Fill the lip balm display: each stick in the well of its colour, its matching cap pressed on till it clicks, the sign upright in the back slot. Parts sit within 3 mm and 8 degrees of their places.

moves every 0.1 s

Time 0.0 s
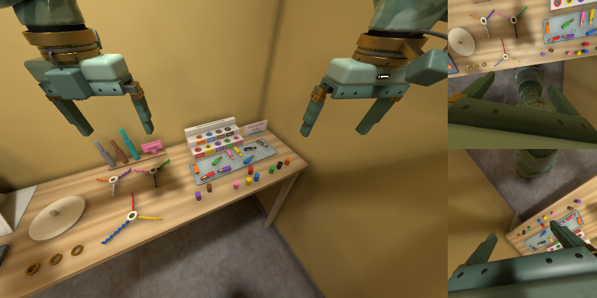C544 R558548314500600500400500494110e618513280 L449545311500600501600500507110e390504271 E497543

R500500499500500500460 L500500500500500500460
R492500491500500500460 L489500509506500499460
R480499478500500500460 L472500523516500498460
R475499473500500500460 L459500531522500497463
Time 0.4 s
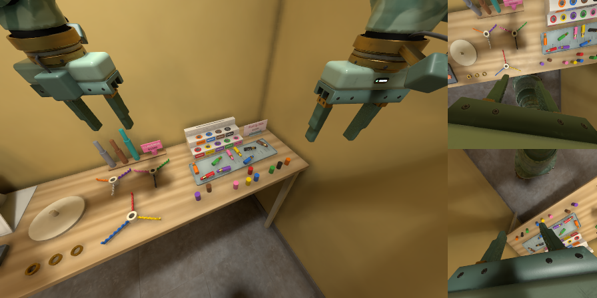C544 R552548308500600501400500494053e616512281 L441545318502599516600497506041e385508268 E497543

R478499477 L456500534523500497500
R488500486 L463499531521500497500
R496500494 L472499525517500498500
L483499515511500499500
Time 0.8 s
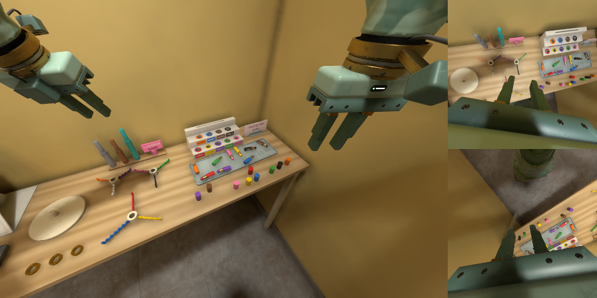C544 R548548303500600501400500494032e614512283 L426545330505591542600492505033e375520260 E497543

L493499505
hold
hold
hold
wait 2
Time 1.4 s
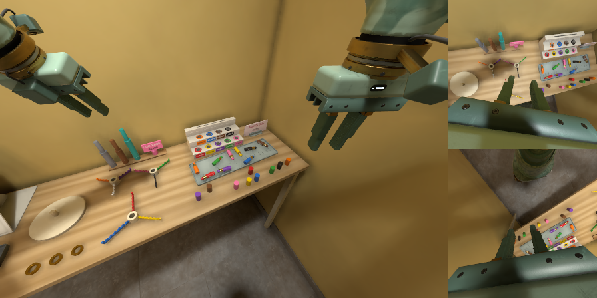C544 R548548303500600500400500494032e614512283 L425545330505590544600492505033e374522259 E497543

L500499499
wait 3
R500497499 L500496499
R500489499e499489497 L500489498e501494499
R500480498501500500500e499480494 L500480498501500500500e502487499
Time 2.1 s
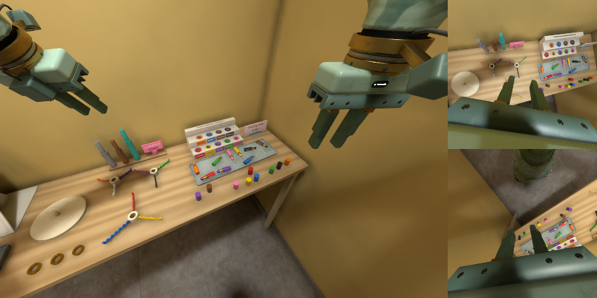C544 R548547304500600500400500494032e614512283 L425543331506590544600492505033e374523259 E497543

R500475497e498475493 L500474498e503481498
R500478498e498477494 L500477498e503481499
R500480501e498478495 L501480500e503482499
R500481502e498479495 L500482501e503482499
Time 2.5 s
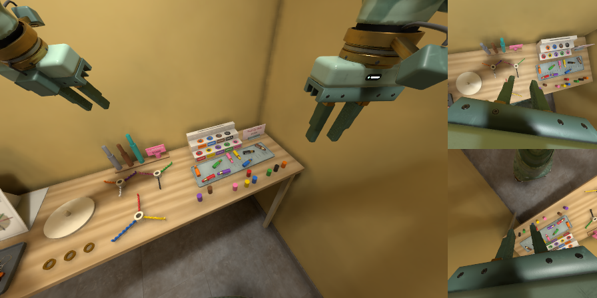C544 R547546307500600501400500494032e613511284 L425542334505589544600492505033e375523263 E497543

R500483500e499481496 L500484501e502484499
R500490500e500485498 L500491500e501487499
R500497501500500500500e500492499 L500497500500500500500
L500501500
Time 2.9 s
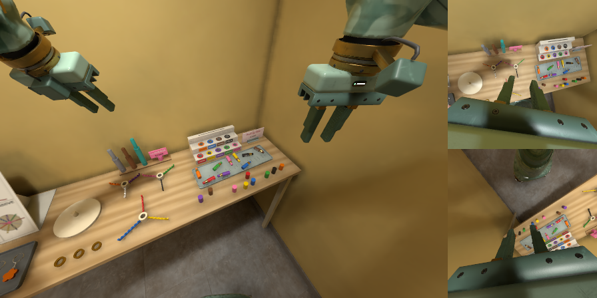C544 R547549310500600501400500494032e613510286 L425546337506590544600492505033e375524265 E497543

hold
R500498500500500500500
hold
B501501501
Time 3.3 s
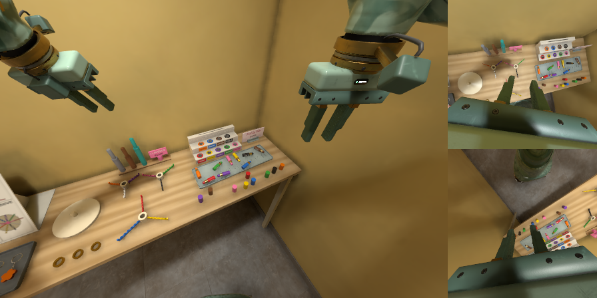C544 R547548310500600501400500494032e613510285 L425545337505590544600492505033e375524265 E497543

B503503505
B507505511
B512508517
B515512522
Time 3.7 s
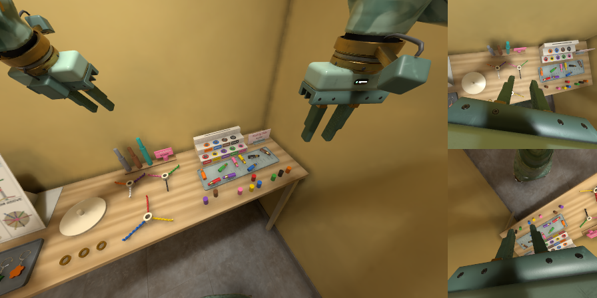C544 R547548310500600501400500494032e614510284 L424545337505589544600492505033e376524265 E497543

B518514527
B521516531
B523518535
B524520537
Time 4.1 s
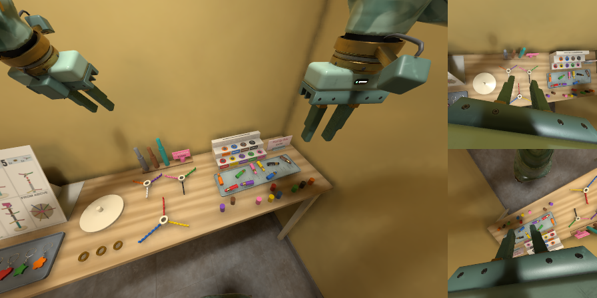C544 R547548310500600501400500494032e614510282 L424545337505590544600492505033e377524265 E497543

L499500500 B526520538
B527521539
B526521540
B525520539
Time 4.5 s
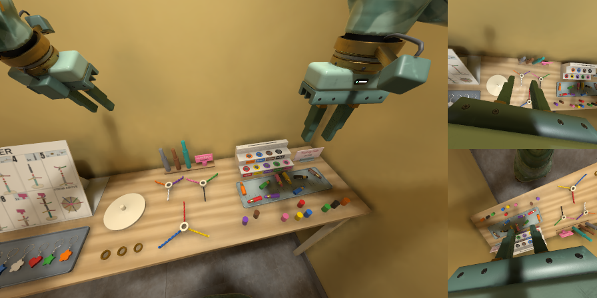C544 R547548310500600500400500494032e615510282 L425545337506590544600492505033e377524265 E497543

B524519536
B523518534
B520516530
R500500499 B517513526
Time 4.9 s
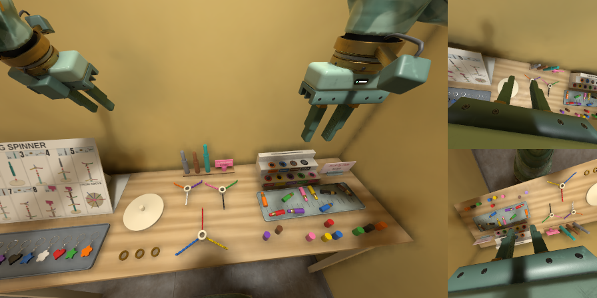C544 R547548310500600500400500494032e614510283 L425545337506590544600491505033e377524264 E497543

B514511521
B511508516
B507505510
hold
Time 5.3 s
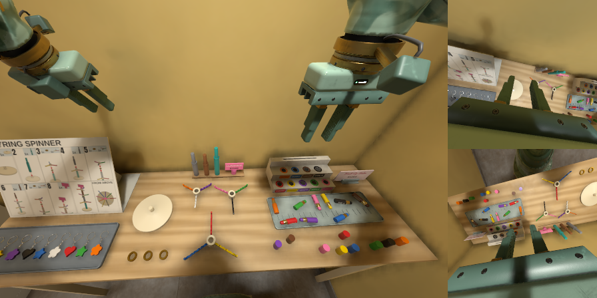C544 R547548310500600500400500494032e613510285 L425545337506590544600491505033e376524264 E497543

hold
hold
hold
hold
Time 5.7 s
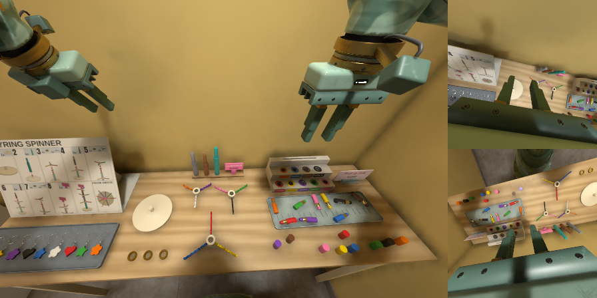C544 R547548310500600501400500494032e613510285 L425545337505590544600492505033e375524264 E497543

E499500
E485501
E457502
E423504
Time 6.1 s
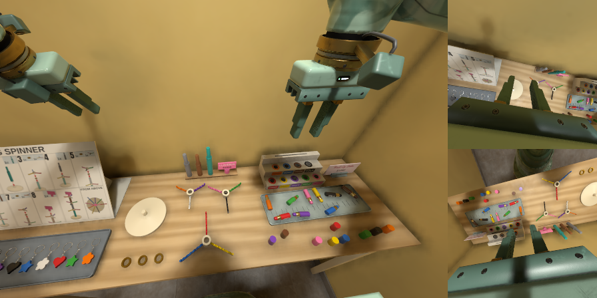C544 R539548314500600501401500484032e607510296 L414545329501590545599492514033e373524252 E491543

E393506
E375507
E372507
E386506
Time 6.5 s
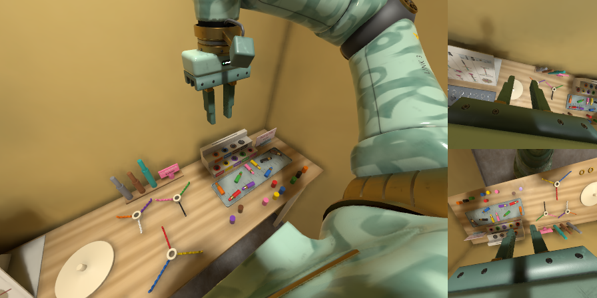C546 R493548322500600501422500437032e560510340 L377545273479590539578492562033e379524185 E461545

E415504
E450502
hold
hold
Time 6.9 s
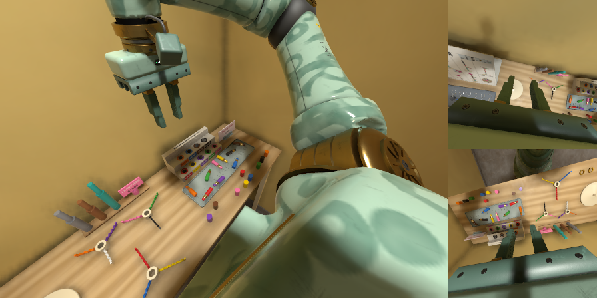C546 R472548317500600501439500421032e534510350 L371544243470590533562492578033e393523158 E448546

hold
hold
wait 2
R509518519503500504500
R517538538506500508500
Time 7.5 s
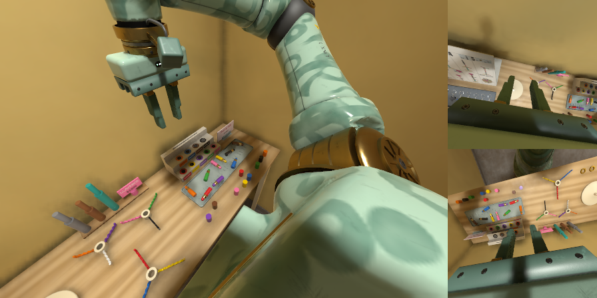C546 R473551320497600502439500421032e537512352 L371545243470590533562491578033e393524158 E448546

R521548543506500508500
R519550539506500507500
R517553536506500506500
R516555535506501506500
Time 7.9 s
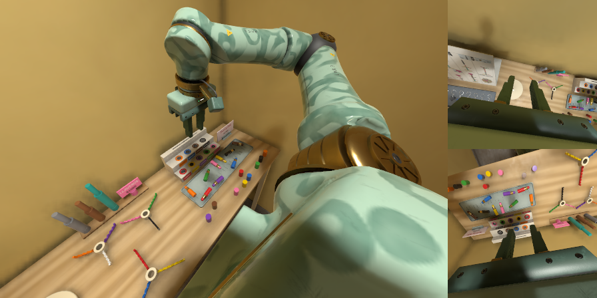C546 R481573337486599510439500421032e556527354 L371544243470590533562492578033e393523158 E448546

R516556535506501506500
R517556535506500506500
R516555533505500506500
R515554532505500506500
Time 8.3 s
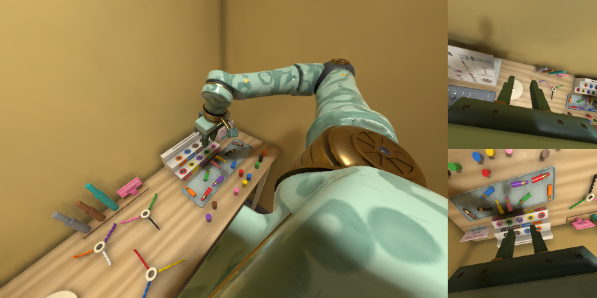C546 R487597352477596517439500421032e571539350 L371544243470590533562492578033e393523158 E448546

R515554531506500506500
R515555531506500506500
R515556532505500506500
R514555531505500506500
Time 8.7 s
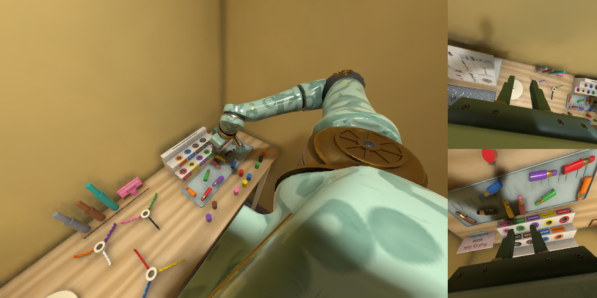C546 R493618363470593523439500421032e577543347 L371544243470590533562492578033e393523158 E448546

R511546525505500506500
R508534517504500505500
R505518509503500503500
hold
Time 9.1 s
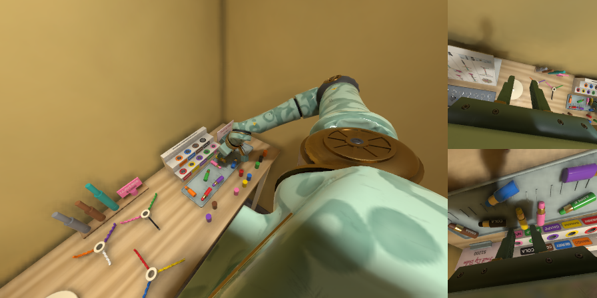C546 R497636373463589528439500421032e576546347 L371544243470590533562492578033e393523158 E448546

hold
hold
hold
hold
R499507498500498501500
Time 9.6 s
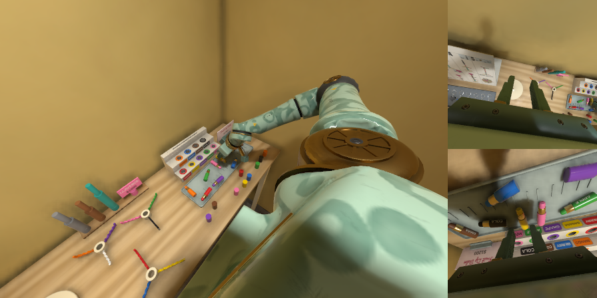C546 R497636373463588529439500420032e576546347 L371544243470590533562492578033e393523158 E448546

R499515497499497501500
R500519498e490503505
R500518499500499500500e489503505
R500510499
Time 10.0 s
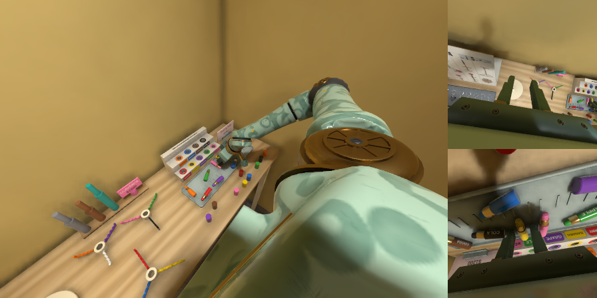C546 R497644372461588527442499419032e572548349 L371545243470590533562492578033e393524158 E448546

R501503499
hold
hold
R500500500500500500480
hold
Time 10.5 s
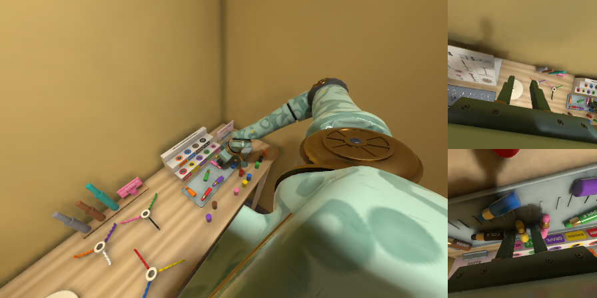C546 R497645372461588527442499419023e571548349 L371545243470590533562492578033e393524158 E448546

hold
hold
R500496499
R501477500500500500493
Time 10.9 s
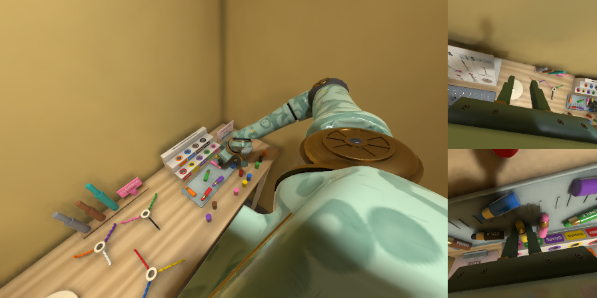C546 R497643372461588527442499419018e572548349 L371545243470590533562492578033e393524158 E448546

R500460500498502501504
R494466497491510507500
R487481495484519512500
R483490494480524514500
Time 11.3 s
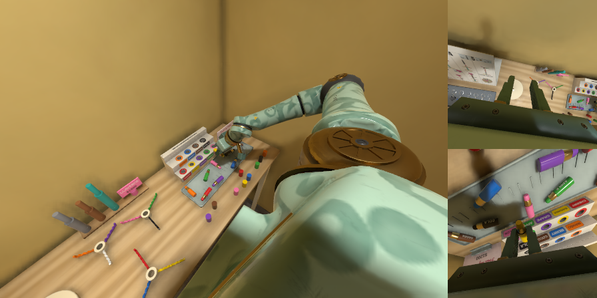C546 R493631371456587521428480433018e577545347 L370545243470590533562492578033e393524158 E448546

R482492494479524514500
R482492493478524513500
R481492493477523512500
R481494493477522511500
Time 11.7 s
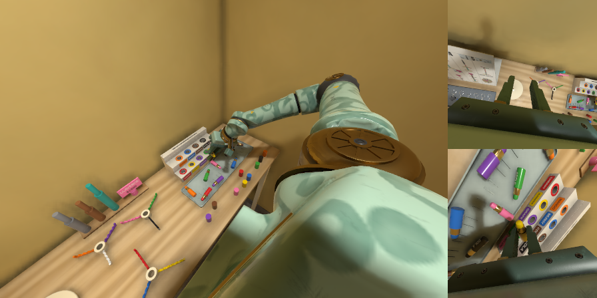C546 R485628368446584509418449475018e575545348 L370545243470590533562492578033e393524158 E448546

R481495493476522510500
R481495492475522509500
R482495493475521508500
R482496493475520507500
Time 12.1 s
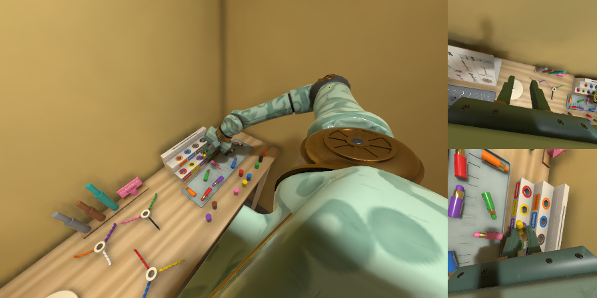C546 R477626365437578498424439523018e572546349 L371545243470590533562492578033e393524158 E448546

R482497493474519506500e489502505
R481497493473519505500e486502506
R481498493471520504500
R482500492471519503500
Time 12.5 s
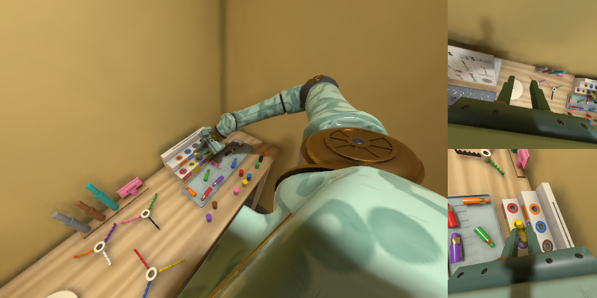C546 R470625363431572488438451562018e566547351 L371544243470590533562492578033e393523158 E448546

R483501492471518503500
R485503493471517502500
R486505494471516501500
R489506496476513500500
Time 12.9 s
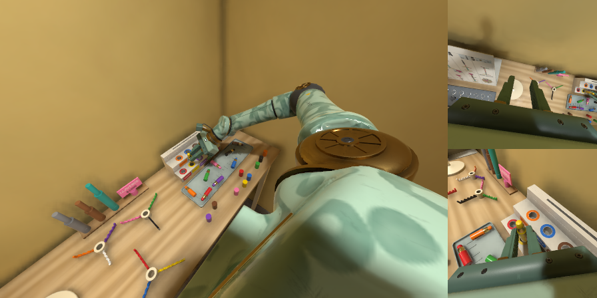C546 R463627360425562476462489592018e561553352 L371544243470590533562492578033e393523158 E448546

R493506498482509500500
R497503499491505500500
hold
R500499499500500500500
hold
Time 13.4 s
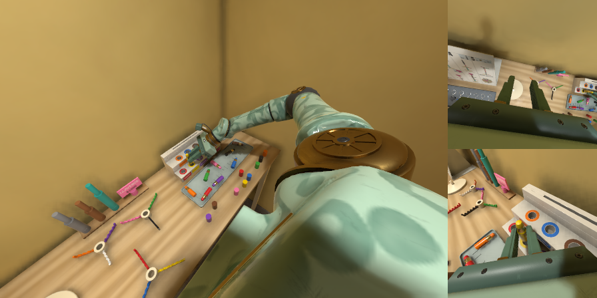C546 R461628360424559474467500595018e559555353 L371544243470590533562492578033e393523158 E448546

R501501500
R502506501500500499500
R503510501500500498500
R502509501
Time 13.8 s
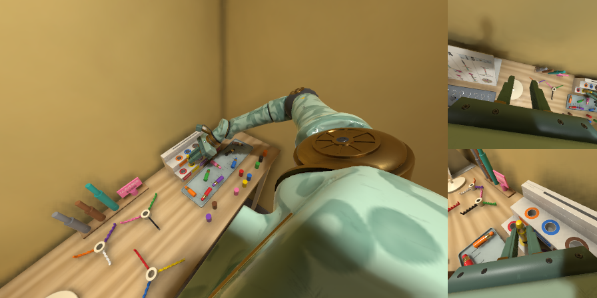C546 R462631360425560473467501594018e558556353 L371544243470590533562492578033e393523158 E448546

R501506501
R499503499500500501500
R499502499499500503500
R500503499498500505500
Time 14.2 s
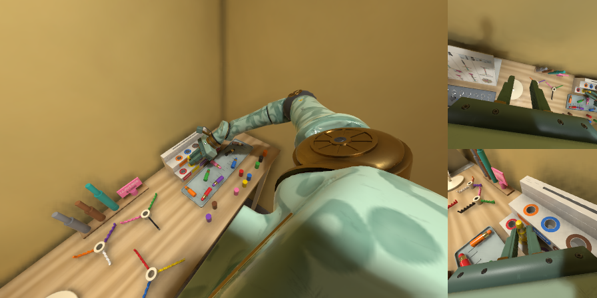C546 R462633360424559473467501594018e557558352 L371544243470590533562492578033e393523158 E448546

R501506499497500507500
R502508499497500508500
R502510500498500507500
R501507500499501504500
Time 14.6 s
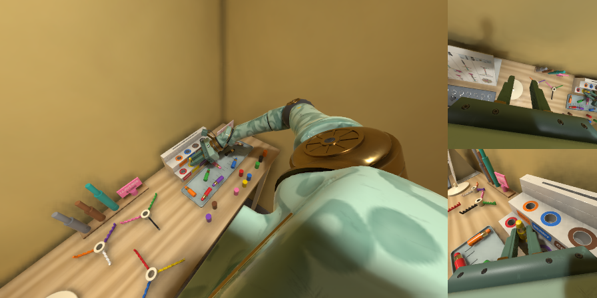C546 R463636360418550471467501594018e557564350 L371544243470590533562492578033e393523158 E448546

R501502500
hold
hold
R500500500500499500513
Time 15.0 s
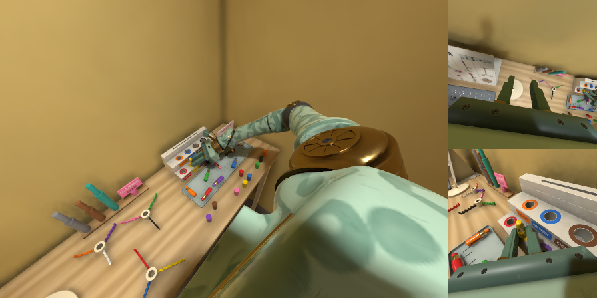C546 R463637361418549471468501595018e558565350 L371544243470590533562492578033e393523158 E448546

hold
hold
hold
R502496501
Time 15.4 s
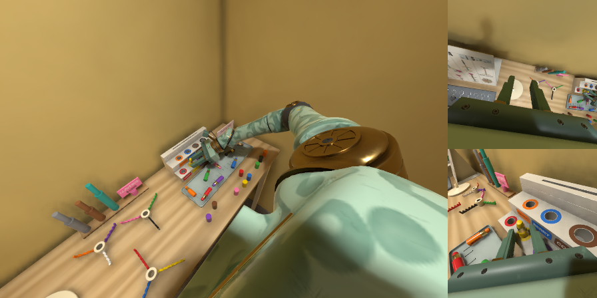C546 R463637361418549470467501594030e557565350 L371544243470590533562492578033e393523158 E448546

R511479504
R523464509500501499500
R539469520500506495500
R550484531500512490500
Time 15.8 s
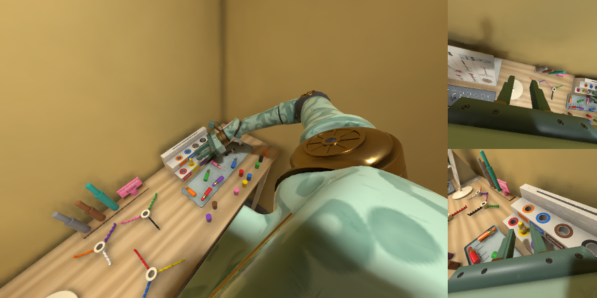C546 R470627364418550472469501595031e567556350 L371544243470590533562492578033e393523158 E448546

R554494538500515488500
R554499540500516489500
R554503540500517489500
R555506541500517489500
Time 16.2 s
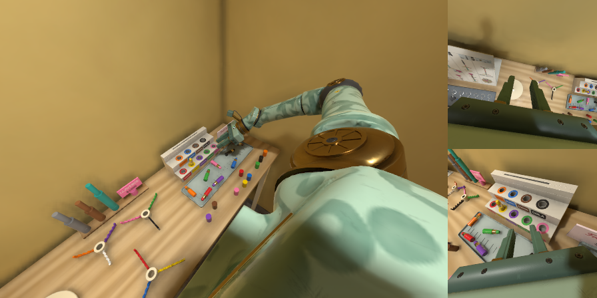C546 R496625383424565494496505600031e579547345 L371544243470590533562492578033e393523158 E448546

R554512541501518489500
R550517538501518490500
R539521529502516492500
R525522520502512494500
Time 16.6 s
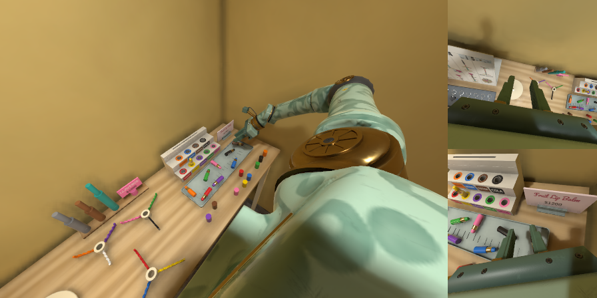C546 R517632399435575513522502598031e581545344 L371544243470590533562492578033e393523158 E448546

R512515510501507496500
R504505503
hold
hold
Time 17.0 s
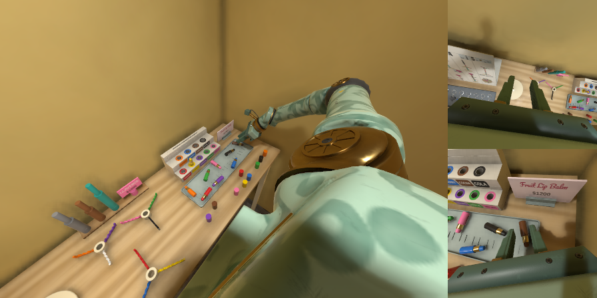C546 R520636401439577517528500596031e581546344 L371544243470590533562492578033e393523158 E448546

hold
R500508500
R500517500
R499520500
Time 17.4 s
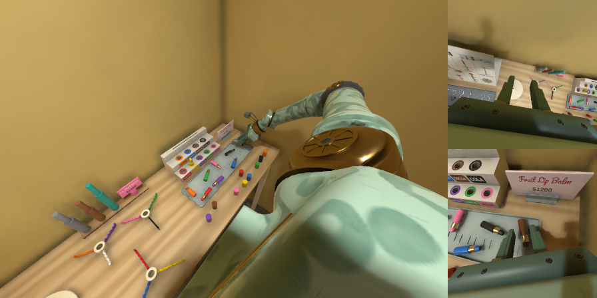C546 R520640401439577517527500596031e579548345 L371544243470590533562492578033e393523158 E448546

R500518500
R500510500
R500503499
hold
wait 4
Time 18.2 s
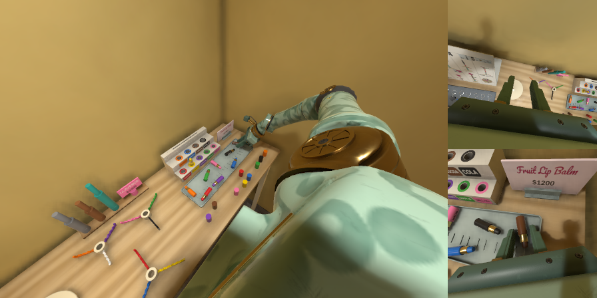C546 R520644401439577517527500596031e577551346 L371544243470590533562492578033e393523158 E448546

hold
hold
R501499500500500501481
hold
hold
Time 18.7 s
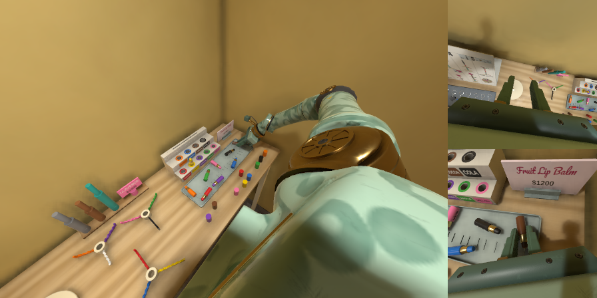C546 R520644401438577517527500596018e577551346 L371544243470590533562492578033e393523158 E448546

R500500499
R500488499500500500493
R500467500500500499504
R495460498495506501500
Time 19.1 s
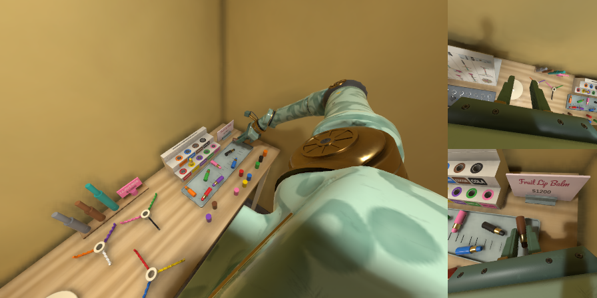C546 R520635401439577518529501596018e580547345 L371544243470590533562492578033e393523158 E448546

R487471495484517505500
R479482493477524507500
R475487493475526506500
R475488492475526506500
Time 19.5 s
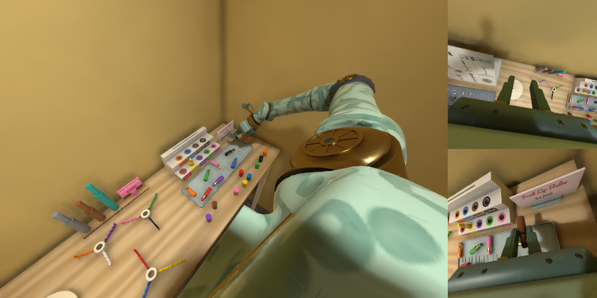C546 R511628398438577514558533575018e582544344 L371544243470590533562492578033e393523158 E448546

R475488491475526506500
R475489492475526506500
R474490492474527505500
R473490491474527504500
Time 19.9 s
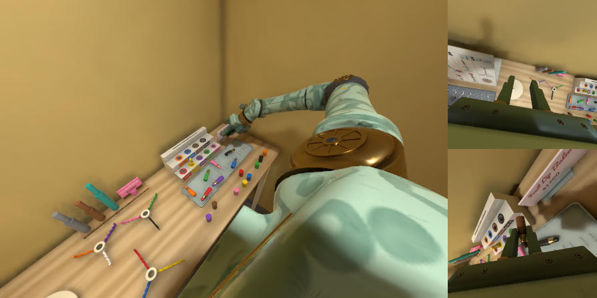C546 R501624395436576511574557536018e579545345 L371544243470590533562492578033e393523158 E448546

R473490490474527504500
R474491492475527504500
R474492492475526504500
R475493492475525504500
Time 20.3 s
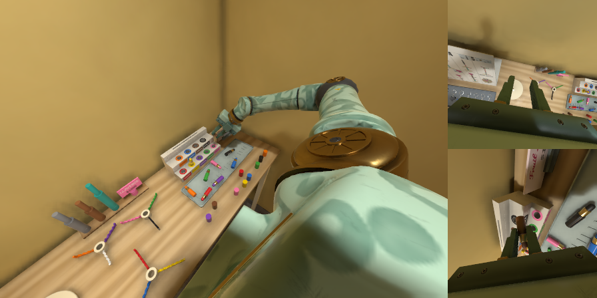C546 R488620391435576507573564476018e576547347 L371544243470590533562492578033e393523158 E448546

R475493492475525503500
R475495491475526502500
R474496491474526502500
R475497492474527502500
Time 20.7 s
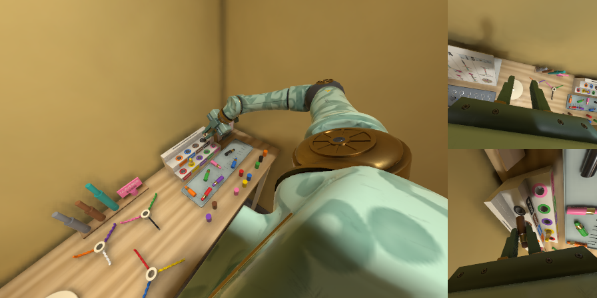C546 R477618387435576503552548429018e570549350 L371544243470590533562492578033e393523158 E448546

R476498492474527502500
R477500492474526502500
R479502493474525501500
R483505494477522501500
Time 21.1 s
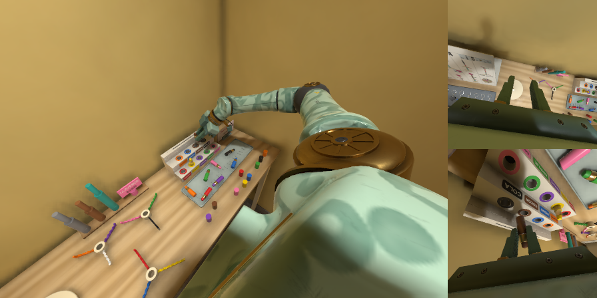C546 R467618384434575499518515403018e563552352 L371544243470590533562492578033e393523158 E448546

R488506496482518500500
R493505497488512500500
hold
R500500499499501500500
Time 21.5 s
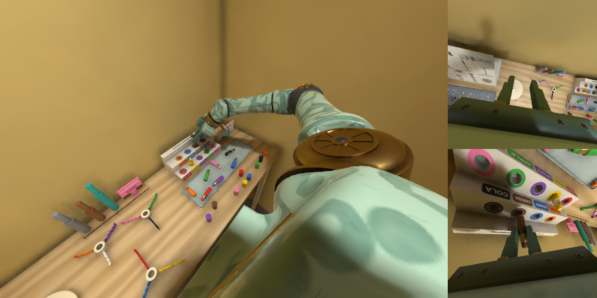C546 R464620383433575498504501400018e560554352 L371544243470590533562492578033e393523158 E448546

hold
hold
R501505500500500496500
R501509501500501492500
R500508501500501493500
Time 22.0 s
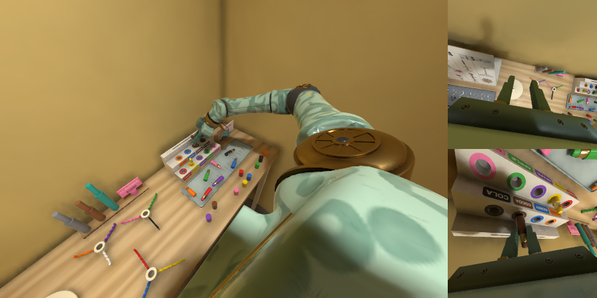C546 R464622383438578498504500400018e558554353 L371544243470590533562492578033e393523158 E448546

R500505500
R500503499500500501500
R499502499500500504500
R500504499500500506500
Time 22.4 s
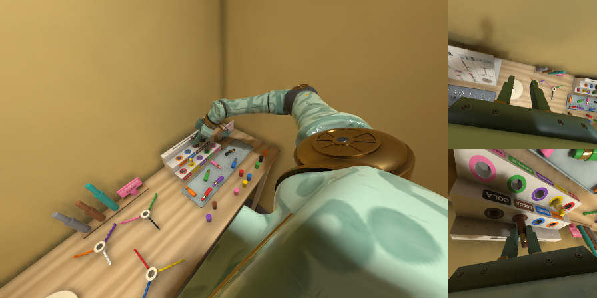C546 R464624383438578498503500400018e557555353 L371544243470590533562492578033e393523158 E448546

R502507500500499506500
R503509499499499507500
R503510499500500507500
R503506500500500504500
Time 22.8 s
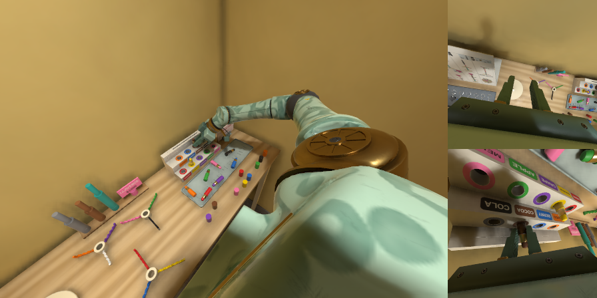C546 R465628383430571498504501400018e559558352 L371544243470590533562492578033e393523158 E448546

hold
hold
hold
R501500499500500500513
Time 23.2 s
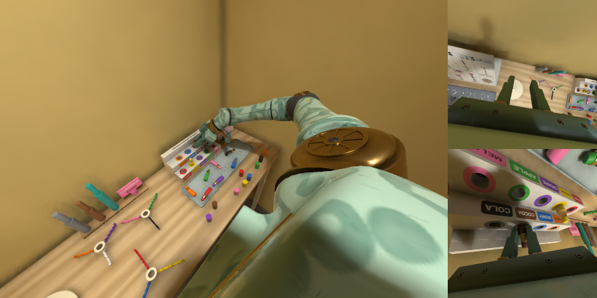C546 R465628384429571498504500400018e560558352 L371544243470590533562492578033e393523158 E448546

hold
hold
hold
R501495500
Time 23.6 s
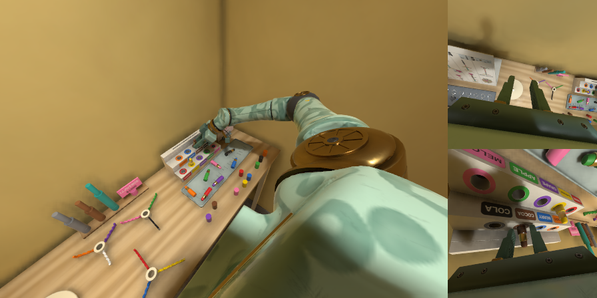C546 R465628383429571497504500400031e560558352 L371544243470590533562492578033e393523158 E448546

R510476500
R522461501501499499500
R539473501503491494500
R551496501504481490500
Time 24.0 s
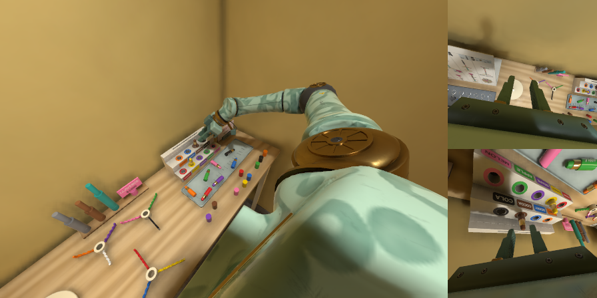C546 R475618384432574496509502400031e568551350 L371544243470589533562492578033e393523158 E448546

R555512502504476488500
R554520502504476488500
R552526501503475489500
R548530500502475490500
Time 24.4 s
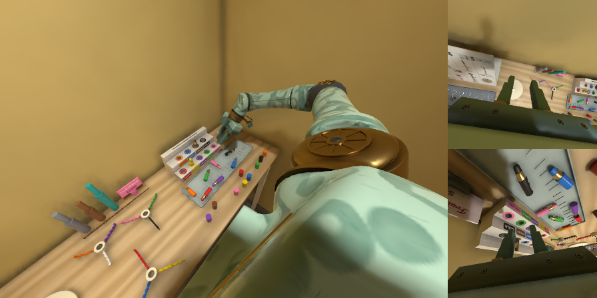C546 R497625385450584480544504410031e571550349 L371544243470590533562492578033e393523158 E448546

R537531500501479492500
R524526501501485494500
R512515500501492496500e491503503
R505505499
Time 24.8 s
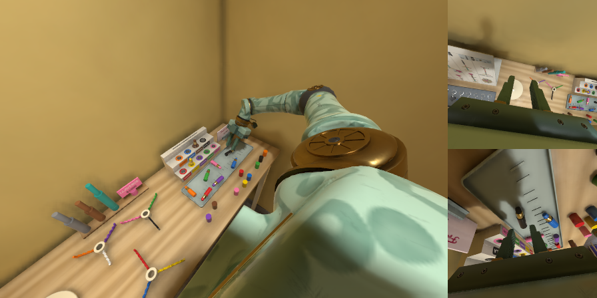C546 R509636385464589471563500423031e567553350 L371544243470590533562492578033e393523158 E448546

R501500500500500500500
hold
hold
hold
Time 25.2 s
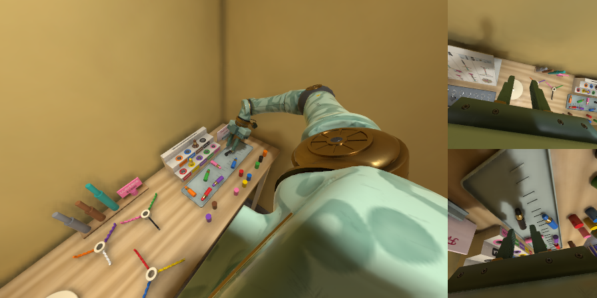C546 R509636386464589471563500423031e566553350 L371545243470590533562492578033e393524158 E448546

hold
R500508499
R500517499
R500521500
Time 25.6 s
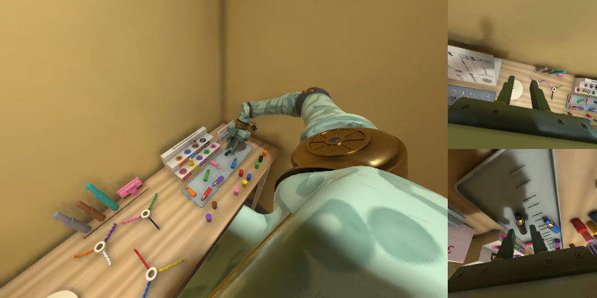C546 R509641385464589471563500423031e565555351 L371545243470590533562492578033e393524158 E448546

R501518500
R501511499
hold
hold
hold
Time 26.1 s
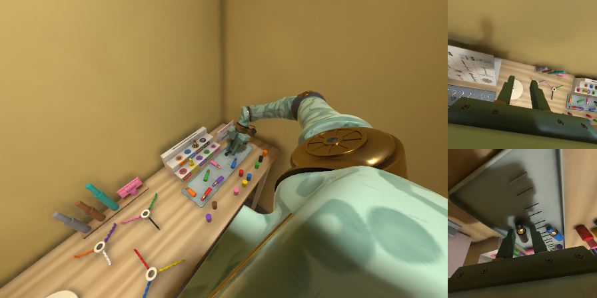C546 R509645385464589471563500423031e563558351 L371545243470590533562492578033e393524158 E448546

R500499500500500500481
hold
hold
hold
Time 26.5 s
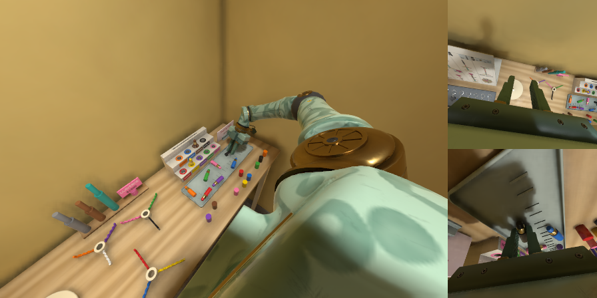C546 R509645385464589471563500423018e563558351 L371545243470590533562492578033e393524158 E448546

R500488500
R500467500500500500493
R497461501504494504504
R491472502510482511500
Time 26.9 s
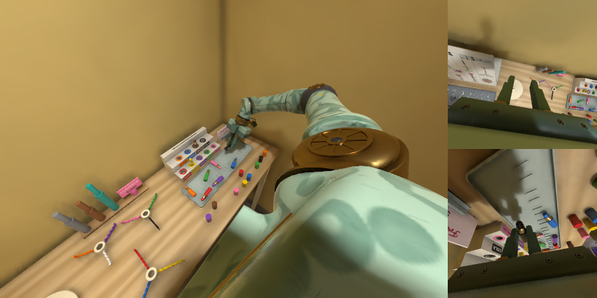C546 R508633386462588472568507427018e567552350 L370544243470589533562492578033e393524158 E448546

R485483503515473516500
R481487504518471517500
R481488504520472517500
R482488504520473517500
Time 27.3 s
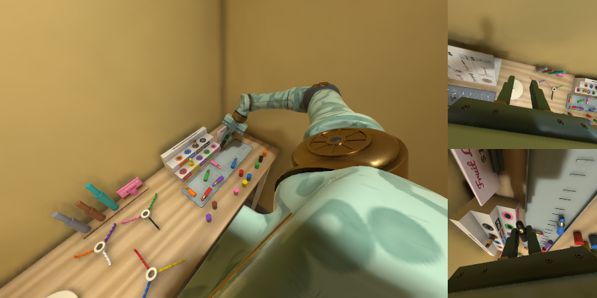C546 R501628387453585476585537463018e569551350 L371545243470590533562492578033e393524158 E448546

R482488504521473516500
R480489505522473515500
R480490505523474515500
R481491504523475514500
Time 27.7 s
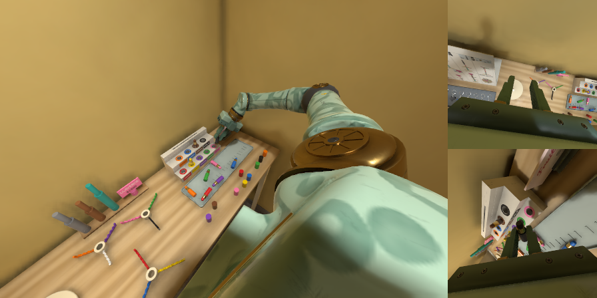C546 R491623389441579482576562520018e568552350 L371545243470590533562492578033e393524158 E448546

R482490504524476513500
R482491504524477513500
R481493504525477513500
R481493504527477512500
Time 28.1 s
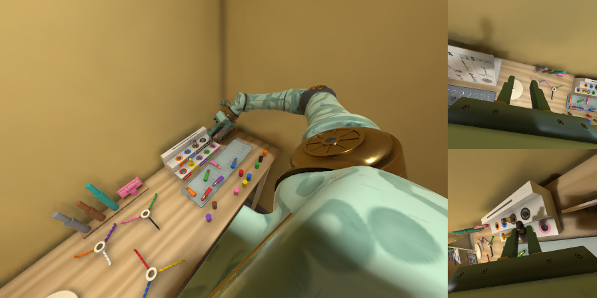C546 R484620391433573487553560560018e567554350 L371545243470590533562492578033e393524158 E448546

R482495504529477511500
R483496504529478511500e496504501
R483498504529479511500e495505501
R484501504529480510500
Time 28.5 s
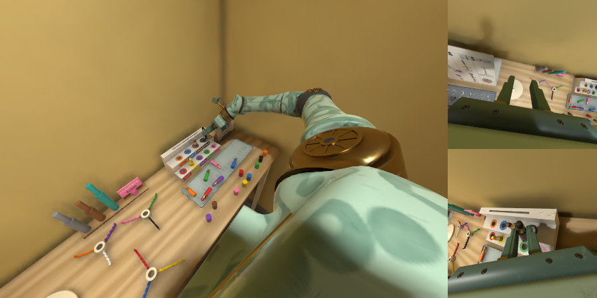C546 R475618393424565493515527595018e566556350 L371544243470590533562492578033e393524158 E448546

R488504503527483508500
R491505501522487507500
R495504501514492504500
R498502500506496502500
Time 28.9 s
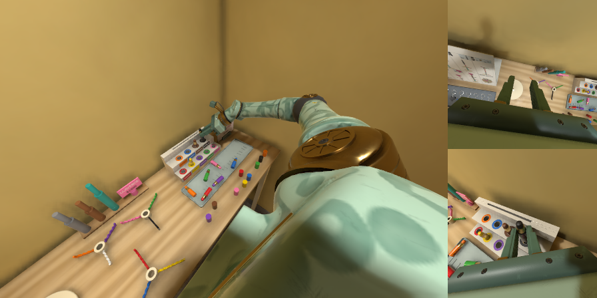C546 R472620394420560497497500600018e564560350 L371544243470590533562492578033e393524158 E448546

hold
R500500500500500500500
R501499500
hold
hold
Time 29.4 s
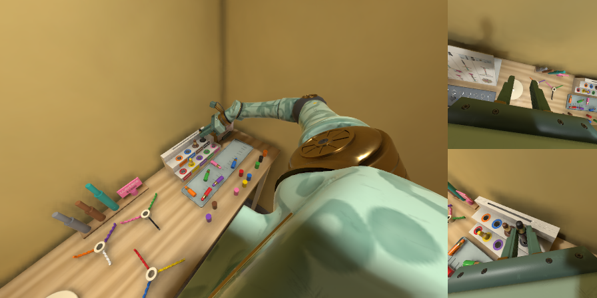C546 R472620394420559497496500600018e564560350 L371544243470590533562492578033e393524158 E448546

R500505500
R501510500
R501509499
R501505499
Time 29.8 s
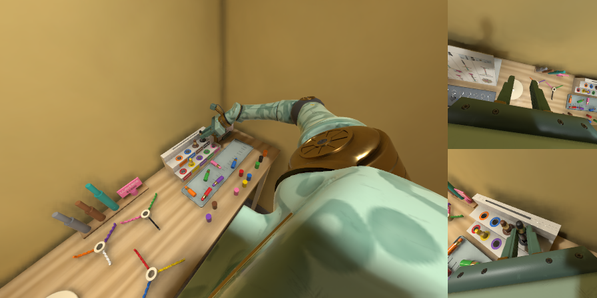C546 R472623394420559497496500600018e563561349 L371544243470590533562492578033e393524158 E448546

R499503500500500501500
R499502500500500503500
R500503499499500506500
R502506499499500507500
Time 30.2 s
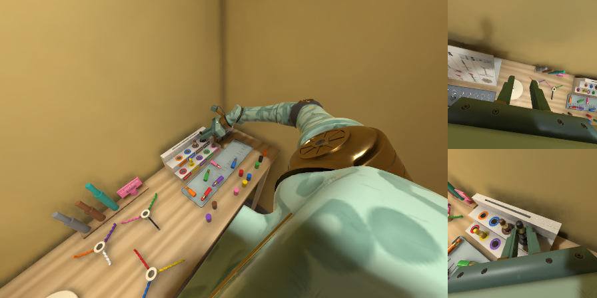C546 R472625394417556497496500600018e563564349 L371544243470590533562492578033e393524158 E448546

R502509499500501508500
R502510500500501507500
R502507500500500504500
hold
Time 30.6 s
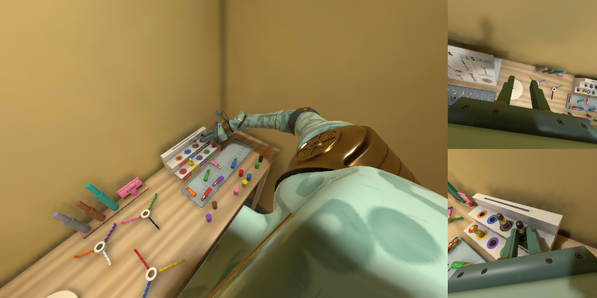C546 R473628394413548497496501600018e562569347 L371544243470590533562492578033e393524158 E448546

hold
R500500499500500500513
hold
hold
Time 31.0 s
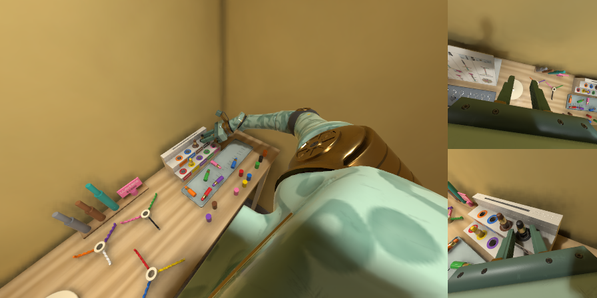C546 R473628394412548497496500600031e563569347 L371544243470590533562492578033e393524158 E448546

hold
R502496500
R512479500
R521464499498501499500
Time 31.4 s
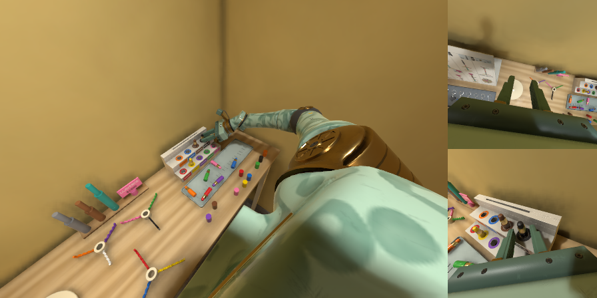C546 R475625394412548497496500600031e566566347 L371545243470590533562492578033e393524158 E448546

R519472491487504494500
R511490482475507488500
R506501477470509484500
R504504476470511483500
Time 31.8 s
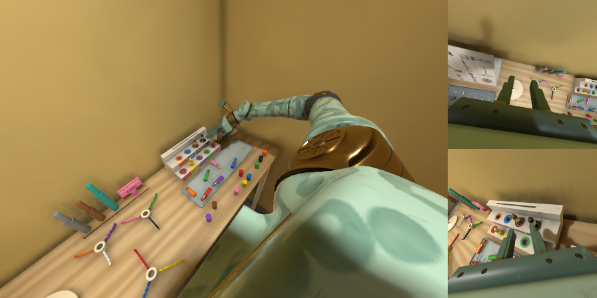C546 R481619387420559489509530595031e571556348 L371545243470590533562492578033e393524158 E448546

R503505475471513482500
R503505474473514480500
R502506473474515479500
R501507473475516478500
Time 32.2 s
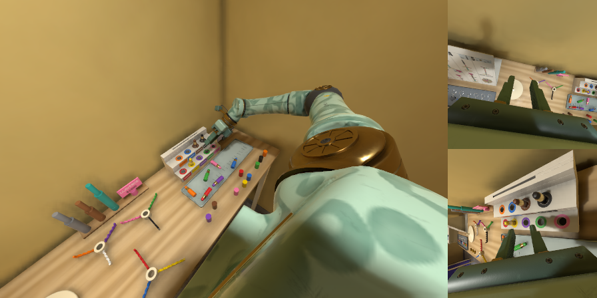C546 R482621376436573477540557572031e570553349 L371544243470590533562492578033e393524158 E448546

R500508473477517478500
R500508474479518477500
R500509474480519476500
R500510474482520476500
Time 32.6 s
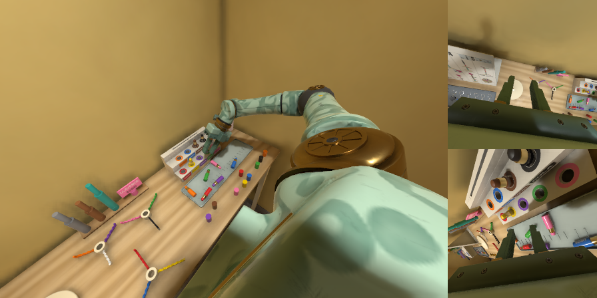C546 R482625365455583467575555537031e566554351 L371544243470590533562492578033e393524158 E448546

R500512475484520475500
R500512475485520474500
R500514476487521473500
R500515479489520474500
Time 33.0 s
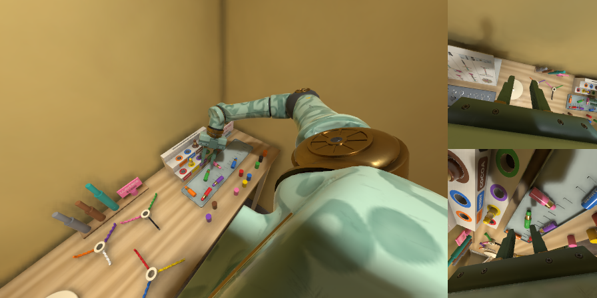C546 R482631354477588459597525500031e558557352 L371544243470590533562492578033e393524158 E448546

R499514484492517478500
R500513489495513484500
R500507494497507491500
R501502498
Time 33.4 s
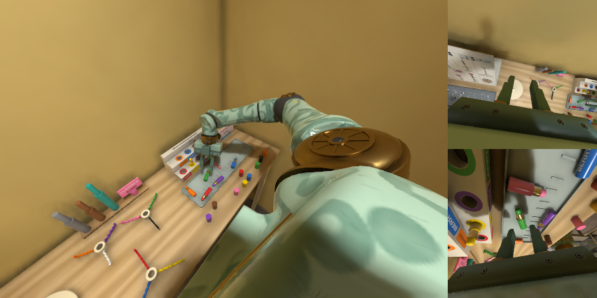C546 R482636349491589454598500480031e550560353 L371544243470590533562492578033e393524158 E448546

hold
hold
R500508500
R500517500
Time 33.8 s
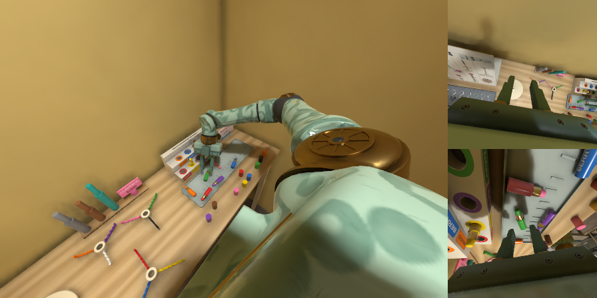C546 R482637349491588454598500480031e550561353 L371544243470590533562492578033e393524158 E448546

R500520500e493506500
R500518500
R500511500
hold
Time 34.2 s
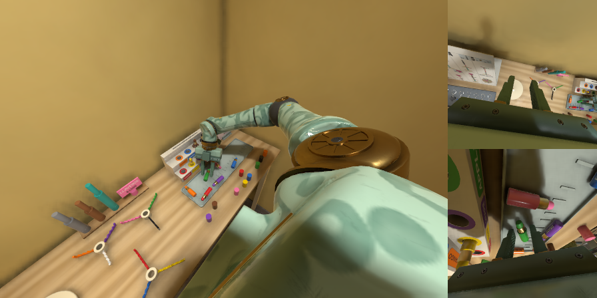C546 R482644349491588454598500480031e548563353 L371544243470590533562492578033e393523158 E448546

hold
hold
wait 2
R501499500501499500481
hold
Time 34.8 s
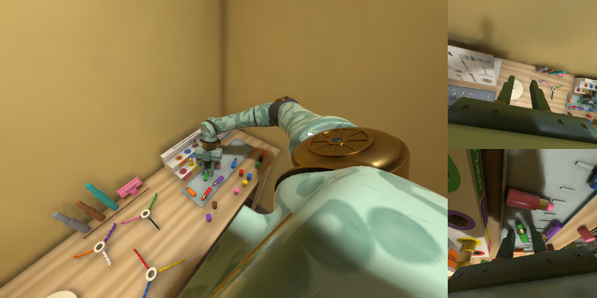C546 R482644349491589455598500481031e548563353 L371544243470590533562492578033e393523158 E448546

R500500500500500500500
hold
hold
hold
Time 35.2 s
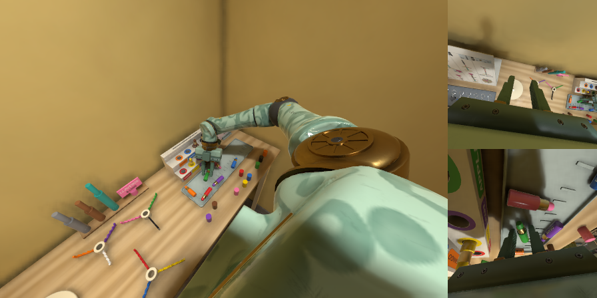C546 R482644349491589455598500481018e547563353 L371544243470590533562492578033e393523158 E448546

hold
hold
R500487500
R500466500500500500493
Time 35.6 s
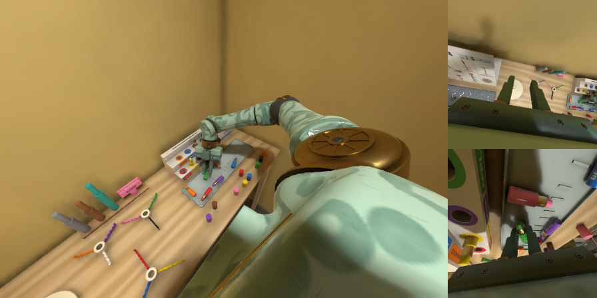C546 R482640349491589455598500481018e548562353 L371544243470590533562492578033e393523158 E448546

R500461503502495506504
R500474509505486516500
R499486515508480523500
R498491517511479525500
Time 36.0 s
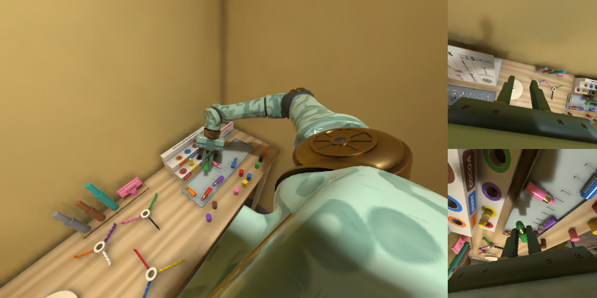C546 R482631353481589458598521499018e556557353 L371544243470590533562492578033e393523158 E448546

R498492518513479524500
R498492518514479524500
R498493519515479523500
R497494519517479522500
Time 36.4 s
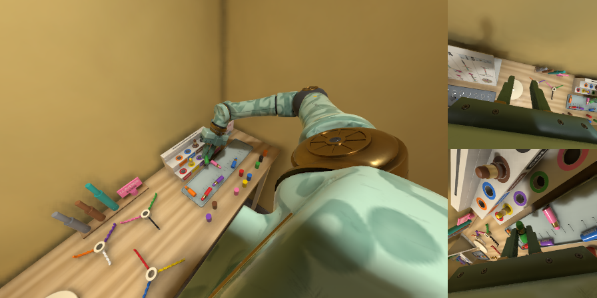C546 R480627362459585468576551540018e563555351 L371544243470590533562492578033e393523158 E448546

R498495519519480521500
R498495518520481521500
R498496518521482520500
R498497518523482519500
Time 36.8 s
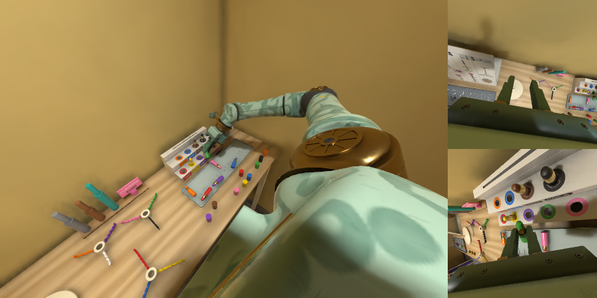C546 R479625370441578479542552574018e568554350 L371544243470590533562492578033e393523158 E448546

R498498518524482518500
R497500517525483517500
R498502516526484516500
R498504516527485515500
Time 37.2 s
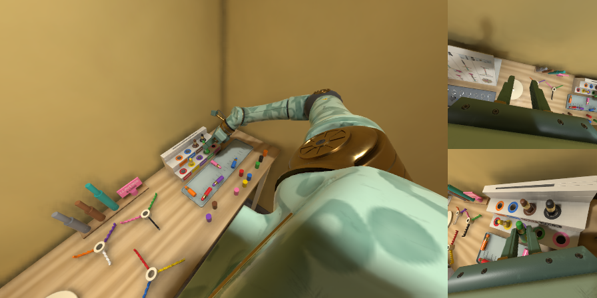C546 R478626378427568490510526596018e571555348 L371544243470590533562492578033e393523158 E448546

R499506513525488513500
R499507509521491510500
R499506504514494506500
R500503501506497503500
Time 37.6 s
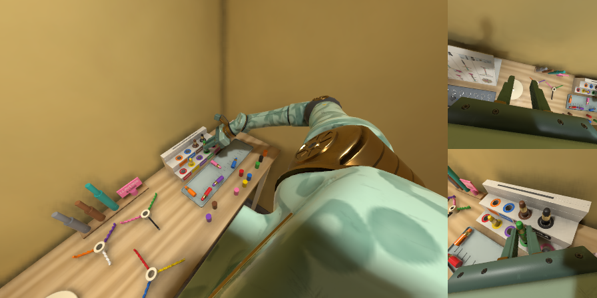C546 R477628381420560497497501600018e572559347 L371544243470590533562492578033e393523158 E448546

hold
hold
hold
hold
R500504500
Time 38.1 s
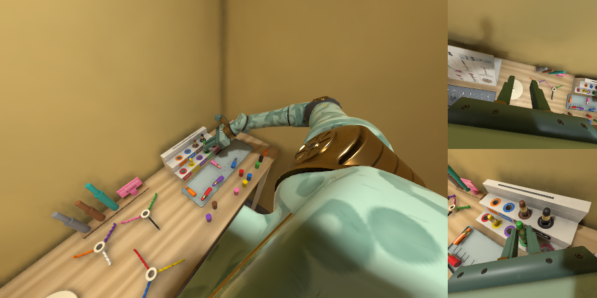C546 R477629381420559497496500600018e572560346 L371544243470590533562492578033e393523158 E448546

R500509500
R500509499
R500505500
R500502500500500502500
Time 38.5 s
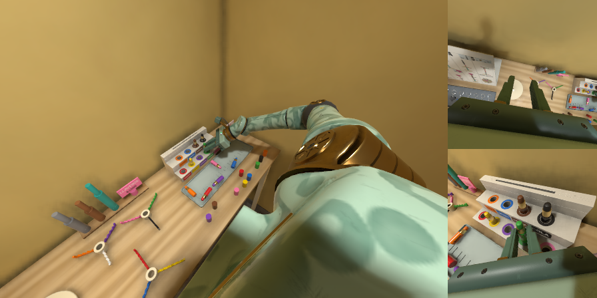C546 R477632381420559497496500600018e571562346 L371544243470590533562492578033e393523158 E448546

R499502500500500504500
R500504499500500505500e499506498
R502506499500500507500
R503508500500500508500
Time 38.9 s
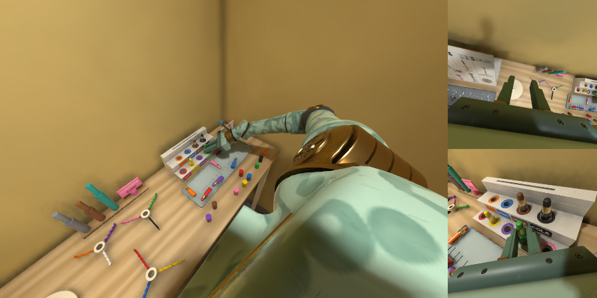C546 R477634381415552496496500600018e571565345 L371544243470590533562492578033e393523158 E448546

R503510500500501507500
R502506500500501504500
R501502500
hold
hold
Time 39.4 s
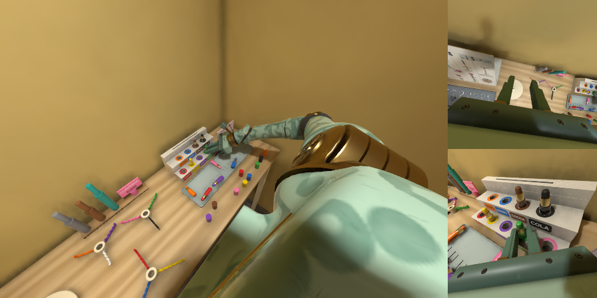C546 R478637381412548497496500600018e571570343 L371544243470590533562492578033e393523158 E448546

R500499499500500500513
hold
hold
hold
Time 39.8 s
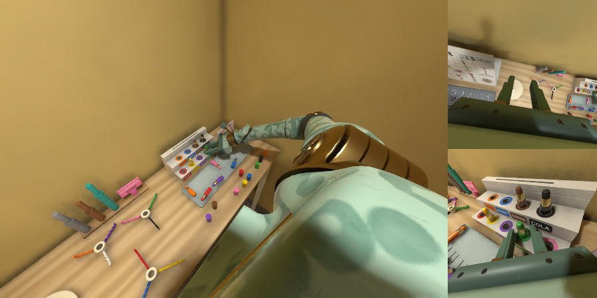C546 R478637381412548497496500600031e571570343 L371544243470590533562492578033e393523158 E448546

R502497500
R512479501
R521464501502499500500
R517473498513494496500
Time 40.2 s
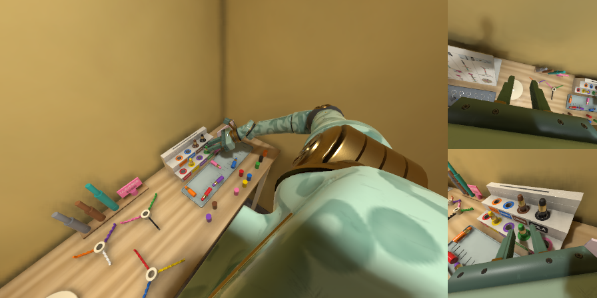C546 R483629381412548497496499600031e576562343 L371544243470590533562492578033e393523158 E448546

R508490497524488492500
R503499497529485490500
R502501497530485490500
R503501496528484490500
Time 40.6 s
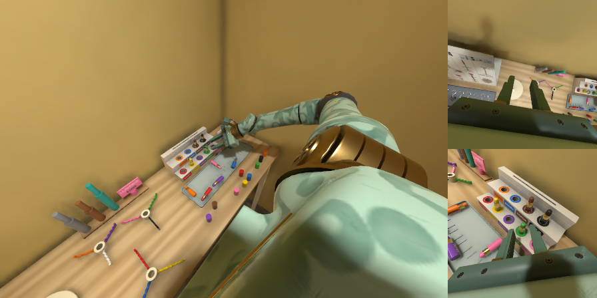C546 R485626380419559502474462589031e579554344 L371544243470590533562492578033e393523158 E448546

R503501496527483489500
R502501496526482488500
R503501496525482488500
R504501496525480487500
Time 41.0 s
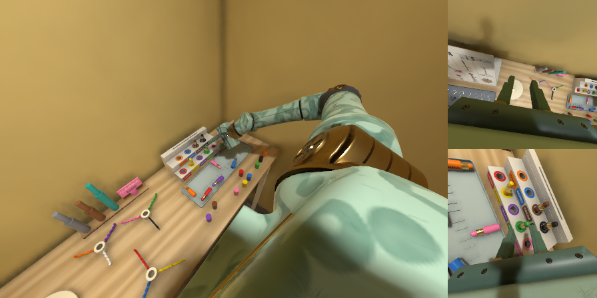C546 R486627378429570507446439558031e579550345 L371544243470590533562492578033e393523158 E448546

R503501495525479486500
R503502495524479486500
R503501496522478486500
R503501495521477485500
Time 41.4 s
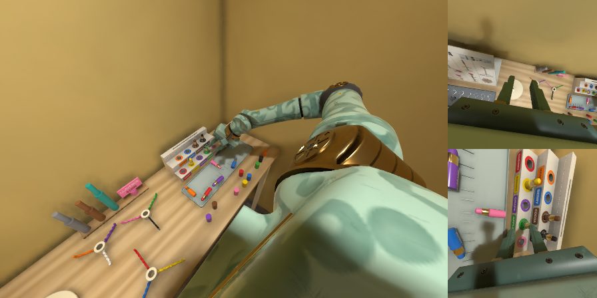C546 R487627376440579512422439513031e578549345 L371544243470590533562492578033e393523158 E448546

R503502494520477485500
R503502494519477485500
R503502493517476485500
R502502491516475485500
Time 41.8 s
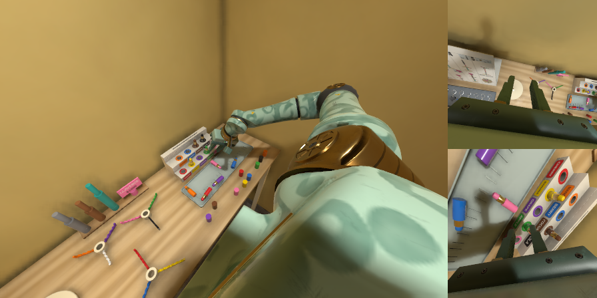C546 R488628373453587518414460468031e577551346 L371544243470590533562492578033e393523158 E448546

R503504490515475484500
R504506487514475484500
R505508484513475484500
R505512483510481487500
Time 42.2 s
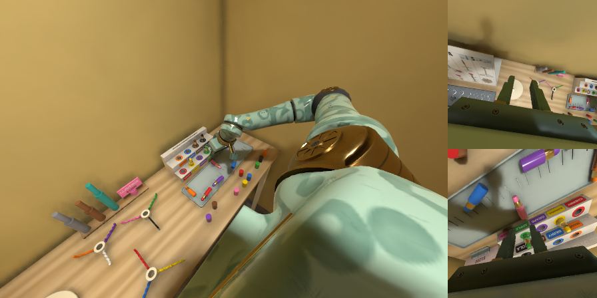C546 R490631368467592522428491431031e574554347 L371544243470590533562492578033e393523158 E448546

R504517483505488492500
R503512489502494496500
hold
hold
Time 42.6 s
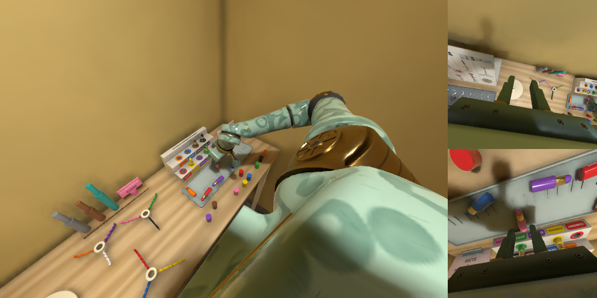C546 R491636363471593524436500423031e573556347 L371544243470590533562492578033e393523158 E448546

hold
R500508500500502501500
R500517500
R501520500500502500500
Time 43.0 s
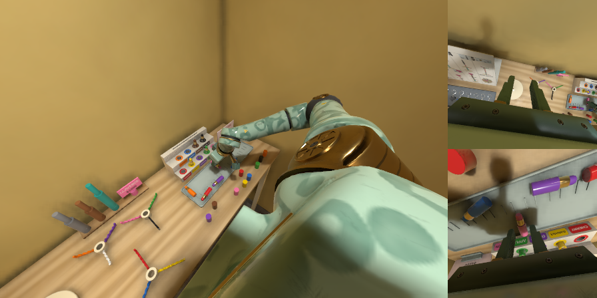C546 R491640363471593524435499424031e572558347 L371544243470590533562492578033e393523158 E448546

R501518499
R500511499
hold
R501500500
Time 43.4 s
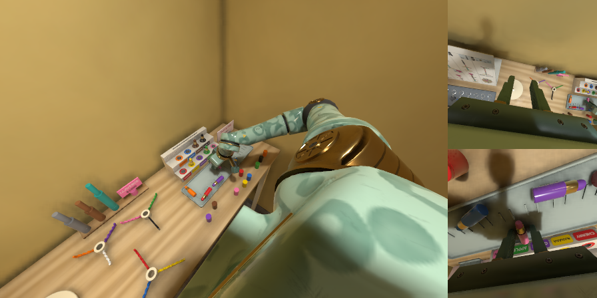C546 R491644363471593524434499425031e571561347 L371544243470590533562492578033e393523158 E448546

hold
R500499500500500500481
hold
R500500500
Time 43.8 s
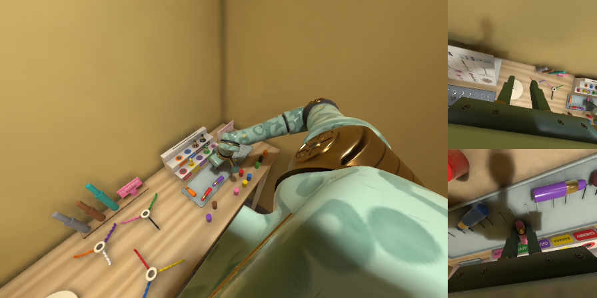C546 R491644363472593524434499425018e571561347 L371544243470590533562492578033e393523158 E448546

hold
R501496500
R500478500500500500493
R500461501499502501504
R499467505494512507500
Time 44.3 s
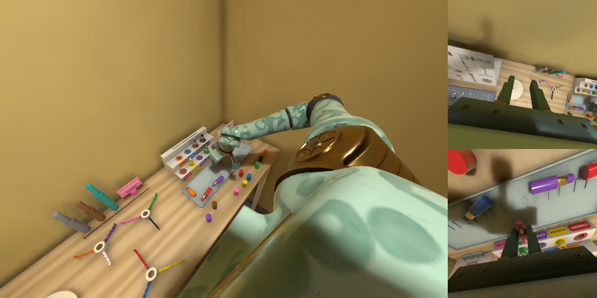C546 R491638363471593524434499425018e573556347 L371544243470590533562492578033e393523158 E448546

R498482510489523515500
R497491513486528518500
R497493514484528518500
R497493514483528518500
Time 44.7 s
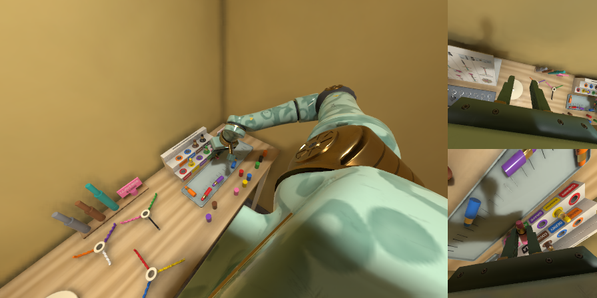C546 R490630368458589519414469459018e577551346 L371544243470590533562492578033e393523158 E448546

R497493514482527517500
R498494514481526516500
R497494515480526516500
R497495514478525515500
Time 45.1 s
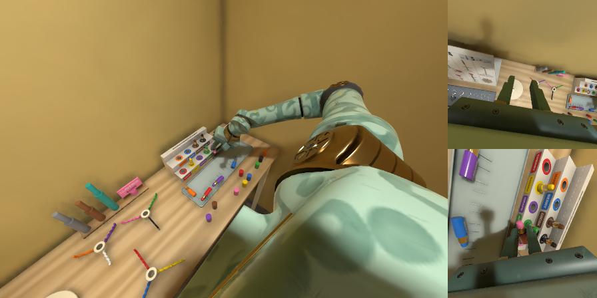C546 R488627375444582514418443508018e579549345 L371544243470590533562492578033e393523158 E448546

R497495513477523515500
R497496513477522514500
R497497513476522514500
R496497513474522514500
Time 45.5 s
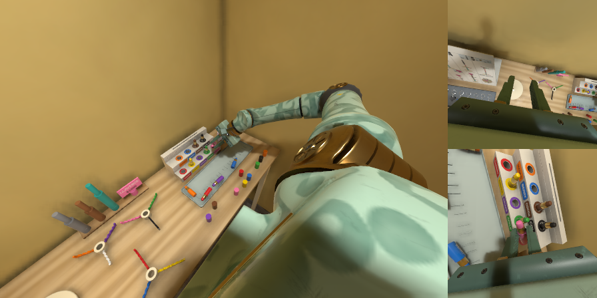C546 R487626381432573508442439554018e579550345 L371544243470590533562492578033e393523158 E448546

R496498513472521513500
R496498513471520512500
R496500512471519512500
R497502512471518511500e491516501
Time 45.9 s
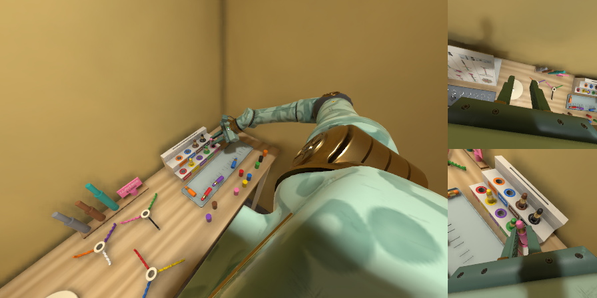C546 R486626387421562501473464589018e576557345 L371544243470590533562492578033e393523158 E448546

R498504511471516510500e489517501
R498505508476513508500e490515501
R499506505482509506500e492514500
R500503502490505503500
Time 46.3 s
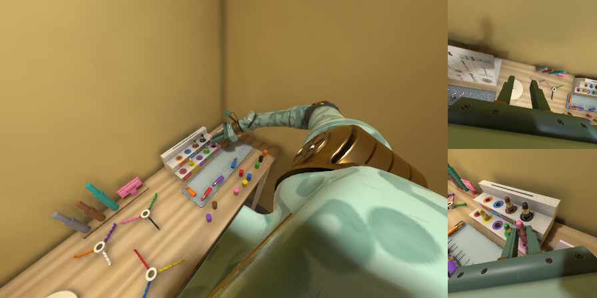C546 R485628391414552497494497600018e572563345 L371544243470590533562492578033e393523158 E448546

hold
hold
R500500500
hold
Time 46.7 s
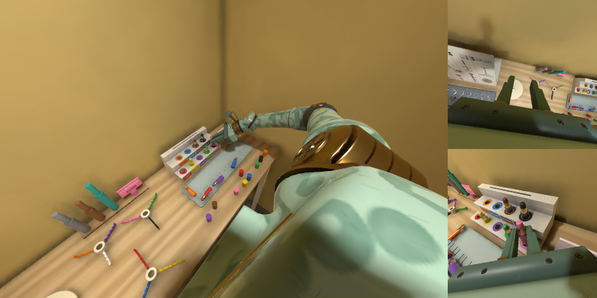C546 R485628391414551497496500600018e572564345 L371544243470590533562492578033e393523158 E448546

R500501500
R501504499
R502507499499500500500
R501507500
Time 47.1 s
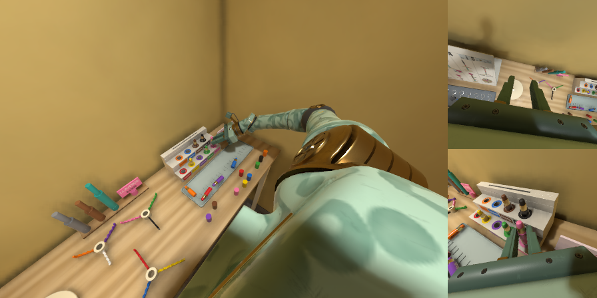C546 R485630391414551496496501600018e571565345 L371544243470590533562492578033e393523158 E448546

R500506500
R499503500500500501500
R499502499500500503500
R501503499500500505500
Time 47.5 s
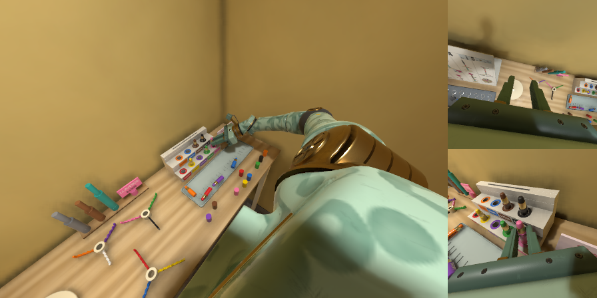C546 R485632391413549496496501600018e570567345 L371544243470590533562492578033e393523158 E448546

R503506499500500507500
R503508500500501508500
R503510500500501507500
R502507500500500504500
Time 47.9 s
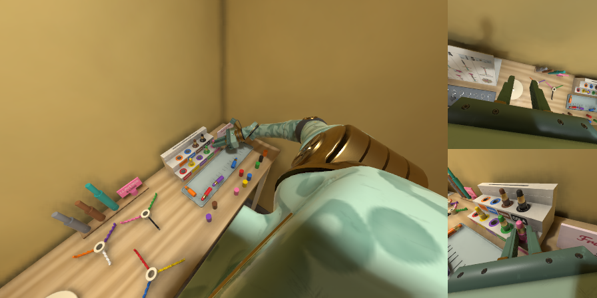C546 R486636391408539496496500600018e568574342 L371544243470590533562492578033e393523158 E448546

hold
hold
hold
R501499499500500500513
hold
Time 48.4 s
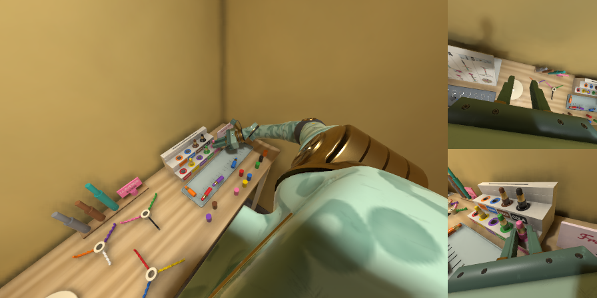C546 R486636391408539496496500600031e568575342 L371544243470590533562492578033e393523158 E448546

hold
hold
R506489501
R518471502
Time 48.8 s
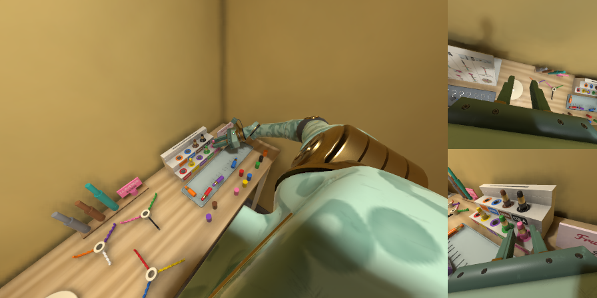C546 R488633391408539496496501600031e569573342 L371544243470590533562492578033e393523158 E448546

R518467492496500494500
R503478473489500482500
R491491462484501474500
R487496461485503473500
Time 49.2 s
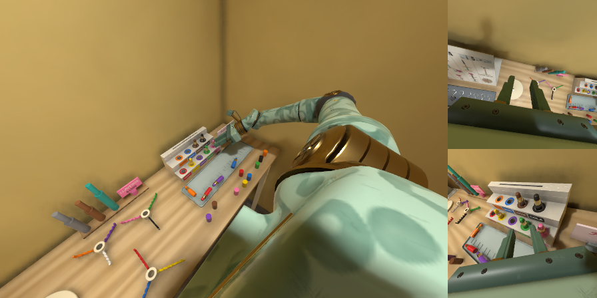C546 R489625380422561490501517598031e578555345 L371544243470590533562492578033e393523158 E448546

R486498463487503474500
R485499463488505474500
R484501462489507473500
R482502459490508472500
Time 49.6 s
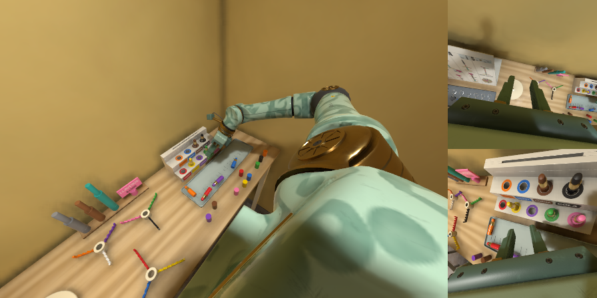C546 R483625365445582483515530594031e574553347 L371544243470590533562492578033e393523158 E448546

R480504457491509469500
R479506456493510467500
R477507455494511467500e436520512
R477511454496512467500e426515508
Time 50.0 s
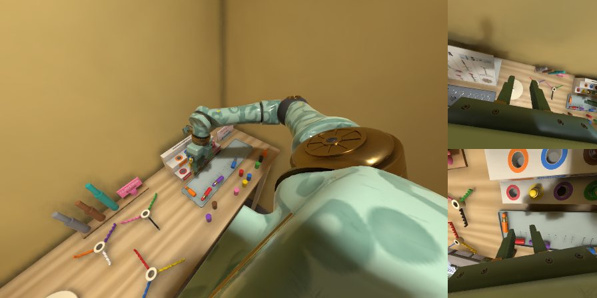C546 R473628344489597478545524586031e553562352 L371544243470590533562492578033e393524158 E448546

R478515455498511466500e420512502
R483516462499510469500
R488516474501508476500
R494513484501505485500
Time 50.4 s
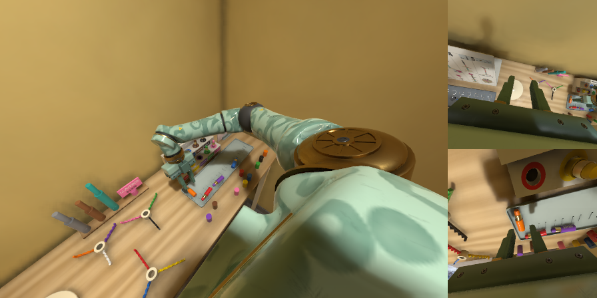C546 R466635330526594478562501578031e524566350 L371544243470590533562492578033e393523158 E448546

hold
hold
hold
hold
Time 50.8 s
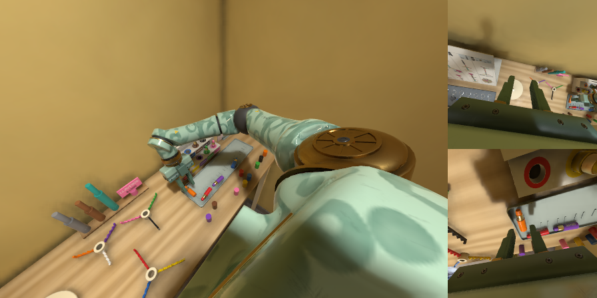C546 R466636329528593478563499578031e520567349 L371544243470590533562492578033e393523158 E448546

R500507500500500500492
R501513500500501500500
R501515500
R501512500
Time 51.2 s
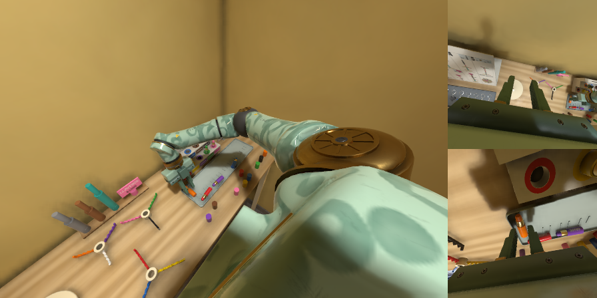C546 R466641329528593477564499577023e519569348 L371544243470590533562492578033e393523158 E448546

R502508502
R503503504
R503501503
R502502501
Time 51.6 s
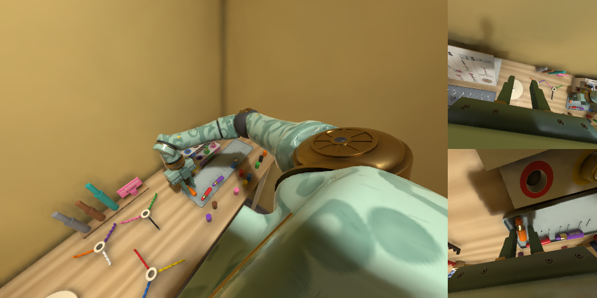C546 R467643330528593477564500577023e520570348 L371544243470590533562492578033e393523158 E448546

R500504499
R500505499
R500504500
hold
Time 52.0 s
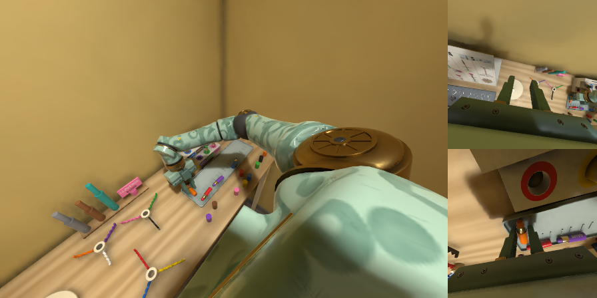C546 R467645330528593477564500577023e520571347 L371544243470590533562492578033e393523158 E448546

hold
hold
R501499500500500500489
hold
hold
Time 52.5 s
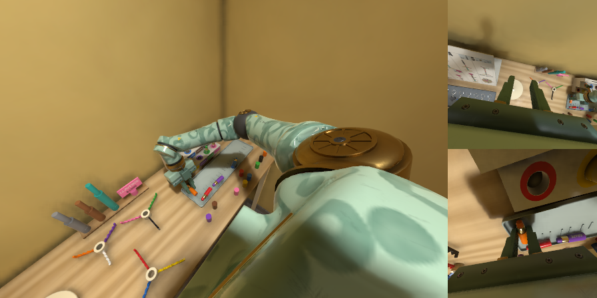C546 R467645330528593477564500577018e520571348 L371544243470590533562492578033e393523158 E448546

hold
R500488499500500500493
R500467499500500500504
R497459505500497507500
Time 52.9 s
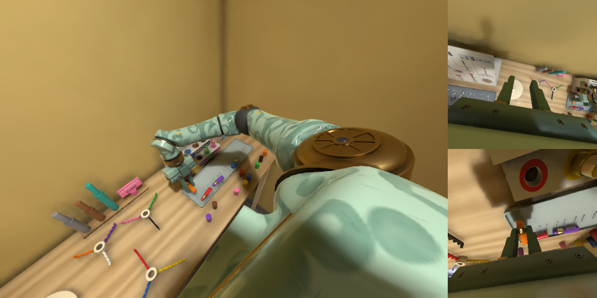C546 R467636330527594478563500577018e521568349 L371544243470590533562492578033e393523158 E448546

R493469514499493519500
R489479521499489527500
R487482524501488530500
R486483525504489531500
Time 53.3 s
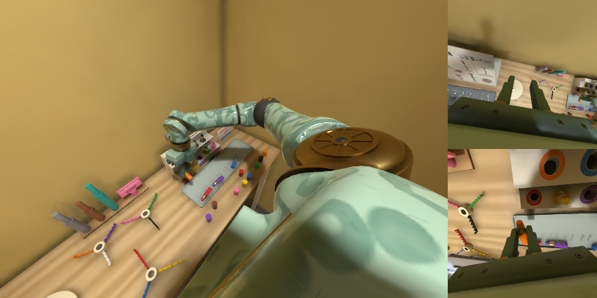C546 R462626339492598479545522586018e535564353 L371544243470590533562492578033e393523158 E448546

R486484525505489531500
R486485525507489530500
R486486525509489529500
R486488525511490529500
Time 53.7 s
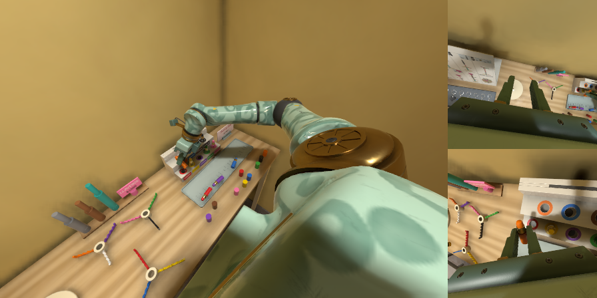C546 R455620350453587485518526595018e550563352 L371544243470590533562492578033e393523158 E448546

R486491524512491530500
R486494524513492530500
R487498523515493529500
R489502519515495526500
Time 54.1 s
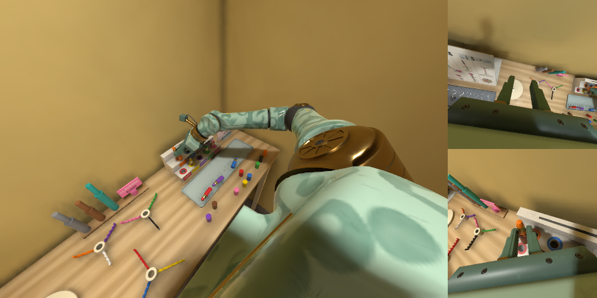C546 R449617360422562492498510599018e560566349 L371544243470590533562492578033e393523158 E448546

R493506513512497520500
R496507508508499513500
R499505503
hold
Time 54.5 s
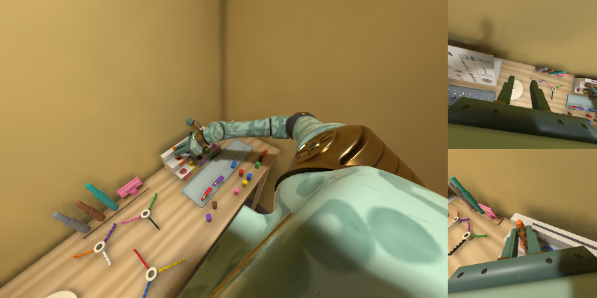C546 R447619362413549496496500600018e562572346 L371544243470590533562492578033e393523158 E448546

hold
R501505499500500500500
R501509499500500501500
R500509500
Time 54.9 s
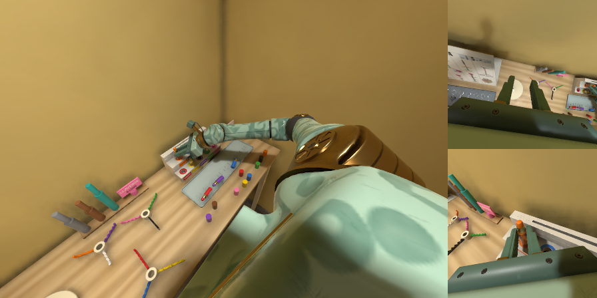C546 R448622362413549496496500600018e562573345 L371544243470590533562492578033e393523158 E448546

R500506499500500501500
R499503499500500502500
R499502499500500503500
R500503499500500505500
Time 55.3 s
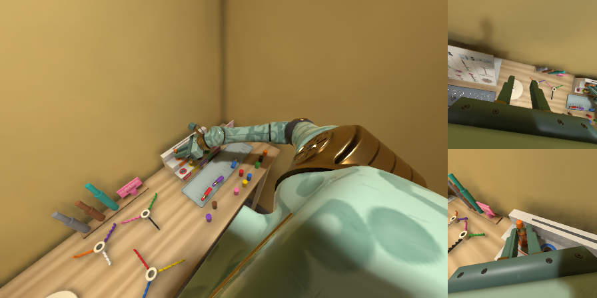C546 R447623362411546497496499600018e561576344 L371544243470590533562492578033e393523158 E448546

R502506499500500507500
R503509499499500508500
R503510499499500507500
R502507499500500504500
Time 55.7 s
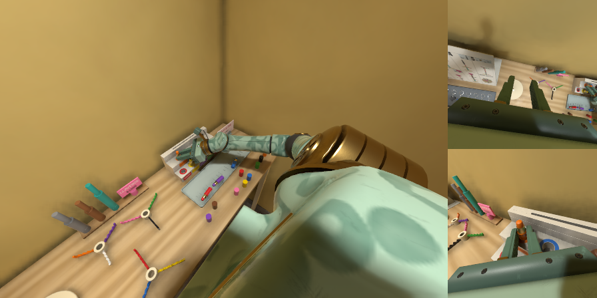C546 R448627362407536496496499600018e563585337 L371544243470590533562492578033e393523158 E448546

hold
R501500499500500500500
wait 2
R501500499500500500513
hold
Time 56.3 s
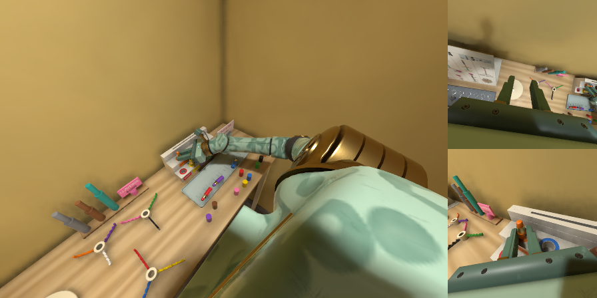C546 R448627362407536497496499600022e563587336 L371544243470590533562492578033e393523158 E448546

hold
hold
R503497500
R513481501
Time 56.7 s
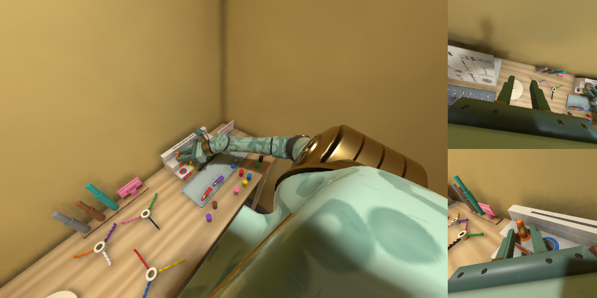C546 R449626362407536497496499600031e563587336 L371544243470590533562492578033e393523158 E448546

R525466499
R535476482
R539496465501499499500
R529504469503499497500
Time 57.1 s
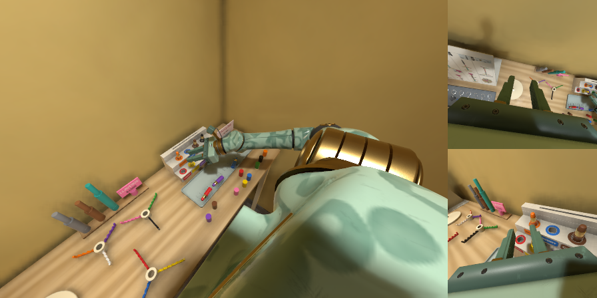C546 R464619353407538496496498600031e578575336 L371544243470590533562492578033e393523158 E448546

R514504480505500496500
R507504485506500495500
R506503485506499494500
R507502485507498495500
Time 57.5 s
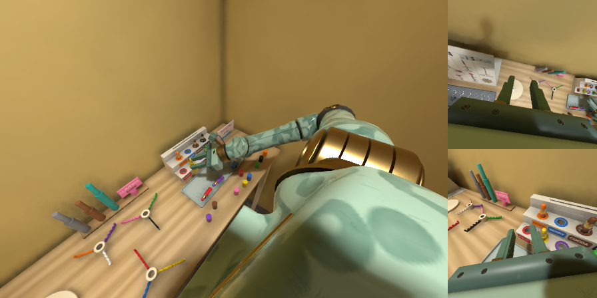C546 R468621347410544500495490599031e580563341 L371544243470590533562492578033e393523158 E448546

R508501488507499495500
R507502490507500492500
R506503494508500490500
R506504494509499490500
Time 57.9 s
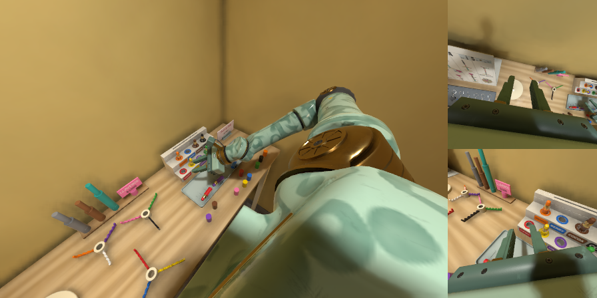C546 R471622344416554506493478597031e577552346 L371544243470590533562492578033e393523158 E448546

R505504493509498490500
R505503493509498490500
R505503491511498487500
R507505488516496479500e489507504
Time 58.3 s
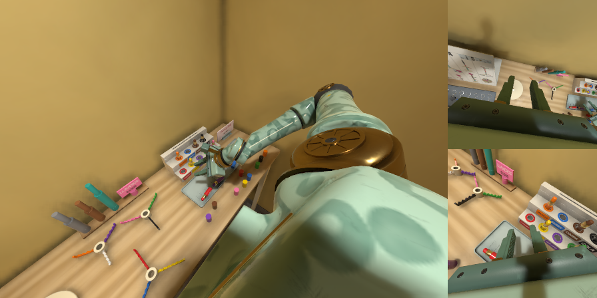C546 R474624340427567514485464592031e575551347 L371544243470590533562492578033e393523158 E448546

R508506486519494472500e480511508
R510508485518492469500
R509507487517490469500
R508508487515490468500
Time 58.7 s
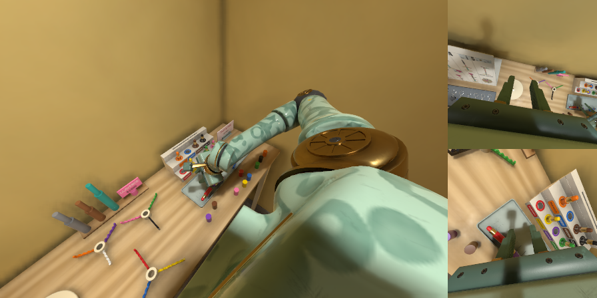C546 R478627335460587528454455576031e563557351 L371544243470590533562492578033e393524158 E448546

R507507488513490468500
R507508488510489467500
R508509488508489466500
R508510488506489466500
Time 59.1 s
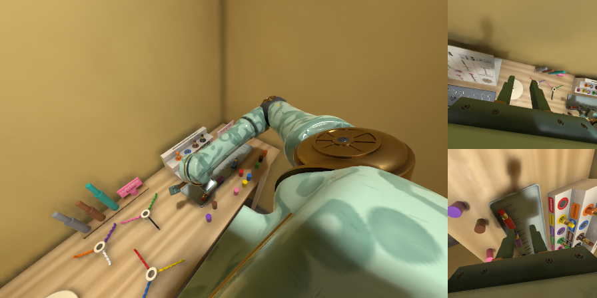C546 R481631330499593538423475559031e539563353 L371544243470590533562492578033e393524158 E448546

R507511489504490469500
R506512490502493475500
R505511492501496484500
R503506496500499493500
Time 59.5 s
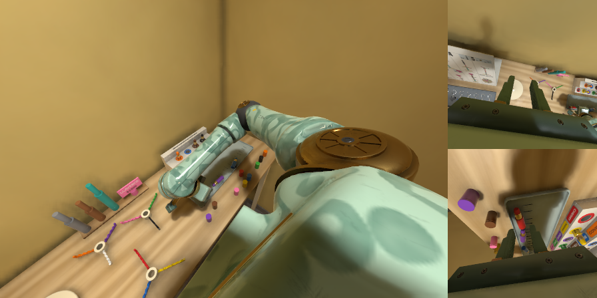C546 R484635326524587542414500550031e521565350 L371544243470590533562492578033e393523158 E448546

hold
hold
R501506501500500500492
R502511501500499500500
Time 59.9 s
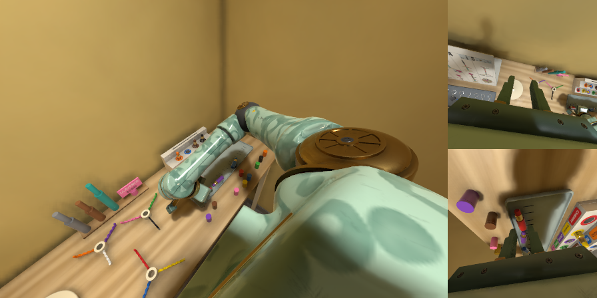C546 R484637327525587542414500550023e520566350 L371544243470590533562492578033e393524158 E448546

R502513501
R501512500
R498508501
R496503502
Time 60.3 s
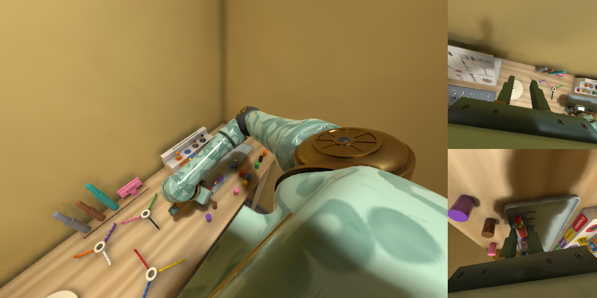C546 R484641327525587542413500550023e521569349 L371544243470590533562492578033e393524158 E448546

R498502501
R500503500
R501504499
R500505499
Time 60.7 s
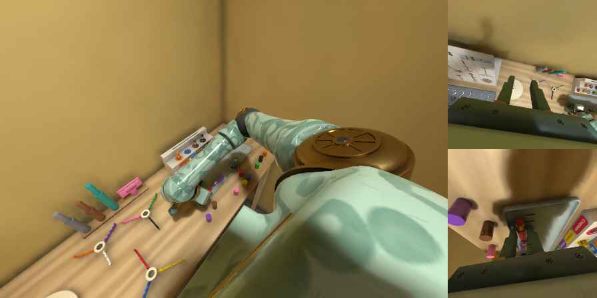C546 R483643327524587542413500550023e521570348 L371544243470590533562492578033e393524158 E448546

R500503500
hold
hold
hold
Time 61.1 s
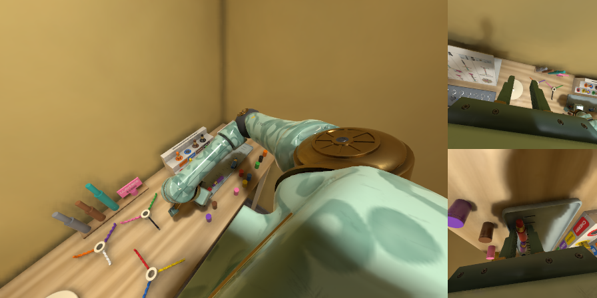C546 R483644327524587542413500550023e521570348 L371544243470590533562492578033e393524158 E448546

R500500500500500500489
hold
hold
hold
R501488499500500500493
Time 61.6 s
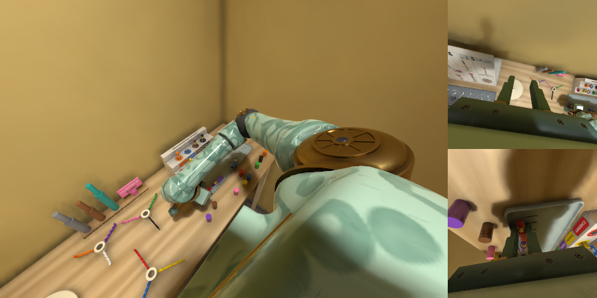C546 R483644328524587542413500550018e521570348 L371544243470590533562492578033e393524158 E448546

R501467499500500500504
R497461503500504507500
R490473509502511518500
R485485513502516526500
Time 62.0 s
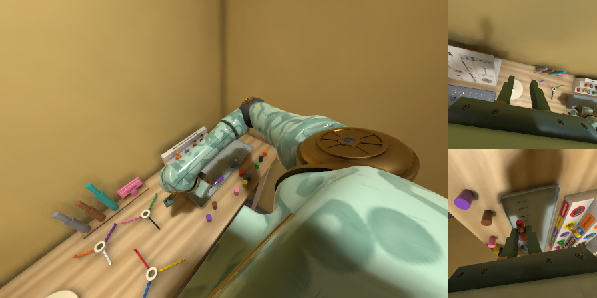C546 R481631329516590541418489556018e525563352 L371545243470590533562492578033e393524158 E448546

R482490516501517529500
R481490517499517530500
R481491516497516530500
R481493516495516529500
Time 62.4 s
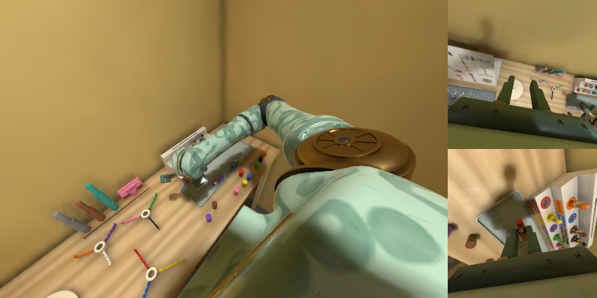C546 R473627335486591539447460575018e539562353 L371544243470590533562492578033e393524158 E448546

R481494516493516529500
R481495517491516529500
R481496517489515528500
R481498516487514528500
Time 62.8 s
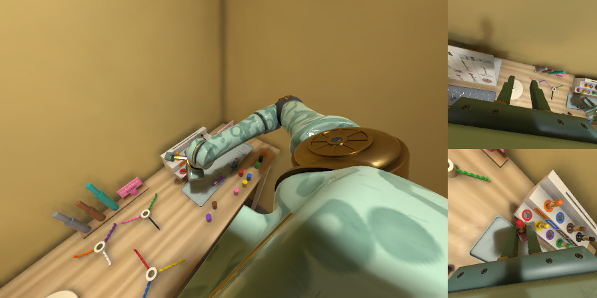C546 R465625342458584534485457589018e551562352 L371544243470590533562492578033e393524158 E448546

R482499515486513528500
R483502515484513527500
R485505514482512526500
R487507511483509523500
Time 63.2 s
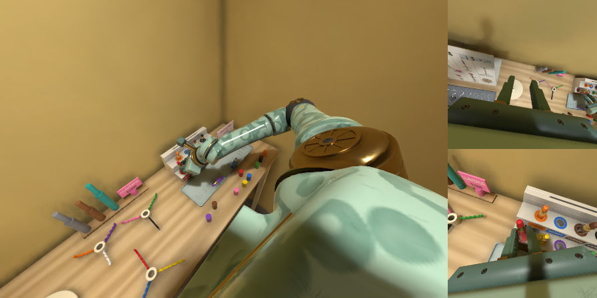C546 R457626349433570526517481597018e559564350 L371544243470590533562492578033e393524158 E448546

R491509508485507518500
R495508504490504512500
R499504501496502505500
hold
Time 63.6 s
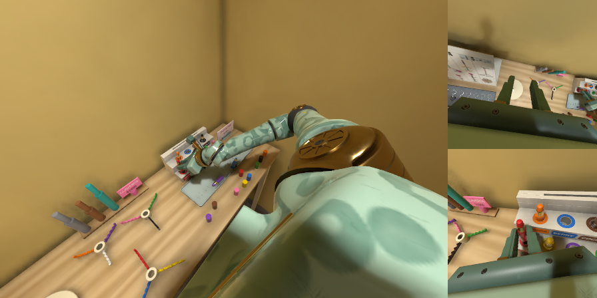C546 R454629351423560521526499597018e562567348 L371544243470590533562492578033e393524158 E448546

R500500500500500500500
hold
hold
R502505499
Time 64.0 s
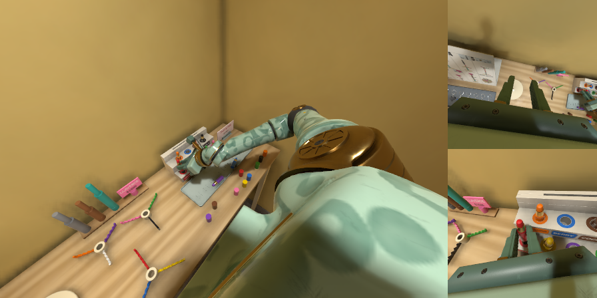C546 R454629351423560521526499597018e562567348 L371544243470590533562492578033e393524158 E448546

R504509498
R503508499501500501500
R500506500
R499503500500500502500
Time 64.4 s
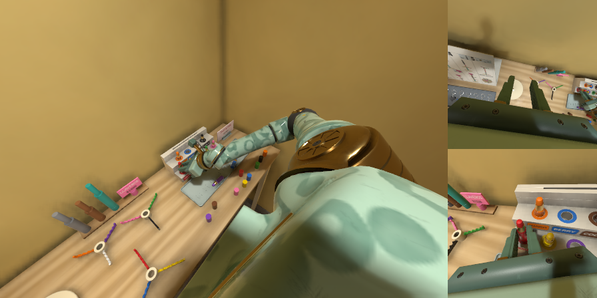C546 R455632351422559521526499597018e562569347 L371544243470590533562492578033e393524158 E448546

R499502500501500503500
R500504499502500505500
R503506499502500506500e506510493
R504509499501500507500e507513491
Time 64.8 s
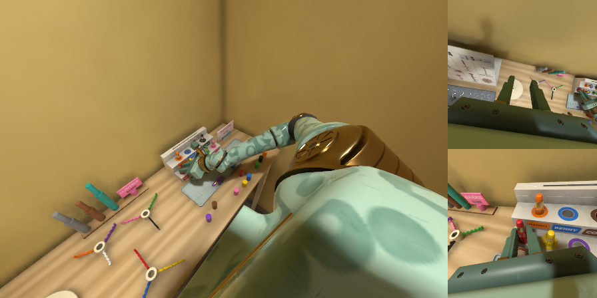C546 R455634351418553522526499597018e564573345 L371544243470590533562492578033e393524158 E448546

R503511499501500507500e507516489
R502508499501500504500e504512492
hold
hold
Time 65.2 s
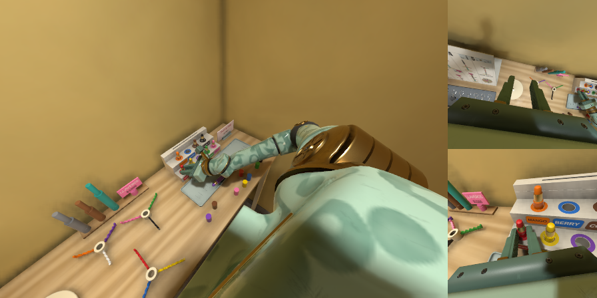C546 R455637350415547523526499597018e565577342 L371544243470590533562492578033e393523158 E448546

hold
R501501500500500499513
hold
hold
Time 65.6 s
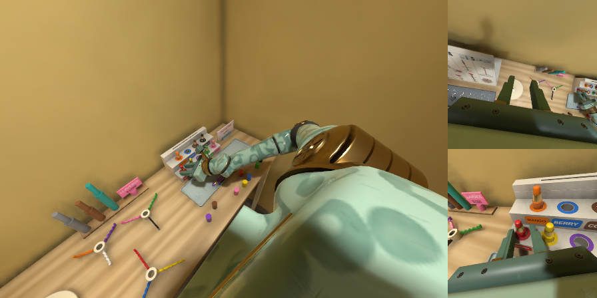C546 R455636351415547523526499597031e566577342 L371544243470590533562492578033e393523158 E448546

hold
R503498498
R512481496
R521464494502500498500
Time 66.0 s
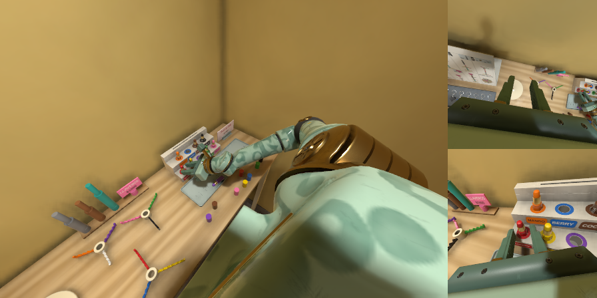C546 R459631349415548523526499597031e568574343 L371544243470590533562492578033e393523158 E448546

R524471493508498489500
R524488494515496478500
R524497495517494472500
R524500494516493470500
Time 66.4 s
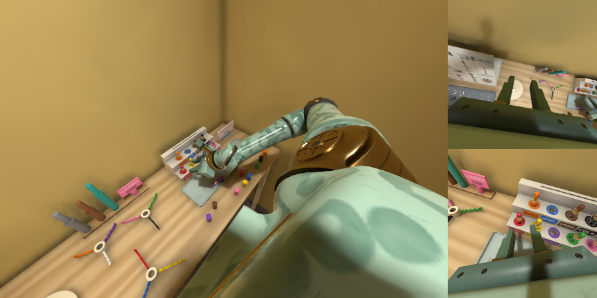C546 R470626347432567531515472595031e571561347 L371544243470590533562492578033e393523158 E448546

R524501493514491469500
R523502493513490468500
R522503494511489468500
R521504494509488468500
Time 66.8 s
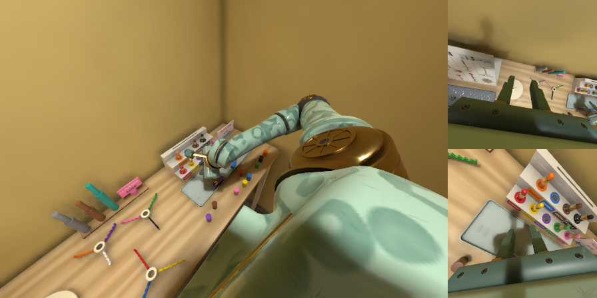C546 R480627345462585537484455588031e566560349 L371544243470590533562492578033e393523158 E448546

R521505494506488468500
R521505494504488468500
R520506495502487468500
R519507495500486468500
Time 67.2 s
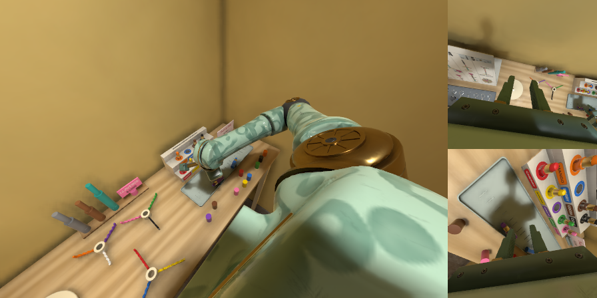C546 R488629343497592538449466579031e555563351 L371544243470590533562492578033e393523158 E448546

R519510495498486468500
R517511495497487469500
R513512496496489474500
R509510498496492481500
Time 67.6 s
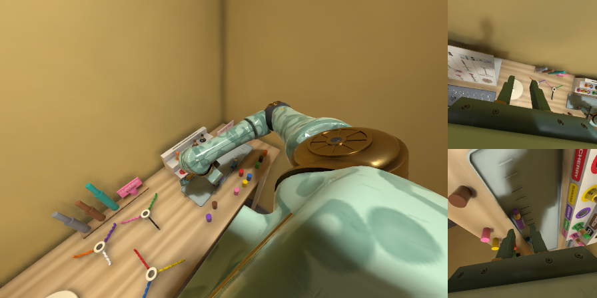C546 R494633342525589537428492569031e543566352 L371544243470590533562492578033e393523158 E448546

R505506499497496489500
hold
hold
hold
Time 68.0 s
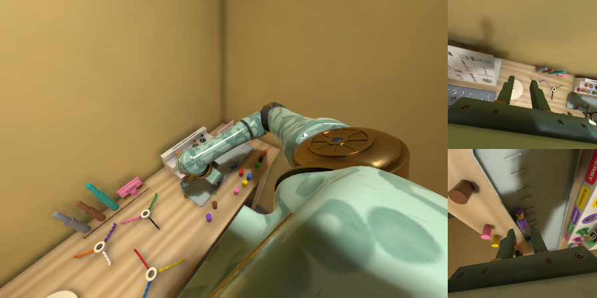C546 R495635342533588536425501566031e540567352 L371544243470590533562492578033e393523158 E448546

R499507500500500500492
R499513500500501500500
R500515500
R500513500
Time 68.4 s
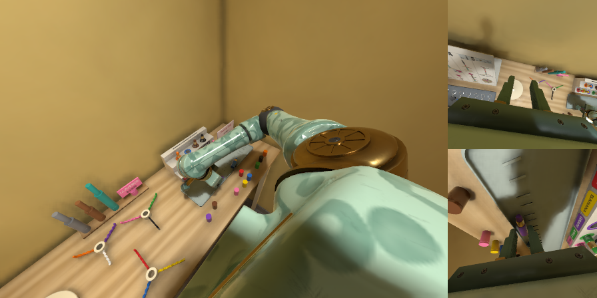C546 R495640342533587535426501567023e539570351 L371544243470590533562492578033e393523158 E448546

R498507502
R497502503
R498501502
R499503500
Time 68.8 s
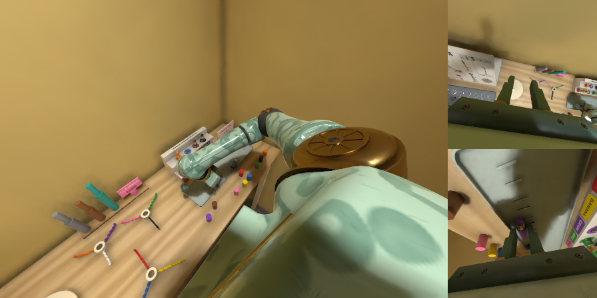C546 R494642343533587535426501567023e539571350 L371544243470590533562492578033e393523158 E448546

R500505500
R500505500
R500503500
hold
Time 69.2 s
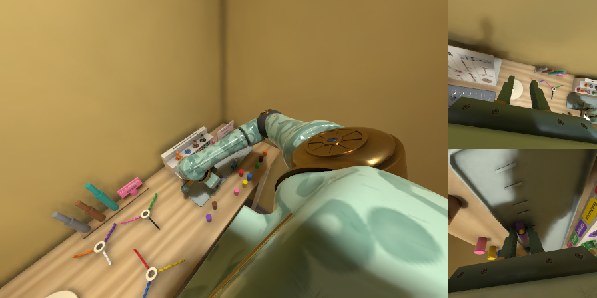C546 R494644343533587535426501567023e538572350 L371544243470590533562492578033e393523158 E448546

hold
R501500499500500500489
hold
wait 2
R500496500500500501493
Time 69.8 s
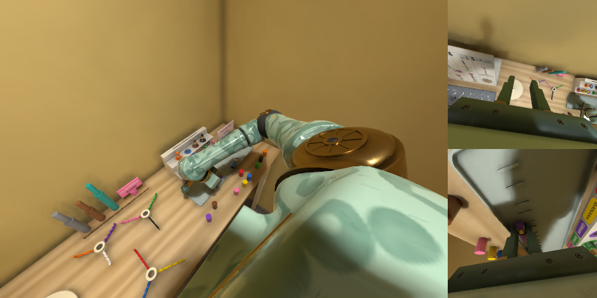C546 R494644342533587536426501567018e538572350 L371544243470590533562492578033e393523158 E448546

R500478500500500501504
R500461501502502501500
R496465506507510509500
R491479512513518517500
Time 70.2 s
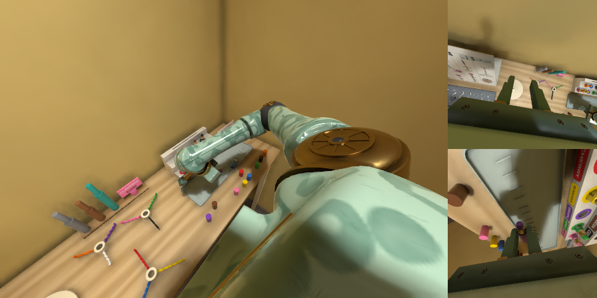C546 R493632344529588538430493571018e540566352 L371544243470590533562492578033e393523158 E448546

R488488516515522522500
R487491517515523523500
R487492518513522524500
R487492518512522526500
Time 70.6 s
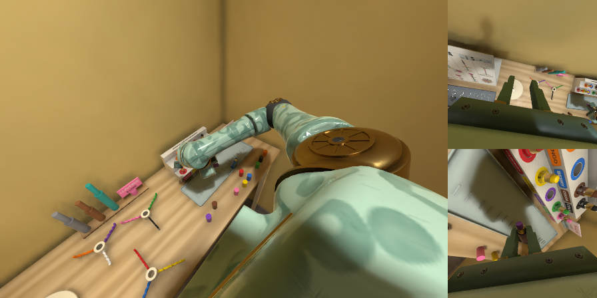C546 R488628351513586549466458584018e544564353 L371544243470590533562492578033e393523158 E448546

R487493518510522527500
R487494518509521527500
R487495518507520528500
R487496518506519529500
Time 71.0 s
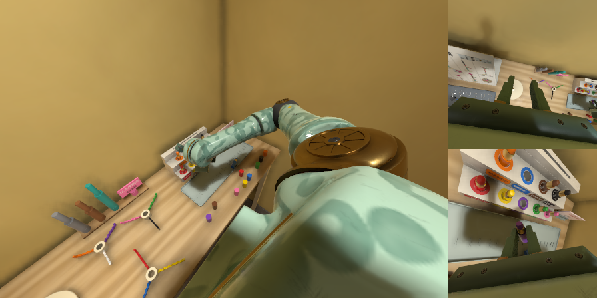C546 R482625358496581559515443581018e549565352 L371544243470590533562492578033e393523158 E448546

R488497517505519529500
R488497517503519529500
R488499517502518530500
R488501516501517531500
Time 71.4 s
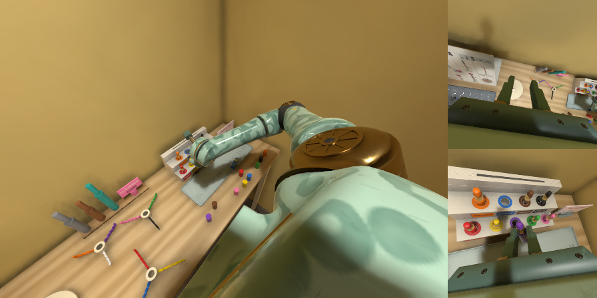C546 R476625366479572566560456567018e554566351 L371544243470590533562492578033e393523158 E448546

R489504515499516531500
R490505514498514531500
R493507510498511526500
R495508506498508519500
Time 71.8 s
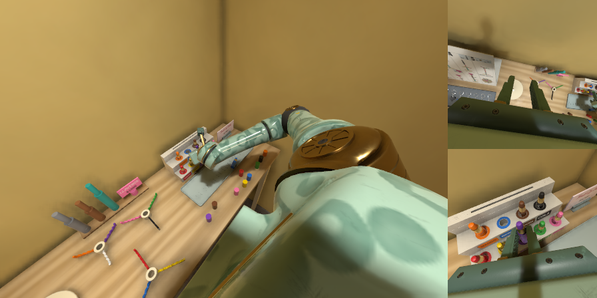C546 R471627372464561570585491552018e557569349 L371544243470590533562492578033e393523158 E448546

R498505502498504510500
hold
R501500500
hold
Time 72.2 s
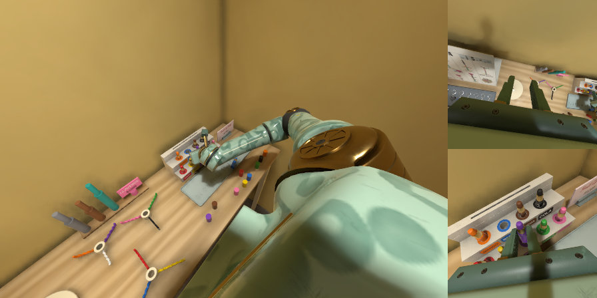C546 R471628373461559570587499549018e558570348 L371544243470590533562492578033e393523158 E448546

R500501500
R500505499501500500500
R501509499
R501508499
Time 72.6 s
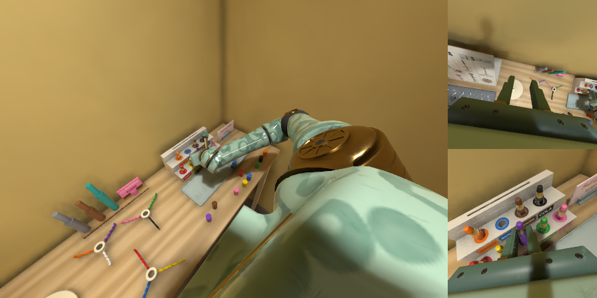C546 R471631372461559571587499549018e557571348 L371544243470590533562492578033e393523158 E448546

R500505500
R499503501502500501500
R500502501503500502500
R501503499504500503500
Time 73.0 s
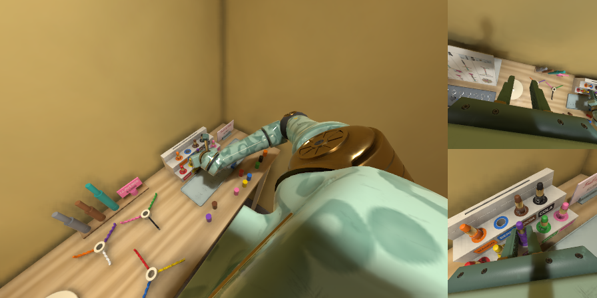C546 R471632373460556573587499549018e557572347 L371544243470590533562492578033e393523158 E448546

R502505498506500503500
R502509498507501503500
R501510498506501503500
R501507498504500502500
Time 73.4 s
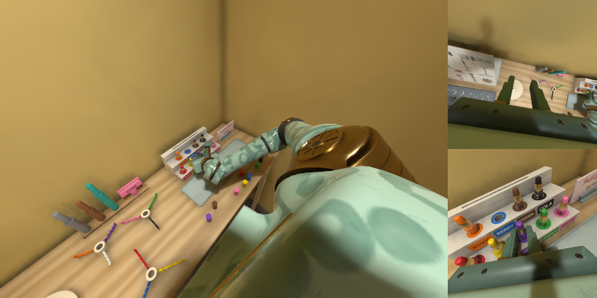C546 R471636372458547577588499548018e556577345 L371544243470590533562492578033e393523158 E448546

hold
hold
hold
R500500500499500500513
hold
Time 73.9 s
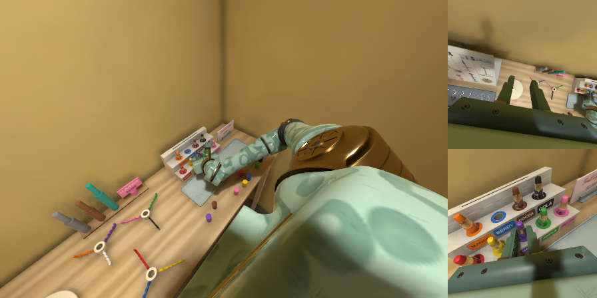C546 R471636372457546578587499549029e556577345 L371544243470590533562492578033e393523158 E448546

R500500500
hold
R501496498
R506479489
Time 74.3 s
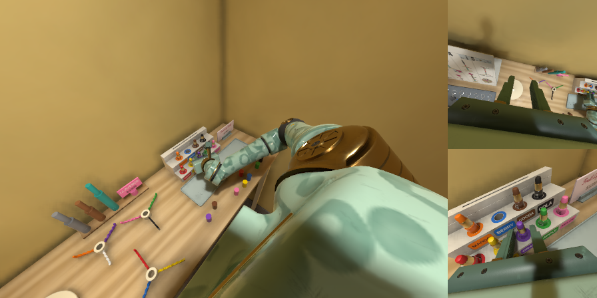C546 R472635371457547577587499549031e556577345 L371544243470590533562492578033e393523158 E448546

R513465482498500500500
R521473485486502502500
R527489491473504504500
R530497496467506505500
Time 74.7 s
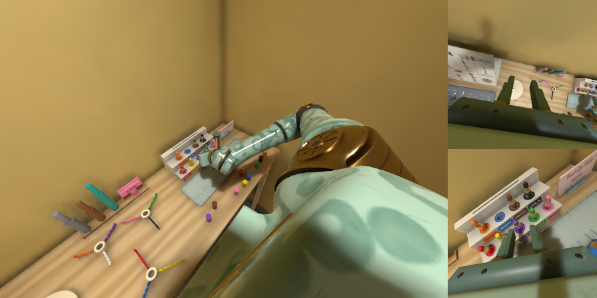C546 R481626365458564564589514543031e567566347 L371544243470590533562492578033e393523158 E448546

R531499498466508504500
R531500499466509502500
R531501501466510500500
R530502503467512498500
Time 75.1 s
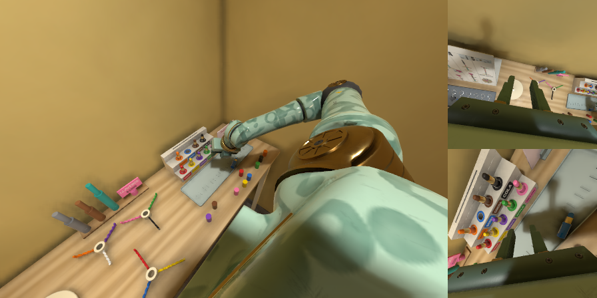C546 R495627365465588531594530518031e578548346 L371544243470590533562492578033e393523158 E448546

R529503503468513497500
R529505503468514495500
R528507503469514492500
R527510503469514490500
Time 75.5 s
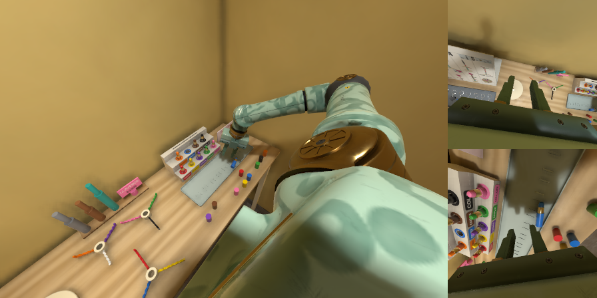C546 R508630366478597493597521485031e580545345 L371544243470589533562492578033e393523158 E448546

R525514501470514488500
R519514500476511489500
R512513499483508491500
R506508499491504495500
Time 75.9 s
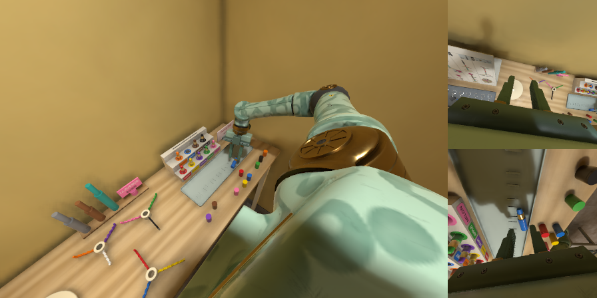C546 R515636367489593465594499467031e574552347 L371544243470590533562492578033e393523158 E448546

R502502499497501498500
hold
hold
R500506499501500500492
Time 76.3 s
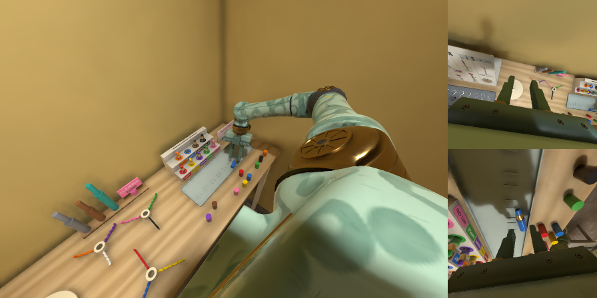C546 R515636367489593464594498467031e573553348 L371544243470590533562492578033e393523158 E448546

R499511498
R499513498
R499512499
R497508501
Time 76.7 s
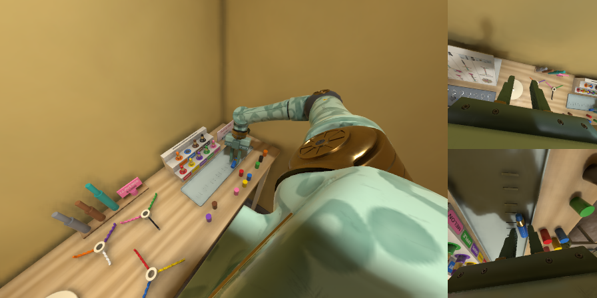C546 R514641366490593465594498467023e571556348 L371544243470590533562492578033e393523158 E448546

R496503502
R497501501
R499502500
R500504500
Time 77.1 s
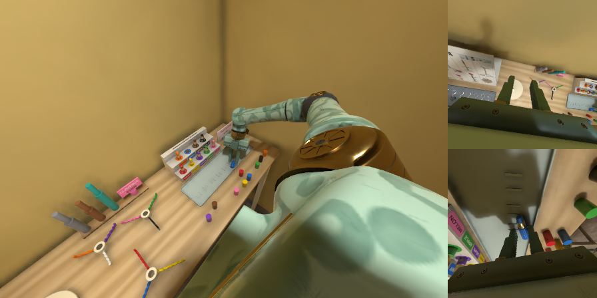C546 R513642367489593465594498467023e570557348 L371544243470590533562492578033e393523158 E448546

R500506500
hold
hold
hold
hold
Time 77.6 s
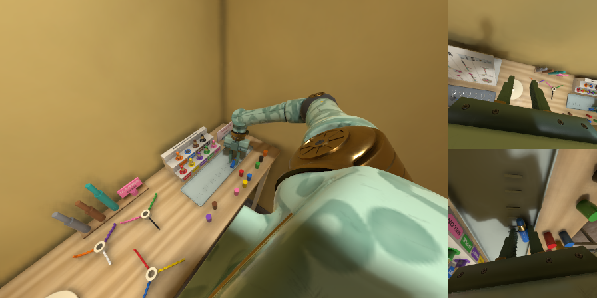C546 R513644367489593465594498467023e569558348 L371544243470590533562492578033e393523158 E448546

R500500500500500500489
hold
hold
hold
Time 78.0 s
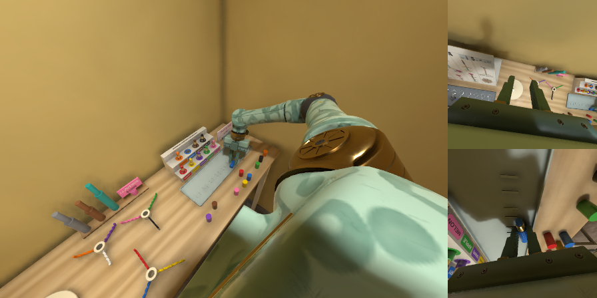C546 R513644367489593465594498467018e569558348 L371544243470590533562492578033e393523158 E448546

R500488500500500500493
R500467500500500500504
R492458501506497503500
R478466503517492509500
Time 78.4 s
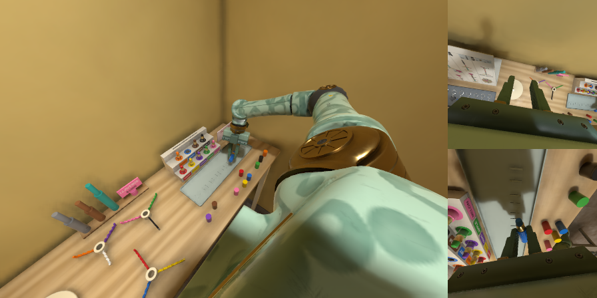C546 R510631367487595471595504470018e573552348 L371544243470590533562492578033e393523158 E448546

R466475505525488512500
R460480506528486512500
R458482506529486511500
R457483506530486509500
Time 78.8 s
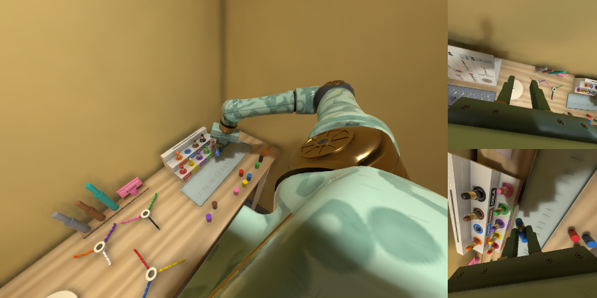C546 R493623370473596508596527497018e575549347 L371544243470590533562492578033e393523158 E448546

R457485505531487507500e487509505
R457487505531488504500
R458490506532488502500
R459493506532489500500
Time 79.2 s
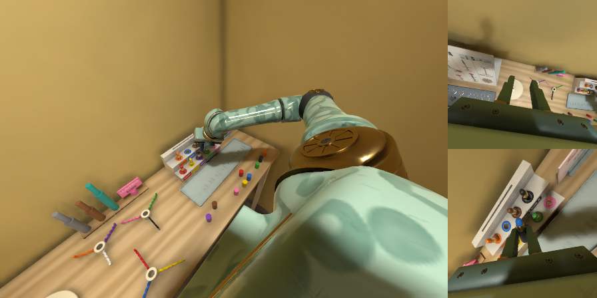C546 R474618372462582544592526529018e567556350 L371544243470590533562492578033e393523158 E448546

R460496506533491499500
R463500506534492497500
R469504505531494496500
R478508503524496496500
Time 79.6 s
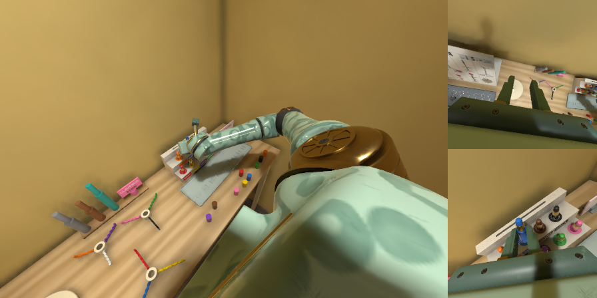C546 R460618375458559569588508547018e552570349 L371544243470590533562492578033e393523158 E448546

R488509502516498497500
hold
hold
hold
hold
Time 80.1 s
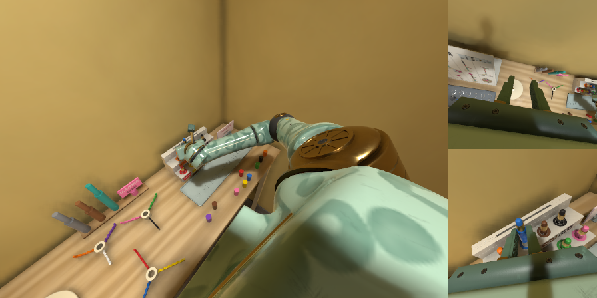C546 R457620375458550576587499549018e548574348 L371544243470590533562492578033e393524158 E448546

hold
R501507498501500500500
R502512497
R501511498
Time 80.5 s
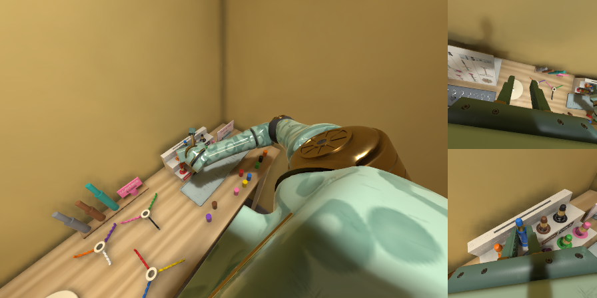C546 R457623374458549576587499549018e548576347 L371544243470590533562492578033e393524158 E448546

R500506499
R500503500502500501500
R500502501503500502500
R501503500504500503500
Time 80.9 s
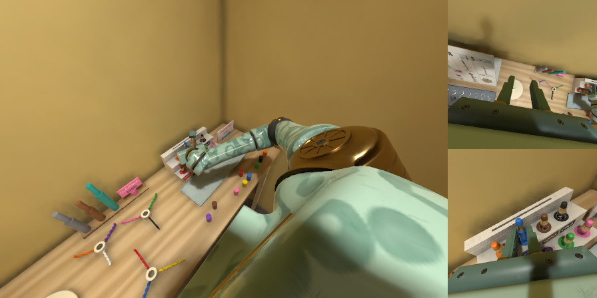C546 R457625375457547577587499549018e548577347 L371544243470590533562492578033e393524158 E448546

R502505499506500503500
R501508498507500503500
R501509498506500503500
R501505498504500502500
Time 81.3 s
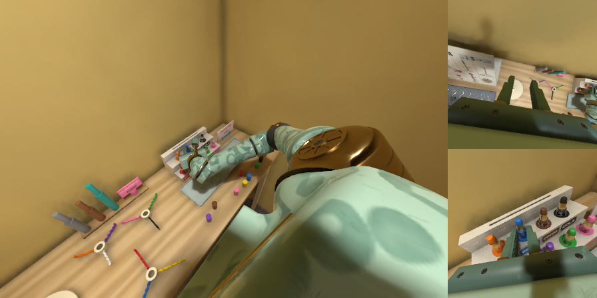C546 R457628374455536581587499549018e547581345 L371544243470590533562492578033e393524158 E448546

R501501499
R501501499
hold
R501501499499500500513
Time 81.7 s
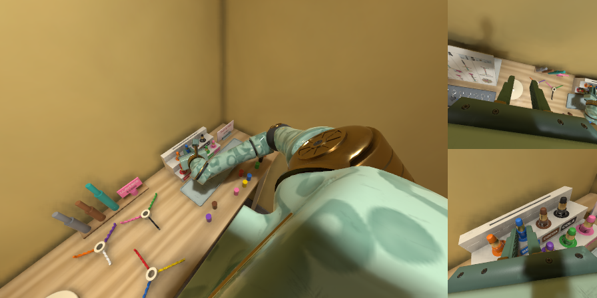C546 R458628374455535582587499549018e547581344 L371544243470590533562492578033e393524158 E448546

hold
hold
hold
R501498498
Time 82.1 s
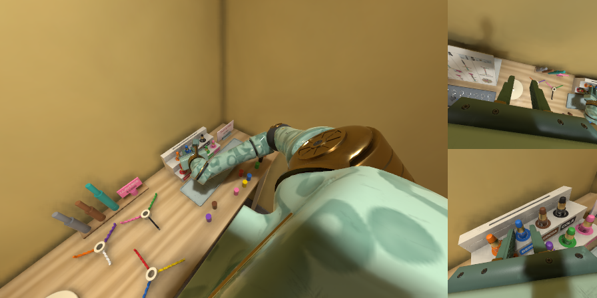C546 R458628374455535582587499549031e547581344 L371544243470590533562492578033e393524158 E448546

R506482489
R515466481498500499500e515485506
R534474486490500494500
R551490497481500489500
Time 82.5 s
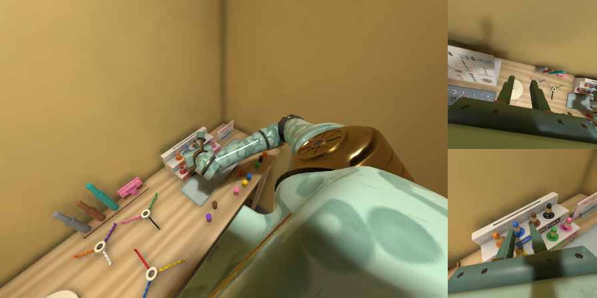C546 R468619368457547577587499549031e555575347 L371545243470590533562491578033e393524158 E448546

R558499504478500487500
R559500506478500488500
R559501507478500488500
R560502508478500488500
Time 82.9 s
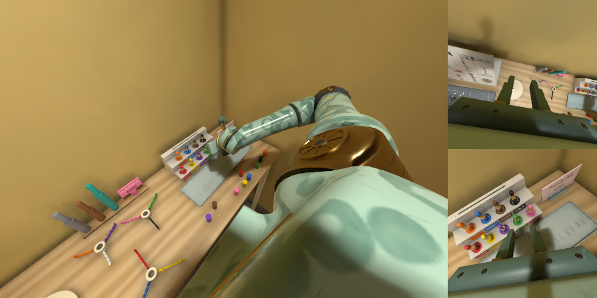C546 R491619371468573560587498549031e575553347 L371544243470590533562492578033e393524158 E448546

R560503509478500488500
R560504510478500488500
R560505511478500488500
R561507511478500488500
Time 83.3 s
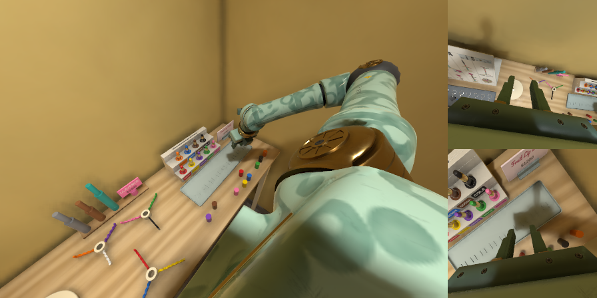C546 R520622375486595529587498549031e586536341 L371544243470590533562492578033e393524158 E448546

R559509511478500488500
R557511511478500488500
R557516510477500487500
R554521508477500487500
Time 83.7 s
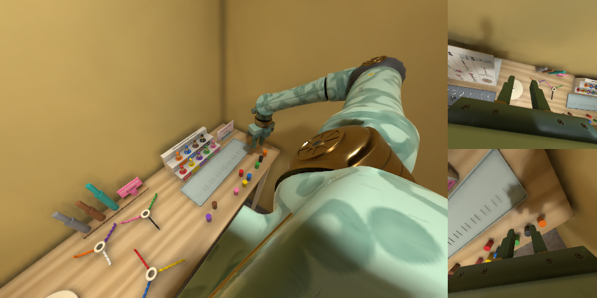C546 R545628380504600496587499550031e587534340 L371544243470589533562492578033e393524158 E448546

R542522505480500489500
R527520503485500491500
R514512500492500495500
R505504499
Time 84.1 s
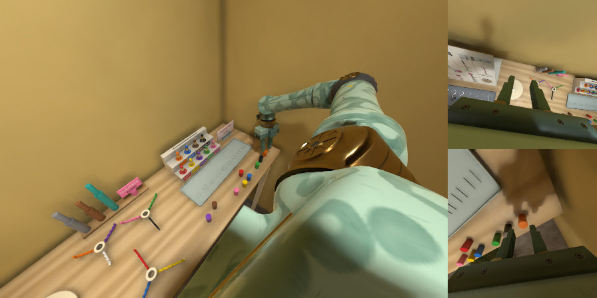C546 R555634381513596477587500550031e582543344 L371544243470590533562492578033e393524158 E448546

R501500499500500499500
hold
hold
hold
hold
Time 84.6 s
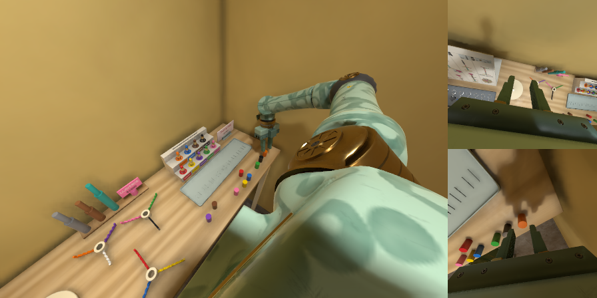C546 R555634381514596477587499550031e582543344 L371544243470590533562492578033e393524158 E448546

R501506501500500500503
R502513502
R501517501
R501517500
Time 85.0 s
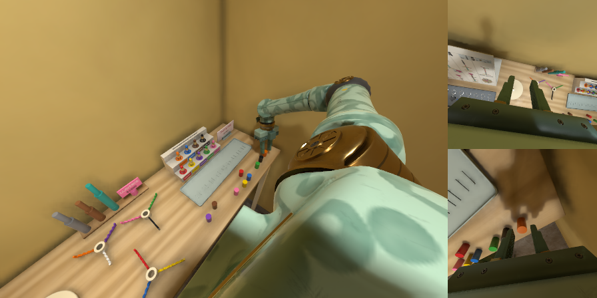C546 R555639382514596477587499550034e580546344 L371544243470590533562492578033e393524158 E448546

R500511500
hold
hold
hold
R501500499500500500466
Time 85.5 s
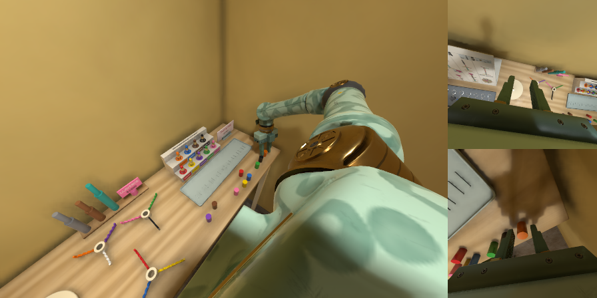C546 R555642382514596477587499550034e579548345 L371544243470590533562492578033e393524158 E448546

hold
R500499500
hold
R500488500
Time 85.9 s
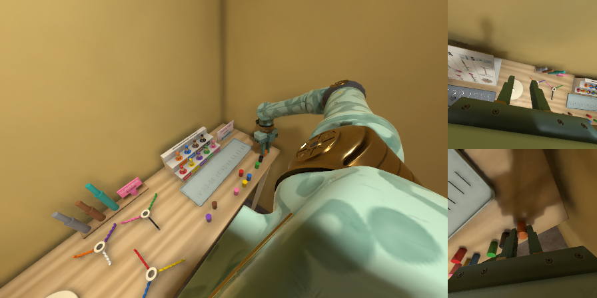C546 R555642382514596477587499550020e579548345 L371544243470590533562492578033e393524158 E448546

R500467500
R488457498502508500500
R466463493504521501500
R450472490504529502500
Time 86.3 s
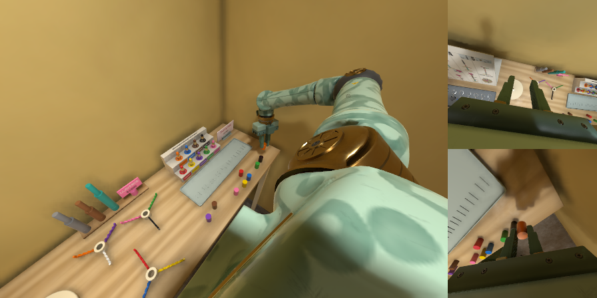C546 R551629382512597479591498542021e583540343 L371544243470589533562492578033e393524158 E448546

R444477490504531503500
R443480490503531504500
R442482489502532504500
R441484489501532504500
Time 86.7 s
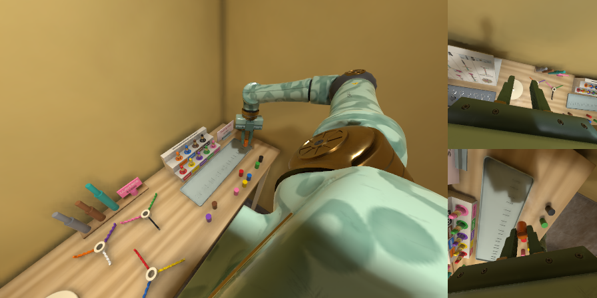C546 R524619376498599484600501491020e580542345 L371544243470590533562492578033e393524158 E448546

R440485489500531504500
R440487489499531505500
R441488489498531505500e477515510
R441489488497531506500
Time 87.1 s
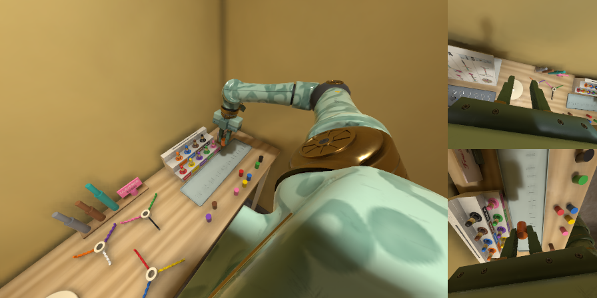C546 R498613372485598488585507447020e571550349 L371544243470590533562492578033e393524158 E448546

R440490489496532506500
R441494489495532506500
R442495489494532507500
R444498489493532507500
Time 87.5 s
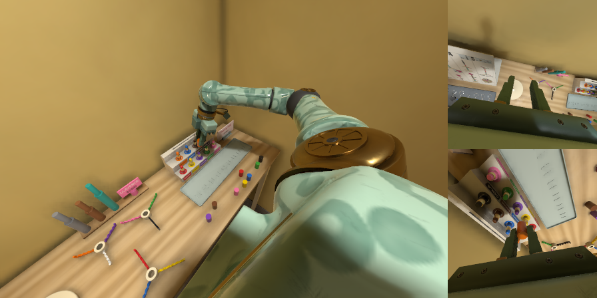C546 R472610367472596493550508414020e557557352 L371545243470590533562492578033e393524158 E448546

R446503490492532508500
R454507492493529507500
R468510495494523506500
R483509497496514505500
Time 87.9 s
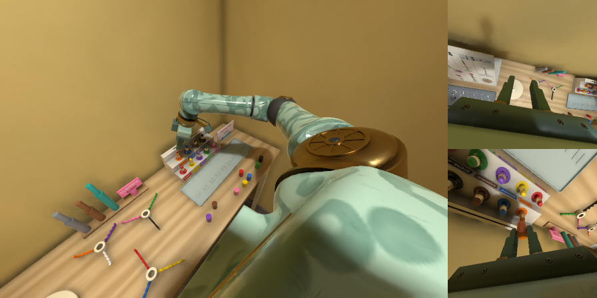C546 R452613363460592498510502400020e545563353 L371545243470590533562492578033e393524158 E448546

R495505499498506502500
hold
hold
hold
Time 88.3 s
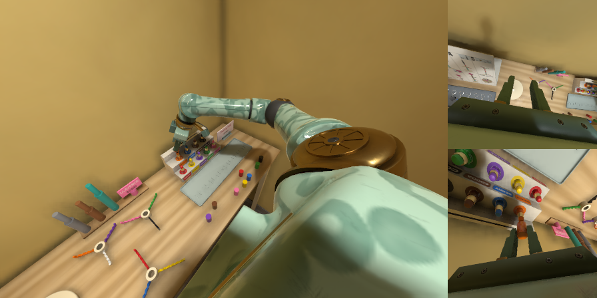C546 R451614363459591498504500400020e545564353 L371545243470590533562492578033e393524158 E448546

R501506499
R502512499
R502512499
R502509500
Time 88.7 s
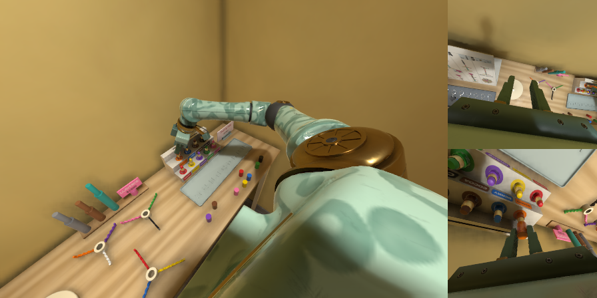C546 R451618363459591498505500400020e545566352 L371545243470590533562492578033e393524158 E448546

R500505500500500499500
R497503499500500496500
R497505499501500490500
R498507499501500486500
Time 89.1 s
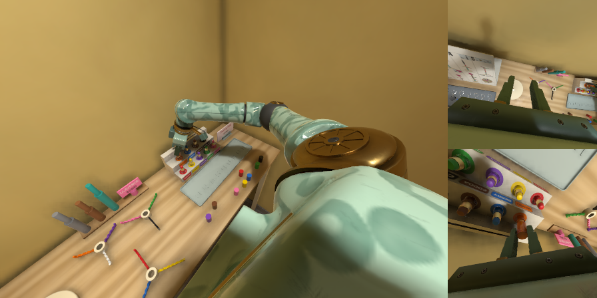C546 R450621363468595499505500400020e540566352 L371544243470590533562492578033e393524158 E448546

R499507500500501488500
R500506500500500492500
hold
R501503499
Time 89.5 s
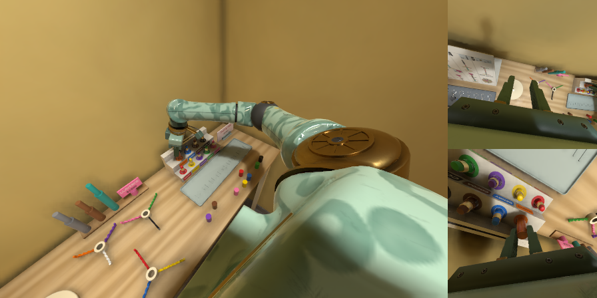C546 R450622363477597500504501400020e533566352 L371545243470590533562492578033e393524158 E448546

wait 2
R501506499
R501508499
R501512499
R501516499
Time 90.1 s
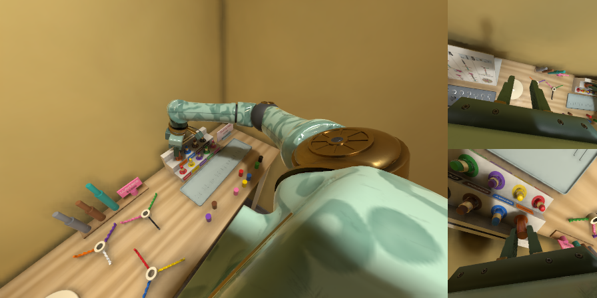C546 R449623363476597500504501400020e533566352 L370545243470589533562492578033e393524158 E448546

R501516499
R501515499
R501509499
R501504499
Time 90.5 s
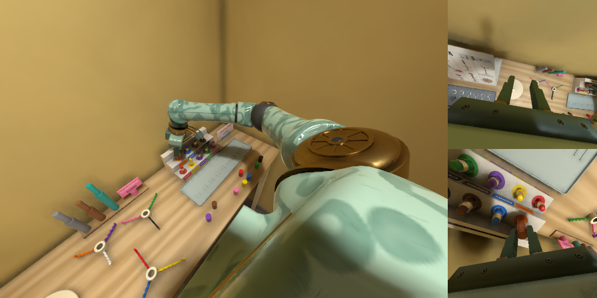C546 R450622363477597500504501400020e533566352 L370545243470590533562492578033e393524158 E448546

R501502499
hold
hold
hold
R501502499500500499513
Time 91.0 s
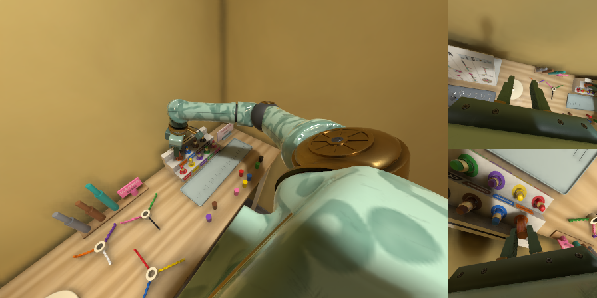C546 R450622363477597500504501400020e533566352 L371544243470590533562492578033e393524158 E448546

hold
R501501499499500500500
hold
R501497500
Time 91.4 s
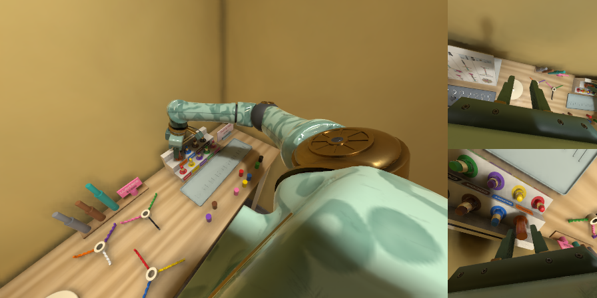C546 R450623363477597499505500400033e533566352 L371544243470590533562492578033e393524158 E448546

R501478500
R503461496500498500500
R516472481501486499500
R530494465501474497500
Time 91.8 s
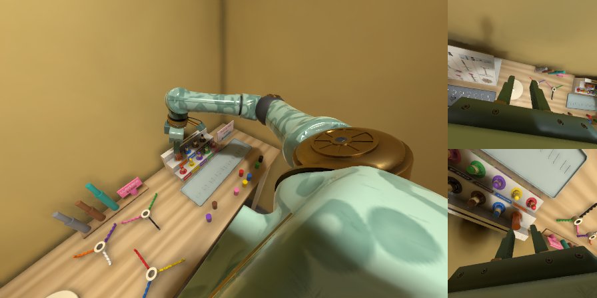C546 R455612358479598497518501402033e537562354 L371545243470590533562492578033e393524158 E448546

R538507456501469497500
R539512455500469498500
R538515454499470498500
R538517455499470498500
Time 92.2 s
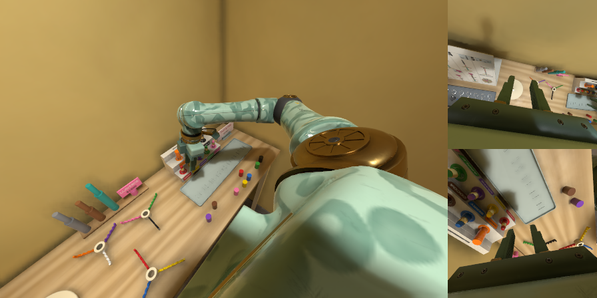C546 R471617338485598489559500420033e549562353 L371544243470590533562492578033e393524158 E448546

R538519456499470499500
R537522457498470500500
R536526458497470501500
R534528460497471501500
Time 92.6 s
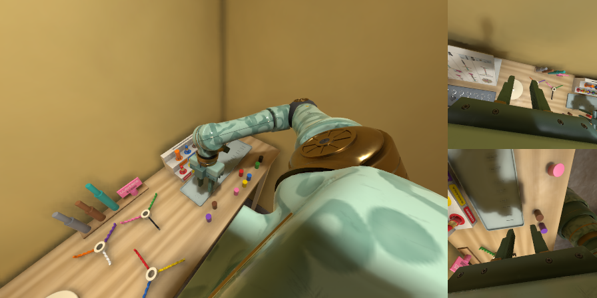C546 R487627320492598481588498453033e559563350 L371544243470590533562492578033e393524158 E448546

R527526469498476501500
R518522479498482501500
R509513489499490500500
hold
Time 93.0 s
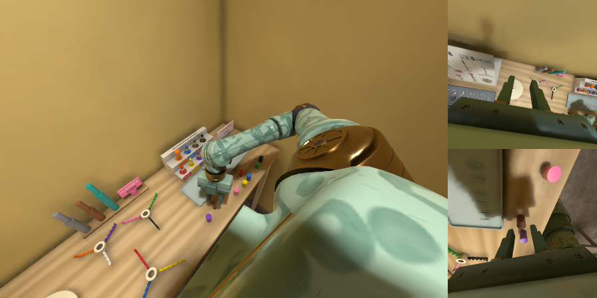C546 R494635313496597477597498474033e563566348 L371544243470590533562492578033e393524158 E448546

R500500500
R500500500
R500501500
R500506500
R500512500
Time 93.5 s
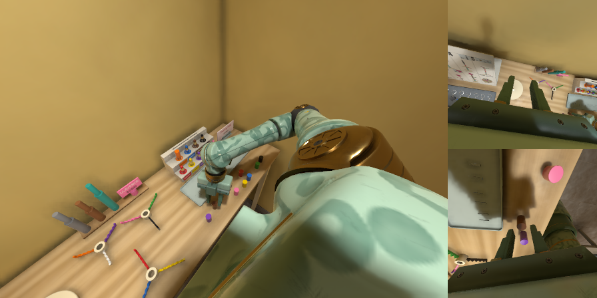C546 R493637313496597477597498474033e562567348 L371544243470590533562492578033e393524158 E448546

R500516500
R500517500
R500511499
R500503499500500501500
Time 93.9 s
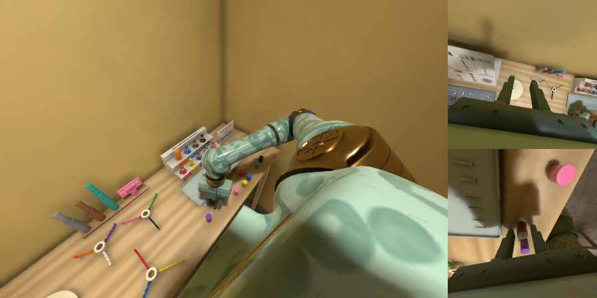C546 R493642313496597477597498474033e562570347 L371544243470590533562492578033e393524158 E448546

hold
hold
R501500500500500500467
hold
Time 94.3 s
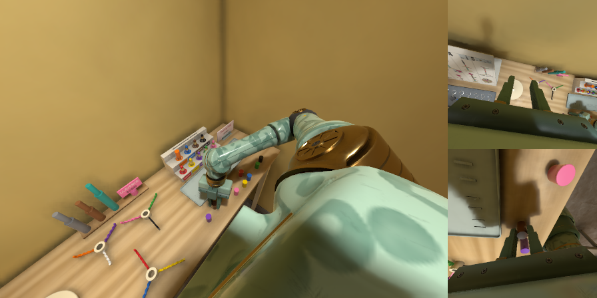C546 R494642313495597477597499474020e562570347 L371544243470590533562492578033e393524158 E448546

hold
hold
R500496500
R500478500
R498460504500502500500
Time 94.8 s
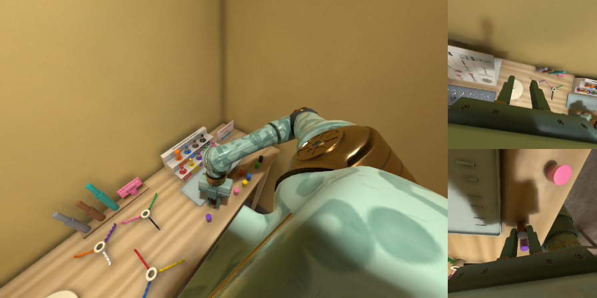C546 R493639313495597477597499474020e563568348 L371544243470590533562492578033e393524158 E448546

R492458523500512501500
R484464544501523502500
R479470556501529502500
R478474559500529503500
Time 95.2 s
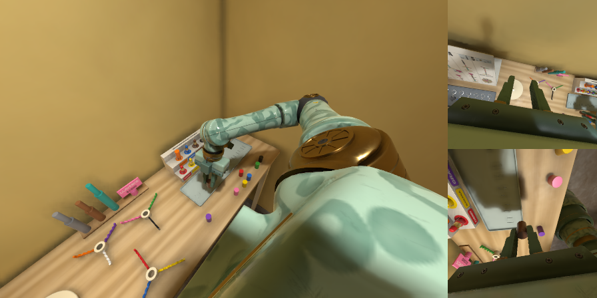C546 R487623329487597481585501447020e565559350 L371544243470590533562492578033e393524158 E448546

R478477560500529504500
R479480560499529505500
R479483560498528505500
R479486560498528505500
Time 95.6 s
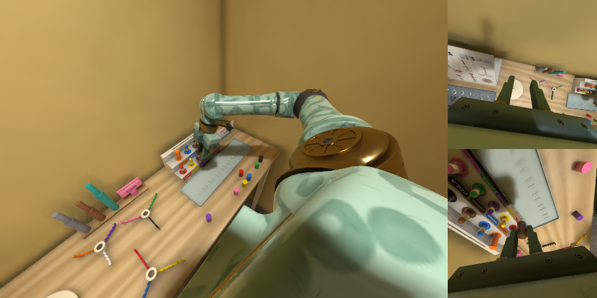C546 R478614355474596487555504417020e563556351 L371544243470589533562492578033e393524158 E448546

R478490561497530506500e484501505
R478495560496531508500
R482503548496527507500
R488509533497521505500
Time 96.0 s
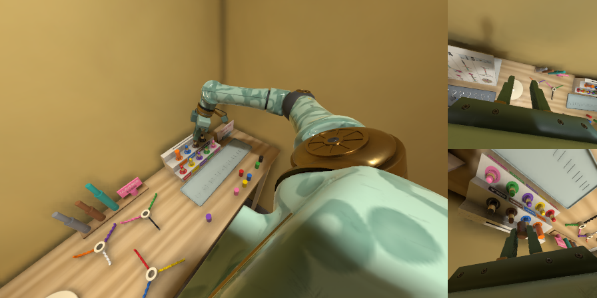C546 R468612379461592495515501401020e556558353 L371544243470590533562492578033e393523158 E448546

R494508517499512503500
hold
hold
hold
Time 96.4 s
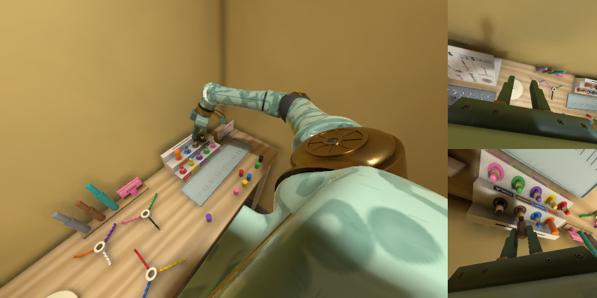C546 R467614383459591499504500400020e554559353 L371544243470590533562492578033e393523158 E448546

hold
hold
R501505500
R501511499
R501512499
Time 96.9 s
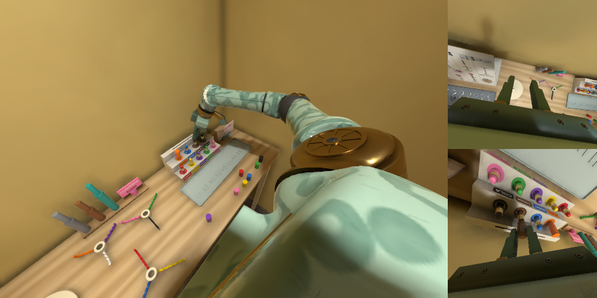C546 R467616383459591499504500400020e554560352 L371544243470590533562492578033e393524158 E448546

R502509500
R499505500500500498500
R497503499500500495500
R497505499500500490500
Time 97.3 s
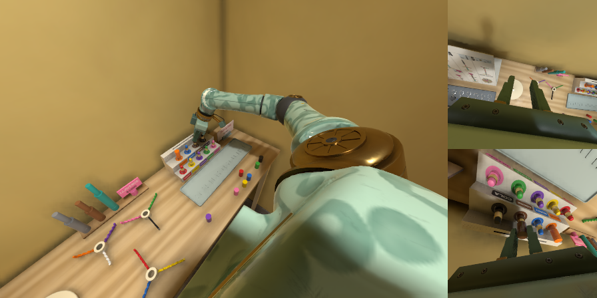C546 R466619383462592499504500400020e552561353 L371544243470590533562492578033e393524158 E448546

R498507499500500487500
R499507499500500488500
R500506500500500492500
R500504500
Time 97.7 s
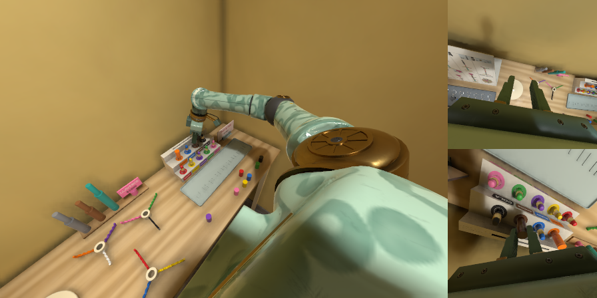C546 R466622383476597499504500400020e543562353 L371544243470590533562492578033e393523158 E448546

hold
R501503500
hold
hold
R501506500
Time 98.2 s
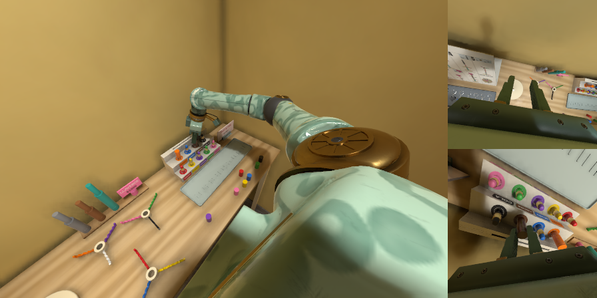C546 R466622383477597499504500400020e543562354 L371544243470590533562492578033e393524158 E448546

R501508500
R501512500500500499500
R501516500
R501516500
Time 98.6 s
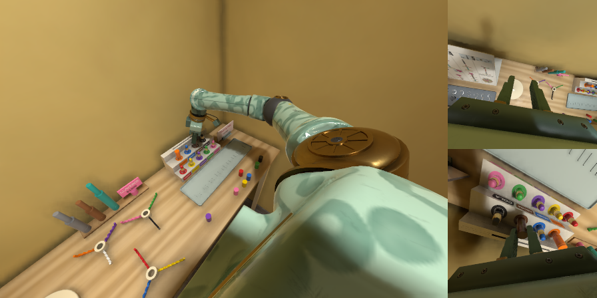C546 R465622384477597500504501400020e542563354 L370544243470589533562491578033e393524159 E448546

hold
R501509499
R501503499
R501502499
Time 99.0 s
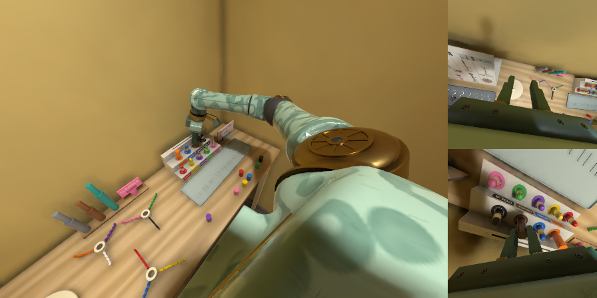C546 R466622383478597499504500400020e543562353 L371544243470590533562492578033e393524158 E448546

hold
hold
hold
R501502499499500500513
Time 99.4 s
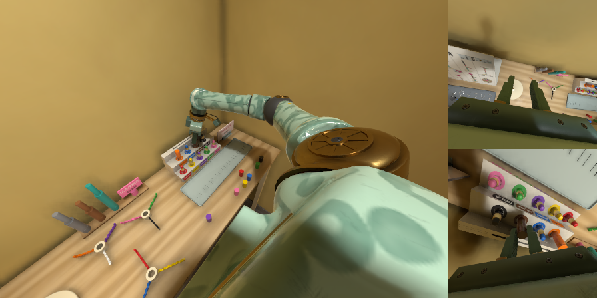C546 R466622383478597499504500400020e543562353 L371544243470590533562492578033e393523158 E448546

hold
hold
hold
R501497500
R501478500
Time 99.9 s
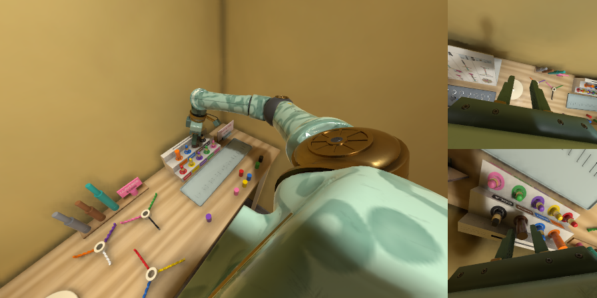C546 R466622383478597499504500400033e543562353 L371544243470590533562492578033e393523158 E448546

R504461497500498500500
R521472486500489499500
R541494476500481499500
R550508471500478499500
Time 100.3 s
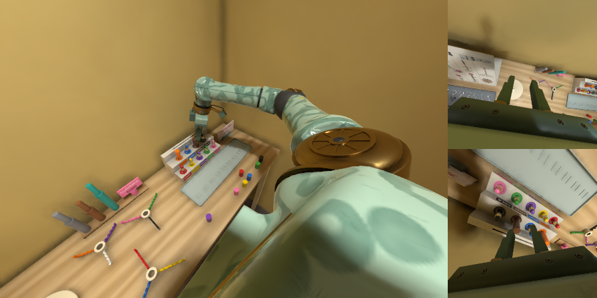C546 R475612378479598496518500402033e553557354 L371544243470590533562491578033e393523158 E448546

R551512471500479499500
R549515471499479499500
R549517470499479499500
R549520471499480500500
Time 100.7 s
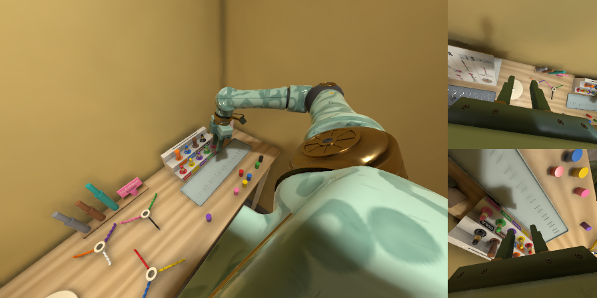C546 R496618365482598489548499412033e572550348 L371544243470590533562492578033e393524158 E448546

R548522472499480500500
R546525473499480501500
R543527475499480501500
R533526481499483501500
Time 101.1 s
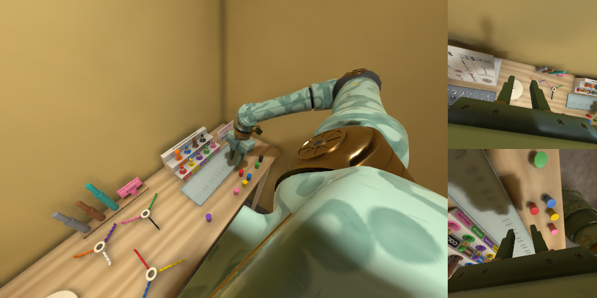C546 R516629354485597483571498430033e583540343 L371544243470590533562492578033e393524158 E448546

R522522487499488500500
R511513493499493500500
hold
hold
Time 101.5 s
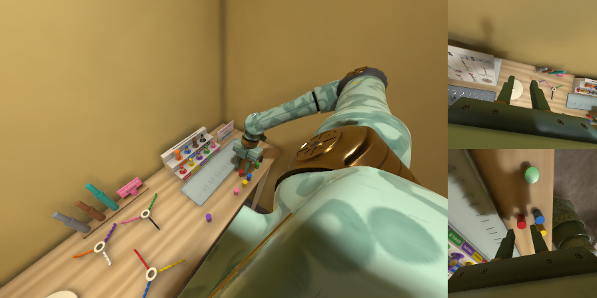C546 R522635350487597479579498439033e584540342 L371544243470590533562492578033e393523158 E448546

R500499500
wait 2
R500506500
R500513499
R501517499
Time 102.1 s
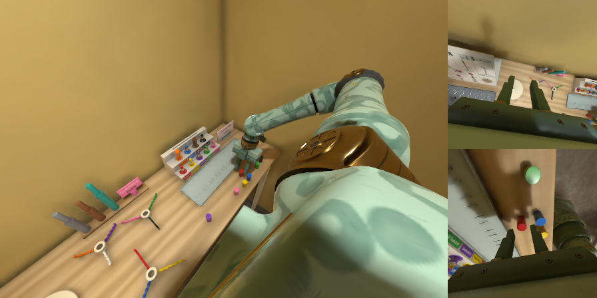C546 R522638350487597479579498439033e583541343 L371544243470590533562492578033e393524158 E448546

R501517500
R500511500
hold
hold
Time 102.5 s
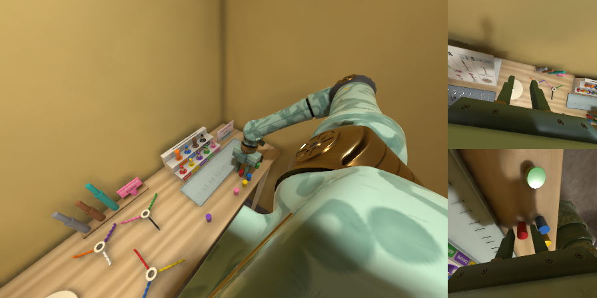C546 R522642350487597479579498439033e582544344 L371544243470590533562492578033e393524158 E448546

hold
R500499500500500500467
hold
hold
hold
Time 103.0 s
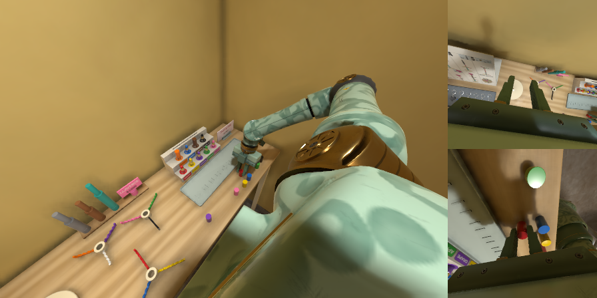C546 R522642350487597479579498439020e582544344 L371544243470590533562492578033e393523158 E448546

R500488500
R500467500
R486457500501506501500
R461463499500516502500
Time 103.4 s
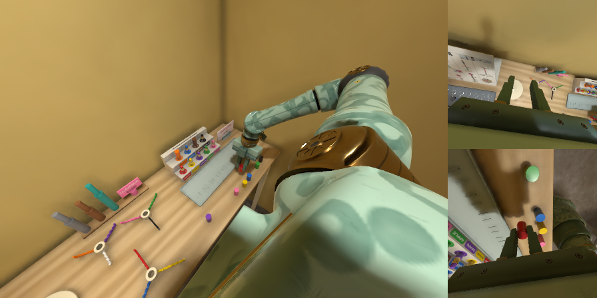C546 R519631351485597481577499436020e584538342 L371544243470589533562492578033e393524158 E448546

R441472499499523504500
R433478500499525505500
R432483500499524505500e468530516
R432486499498524506500e461529516
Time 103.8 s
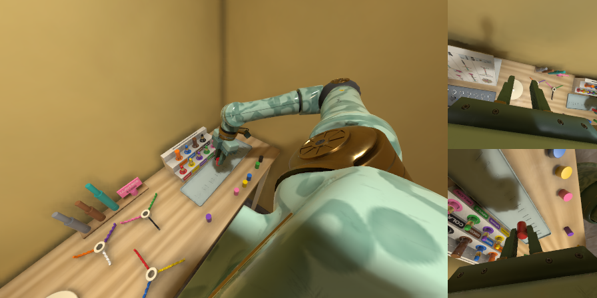C546 R492621350475596487550502414020e575549347 L371544243470590533562492578033e393523158 E448546

R432490499497525507500e458529513
R433496500497525507500
R441503500497523507500
R454510500497520506500
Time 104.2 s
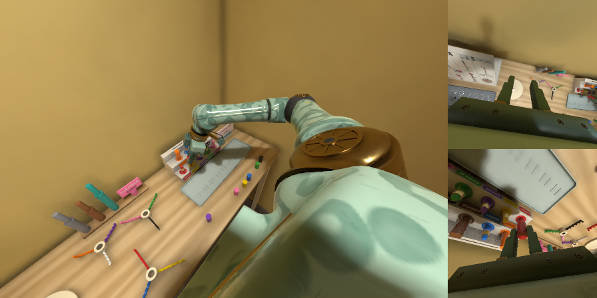C546 R464620350463593495517502401020e556561352 L371544243470590533562492578033e393523158 E448546

R472511500497514505500
R489506500
hold
hold
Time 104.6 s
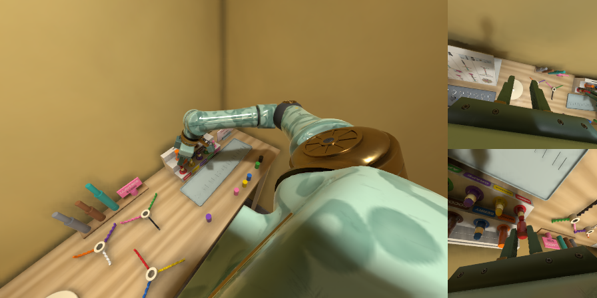C546 R456622350458591498505500400020e551565351 L371544243470590533562492578033e393524158 E448546

R501501499
R501504499
R502509499
R502511499
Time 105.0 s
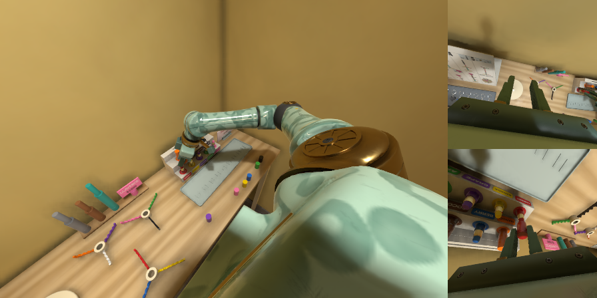C546 R456624350458591498505500400020e551566351 L371544243470590533562492578033e393524158 E448546

R502510499
R501508499500500499500
R498505500500500497500
R497504500501501493500
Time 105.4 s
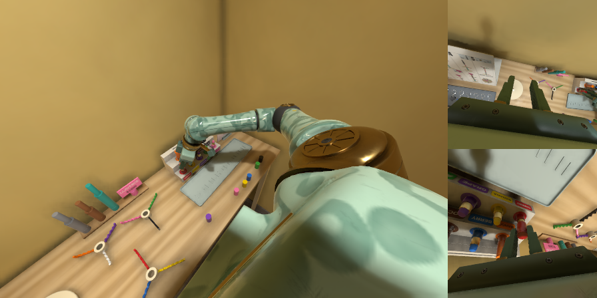C546 R456628350460592498505500400020e550568351 L371544243470590533562492578033e393524158 E448546

R498506499501501488500
R499506499500500487500
R500506500500500490500
R500505500500500494500
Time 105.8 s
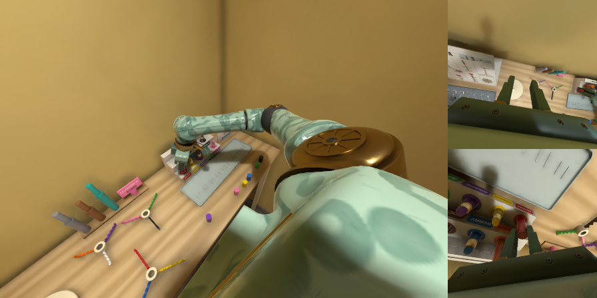C546 R456630350475597499504500400020e541569351 L371544243470590533562492578033e393524158 E448546

hold
hold
hold
R501505499
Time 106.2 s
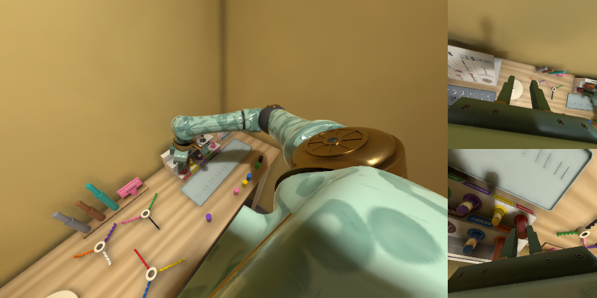C546 R455631350477597499504500400020e539569351 L371544243470590533562492578033e393524158 E448546

R501508499
R501512500
R501515500
R502515499
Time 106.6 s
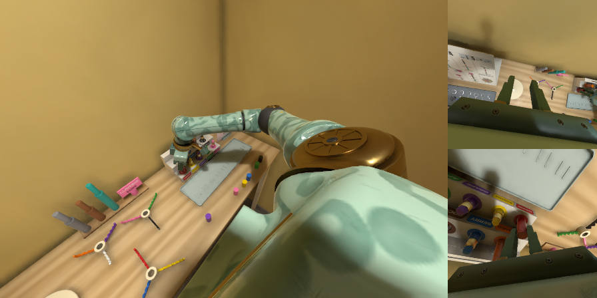C546 R455631351476597500504501400020e539569352 L370544243470589533562492578033e392524159 E448546

hold
R502509499
R502503499
R501502499
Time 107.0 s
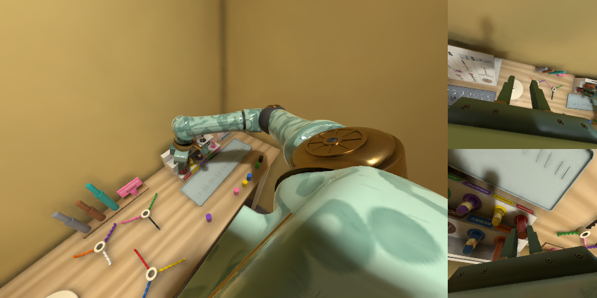C546 R456631350477597500504501400020e540569351 L371545243470590533562492578033e393524158 E448546

hold
hold
hold
R501502499500500500513
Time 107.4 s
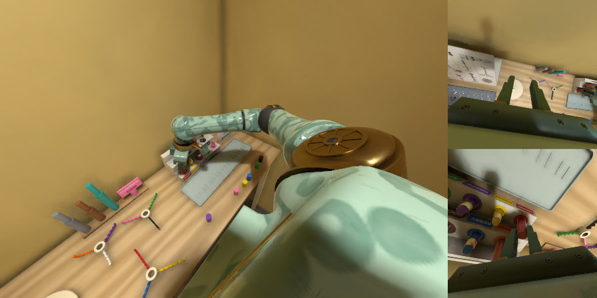C546 R455631350477597500504501400021e539569351 L371544243470590533562492578033e393524158 E448546

hold
hold
hold
R501496500
R501477500
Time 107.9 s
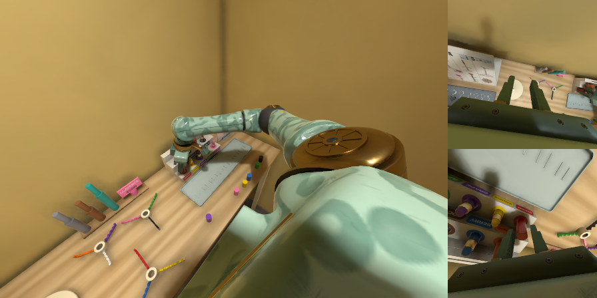C546 R456631350477597500504501400033e540569351 L371544243470590533562492578033e393523158 E448546

R503461496500497500500
R514470478500484498500
R526490459501470497500
R533503449501464497500
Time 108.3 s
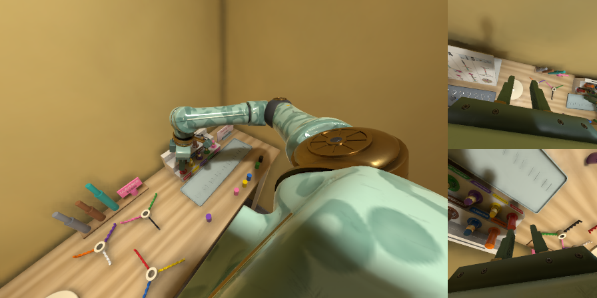C546 R462620342480598496526501404033e544564353 L371544243470590533562492578033e393524158 E448546

R536507446500463497500
R536511445499462498500
R536515444499462499500
R536519446498463500500
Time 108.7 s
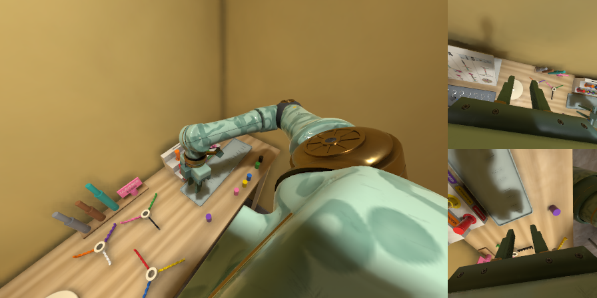C546 R477624318488598486573500432033e551565352 L371544243470590533562492578033e393524158 E448546

R533522451497464501500
R525524462497470501500
R517522474497478501500
R509513487498488501500
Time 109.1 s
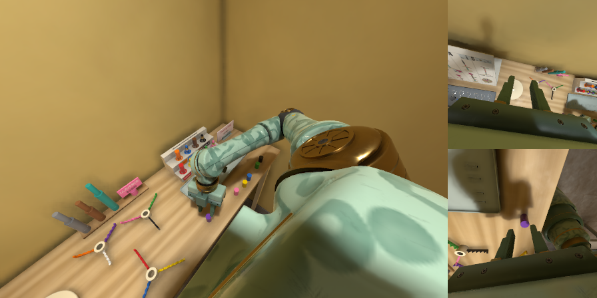C546 R488634302495597478596499471033e553571349 L371544243470590533562492578033e393524158 E448546

R503504496
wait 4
R500500500
hold
hold
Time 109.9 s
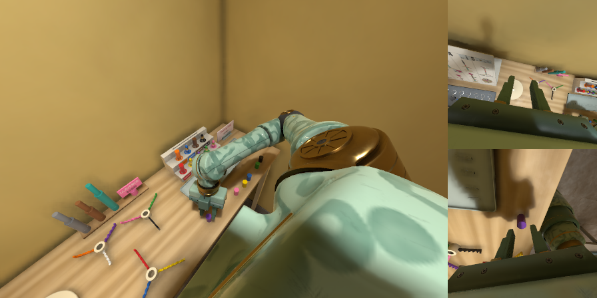C546 R489635301495597477597499474033e554572348 L371544243470590533562492578033e393524158 E448546

R500506500
R500513500
R500517500
R500517500
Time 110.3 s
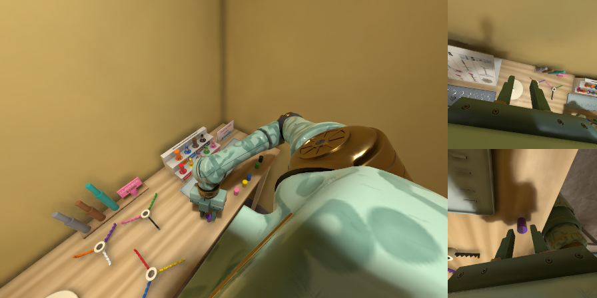C546 R489640301495597477597499474033e554574347 L371544243470590533562492578033e393524158 E448546

R500510500
R501503499
hold
hold
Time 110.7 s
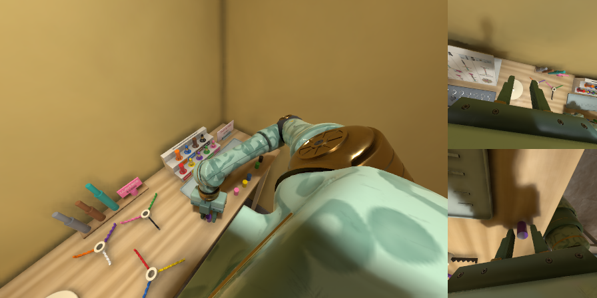C546 R489643301495597477597499474033e554575347 L371544243470590533562492578033e393524158 E448546

R500499500500500500467
hold
hold
R500500500
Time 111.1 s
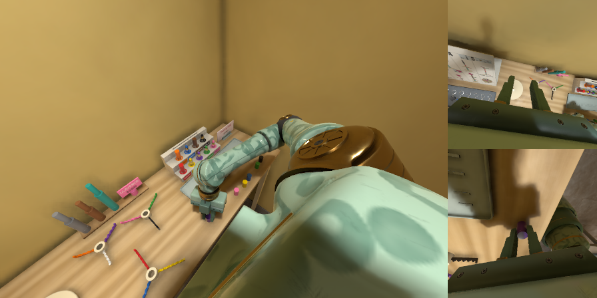C546 R489642301495597477597499474020e554575347 L371544243470590533562492578033e393524158 E448546

R500496500
R500478500
R499460504500502500500
R495460523501513501500
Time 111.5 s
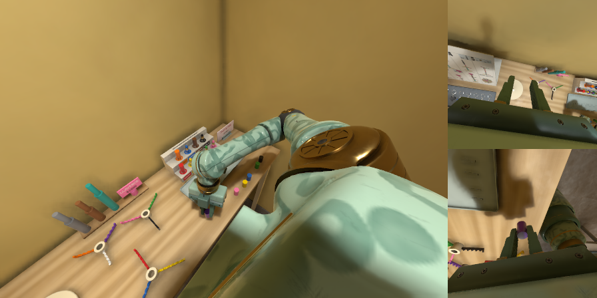C546 R488631303494597477596499470020e554571349 L371544243470590533562492578033e393524158 E448546

R491469544501524502500
R488477557501529503500
R487482560500529503500
R487485560499529504500
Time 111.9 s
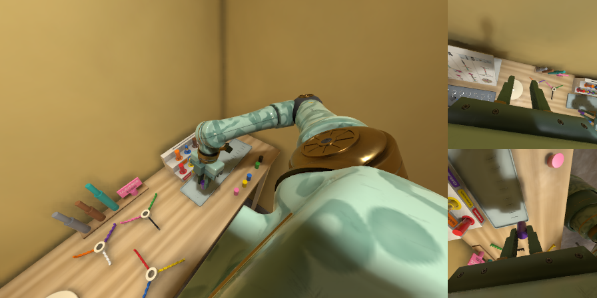C546 R482622327481597483575503434020e562560351 L371544243470590533562492578033e393524158 E448546

R487487559499529504500
R487491560499528505500
R487494561498529506500
R487498561496530507500
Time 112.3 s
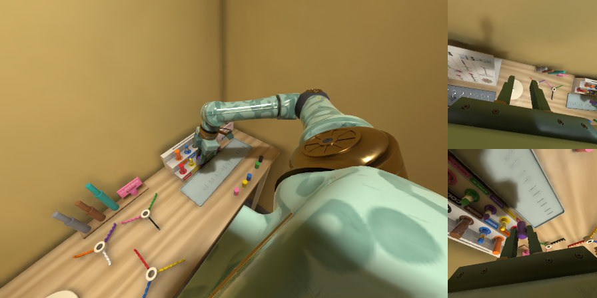C546 R477619350470595490544504410020e564556351 L371544243470590533562492578033e393524158 E448546

R487502558495530507500
R490509546496526506500
R494512531497520505500
R497509515498511503500
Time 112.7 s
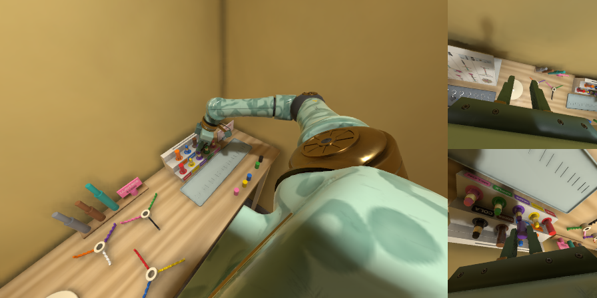C546 R472622371459591498505500400020e562558351 L371544243470590533562492578033e393524158 E448546

hold
hold
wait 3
R501500499
hold
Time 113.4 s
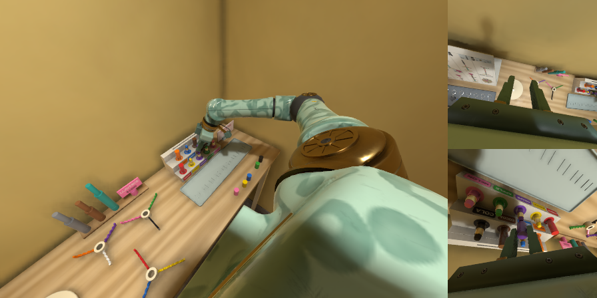C546 R472623371459591498504500400020e562559351 L371544243470590533562492578033e393524158 E448546

R501500499
hold
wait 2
R500505500
R501511500
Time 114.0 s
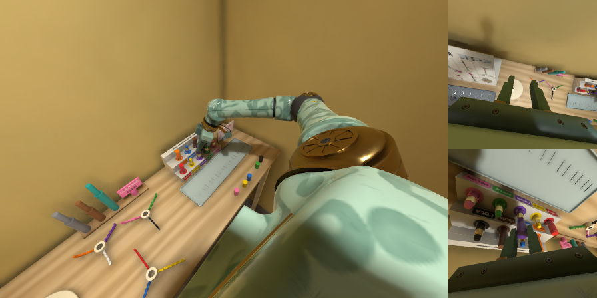C546 R472624371459591498504500400020e562559351 L371544243470590533562492578033e393524158 E448546

R502512500
R502509500
R499505499500500499500
R497503499500500496500
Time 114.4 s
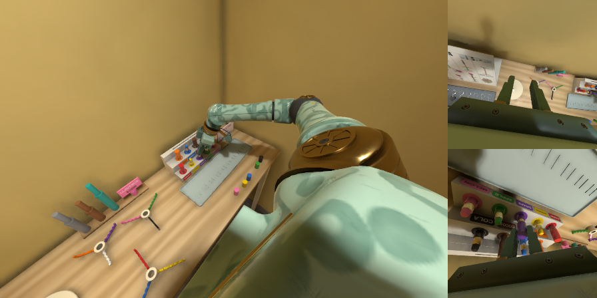C546 R473628371459591498504499400020e562561350 L371544243470590533562492578033e393524158 E448546

R497504499500500490500
R498506499501500486500
R499507499501500488500
R499507500500500492500
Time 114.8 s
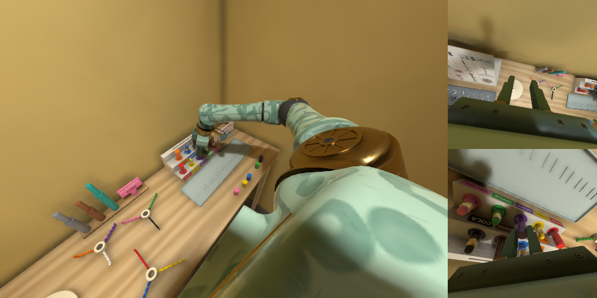C546 R472630370474597499504500400020e554563352 L371544243470590533562492578033e393524158 E448546

hold
hold
hold
R501506499
R501509499
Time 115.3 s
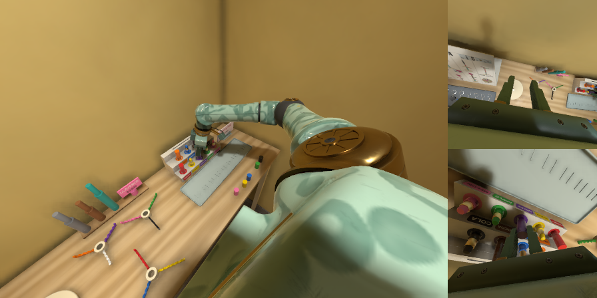C546 R471631371477597499504500400020e552564352 L371544243470589533562492578033e393524158 E448546

R501512499
R501516499
R501516499
R501515499
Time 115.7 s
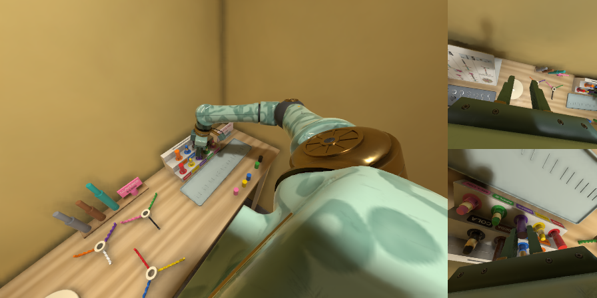C546 R471631372476597499504500400020e551564353 L370544243470589533562491578033e392524159 E448546

R501509499
R501504499
R501502499
hold
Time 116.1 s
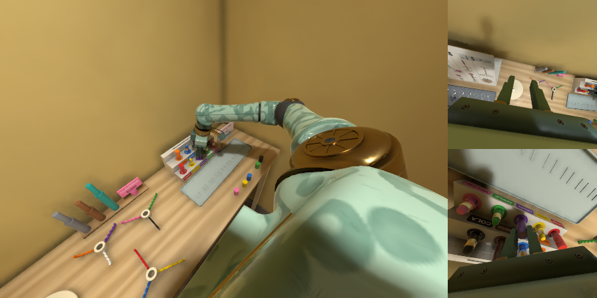C546 R471631371477597499504500400020e552564352 L371544243470590533562492578033e393524158 E448546

hold
hold
R501502499500500500513
hold
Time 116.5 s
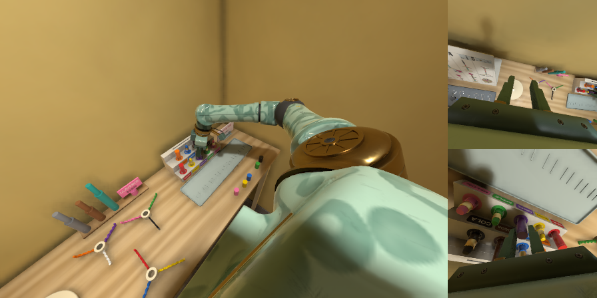C546 R471631370477597499504500400033e552564352 L371544243470590533562492578033e393523158 E448546

hold
hold
R500496500
R500478500
R504461497500497500500
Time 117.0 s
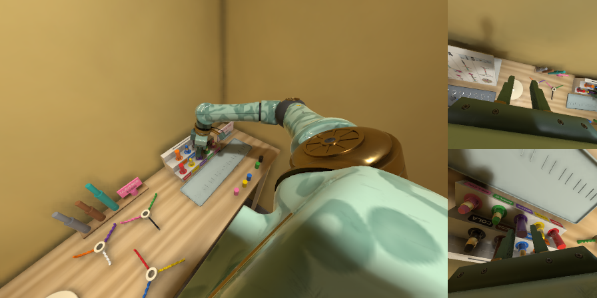C546 R471627370477597499504500400033e553562352 L371544243470590533562492578033e393523158 E448546

R523470484500484498500
R543490472501470497500
R554502465501464497500
R558507463500463497500
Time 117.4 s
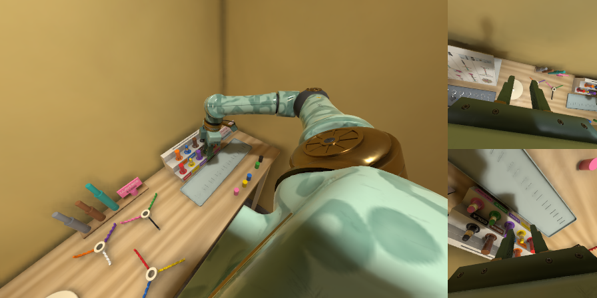C546 R487620361482598493540500408033e566554350 L371544243470590533562492578033e393524158 E448546

R558511462499463498500
R557514462498463499500
R557518463498462500500
R554523466497463501500
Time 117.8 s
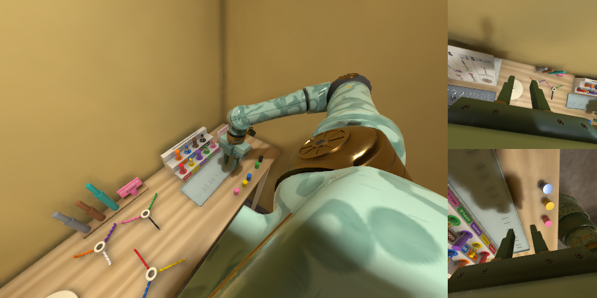C546 R508625347489598484578498437033e582542344 L371544243470590533562492578033e393524158 E448546

R542525473497470501500
R527522482497478501500
R514513491498488501500
hold
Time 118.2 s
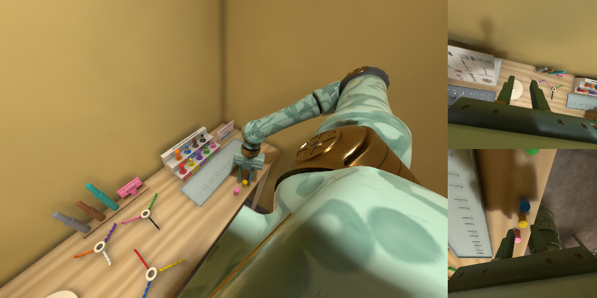C546 R524635336495597475596498474033e585539342 L371544243470590533562492578033e393524158 E448546

hold
R500500500
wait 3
R500500500
hold
hold
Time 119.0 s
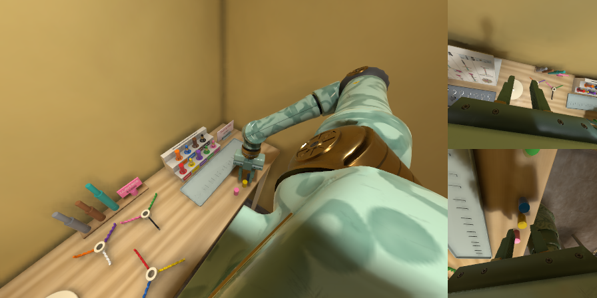C546 R524635336495597475596498474033e585539342 L371544243470590533562492578033e393524158 E448546

R501506500
R501513500500499500500
R501517499
R500517500
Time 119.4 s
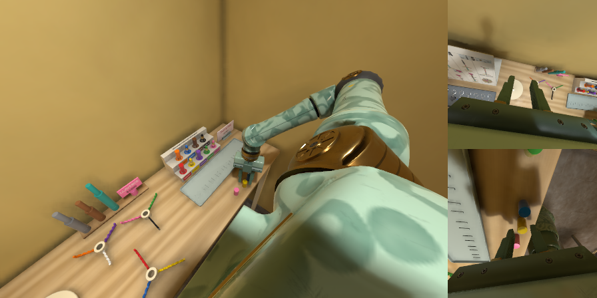C546 R525640336496597475597498474033e583542343 L371544243470590533562492578033e393524158 E448546

R500510500
hold
hold
hold
hold
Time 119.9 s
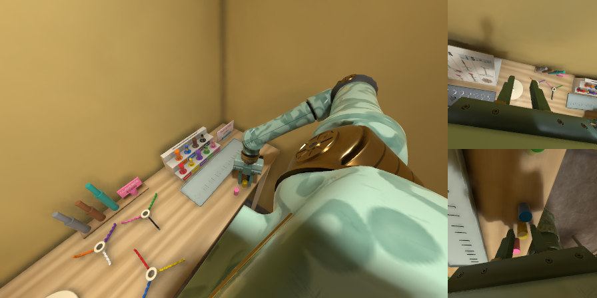C546 R525642336496597475597498474033e583544343 L371544243470590533562492578033e393524158 E448546

R500500500500500500467
hold
hold
hold
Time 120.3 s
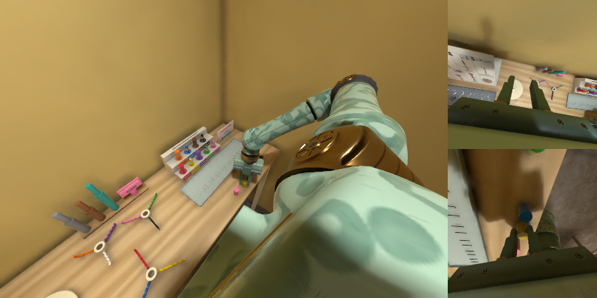C546 R525642336496597475597498474020e583544343 L371544243470590533562492578033e393524158 E448546

R501488500
R501467500
R489458504501507500500
R469465511502520501500
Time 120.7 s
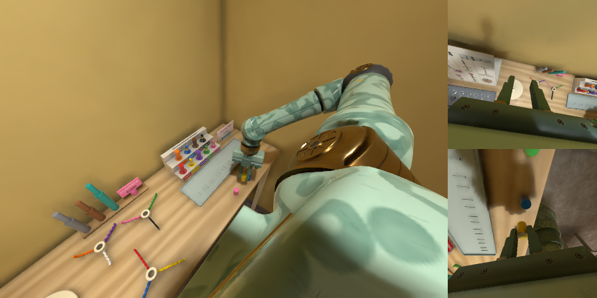C546 R521629338493597477594498466020e585538342 L371544243470589533562492578033e393524158 E448546

R455475518501528503500
R448480521500530504500
R447483521500530504500
R447486521499529505500e476522513
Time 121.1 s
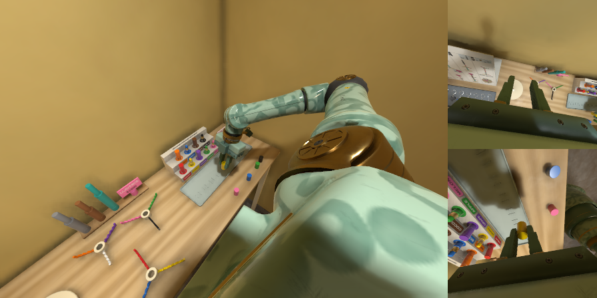C546 R499622347480597484570503429020e579545345 L371544243470590533562492578033e393523158 E448546

R447489521498529505500
R446491522497530506500
R448496521496531506500
R450501520496530507500
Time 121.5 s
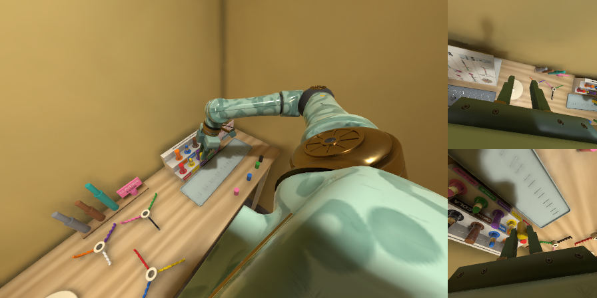C546 R479619355469594491537503407020e566554350 L371544243470590533562492578033e393523158 E448546

R458505517496527507500
R470510512496522506500
R483510507498514505500
R494506503499506502500
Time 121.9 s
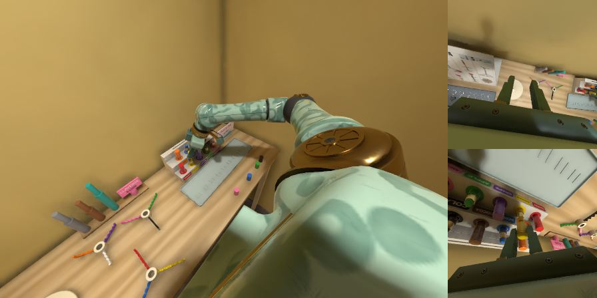C546 R464622360459591498505500400020e558560352 L371544243470590533562492578033e393523158 E448546

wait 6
R501499500
hold
hold
hold
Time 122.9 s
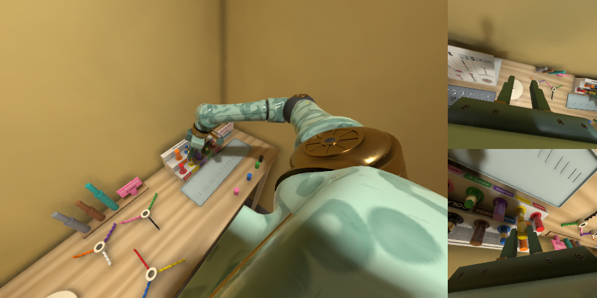C546 R464622360459591498504500400020e557560352 L371544243470590533562492578033e393523158 E448546

R501506499
R501511499
R502512499
R502509500
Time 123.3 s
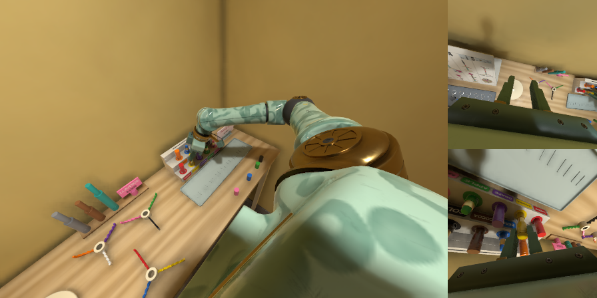C546 R465626360459591498504500400020e557562351 L371544243470590533562492578033e393523158 E448546

R500506500501500499500
R497504499501500496500
R497505498500500490500
R498506499500500486500
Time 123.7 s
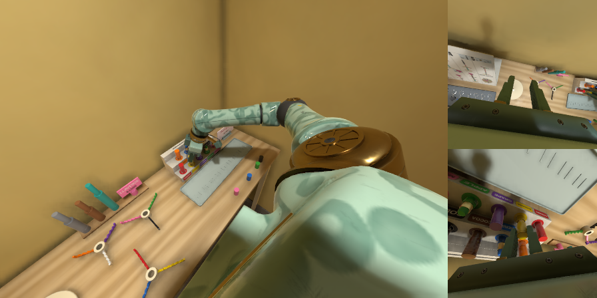C546 R464629360468595498505500400020e553563352 L371544243470590533562492578033e393523158 E448546

R499507500500500488500
R500506500500500492500
R500503500
R501503499
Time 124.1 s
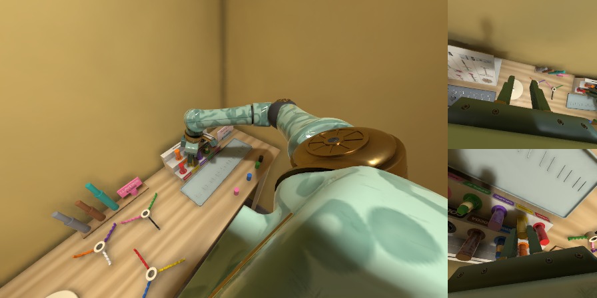C546 R464630361477597499505500400020e546565352 L371544243470589533562492578033e393523158 E448546

hold
hold
R501506499
R501508500
R501512500
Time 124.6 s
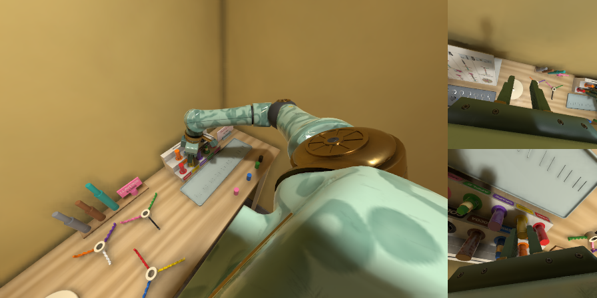C546 R463630361477597499505500400020e546565353 L371544243470589533562492578033e393523158 E448546

R501516500
R501516499
R502513499
R502507499
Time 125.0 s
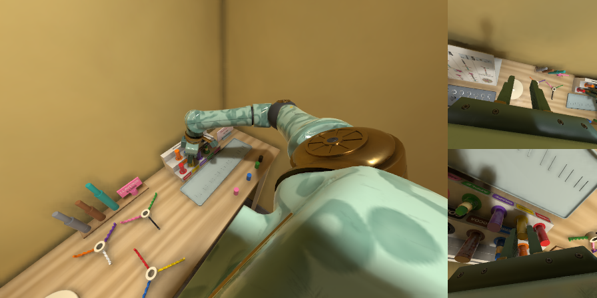C546 R463631361476597499504501400020e546565353 L371544243470589533562492578033e393523158 E448546

R502502499
R501500499
hold
hold
hold
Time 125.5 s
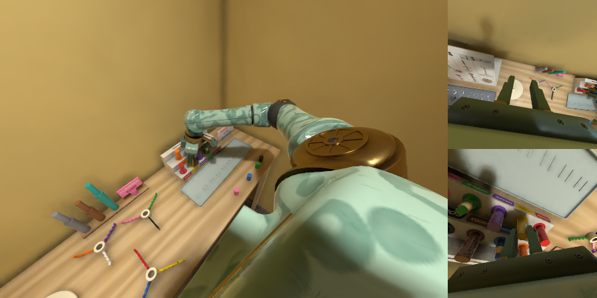C546 R464631360477597499505500400020e547565352 L371544243470590533562492578033e393523158 E448546

R502500499500500500513
hold
hold
hold
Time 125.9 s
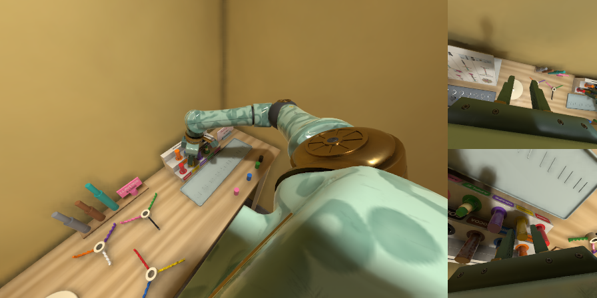C546 R464631360477597499504500400033e547565352 L371544243470590533562492578033e393523158 E448546

R500496500
R500478500
R503461497500498499500
R522470485500485498500
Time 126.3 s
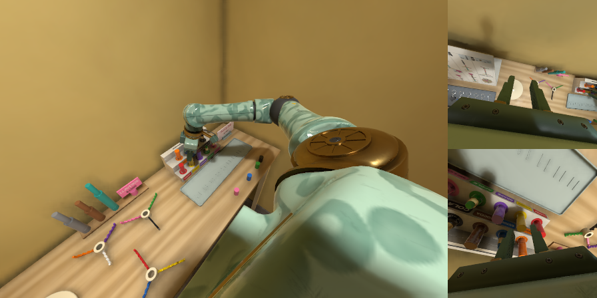C546 R464622360477597499506501400033e548561353 L371544243470590533562492578033e393523158 E448546

R542490473501470497500
R553502466501464497500
R556507464500463498500
R557511463499462498500
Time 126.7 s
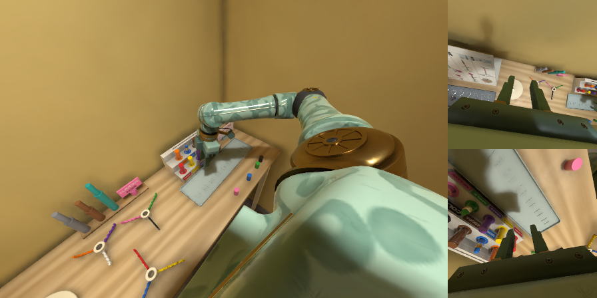C546 R482620349483598492545501411033e565555351 L371544243470590533562492578033e393523158 E448546

R557514462498462499500
R555518464498462500500
R552522467497464501500
R540524474497470501500
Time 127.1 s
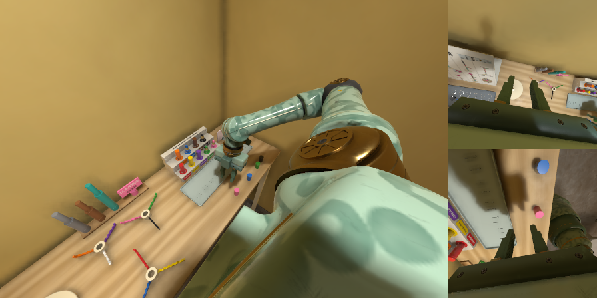C546 R508628332492598480589498454033e579546345 L371544243470590533562492578033e393523158 E448546

R526522483498478501500
R513514491498488500500
R505505497499496500500
hold
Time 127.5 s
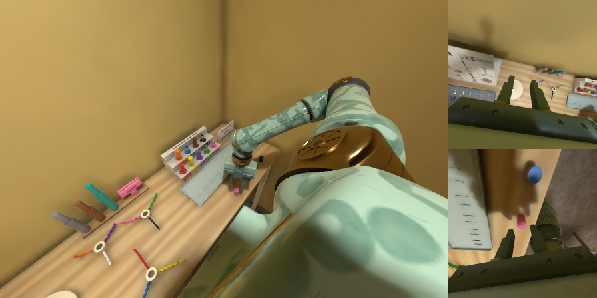C546 R515634327496597475597498474033e581546344 L371544243470590533562492578033e393523158 E448546

hold
R500499500
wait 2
R499499500
hold
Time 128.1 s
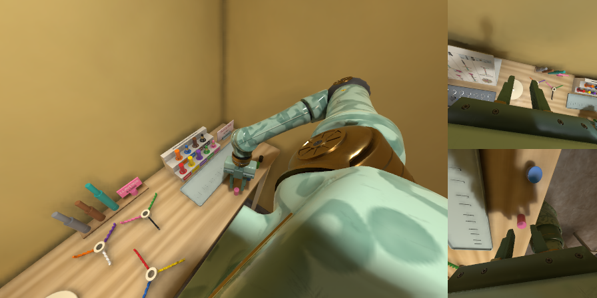C546 R515634327495597476597498474033e580546344 L371544243470590533562492578033e393523158 E448546

hold
hold
R501506499
R501513499
R500517500
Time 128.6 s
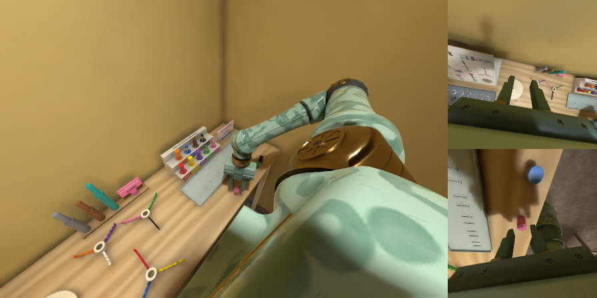C546 R515637327495597476597498474033e580547345 L371544243470590533562492578033e393523158 E448546

R500517500
R501511499
hold
R500500500
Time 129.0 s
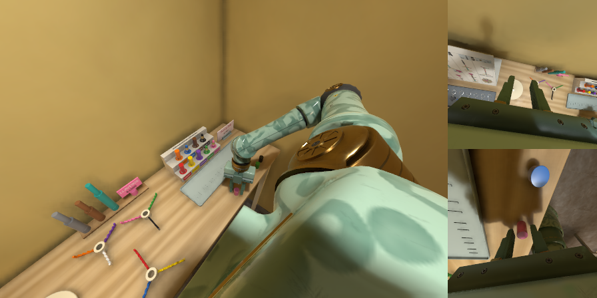C546 R515642327495597476597498474033e578550345 L371544243470590533562492578033e393523158 E448546

hold
R500499500500500500467
hold
hold
hold
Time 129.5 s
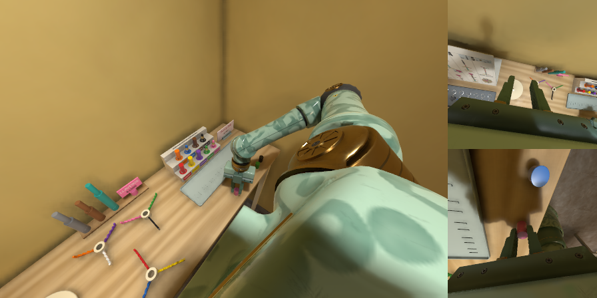C546 R515642327495597476597498474020e578550345 L371544243470590533562492578033e393523158 E448546

R500496500
R500478500
R499460504500502500500
R491460521501513501500
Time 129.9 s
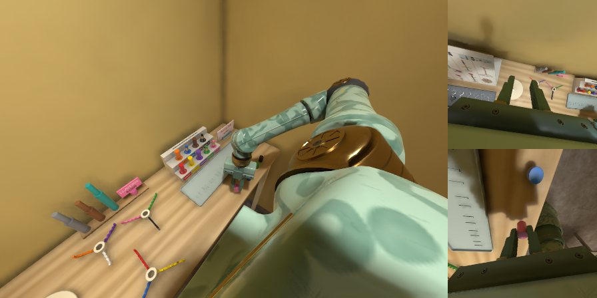C546 R515633328495597476596498473020e581545344 L371544243470590533562492578033e393523158 E448546

R483469540501524502500
R479477552501529503500
R478482555500530504500
R477485555500529504500
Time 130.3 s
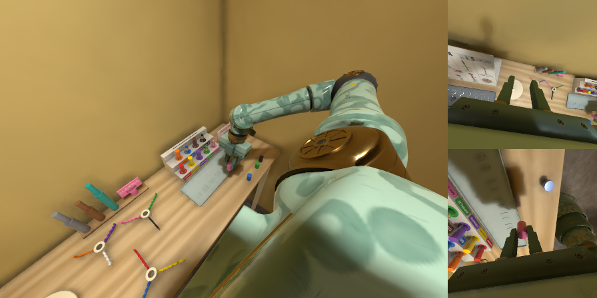C546 R506622348483597482578502438020e581542344 L371544243470590533562492578033e393523158 E448546

R477488556499529504500
R477491556498529505500
R477494556498530506500
R478498555497530507500e480512509
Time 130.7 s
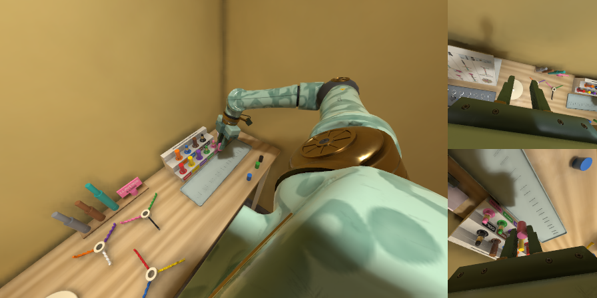C546 R496618372470595489544504410020e575548347 L371544243470590533562492578033e393523158 E448546

R479503552496530507500
R483508541496526506500
R489513527496519505500
R495509514498510503500
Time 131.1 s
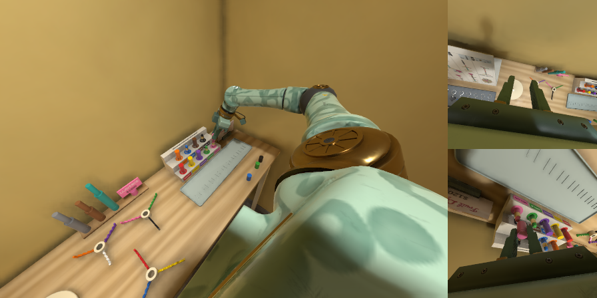C546 R488622390459591496508499400020e567554350 L371544243470590533562492578033e393524158 E448546

hold
hold
hold
hold
hold
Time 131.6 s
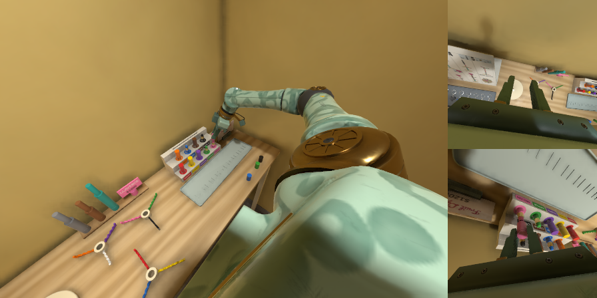C546 R488622391458591497505499400020e566554350 L371544243470590533562492578033e393524158 E448546

hold
R500500499
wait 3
R501505499
R501510499
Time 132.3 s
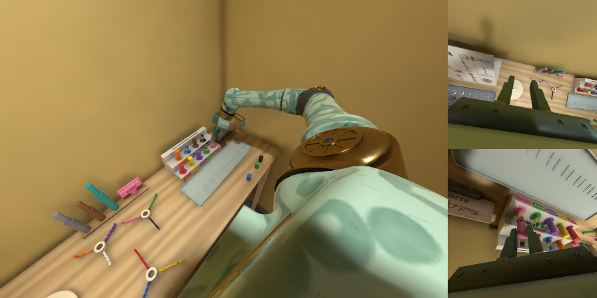C546 R488623391458591497505499400020e566555350 L371544243470590533562492578033e393524158 E448546

R502511500501501500500
R502509500501501499500
R500506500500500498500
R497504500500500496500
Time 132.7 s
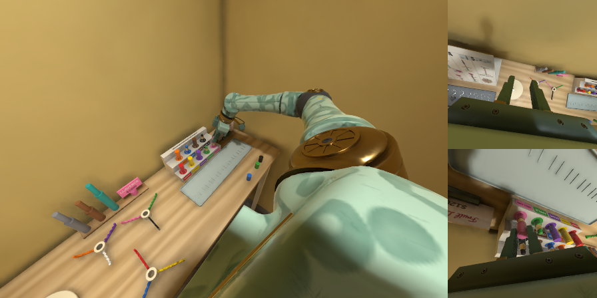C546 R488628391460591498504499400020e565556350 L371544243470590533562492578033e393524158 E448546

R496505499500500491500
R498506498500500486500
R499506499500500488500
R499506500501500492500
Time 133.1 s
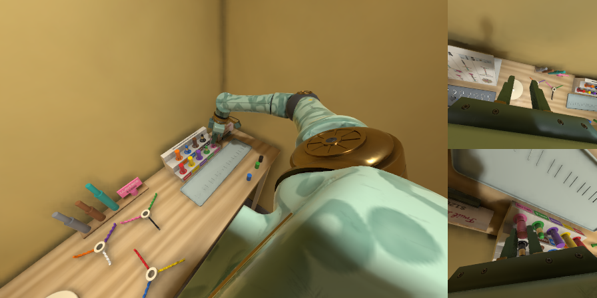C546 R487630391474597498504499400020e559558352 L371544243470590533562492578033e393524158 E448546

R500504500
hold
hold
R501505500
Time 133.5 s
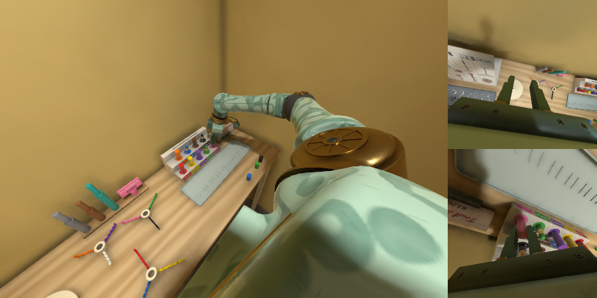C546 R487630391477597499504500400020e557559352 L371544243470590533562492578033e393524158 E448546

R501508499
R501512499
R501515499
R501515499
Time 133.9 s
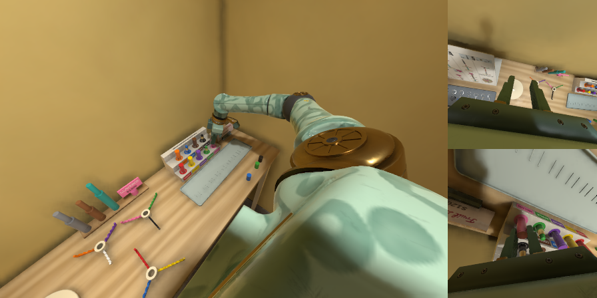C546 R487631392476597500504501400020e557559353 L370545243470589533562491578033e393524159 E448546

R501514499
R501509499
R501503499
R501502499
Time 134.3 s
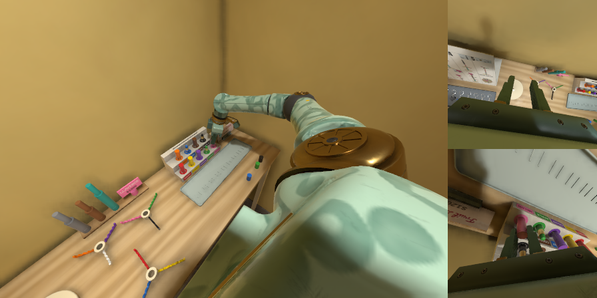C546 R487631391477597499504500400020e557559352 L371544243470590533562492578033e393524158 E448546

hold
hold
hold
R501502499499500500513
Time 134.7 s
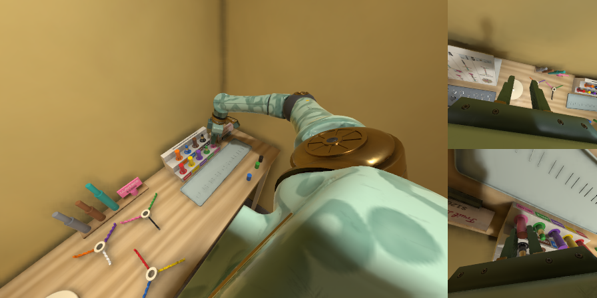C546 R487631391477597499504500400021e557559352 L371544243470590533562492578033e393524158 E448546

hold
hold
hold
R500496499
R500477499
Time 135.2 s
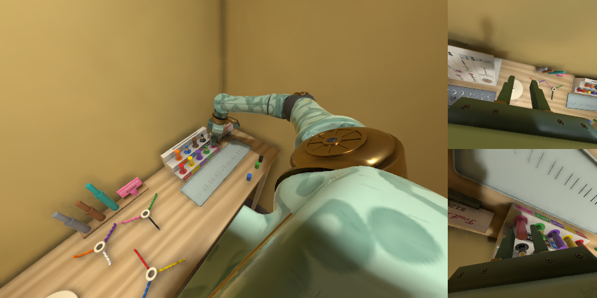C546 R487631391477597499504499400033e557559352 L371544243470590533562492578033e393524158 E448546

R504461498500497500500
R526470491500483498500
R550490484501469497500
R563502481501464497500
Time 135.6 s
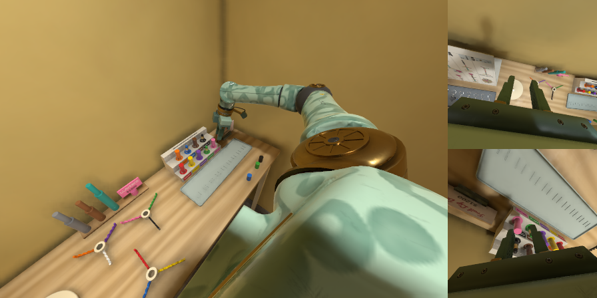C546 R498620387480598494527500404033e567552351 L371544243470590533562492578033e393524158 E448546

R566507480500464498500
R566510479499463499500
R565513479499463499500
R565518480498463500500
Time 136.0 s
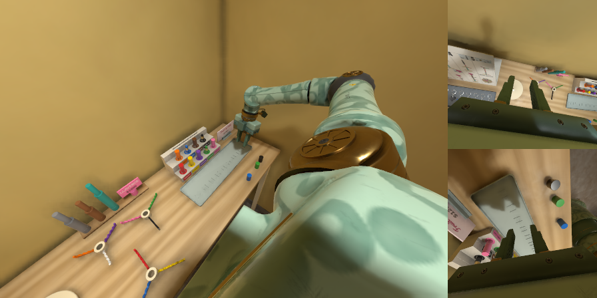C546 R523623380487598485569498427033e582541344 L371544243470590533562492578033e393524158 E448546

R561523481497464501500
R547524485497470502500
R531522490498478501500
R516514495499488500500
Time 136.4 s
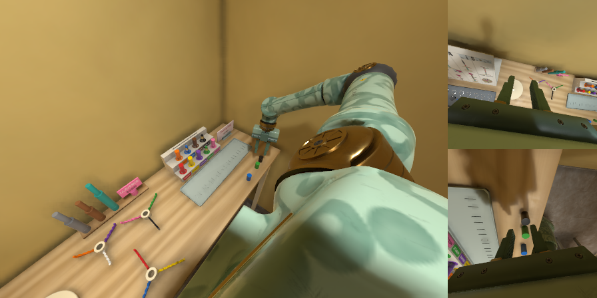C546 R547633372494597475595498470033e586537341 L371544243470590533562492578033e393524158 E448546

hold
R500500500500499500500
hold
R500499500
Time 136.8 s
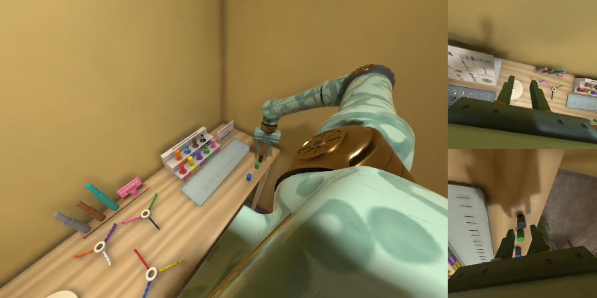C546 R548635372495597475597498474033e586538341 L371544243470590533562492578033e393524158 E448546

R500500500
R500506499
R500512499
R500516500
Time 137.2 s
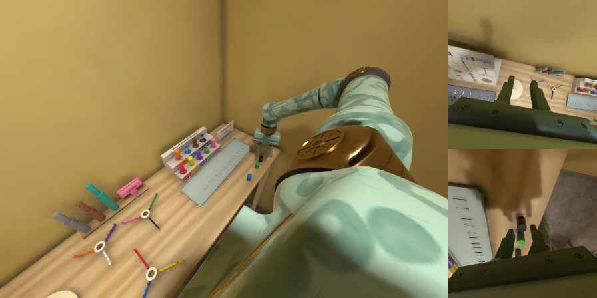C546 R548638372495597475597498474033e585539342 L371544243470590533562492578033e393524158 E448546

R500517500
R501511499
hold
hold
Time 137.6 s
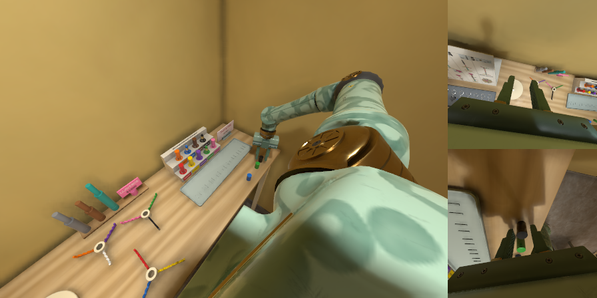C546 R548642371495597475597498474033e584542343 L371544243470590533562492578033e393524158 E448546

hold
R500500500500500500467
hold
hold
hold
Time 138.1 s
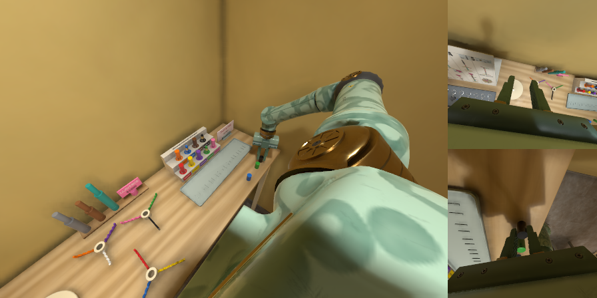C546 R548642371495597475597498474020e584542343 L371544243470590533562492578033e393524158 E448546

R500496500
R500478500
R496459502500502500500e513484491
R475457507501513501500e507491494
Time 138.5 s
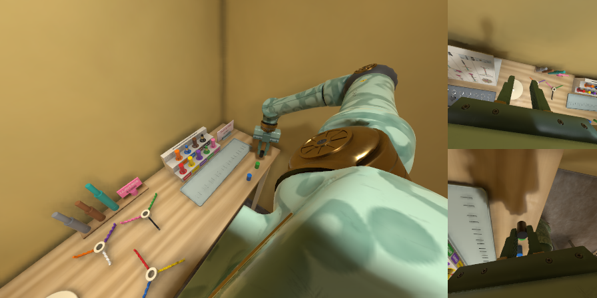C546 R546631372494597476595498470020e586537341 L371544243470590533562492578033e393523158 E448546

R453464513501525503500
R442471516500529503500
R439475518500528504500
R439477518500528504500
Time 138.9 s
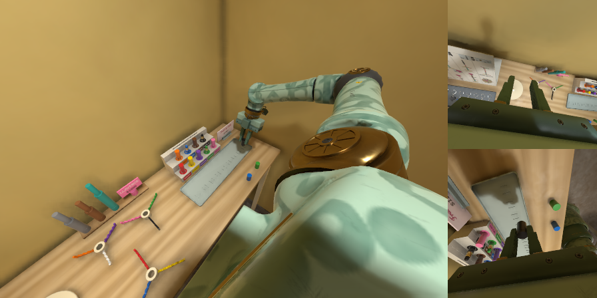C546 R521619380482597482575502434020e583540343 L371544243470590533562492578033e393523158 E448546

R439479518499529504500
R438482517498529505500
R438486518497529506500
R437490519496530507500
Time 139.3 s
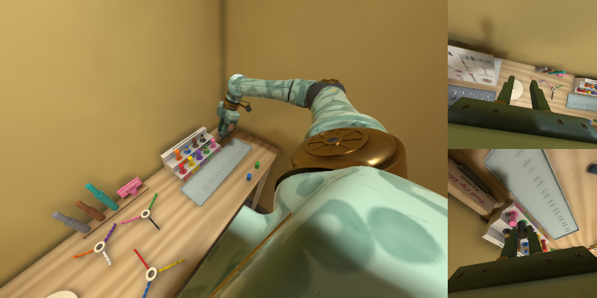C546 R494612387469595490540504409020e570549350 L371544243470590533562492578033e393523158 E448546

R438495518495531508500
R450503514495527507500
R466509510496520505500
R484507506498511503500
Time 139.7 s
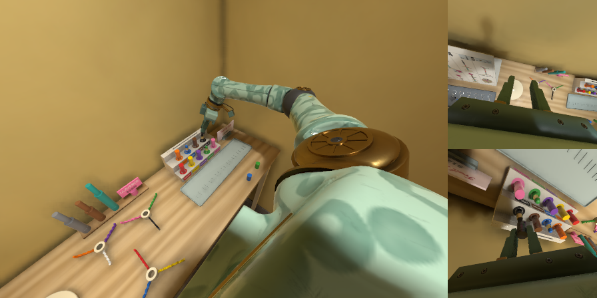C546 R475614393459591497506499400020e556556353 L371544243470590533562492578033e393523158 E448546

R496503502
hold
hold
hold
hold
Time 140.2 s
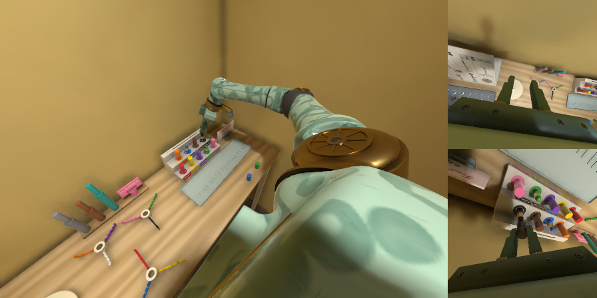C546 R474614393459591497505499400020e556556353 L371544243470590533562492578033e393523158 E448546

R501505500
R501511500
R501512500
R502509500
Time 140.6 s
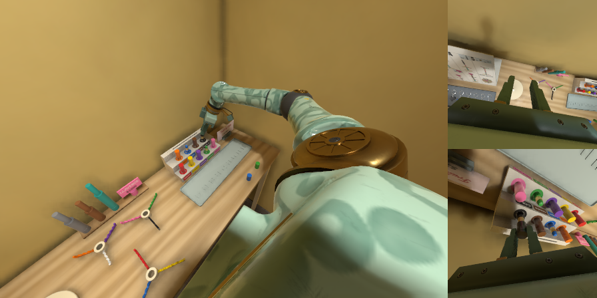C546 R475618393459591497505499400020e555558353 L371544243470590533562492578033e393524158 E448546

R499505499501501498500
R497503499501500496500
R496505499500500491500
R498507499500500486500
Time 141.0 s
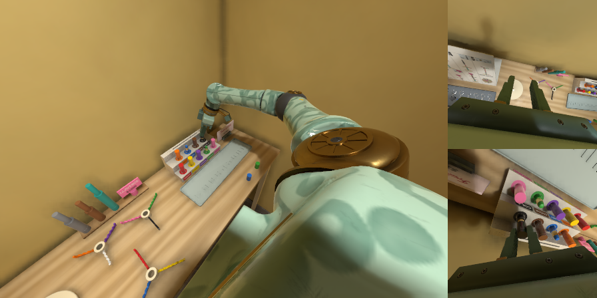C546 R474620393468595498504499400020e551559353 L371544243470590533562492578033e393523158 E448546

R499507499500500488500e480499503
R500506500501500492500e487498502
hold
hold
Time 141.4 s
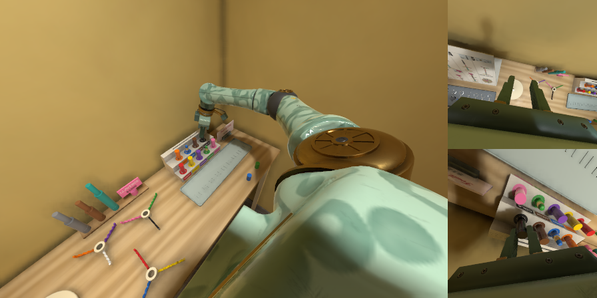C546 R473622394477597500504501400020e545558354 L371544243470589533562492578033e393524158 E448546

hold
R501505499
R501508499
R501512499
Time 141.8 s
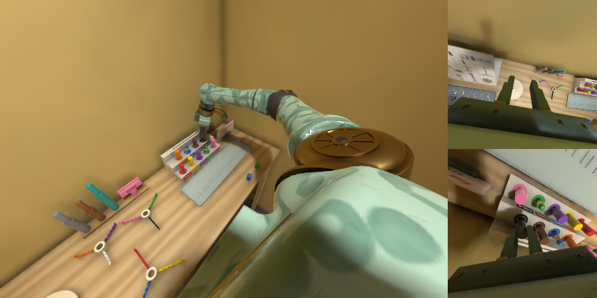C546 R473622394477597500504501400020e545558355 L371544243470589533562492578033e393524158 E448546

R501515499
R501515499
R501514499
R501509499
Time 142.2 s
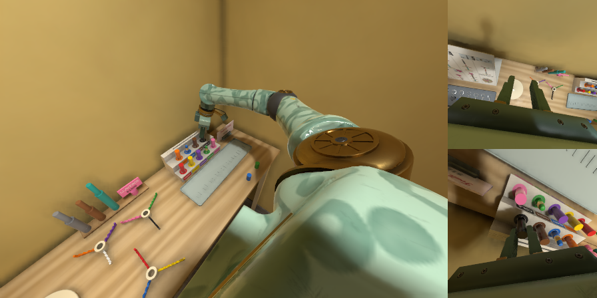C546 R473622394477597500504501400020e545559355 L371544243470589533562491578033e393524159 E448546

R501503499
R501502499
hold
hold
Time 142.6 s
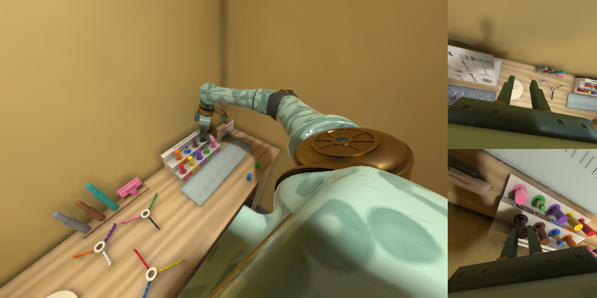C546 R473622393477597500504501400020e545558354 L371544243470590533562492578033e393523158 E448546

hold
R501502499499500500513
hold
hold
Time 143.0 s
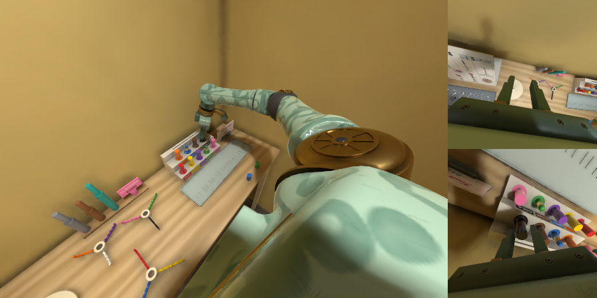C546 R474622393477597499504500400033e545558354 L371544243470590533562492578033e393523158 E448546

hold
R500497499
R500478499
R505461498500498500500
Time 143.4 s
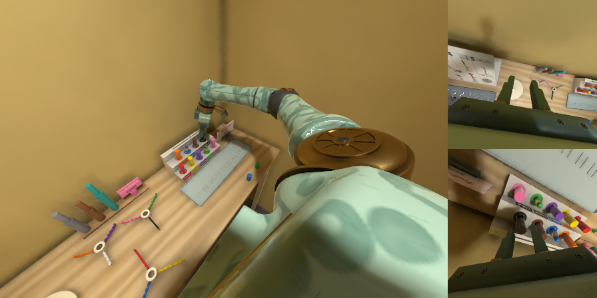C546 R474616393477597499505500400033e546557354 L371544243470590533562492578033e393523158 E448546

R526471488500486498500
R549493477501473497500
R560507473501469498500
R561511472500469498500
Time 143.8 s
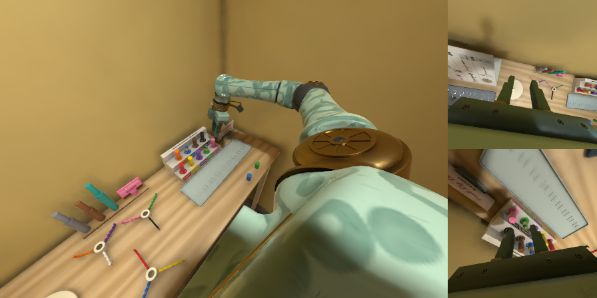C546 R494614384482598492540500408033e562551352 L371544243470590533562492578033e393523158 E448546

R560514471499470498500
R560516472499470499500
R560519473499470500500
R559521473498471500500
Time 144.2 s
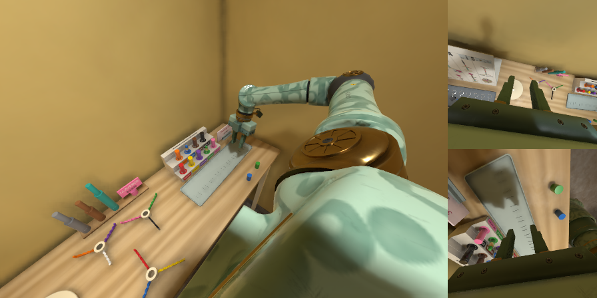C546 R520621372488598484576498435033e580542345 L371544243470590533562492578033e393523158 E448546

R557525474498471500500
R553528476498471501500
R541527481497475501500
R528523487498481501500
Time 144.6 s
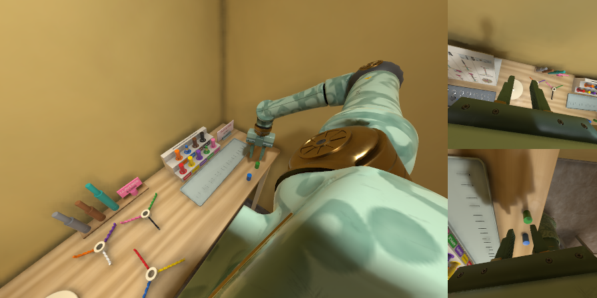C546 R540632363494597476595498468033e587536340 L371544243470590533562492578033e393523158 E448546

R515514493499490501500
hold
hold
hold
hold
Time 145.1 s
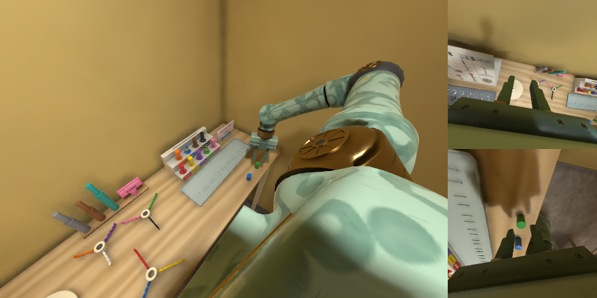C546 R542634361495597475596498474033e588536340 L371544243470590533562492578033e393523158 E448546

R500500500
R500504500
R500510500
R500514499
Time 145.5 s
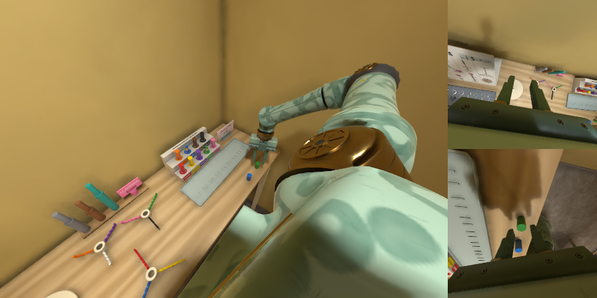C546 R542637362495597475596498474033e587537340 L371544243470590533562492578033e393523158 E448546

R500517499
R500515500
hold
hold
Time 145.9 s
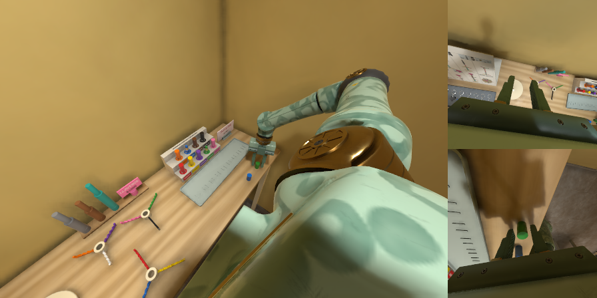C546 R542642361495597475596498474033e585540342 L371544243470590533562492578033e393523158 E448546

hold
hold
R500500500500500500467
hold
hold
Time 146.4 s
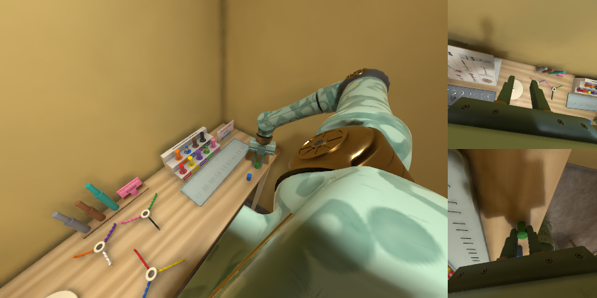C546 R542642362495597475596498474020e585540342 L371544243470590533562492578033e393523158 E448546

hold
R501488499
R501467500e513486490
R489458503501507500500e512488490
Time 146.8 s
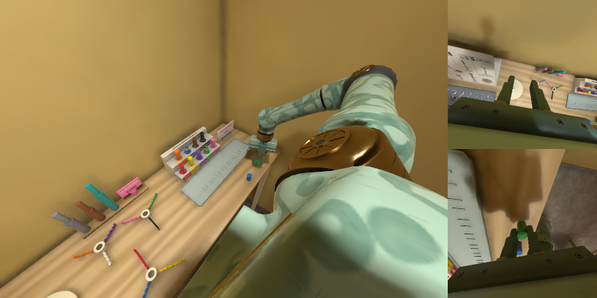C546 R542636361495597475596498474020e588537339 L371544243470590533562492578033e393523158 E448546

R469465509501519501500e503496497
R453475514500527503500
R446481516500530504500
R446483517500530504500
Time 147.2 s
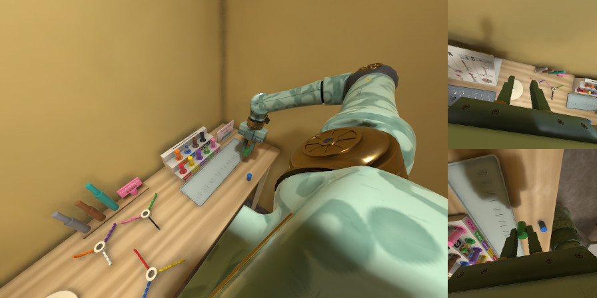C546 R525624367484597481581501442020e586538341 L371544243470590533562492578033e393523158 E448546

R447486516499530504500
R446489516498530505500
R445492517497530506500
R446496516496530507500
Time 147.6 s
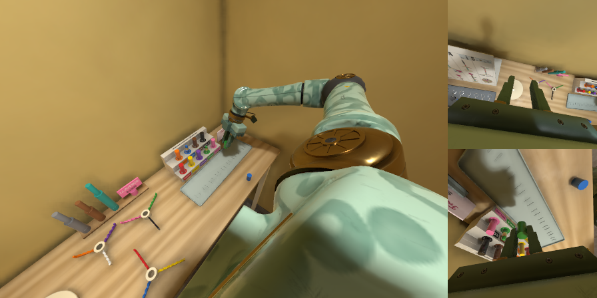C546 R501619374472595488548504412020e576546347 L371544243470590533562492578033e393523158 E448546

R448500516496530507500
R457504514496527507500
R469509510496522506500
R482510505497514504500
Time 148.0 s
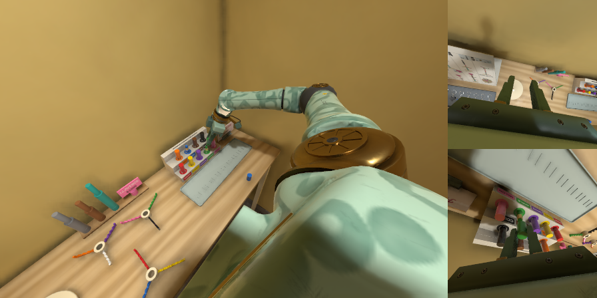C546 R482621380460592496510500400020e566553351 L371544243470590533562492578033e393523158 E448546

R494506502499506502500
hold
hold
hold
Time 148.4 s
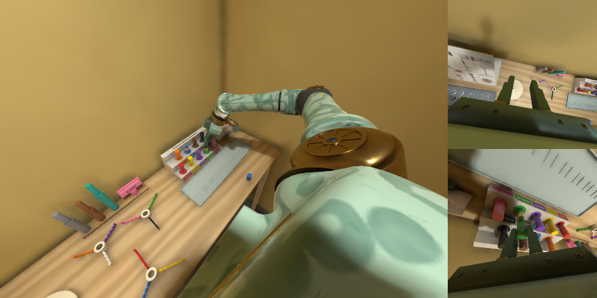C546 R480622381458591498504500400020e565554351 L371544243470590533562492578033e393523158 E448546

hold
R500505499
R501511499
R502512500
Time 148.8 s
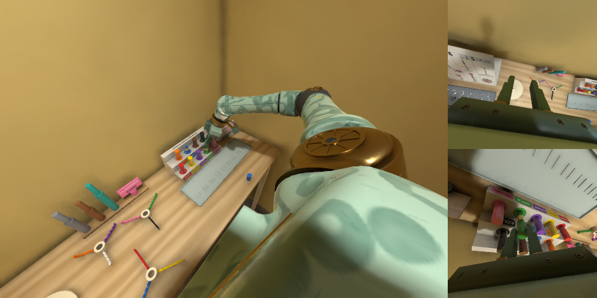C546 R480625380458591498505500400020e565555351 L371544243470590533562492578033e393523158 E448546

R502509500500500499500
R500505500500500498500
R497503499500500496500
R497505498500500491500
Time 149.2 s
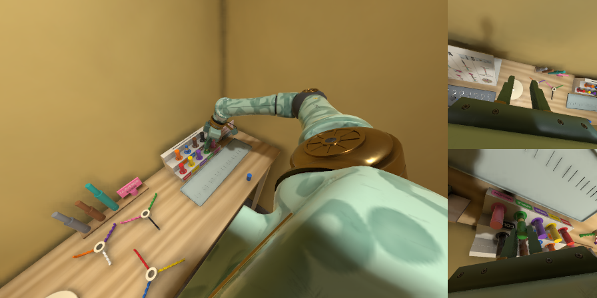C546 R480628380463593498505499400020e563556351 L371544243470590533562492578033e393523158 E448546

R498507499500500486500
R498507500501500488500
R499506500501500492500
R501504499
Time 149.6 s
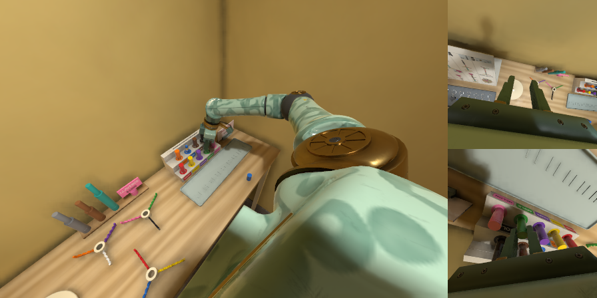C546 R479630381477597499505500400020e556558353 L371544243470590533562492578033e393523158 E448546

R501503499
hold
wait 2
R501505499
R501508499
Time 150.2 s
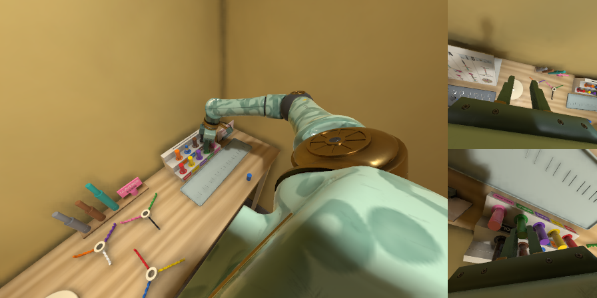C546 R479630381477597499504500400020e555559353 L371544243470589533562492578033e393524158 E448546

R501512499
R501515499
R501515499499500499500
R501514499
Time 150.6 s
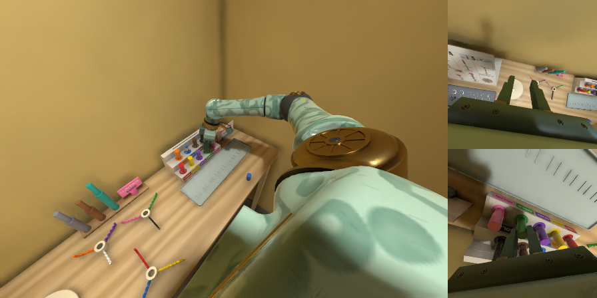C546 R479631382476597500504501400020e555559353 L371544243470589533562491578033e393524159 E448546

R501509499
R501503499
R501502499
hold
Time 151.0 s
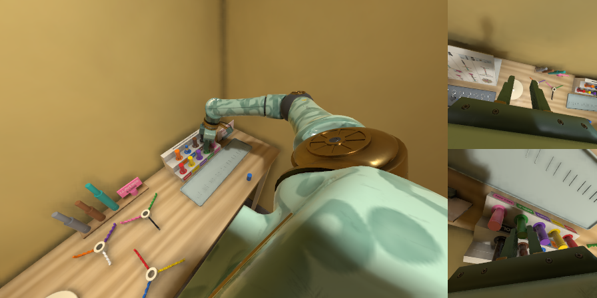C546 R479631381477597499504500400020e555559353 L371544243470590533562492578033e393523158 E448546

hold
hold
R501502499499500499513
hold
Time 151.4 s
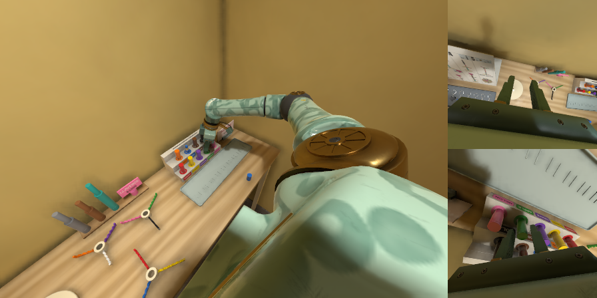C546 R479631381478597499504500400033e555559353 L371544243470590533562492578033e393523158 E448546

R500501499500500500500
R500500499
R500496499
R500478499
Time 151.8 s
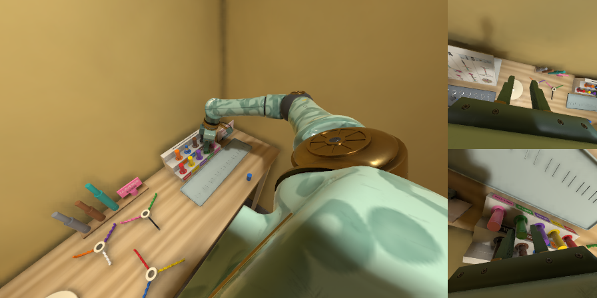C546 R480630380478598499504500400033e555559353 L371544243470590533562492578033e393523158 E448546

R504461497500497500500
R522470484500484499500
R541490471501470497500
R552502464501464497500
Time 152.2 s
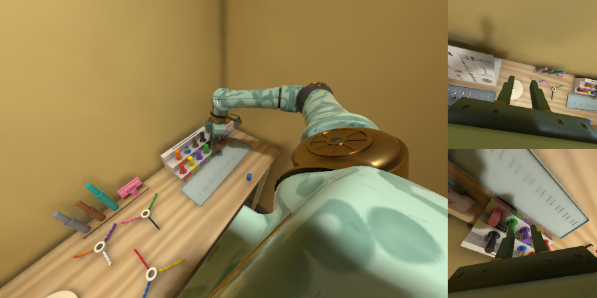C546 R491620372481598494533501406033e565552351 L371544243470590533562492578033e393523158 E448546

R556507461500463498500
R556510460499463498500
R555513460498463499500
R554519462497463500500
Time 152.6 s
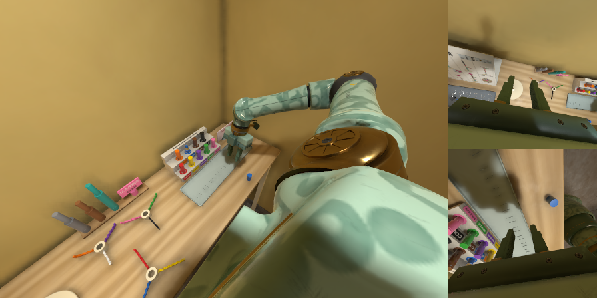C546 R515625356489598483577498437033e581542344 L371544243470590533562492578033e393523158 E448546

R552523464497463501500
R541524472497469501500
R527522481497478501500
R513514490498488501500
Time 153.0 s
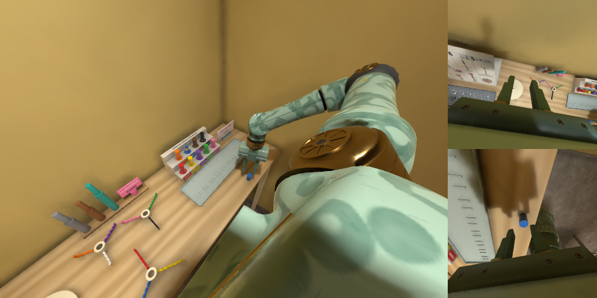C546 R530634345495597475596498472033e587537340 L371544243470590533562492578033e393523158 E448546

hold
R501500499
hold
R500501500
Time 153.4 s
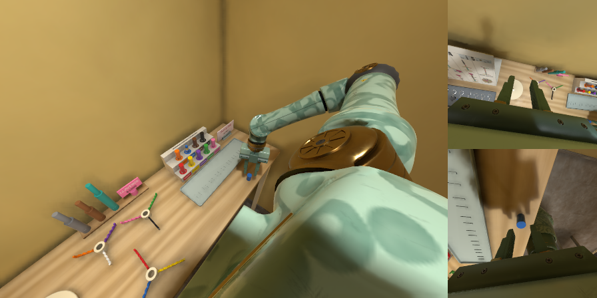C546 R531634344495597475597498474033e587537340 L371544243470590533562492578033e393523158 E448546

R500506500
R500512500
R500516500
R500517500
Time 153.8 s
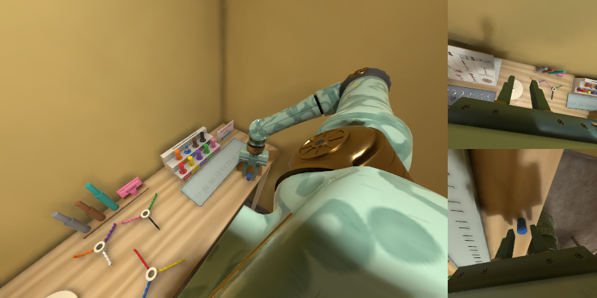C546 R530640344495597475596498474033e585540341 L371544243470590533562492578033e393523158 E448546

R501511500
hold
hold
hold
R500500500500500500467
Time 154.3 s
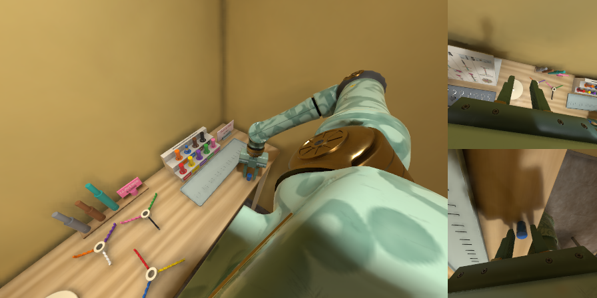C546 R531642345495597475596498474033e584541342 L371544243470590533562492578033e393523158 E448546

hold
hold
hold
R500488499
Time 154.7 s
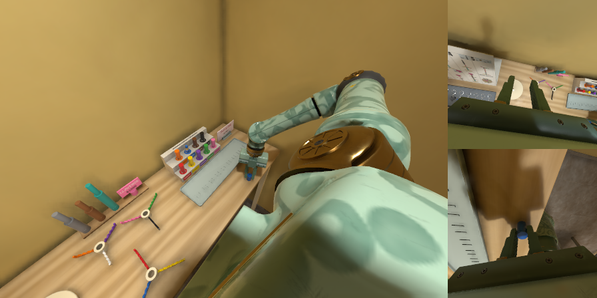C546 R531642345495597475596498474020e584541342 L371544243470590533562492578033e393523158 E448546

R500467500
R487457505501507500500
R465461513501519501500
R448468521501527503500
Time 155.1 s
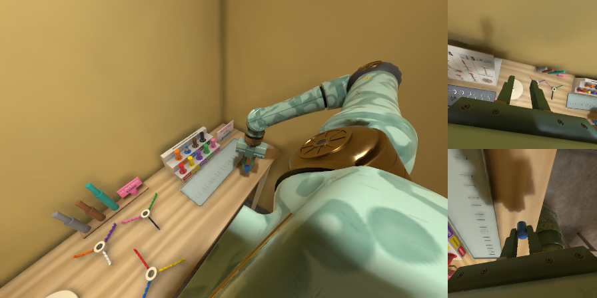C546 R524627347492597478592499461020e586536341 L371544243470589533562492578033e393523158 E448546

R441472524500529503500
R440476523500529504500
R440478523500528505500
R440481523499528505500
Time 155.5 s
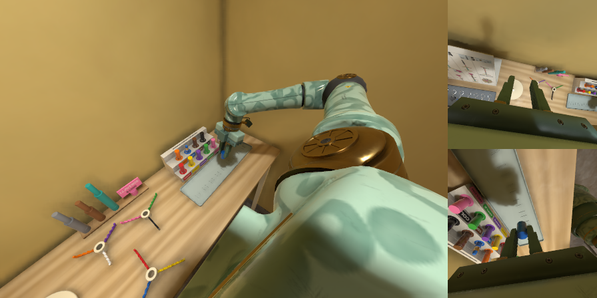C546 R498617358479597485568504427020e577546347 L371544243470590533562492578033e393523158 E448546

R440484524497529505500
R439488525496530506500e459519514
R437492525496531507500
R444498522496529507500
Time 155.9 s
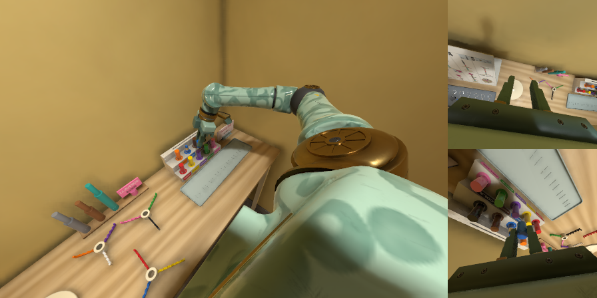C546 R471611368466594492529503404020e559555353 L371544243470590533562492578033e393523158 E448546

R459507516496524507500
R476509510497516505500
R491505504499507503500
hold
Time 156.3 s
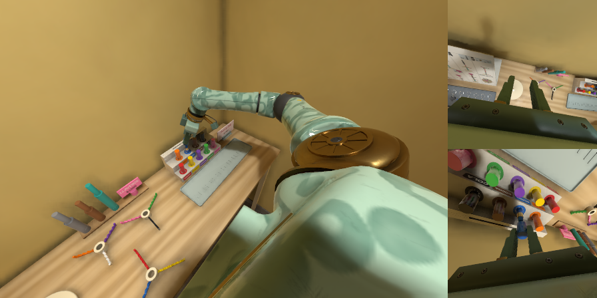C546 R459614373458591498504499400020e550559353 L371544243470590533562492578033e393523158 E448546

R501500500501500500500
hold
hold
R501506500
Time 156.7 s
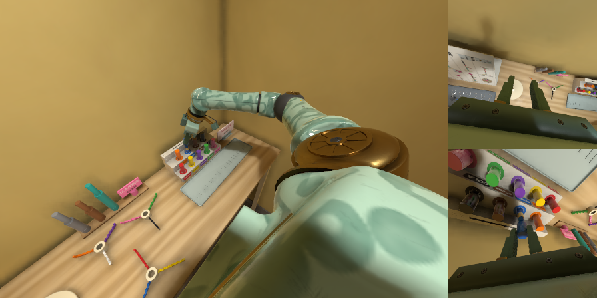C546 R459614373458591498504500400020e550559353 L371544243470590533562492578033e393523158 E448546

R501511500
R502512500
R502509500
R500505500500500499500
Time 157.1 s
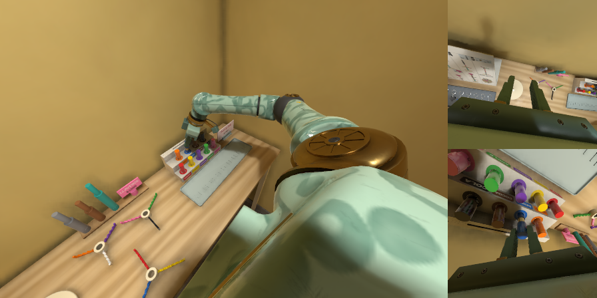C546 R459618373458591498504500400020e550561353 L371544243470590533562492578033e393523158 E448546

R497504499500500496500
R497505499500500490500
R498507499500500486500
R499507500501500488500
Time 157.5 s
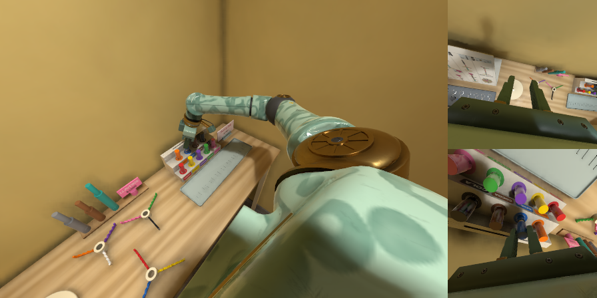C546 R458621373470595498505500400020e543562353 L371544243470590533562492578033e393523158 E448546

R500506499501500492500
R501503499
hold
hold
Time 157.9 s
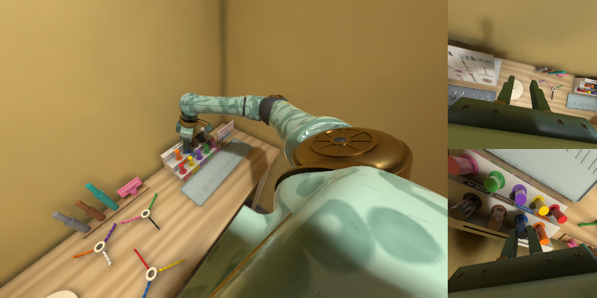C546 R458622373477597500504501400020e539562354 L371544243470589533562492578033e393523158 E448546

R501505500
R501508500
R501512500
R501515500
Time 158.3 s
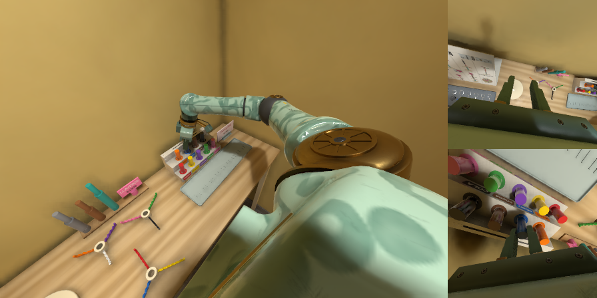C546 R457622374476597500504501400020e539562354 L371544243470589533562491578033e393524159 E448546

R501516500
R501514499
R501509499
R501503499
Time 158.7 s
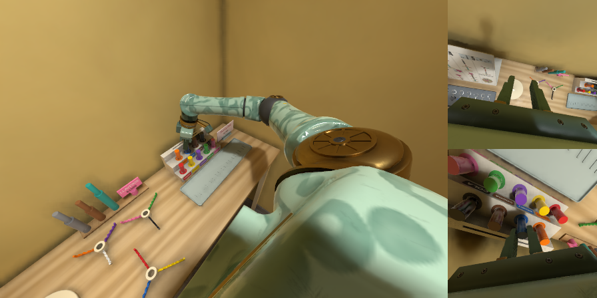C546 R458622374476597500504501400020e539562354 L371544243470589533562492578033e393524158 E448546

R501502499499500499500
hold
hold
hold
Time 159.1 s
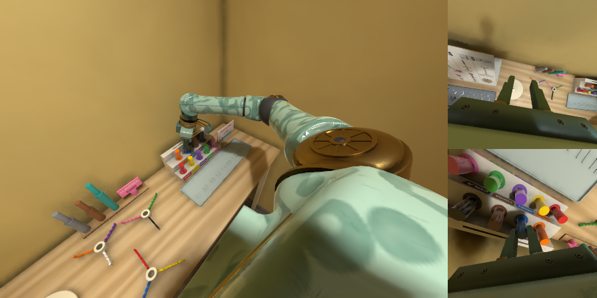C546 R458622373477597500504501400020e539562354 L371544243470590533562492578033e393523158 E448546

R501502499499500499513
hold
R501500500500500500500
hold
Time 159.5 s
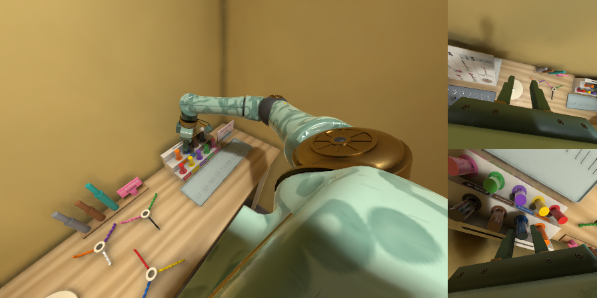C546 R458622373478597499504500400033e539562353 L371544243470590533562492578033e393523158 E448546

R501497500
R500478500
R503460502501499499500
R518469517507491493500
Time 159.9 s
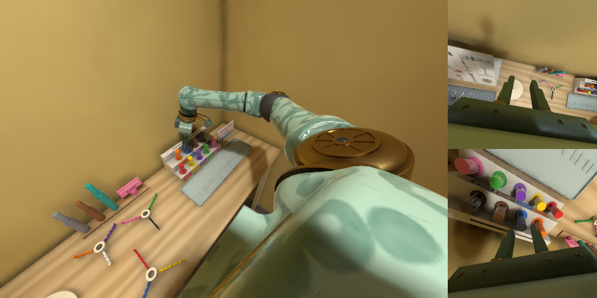C546 R458616373477597500504501400033e540558354 L371544243470590533562492578033e393523158 E448546

R533488534513483487500
R540500543514481484500
R540503544513481483500
R541504544512482482500
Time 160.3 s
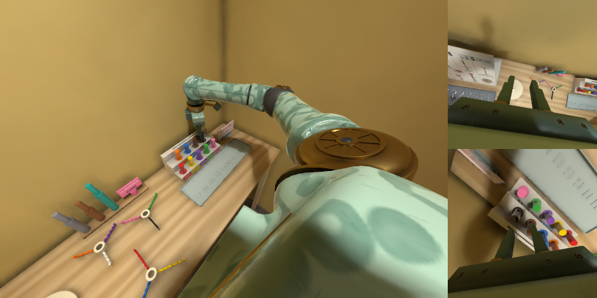C546 R474611390497599515533515407033e542555355 L371544243470590533562492578033e393523158 E448546

R542506544512482481500
R542509544511482480500
R541512544509482479500
R540515542508482478500
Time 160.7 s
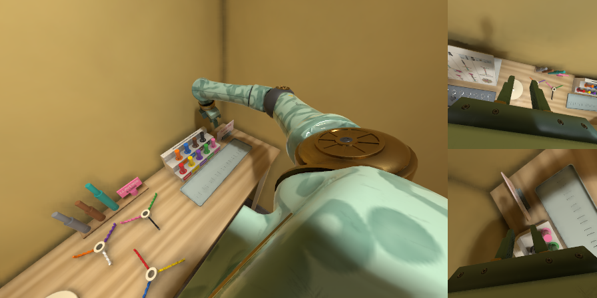C546 R491615410519593531561514422033e542556355 L371544243470590533562492578033e393523158 E448546

R537519539507483478500
R528521530505486482500
R519520520504490486500
R509512510503494492500
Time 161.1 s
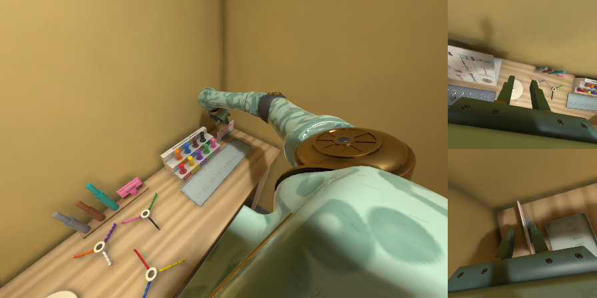C546 R503622422534584542576501435033e537560354 L371544243470590533562492578033e393523158 E448546

R503505503
hold
hold
R500506498500500500487
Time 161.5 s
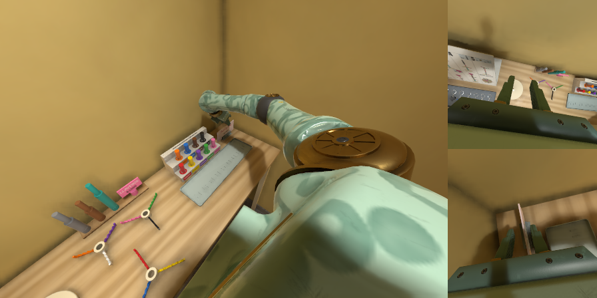C546 R504624424536582545579499438033e537561354 L371544243470590533562492578033e393523158 E448546

R500513496500499500500
R500517497e497503499
R501517498
R500510499
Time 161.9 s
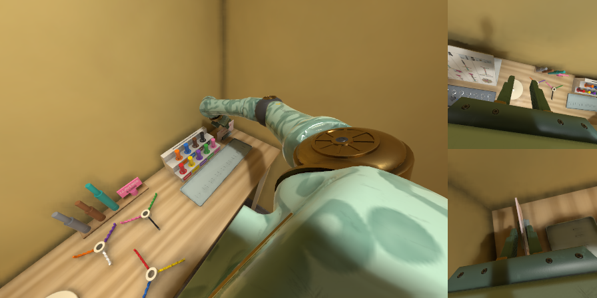C546 R504630423536582545579499439020e536563353 L371544243470590533562492578033e393523158 E448546

hold
hold
hold
R501500500500500500480
hold
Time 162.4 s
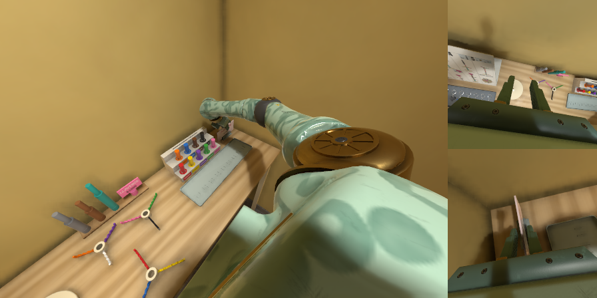C546 R504631423536582545579499439009e536563353 L371544243470590533562492578033e393523158 E448546

hold
hold
R500488500
R500467500
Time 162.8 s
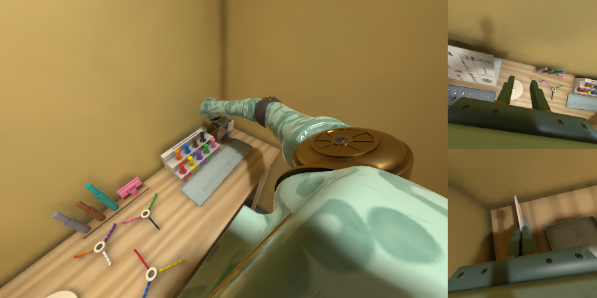C546 R504630423536582545579499439003e536563353 L371544243470590533562492578033e393523158 E448546

R495450496501500501500
R486442488502500502500
R476443480502500502500
R468449473502501503500
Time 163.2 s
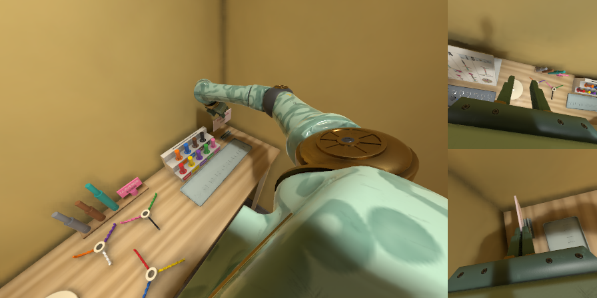C546 R498607418534582547579502439003e541555355 L371544243470590533562492578033e393523158 E448546

R461458467503501503500
R456467462503500504500
R453478460503500504500e474490501
R451490458503500504500
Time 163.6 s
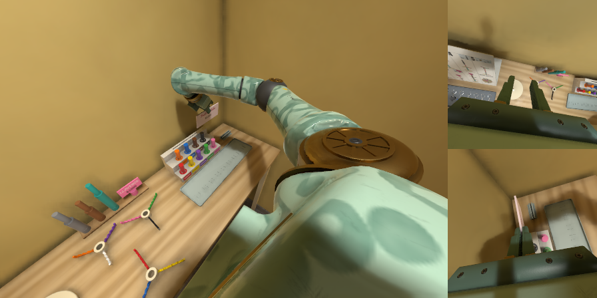C546 R480593403529581551579510440003e534550356 L371544243470590533562492578033e393523158 E448546

R451503458503500505500
R454517460504500505500
R463527468503500504500
R476530479502500503500
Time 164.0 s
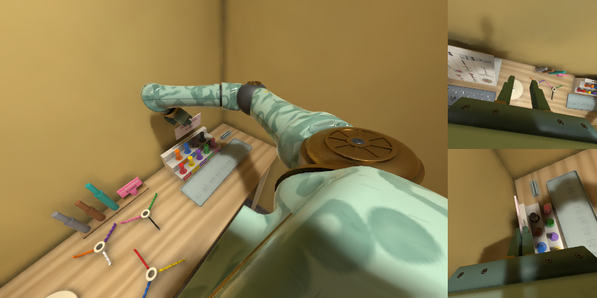C546 R461599386523580556578519440003e520553353 L371544243470590533562492578033e393523158 E448546

R488524489501500502500
R496511496
R500502499500500501500
hold
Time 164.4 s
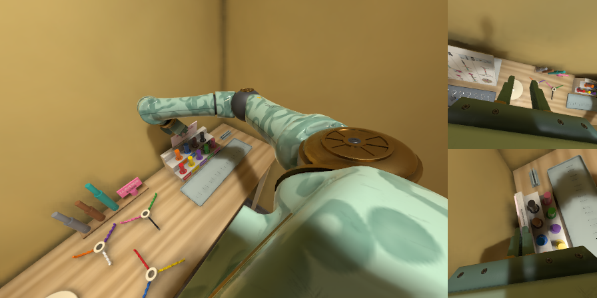C546 R458605383522580556578521440003e518556352 L371544243470590533562492578033e393523158 E448546

hold
hold
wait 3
R500503500
R499506500
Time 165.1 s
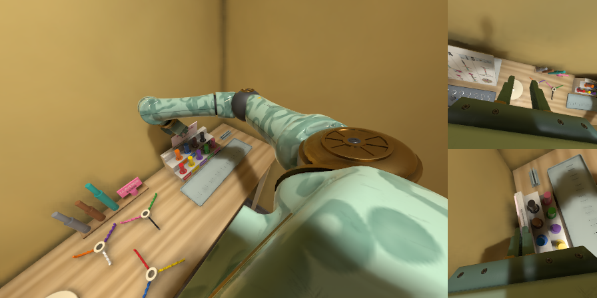C546 R458606384522580556578521440003e518557352 L371544243470590533562492578033e393523158 E448546

R499506500
R500504500
R501502499
R502501498
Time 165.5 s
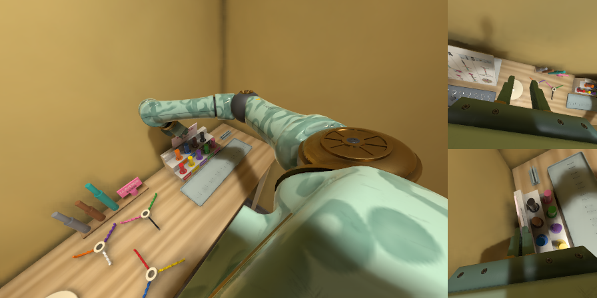C546 R458608383522580557578521440003e517558351 L371544243470590533562492578033e393523158 E448546

R503501498
hold
R500501500498500497500
R498502501495500494500
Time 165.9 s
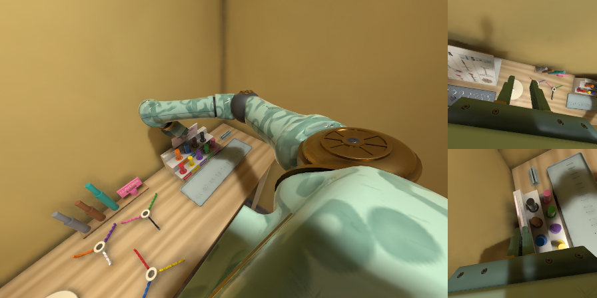C546 R458608384523580555578519440003e517558351 L371544243470590533562492578033e393523158 E448546

R497504502494500493500
R497505502495500494500
R498504502497500496500
R499503501498500497500
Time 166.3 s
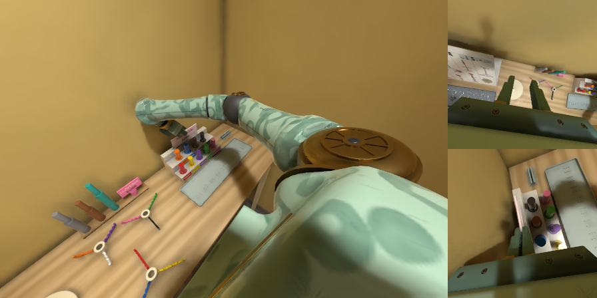C546 R457610385530581550579509439003e512558349 L371544243470590533562492578033e393523158 E448546

hold
hold
hold
R501500500500500500517
hold
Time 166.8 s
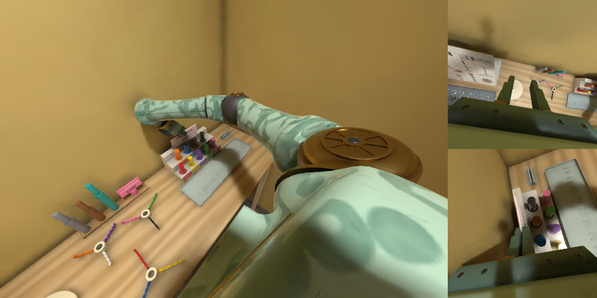C546 R456611385531581550579507439008e511558349 L371544243470590533562492578033e393523158 E448546

hold
hold
R500497499
R500485499
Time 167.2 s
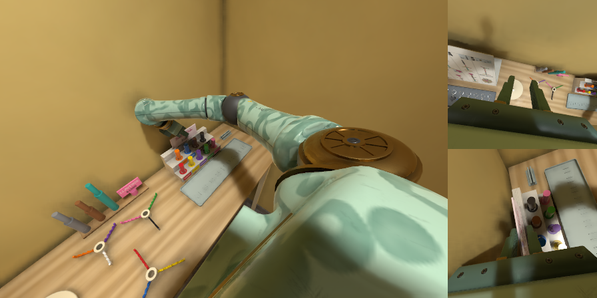C546 R456610385531581550579507439020e511558349 L371544243470590533562492578033e393523158 E448546

R504473501
R526473505
R549480509
R560488512
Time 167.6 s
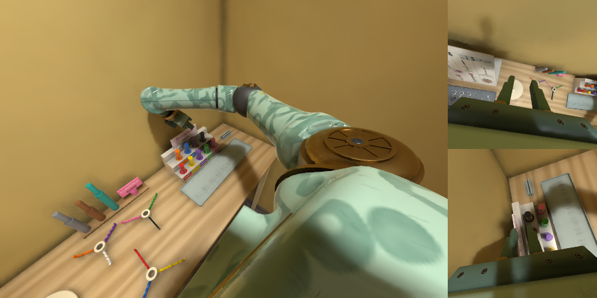C546 R467600387530581550579508440020e522553354 L371544243470590533562491578033e393523158 E448546

R561492511
R560494511
R561495511500500500500
R564496512
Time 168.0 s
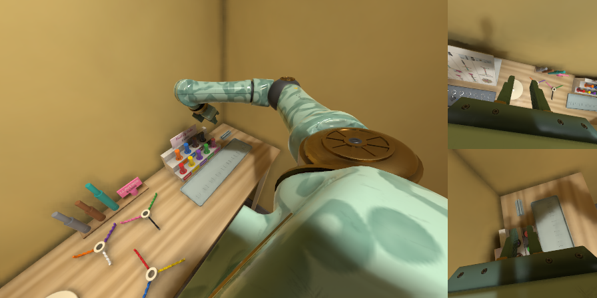C546 R493598392530581550579508440020e548550356 L371544243470590533562491578033e393523158 E448546

R563495512
R550496509
R533497506
R516499503
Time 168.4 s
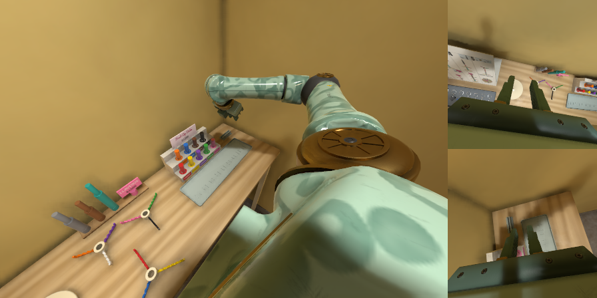C546 R514596396530582550579508440020e567546351 L371544243470590533562492578033e393523158 E448546

hold
R500500500501500500500
hold
hold
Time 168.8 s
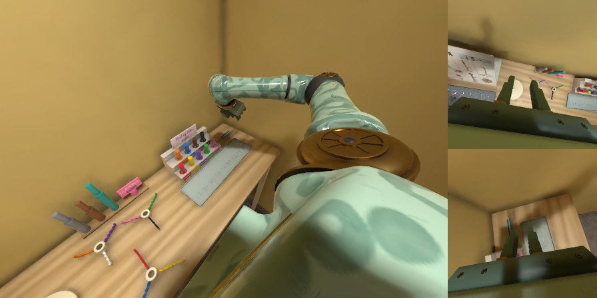C546 R515596396530581550579508440020e568545351 L371544243470590533562492578033e393523158 E448546

hold
hold
hold
hold
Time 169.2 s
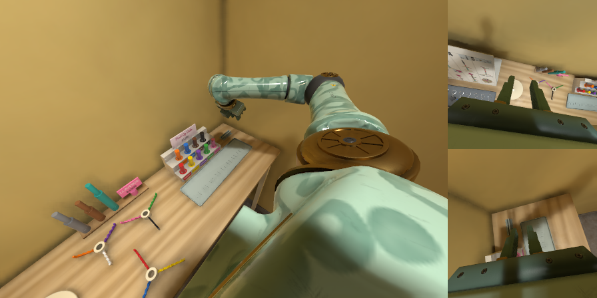C546 R515596396530581550579508440020e568545351 L371544243470590533562492578033e393523158 E448546

hold
hold
hold
hold
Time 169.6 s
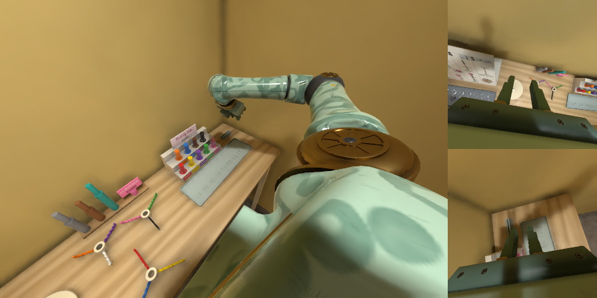C546 R515596396530581550579508440020e568545351 L371544243470590533562492578033e393523158 E448546

hold
hold
hold
hold
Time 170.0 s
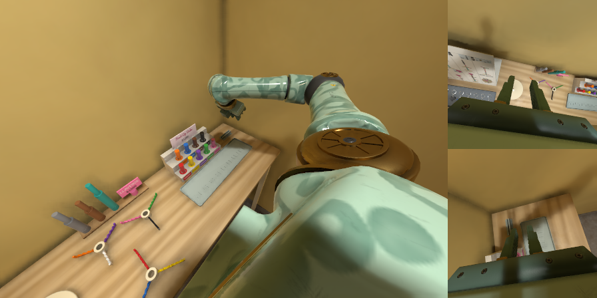C546 R515596396530581550579508440020e568545351 L371544243470590533562492578033e393523158 E448546

hold
hold
hold
hold
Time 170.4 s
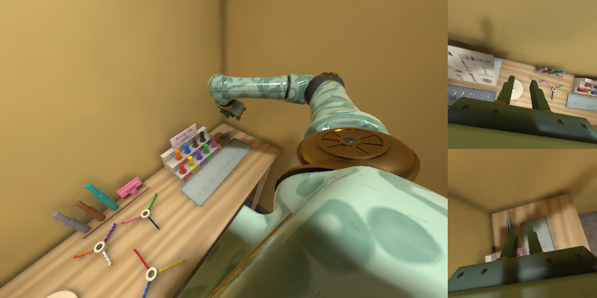C546 R515596396530581550579508440020e568545351 L371544243470590533562492578033e393523158 E448546

hold
hold
hold
hold
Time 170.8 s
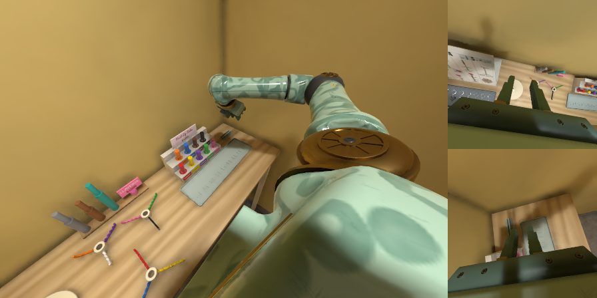C546 R515596396530581550579508440020e568545351 L371544243470590533562492578033e393523158 E448546

hold
hold
hold
hold
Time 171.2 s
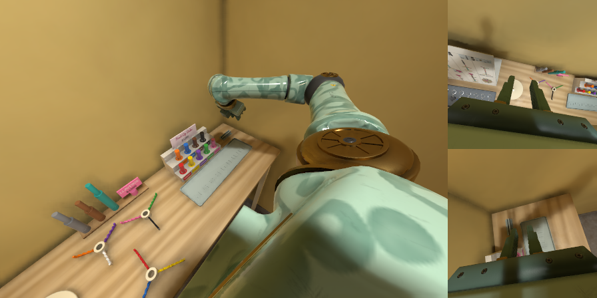C546 R515596396530581550579508440020e568545351 L371544243470590533562492578033e393523158 E448546

done
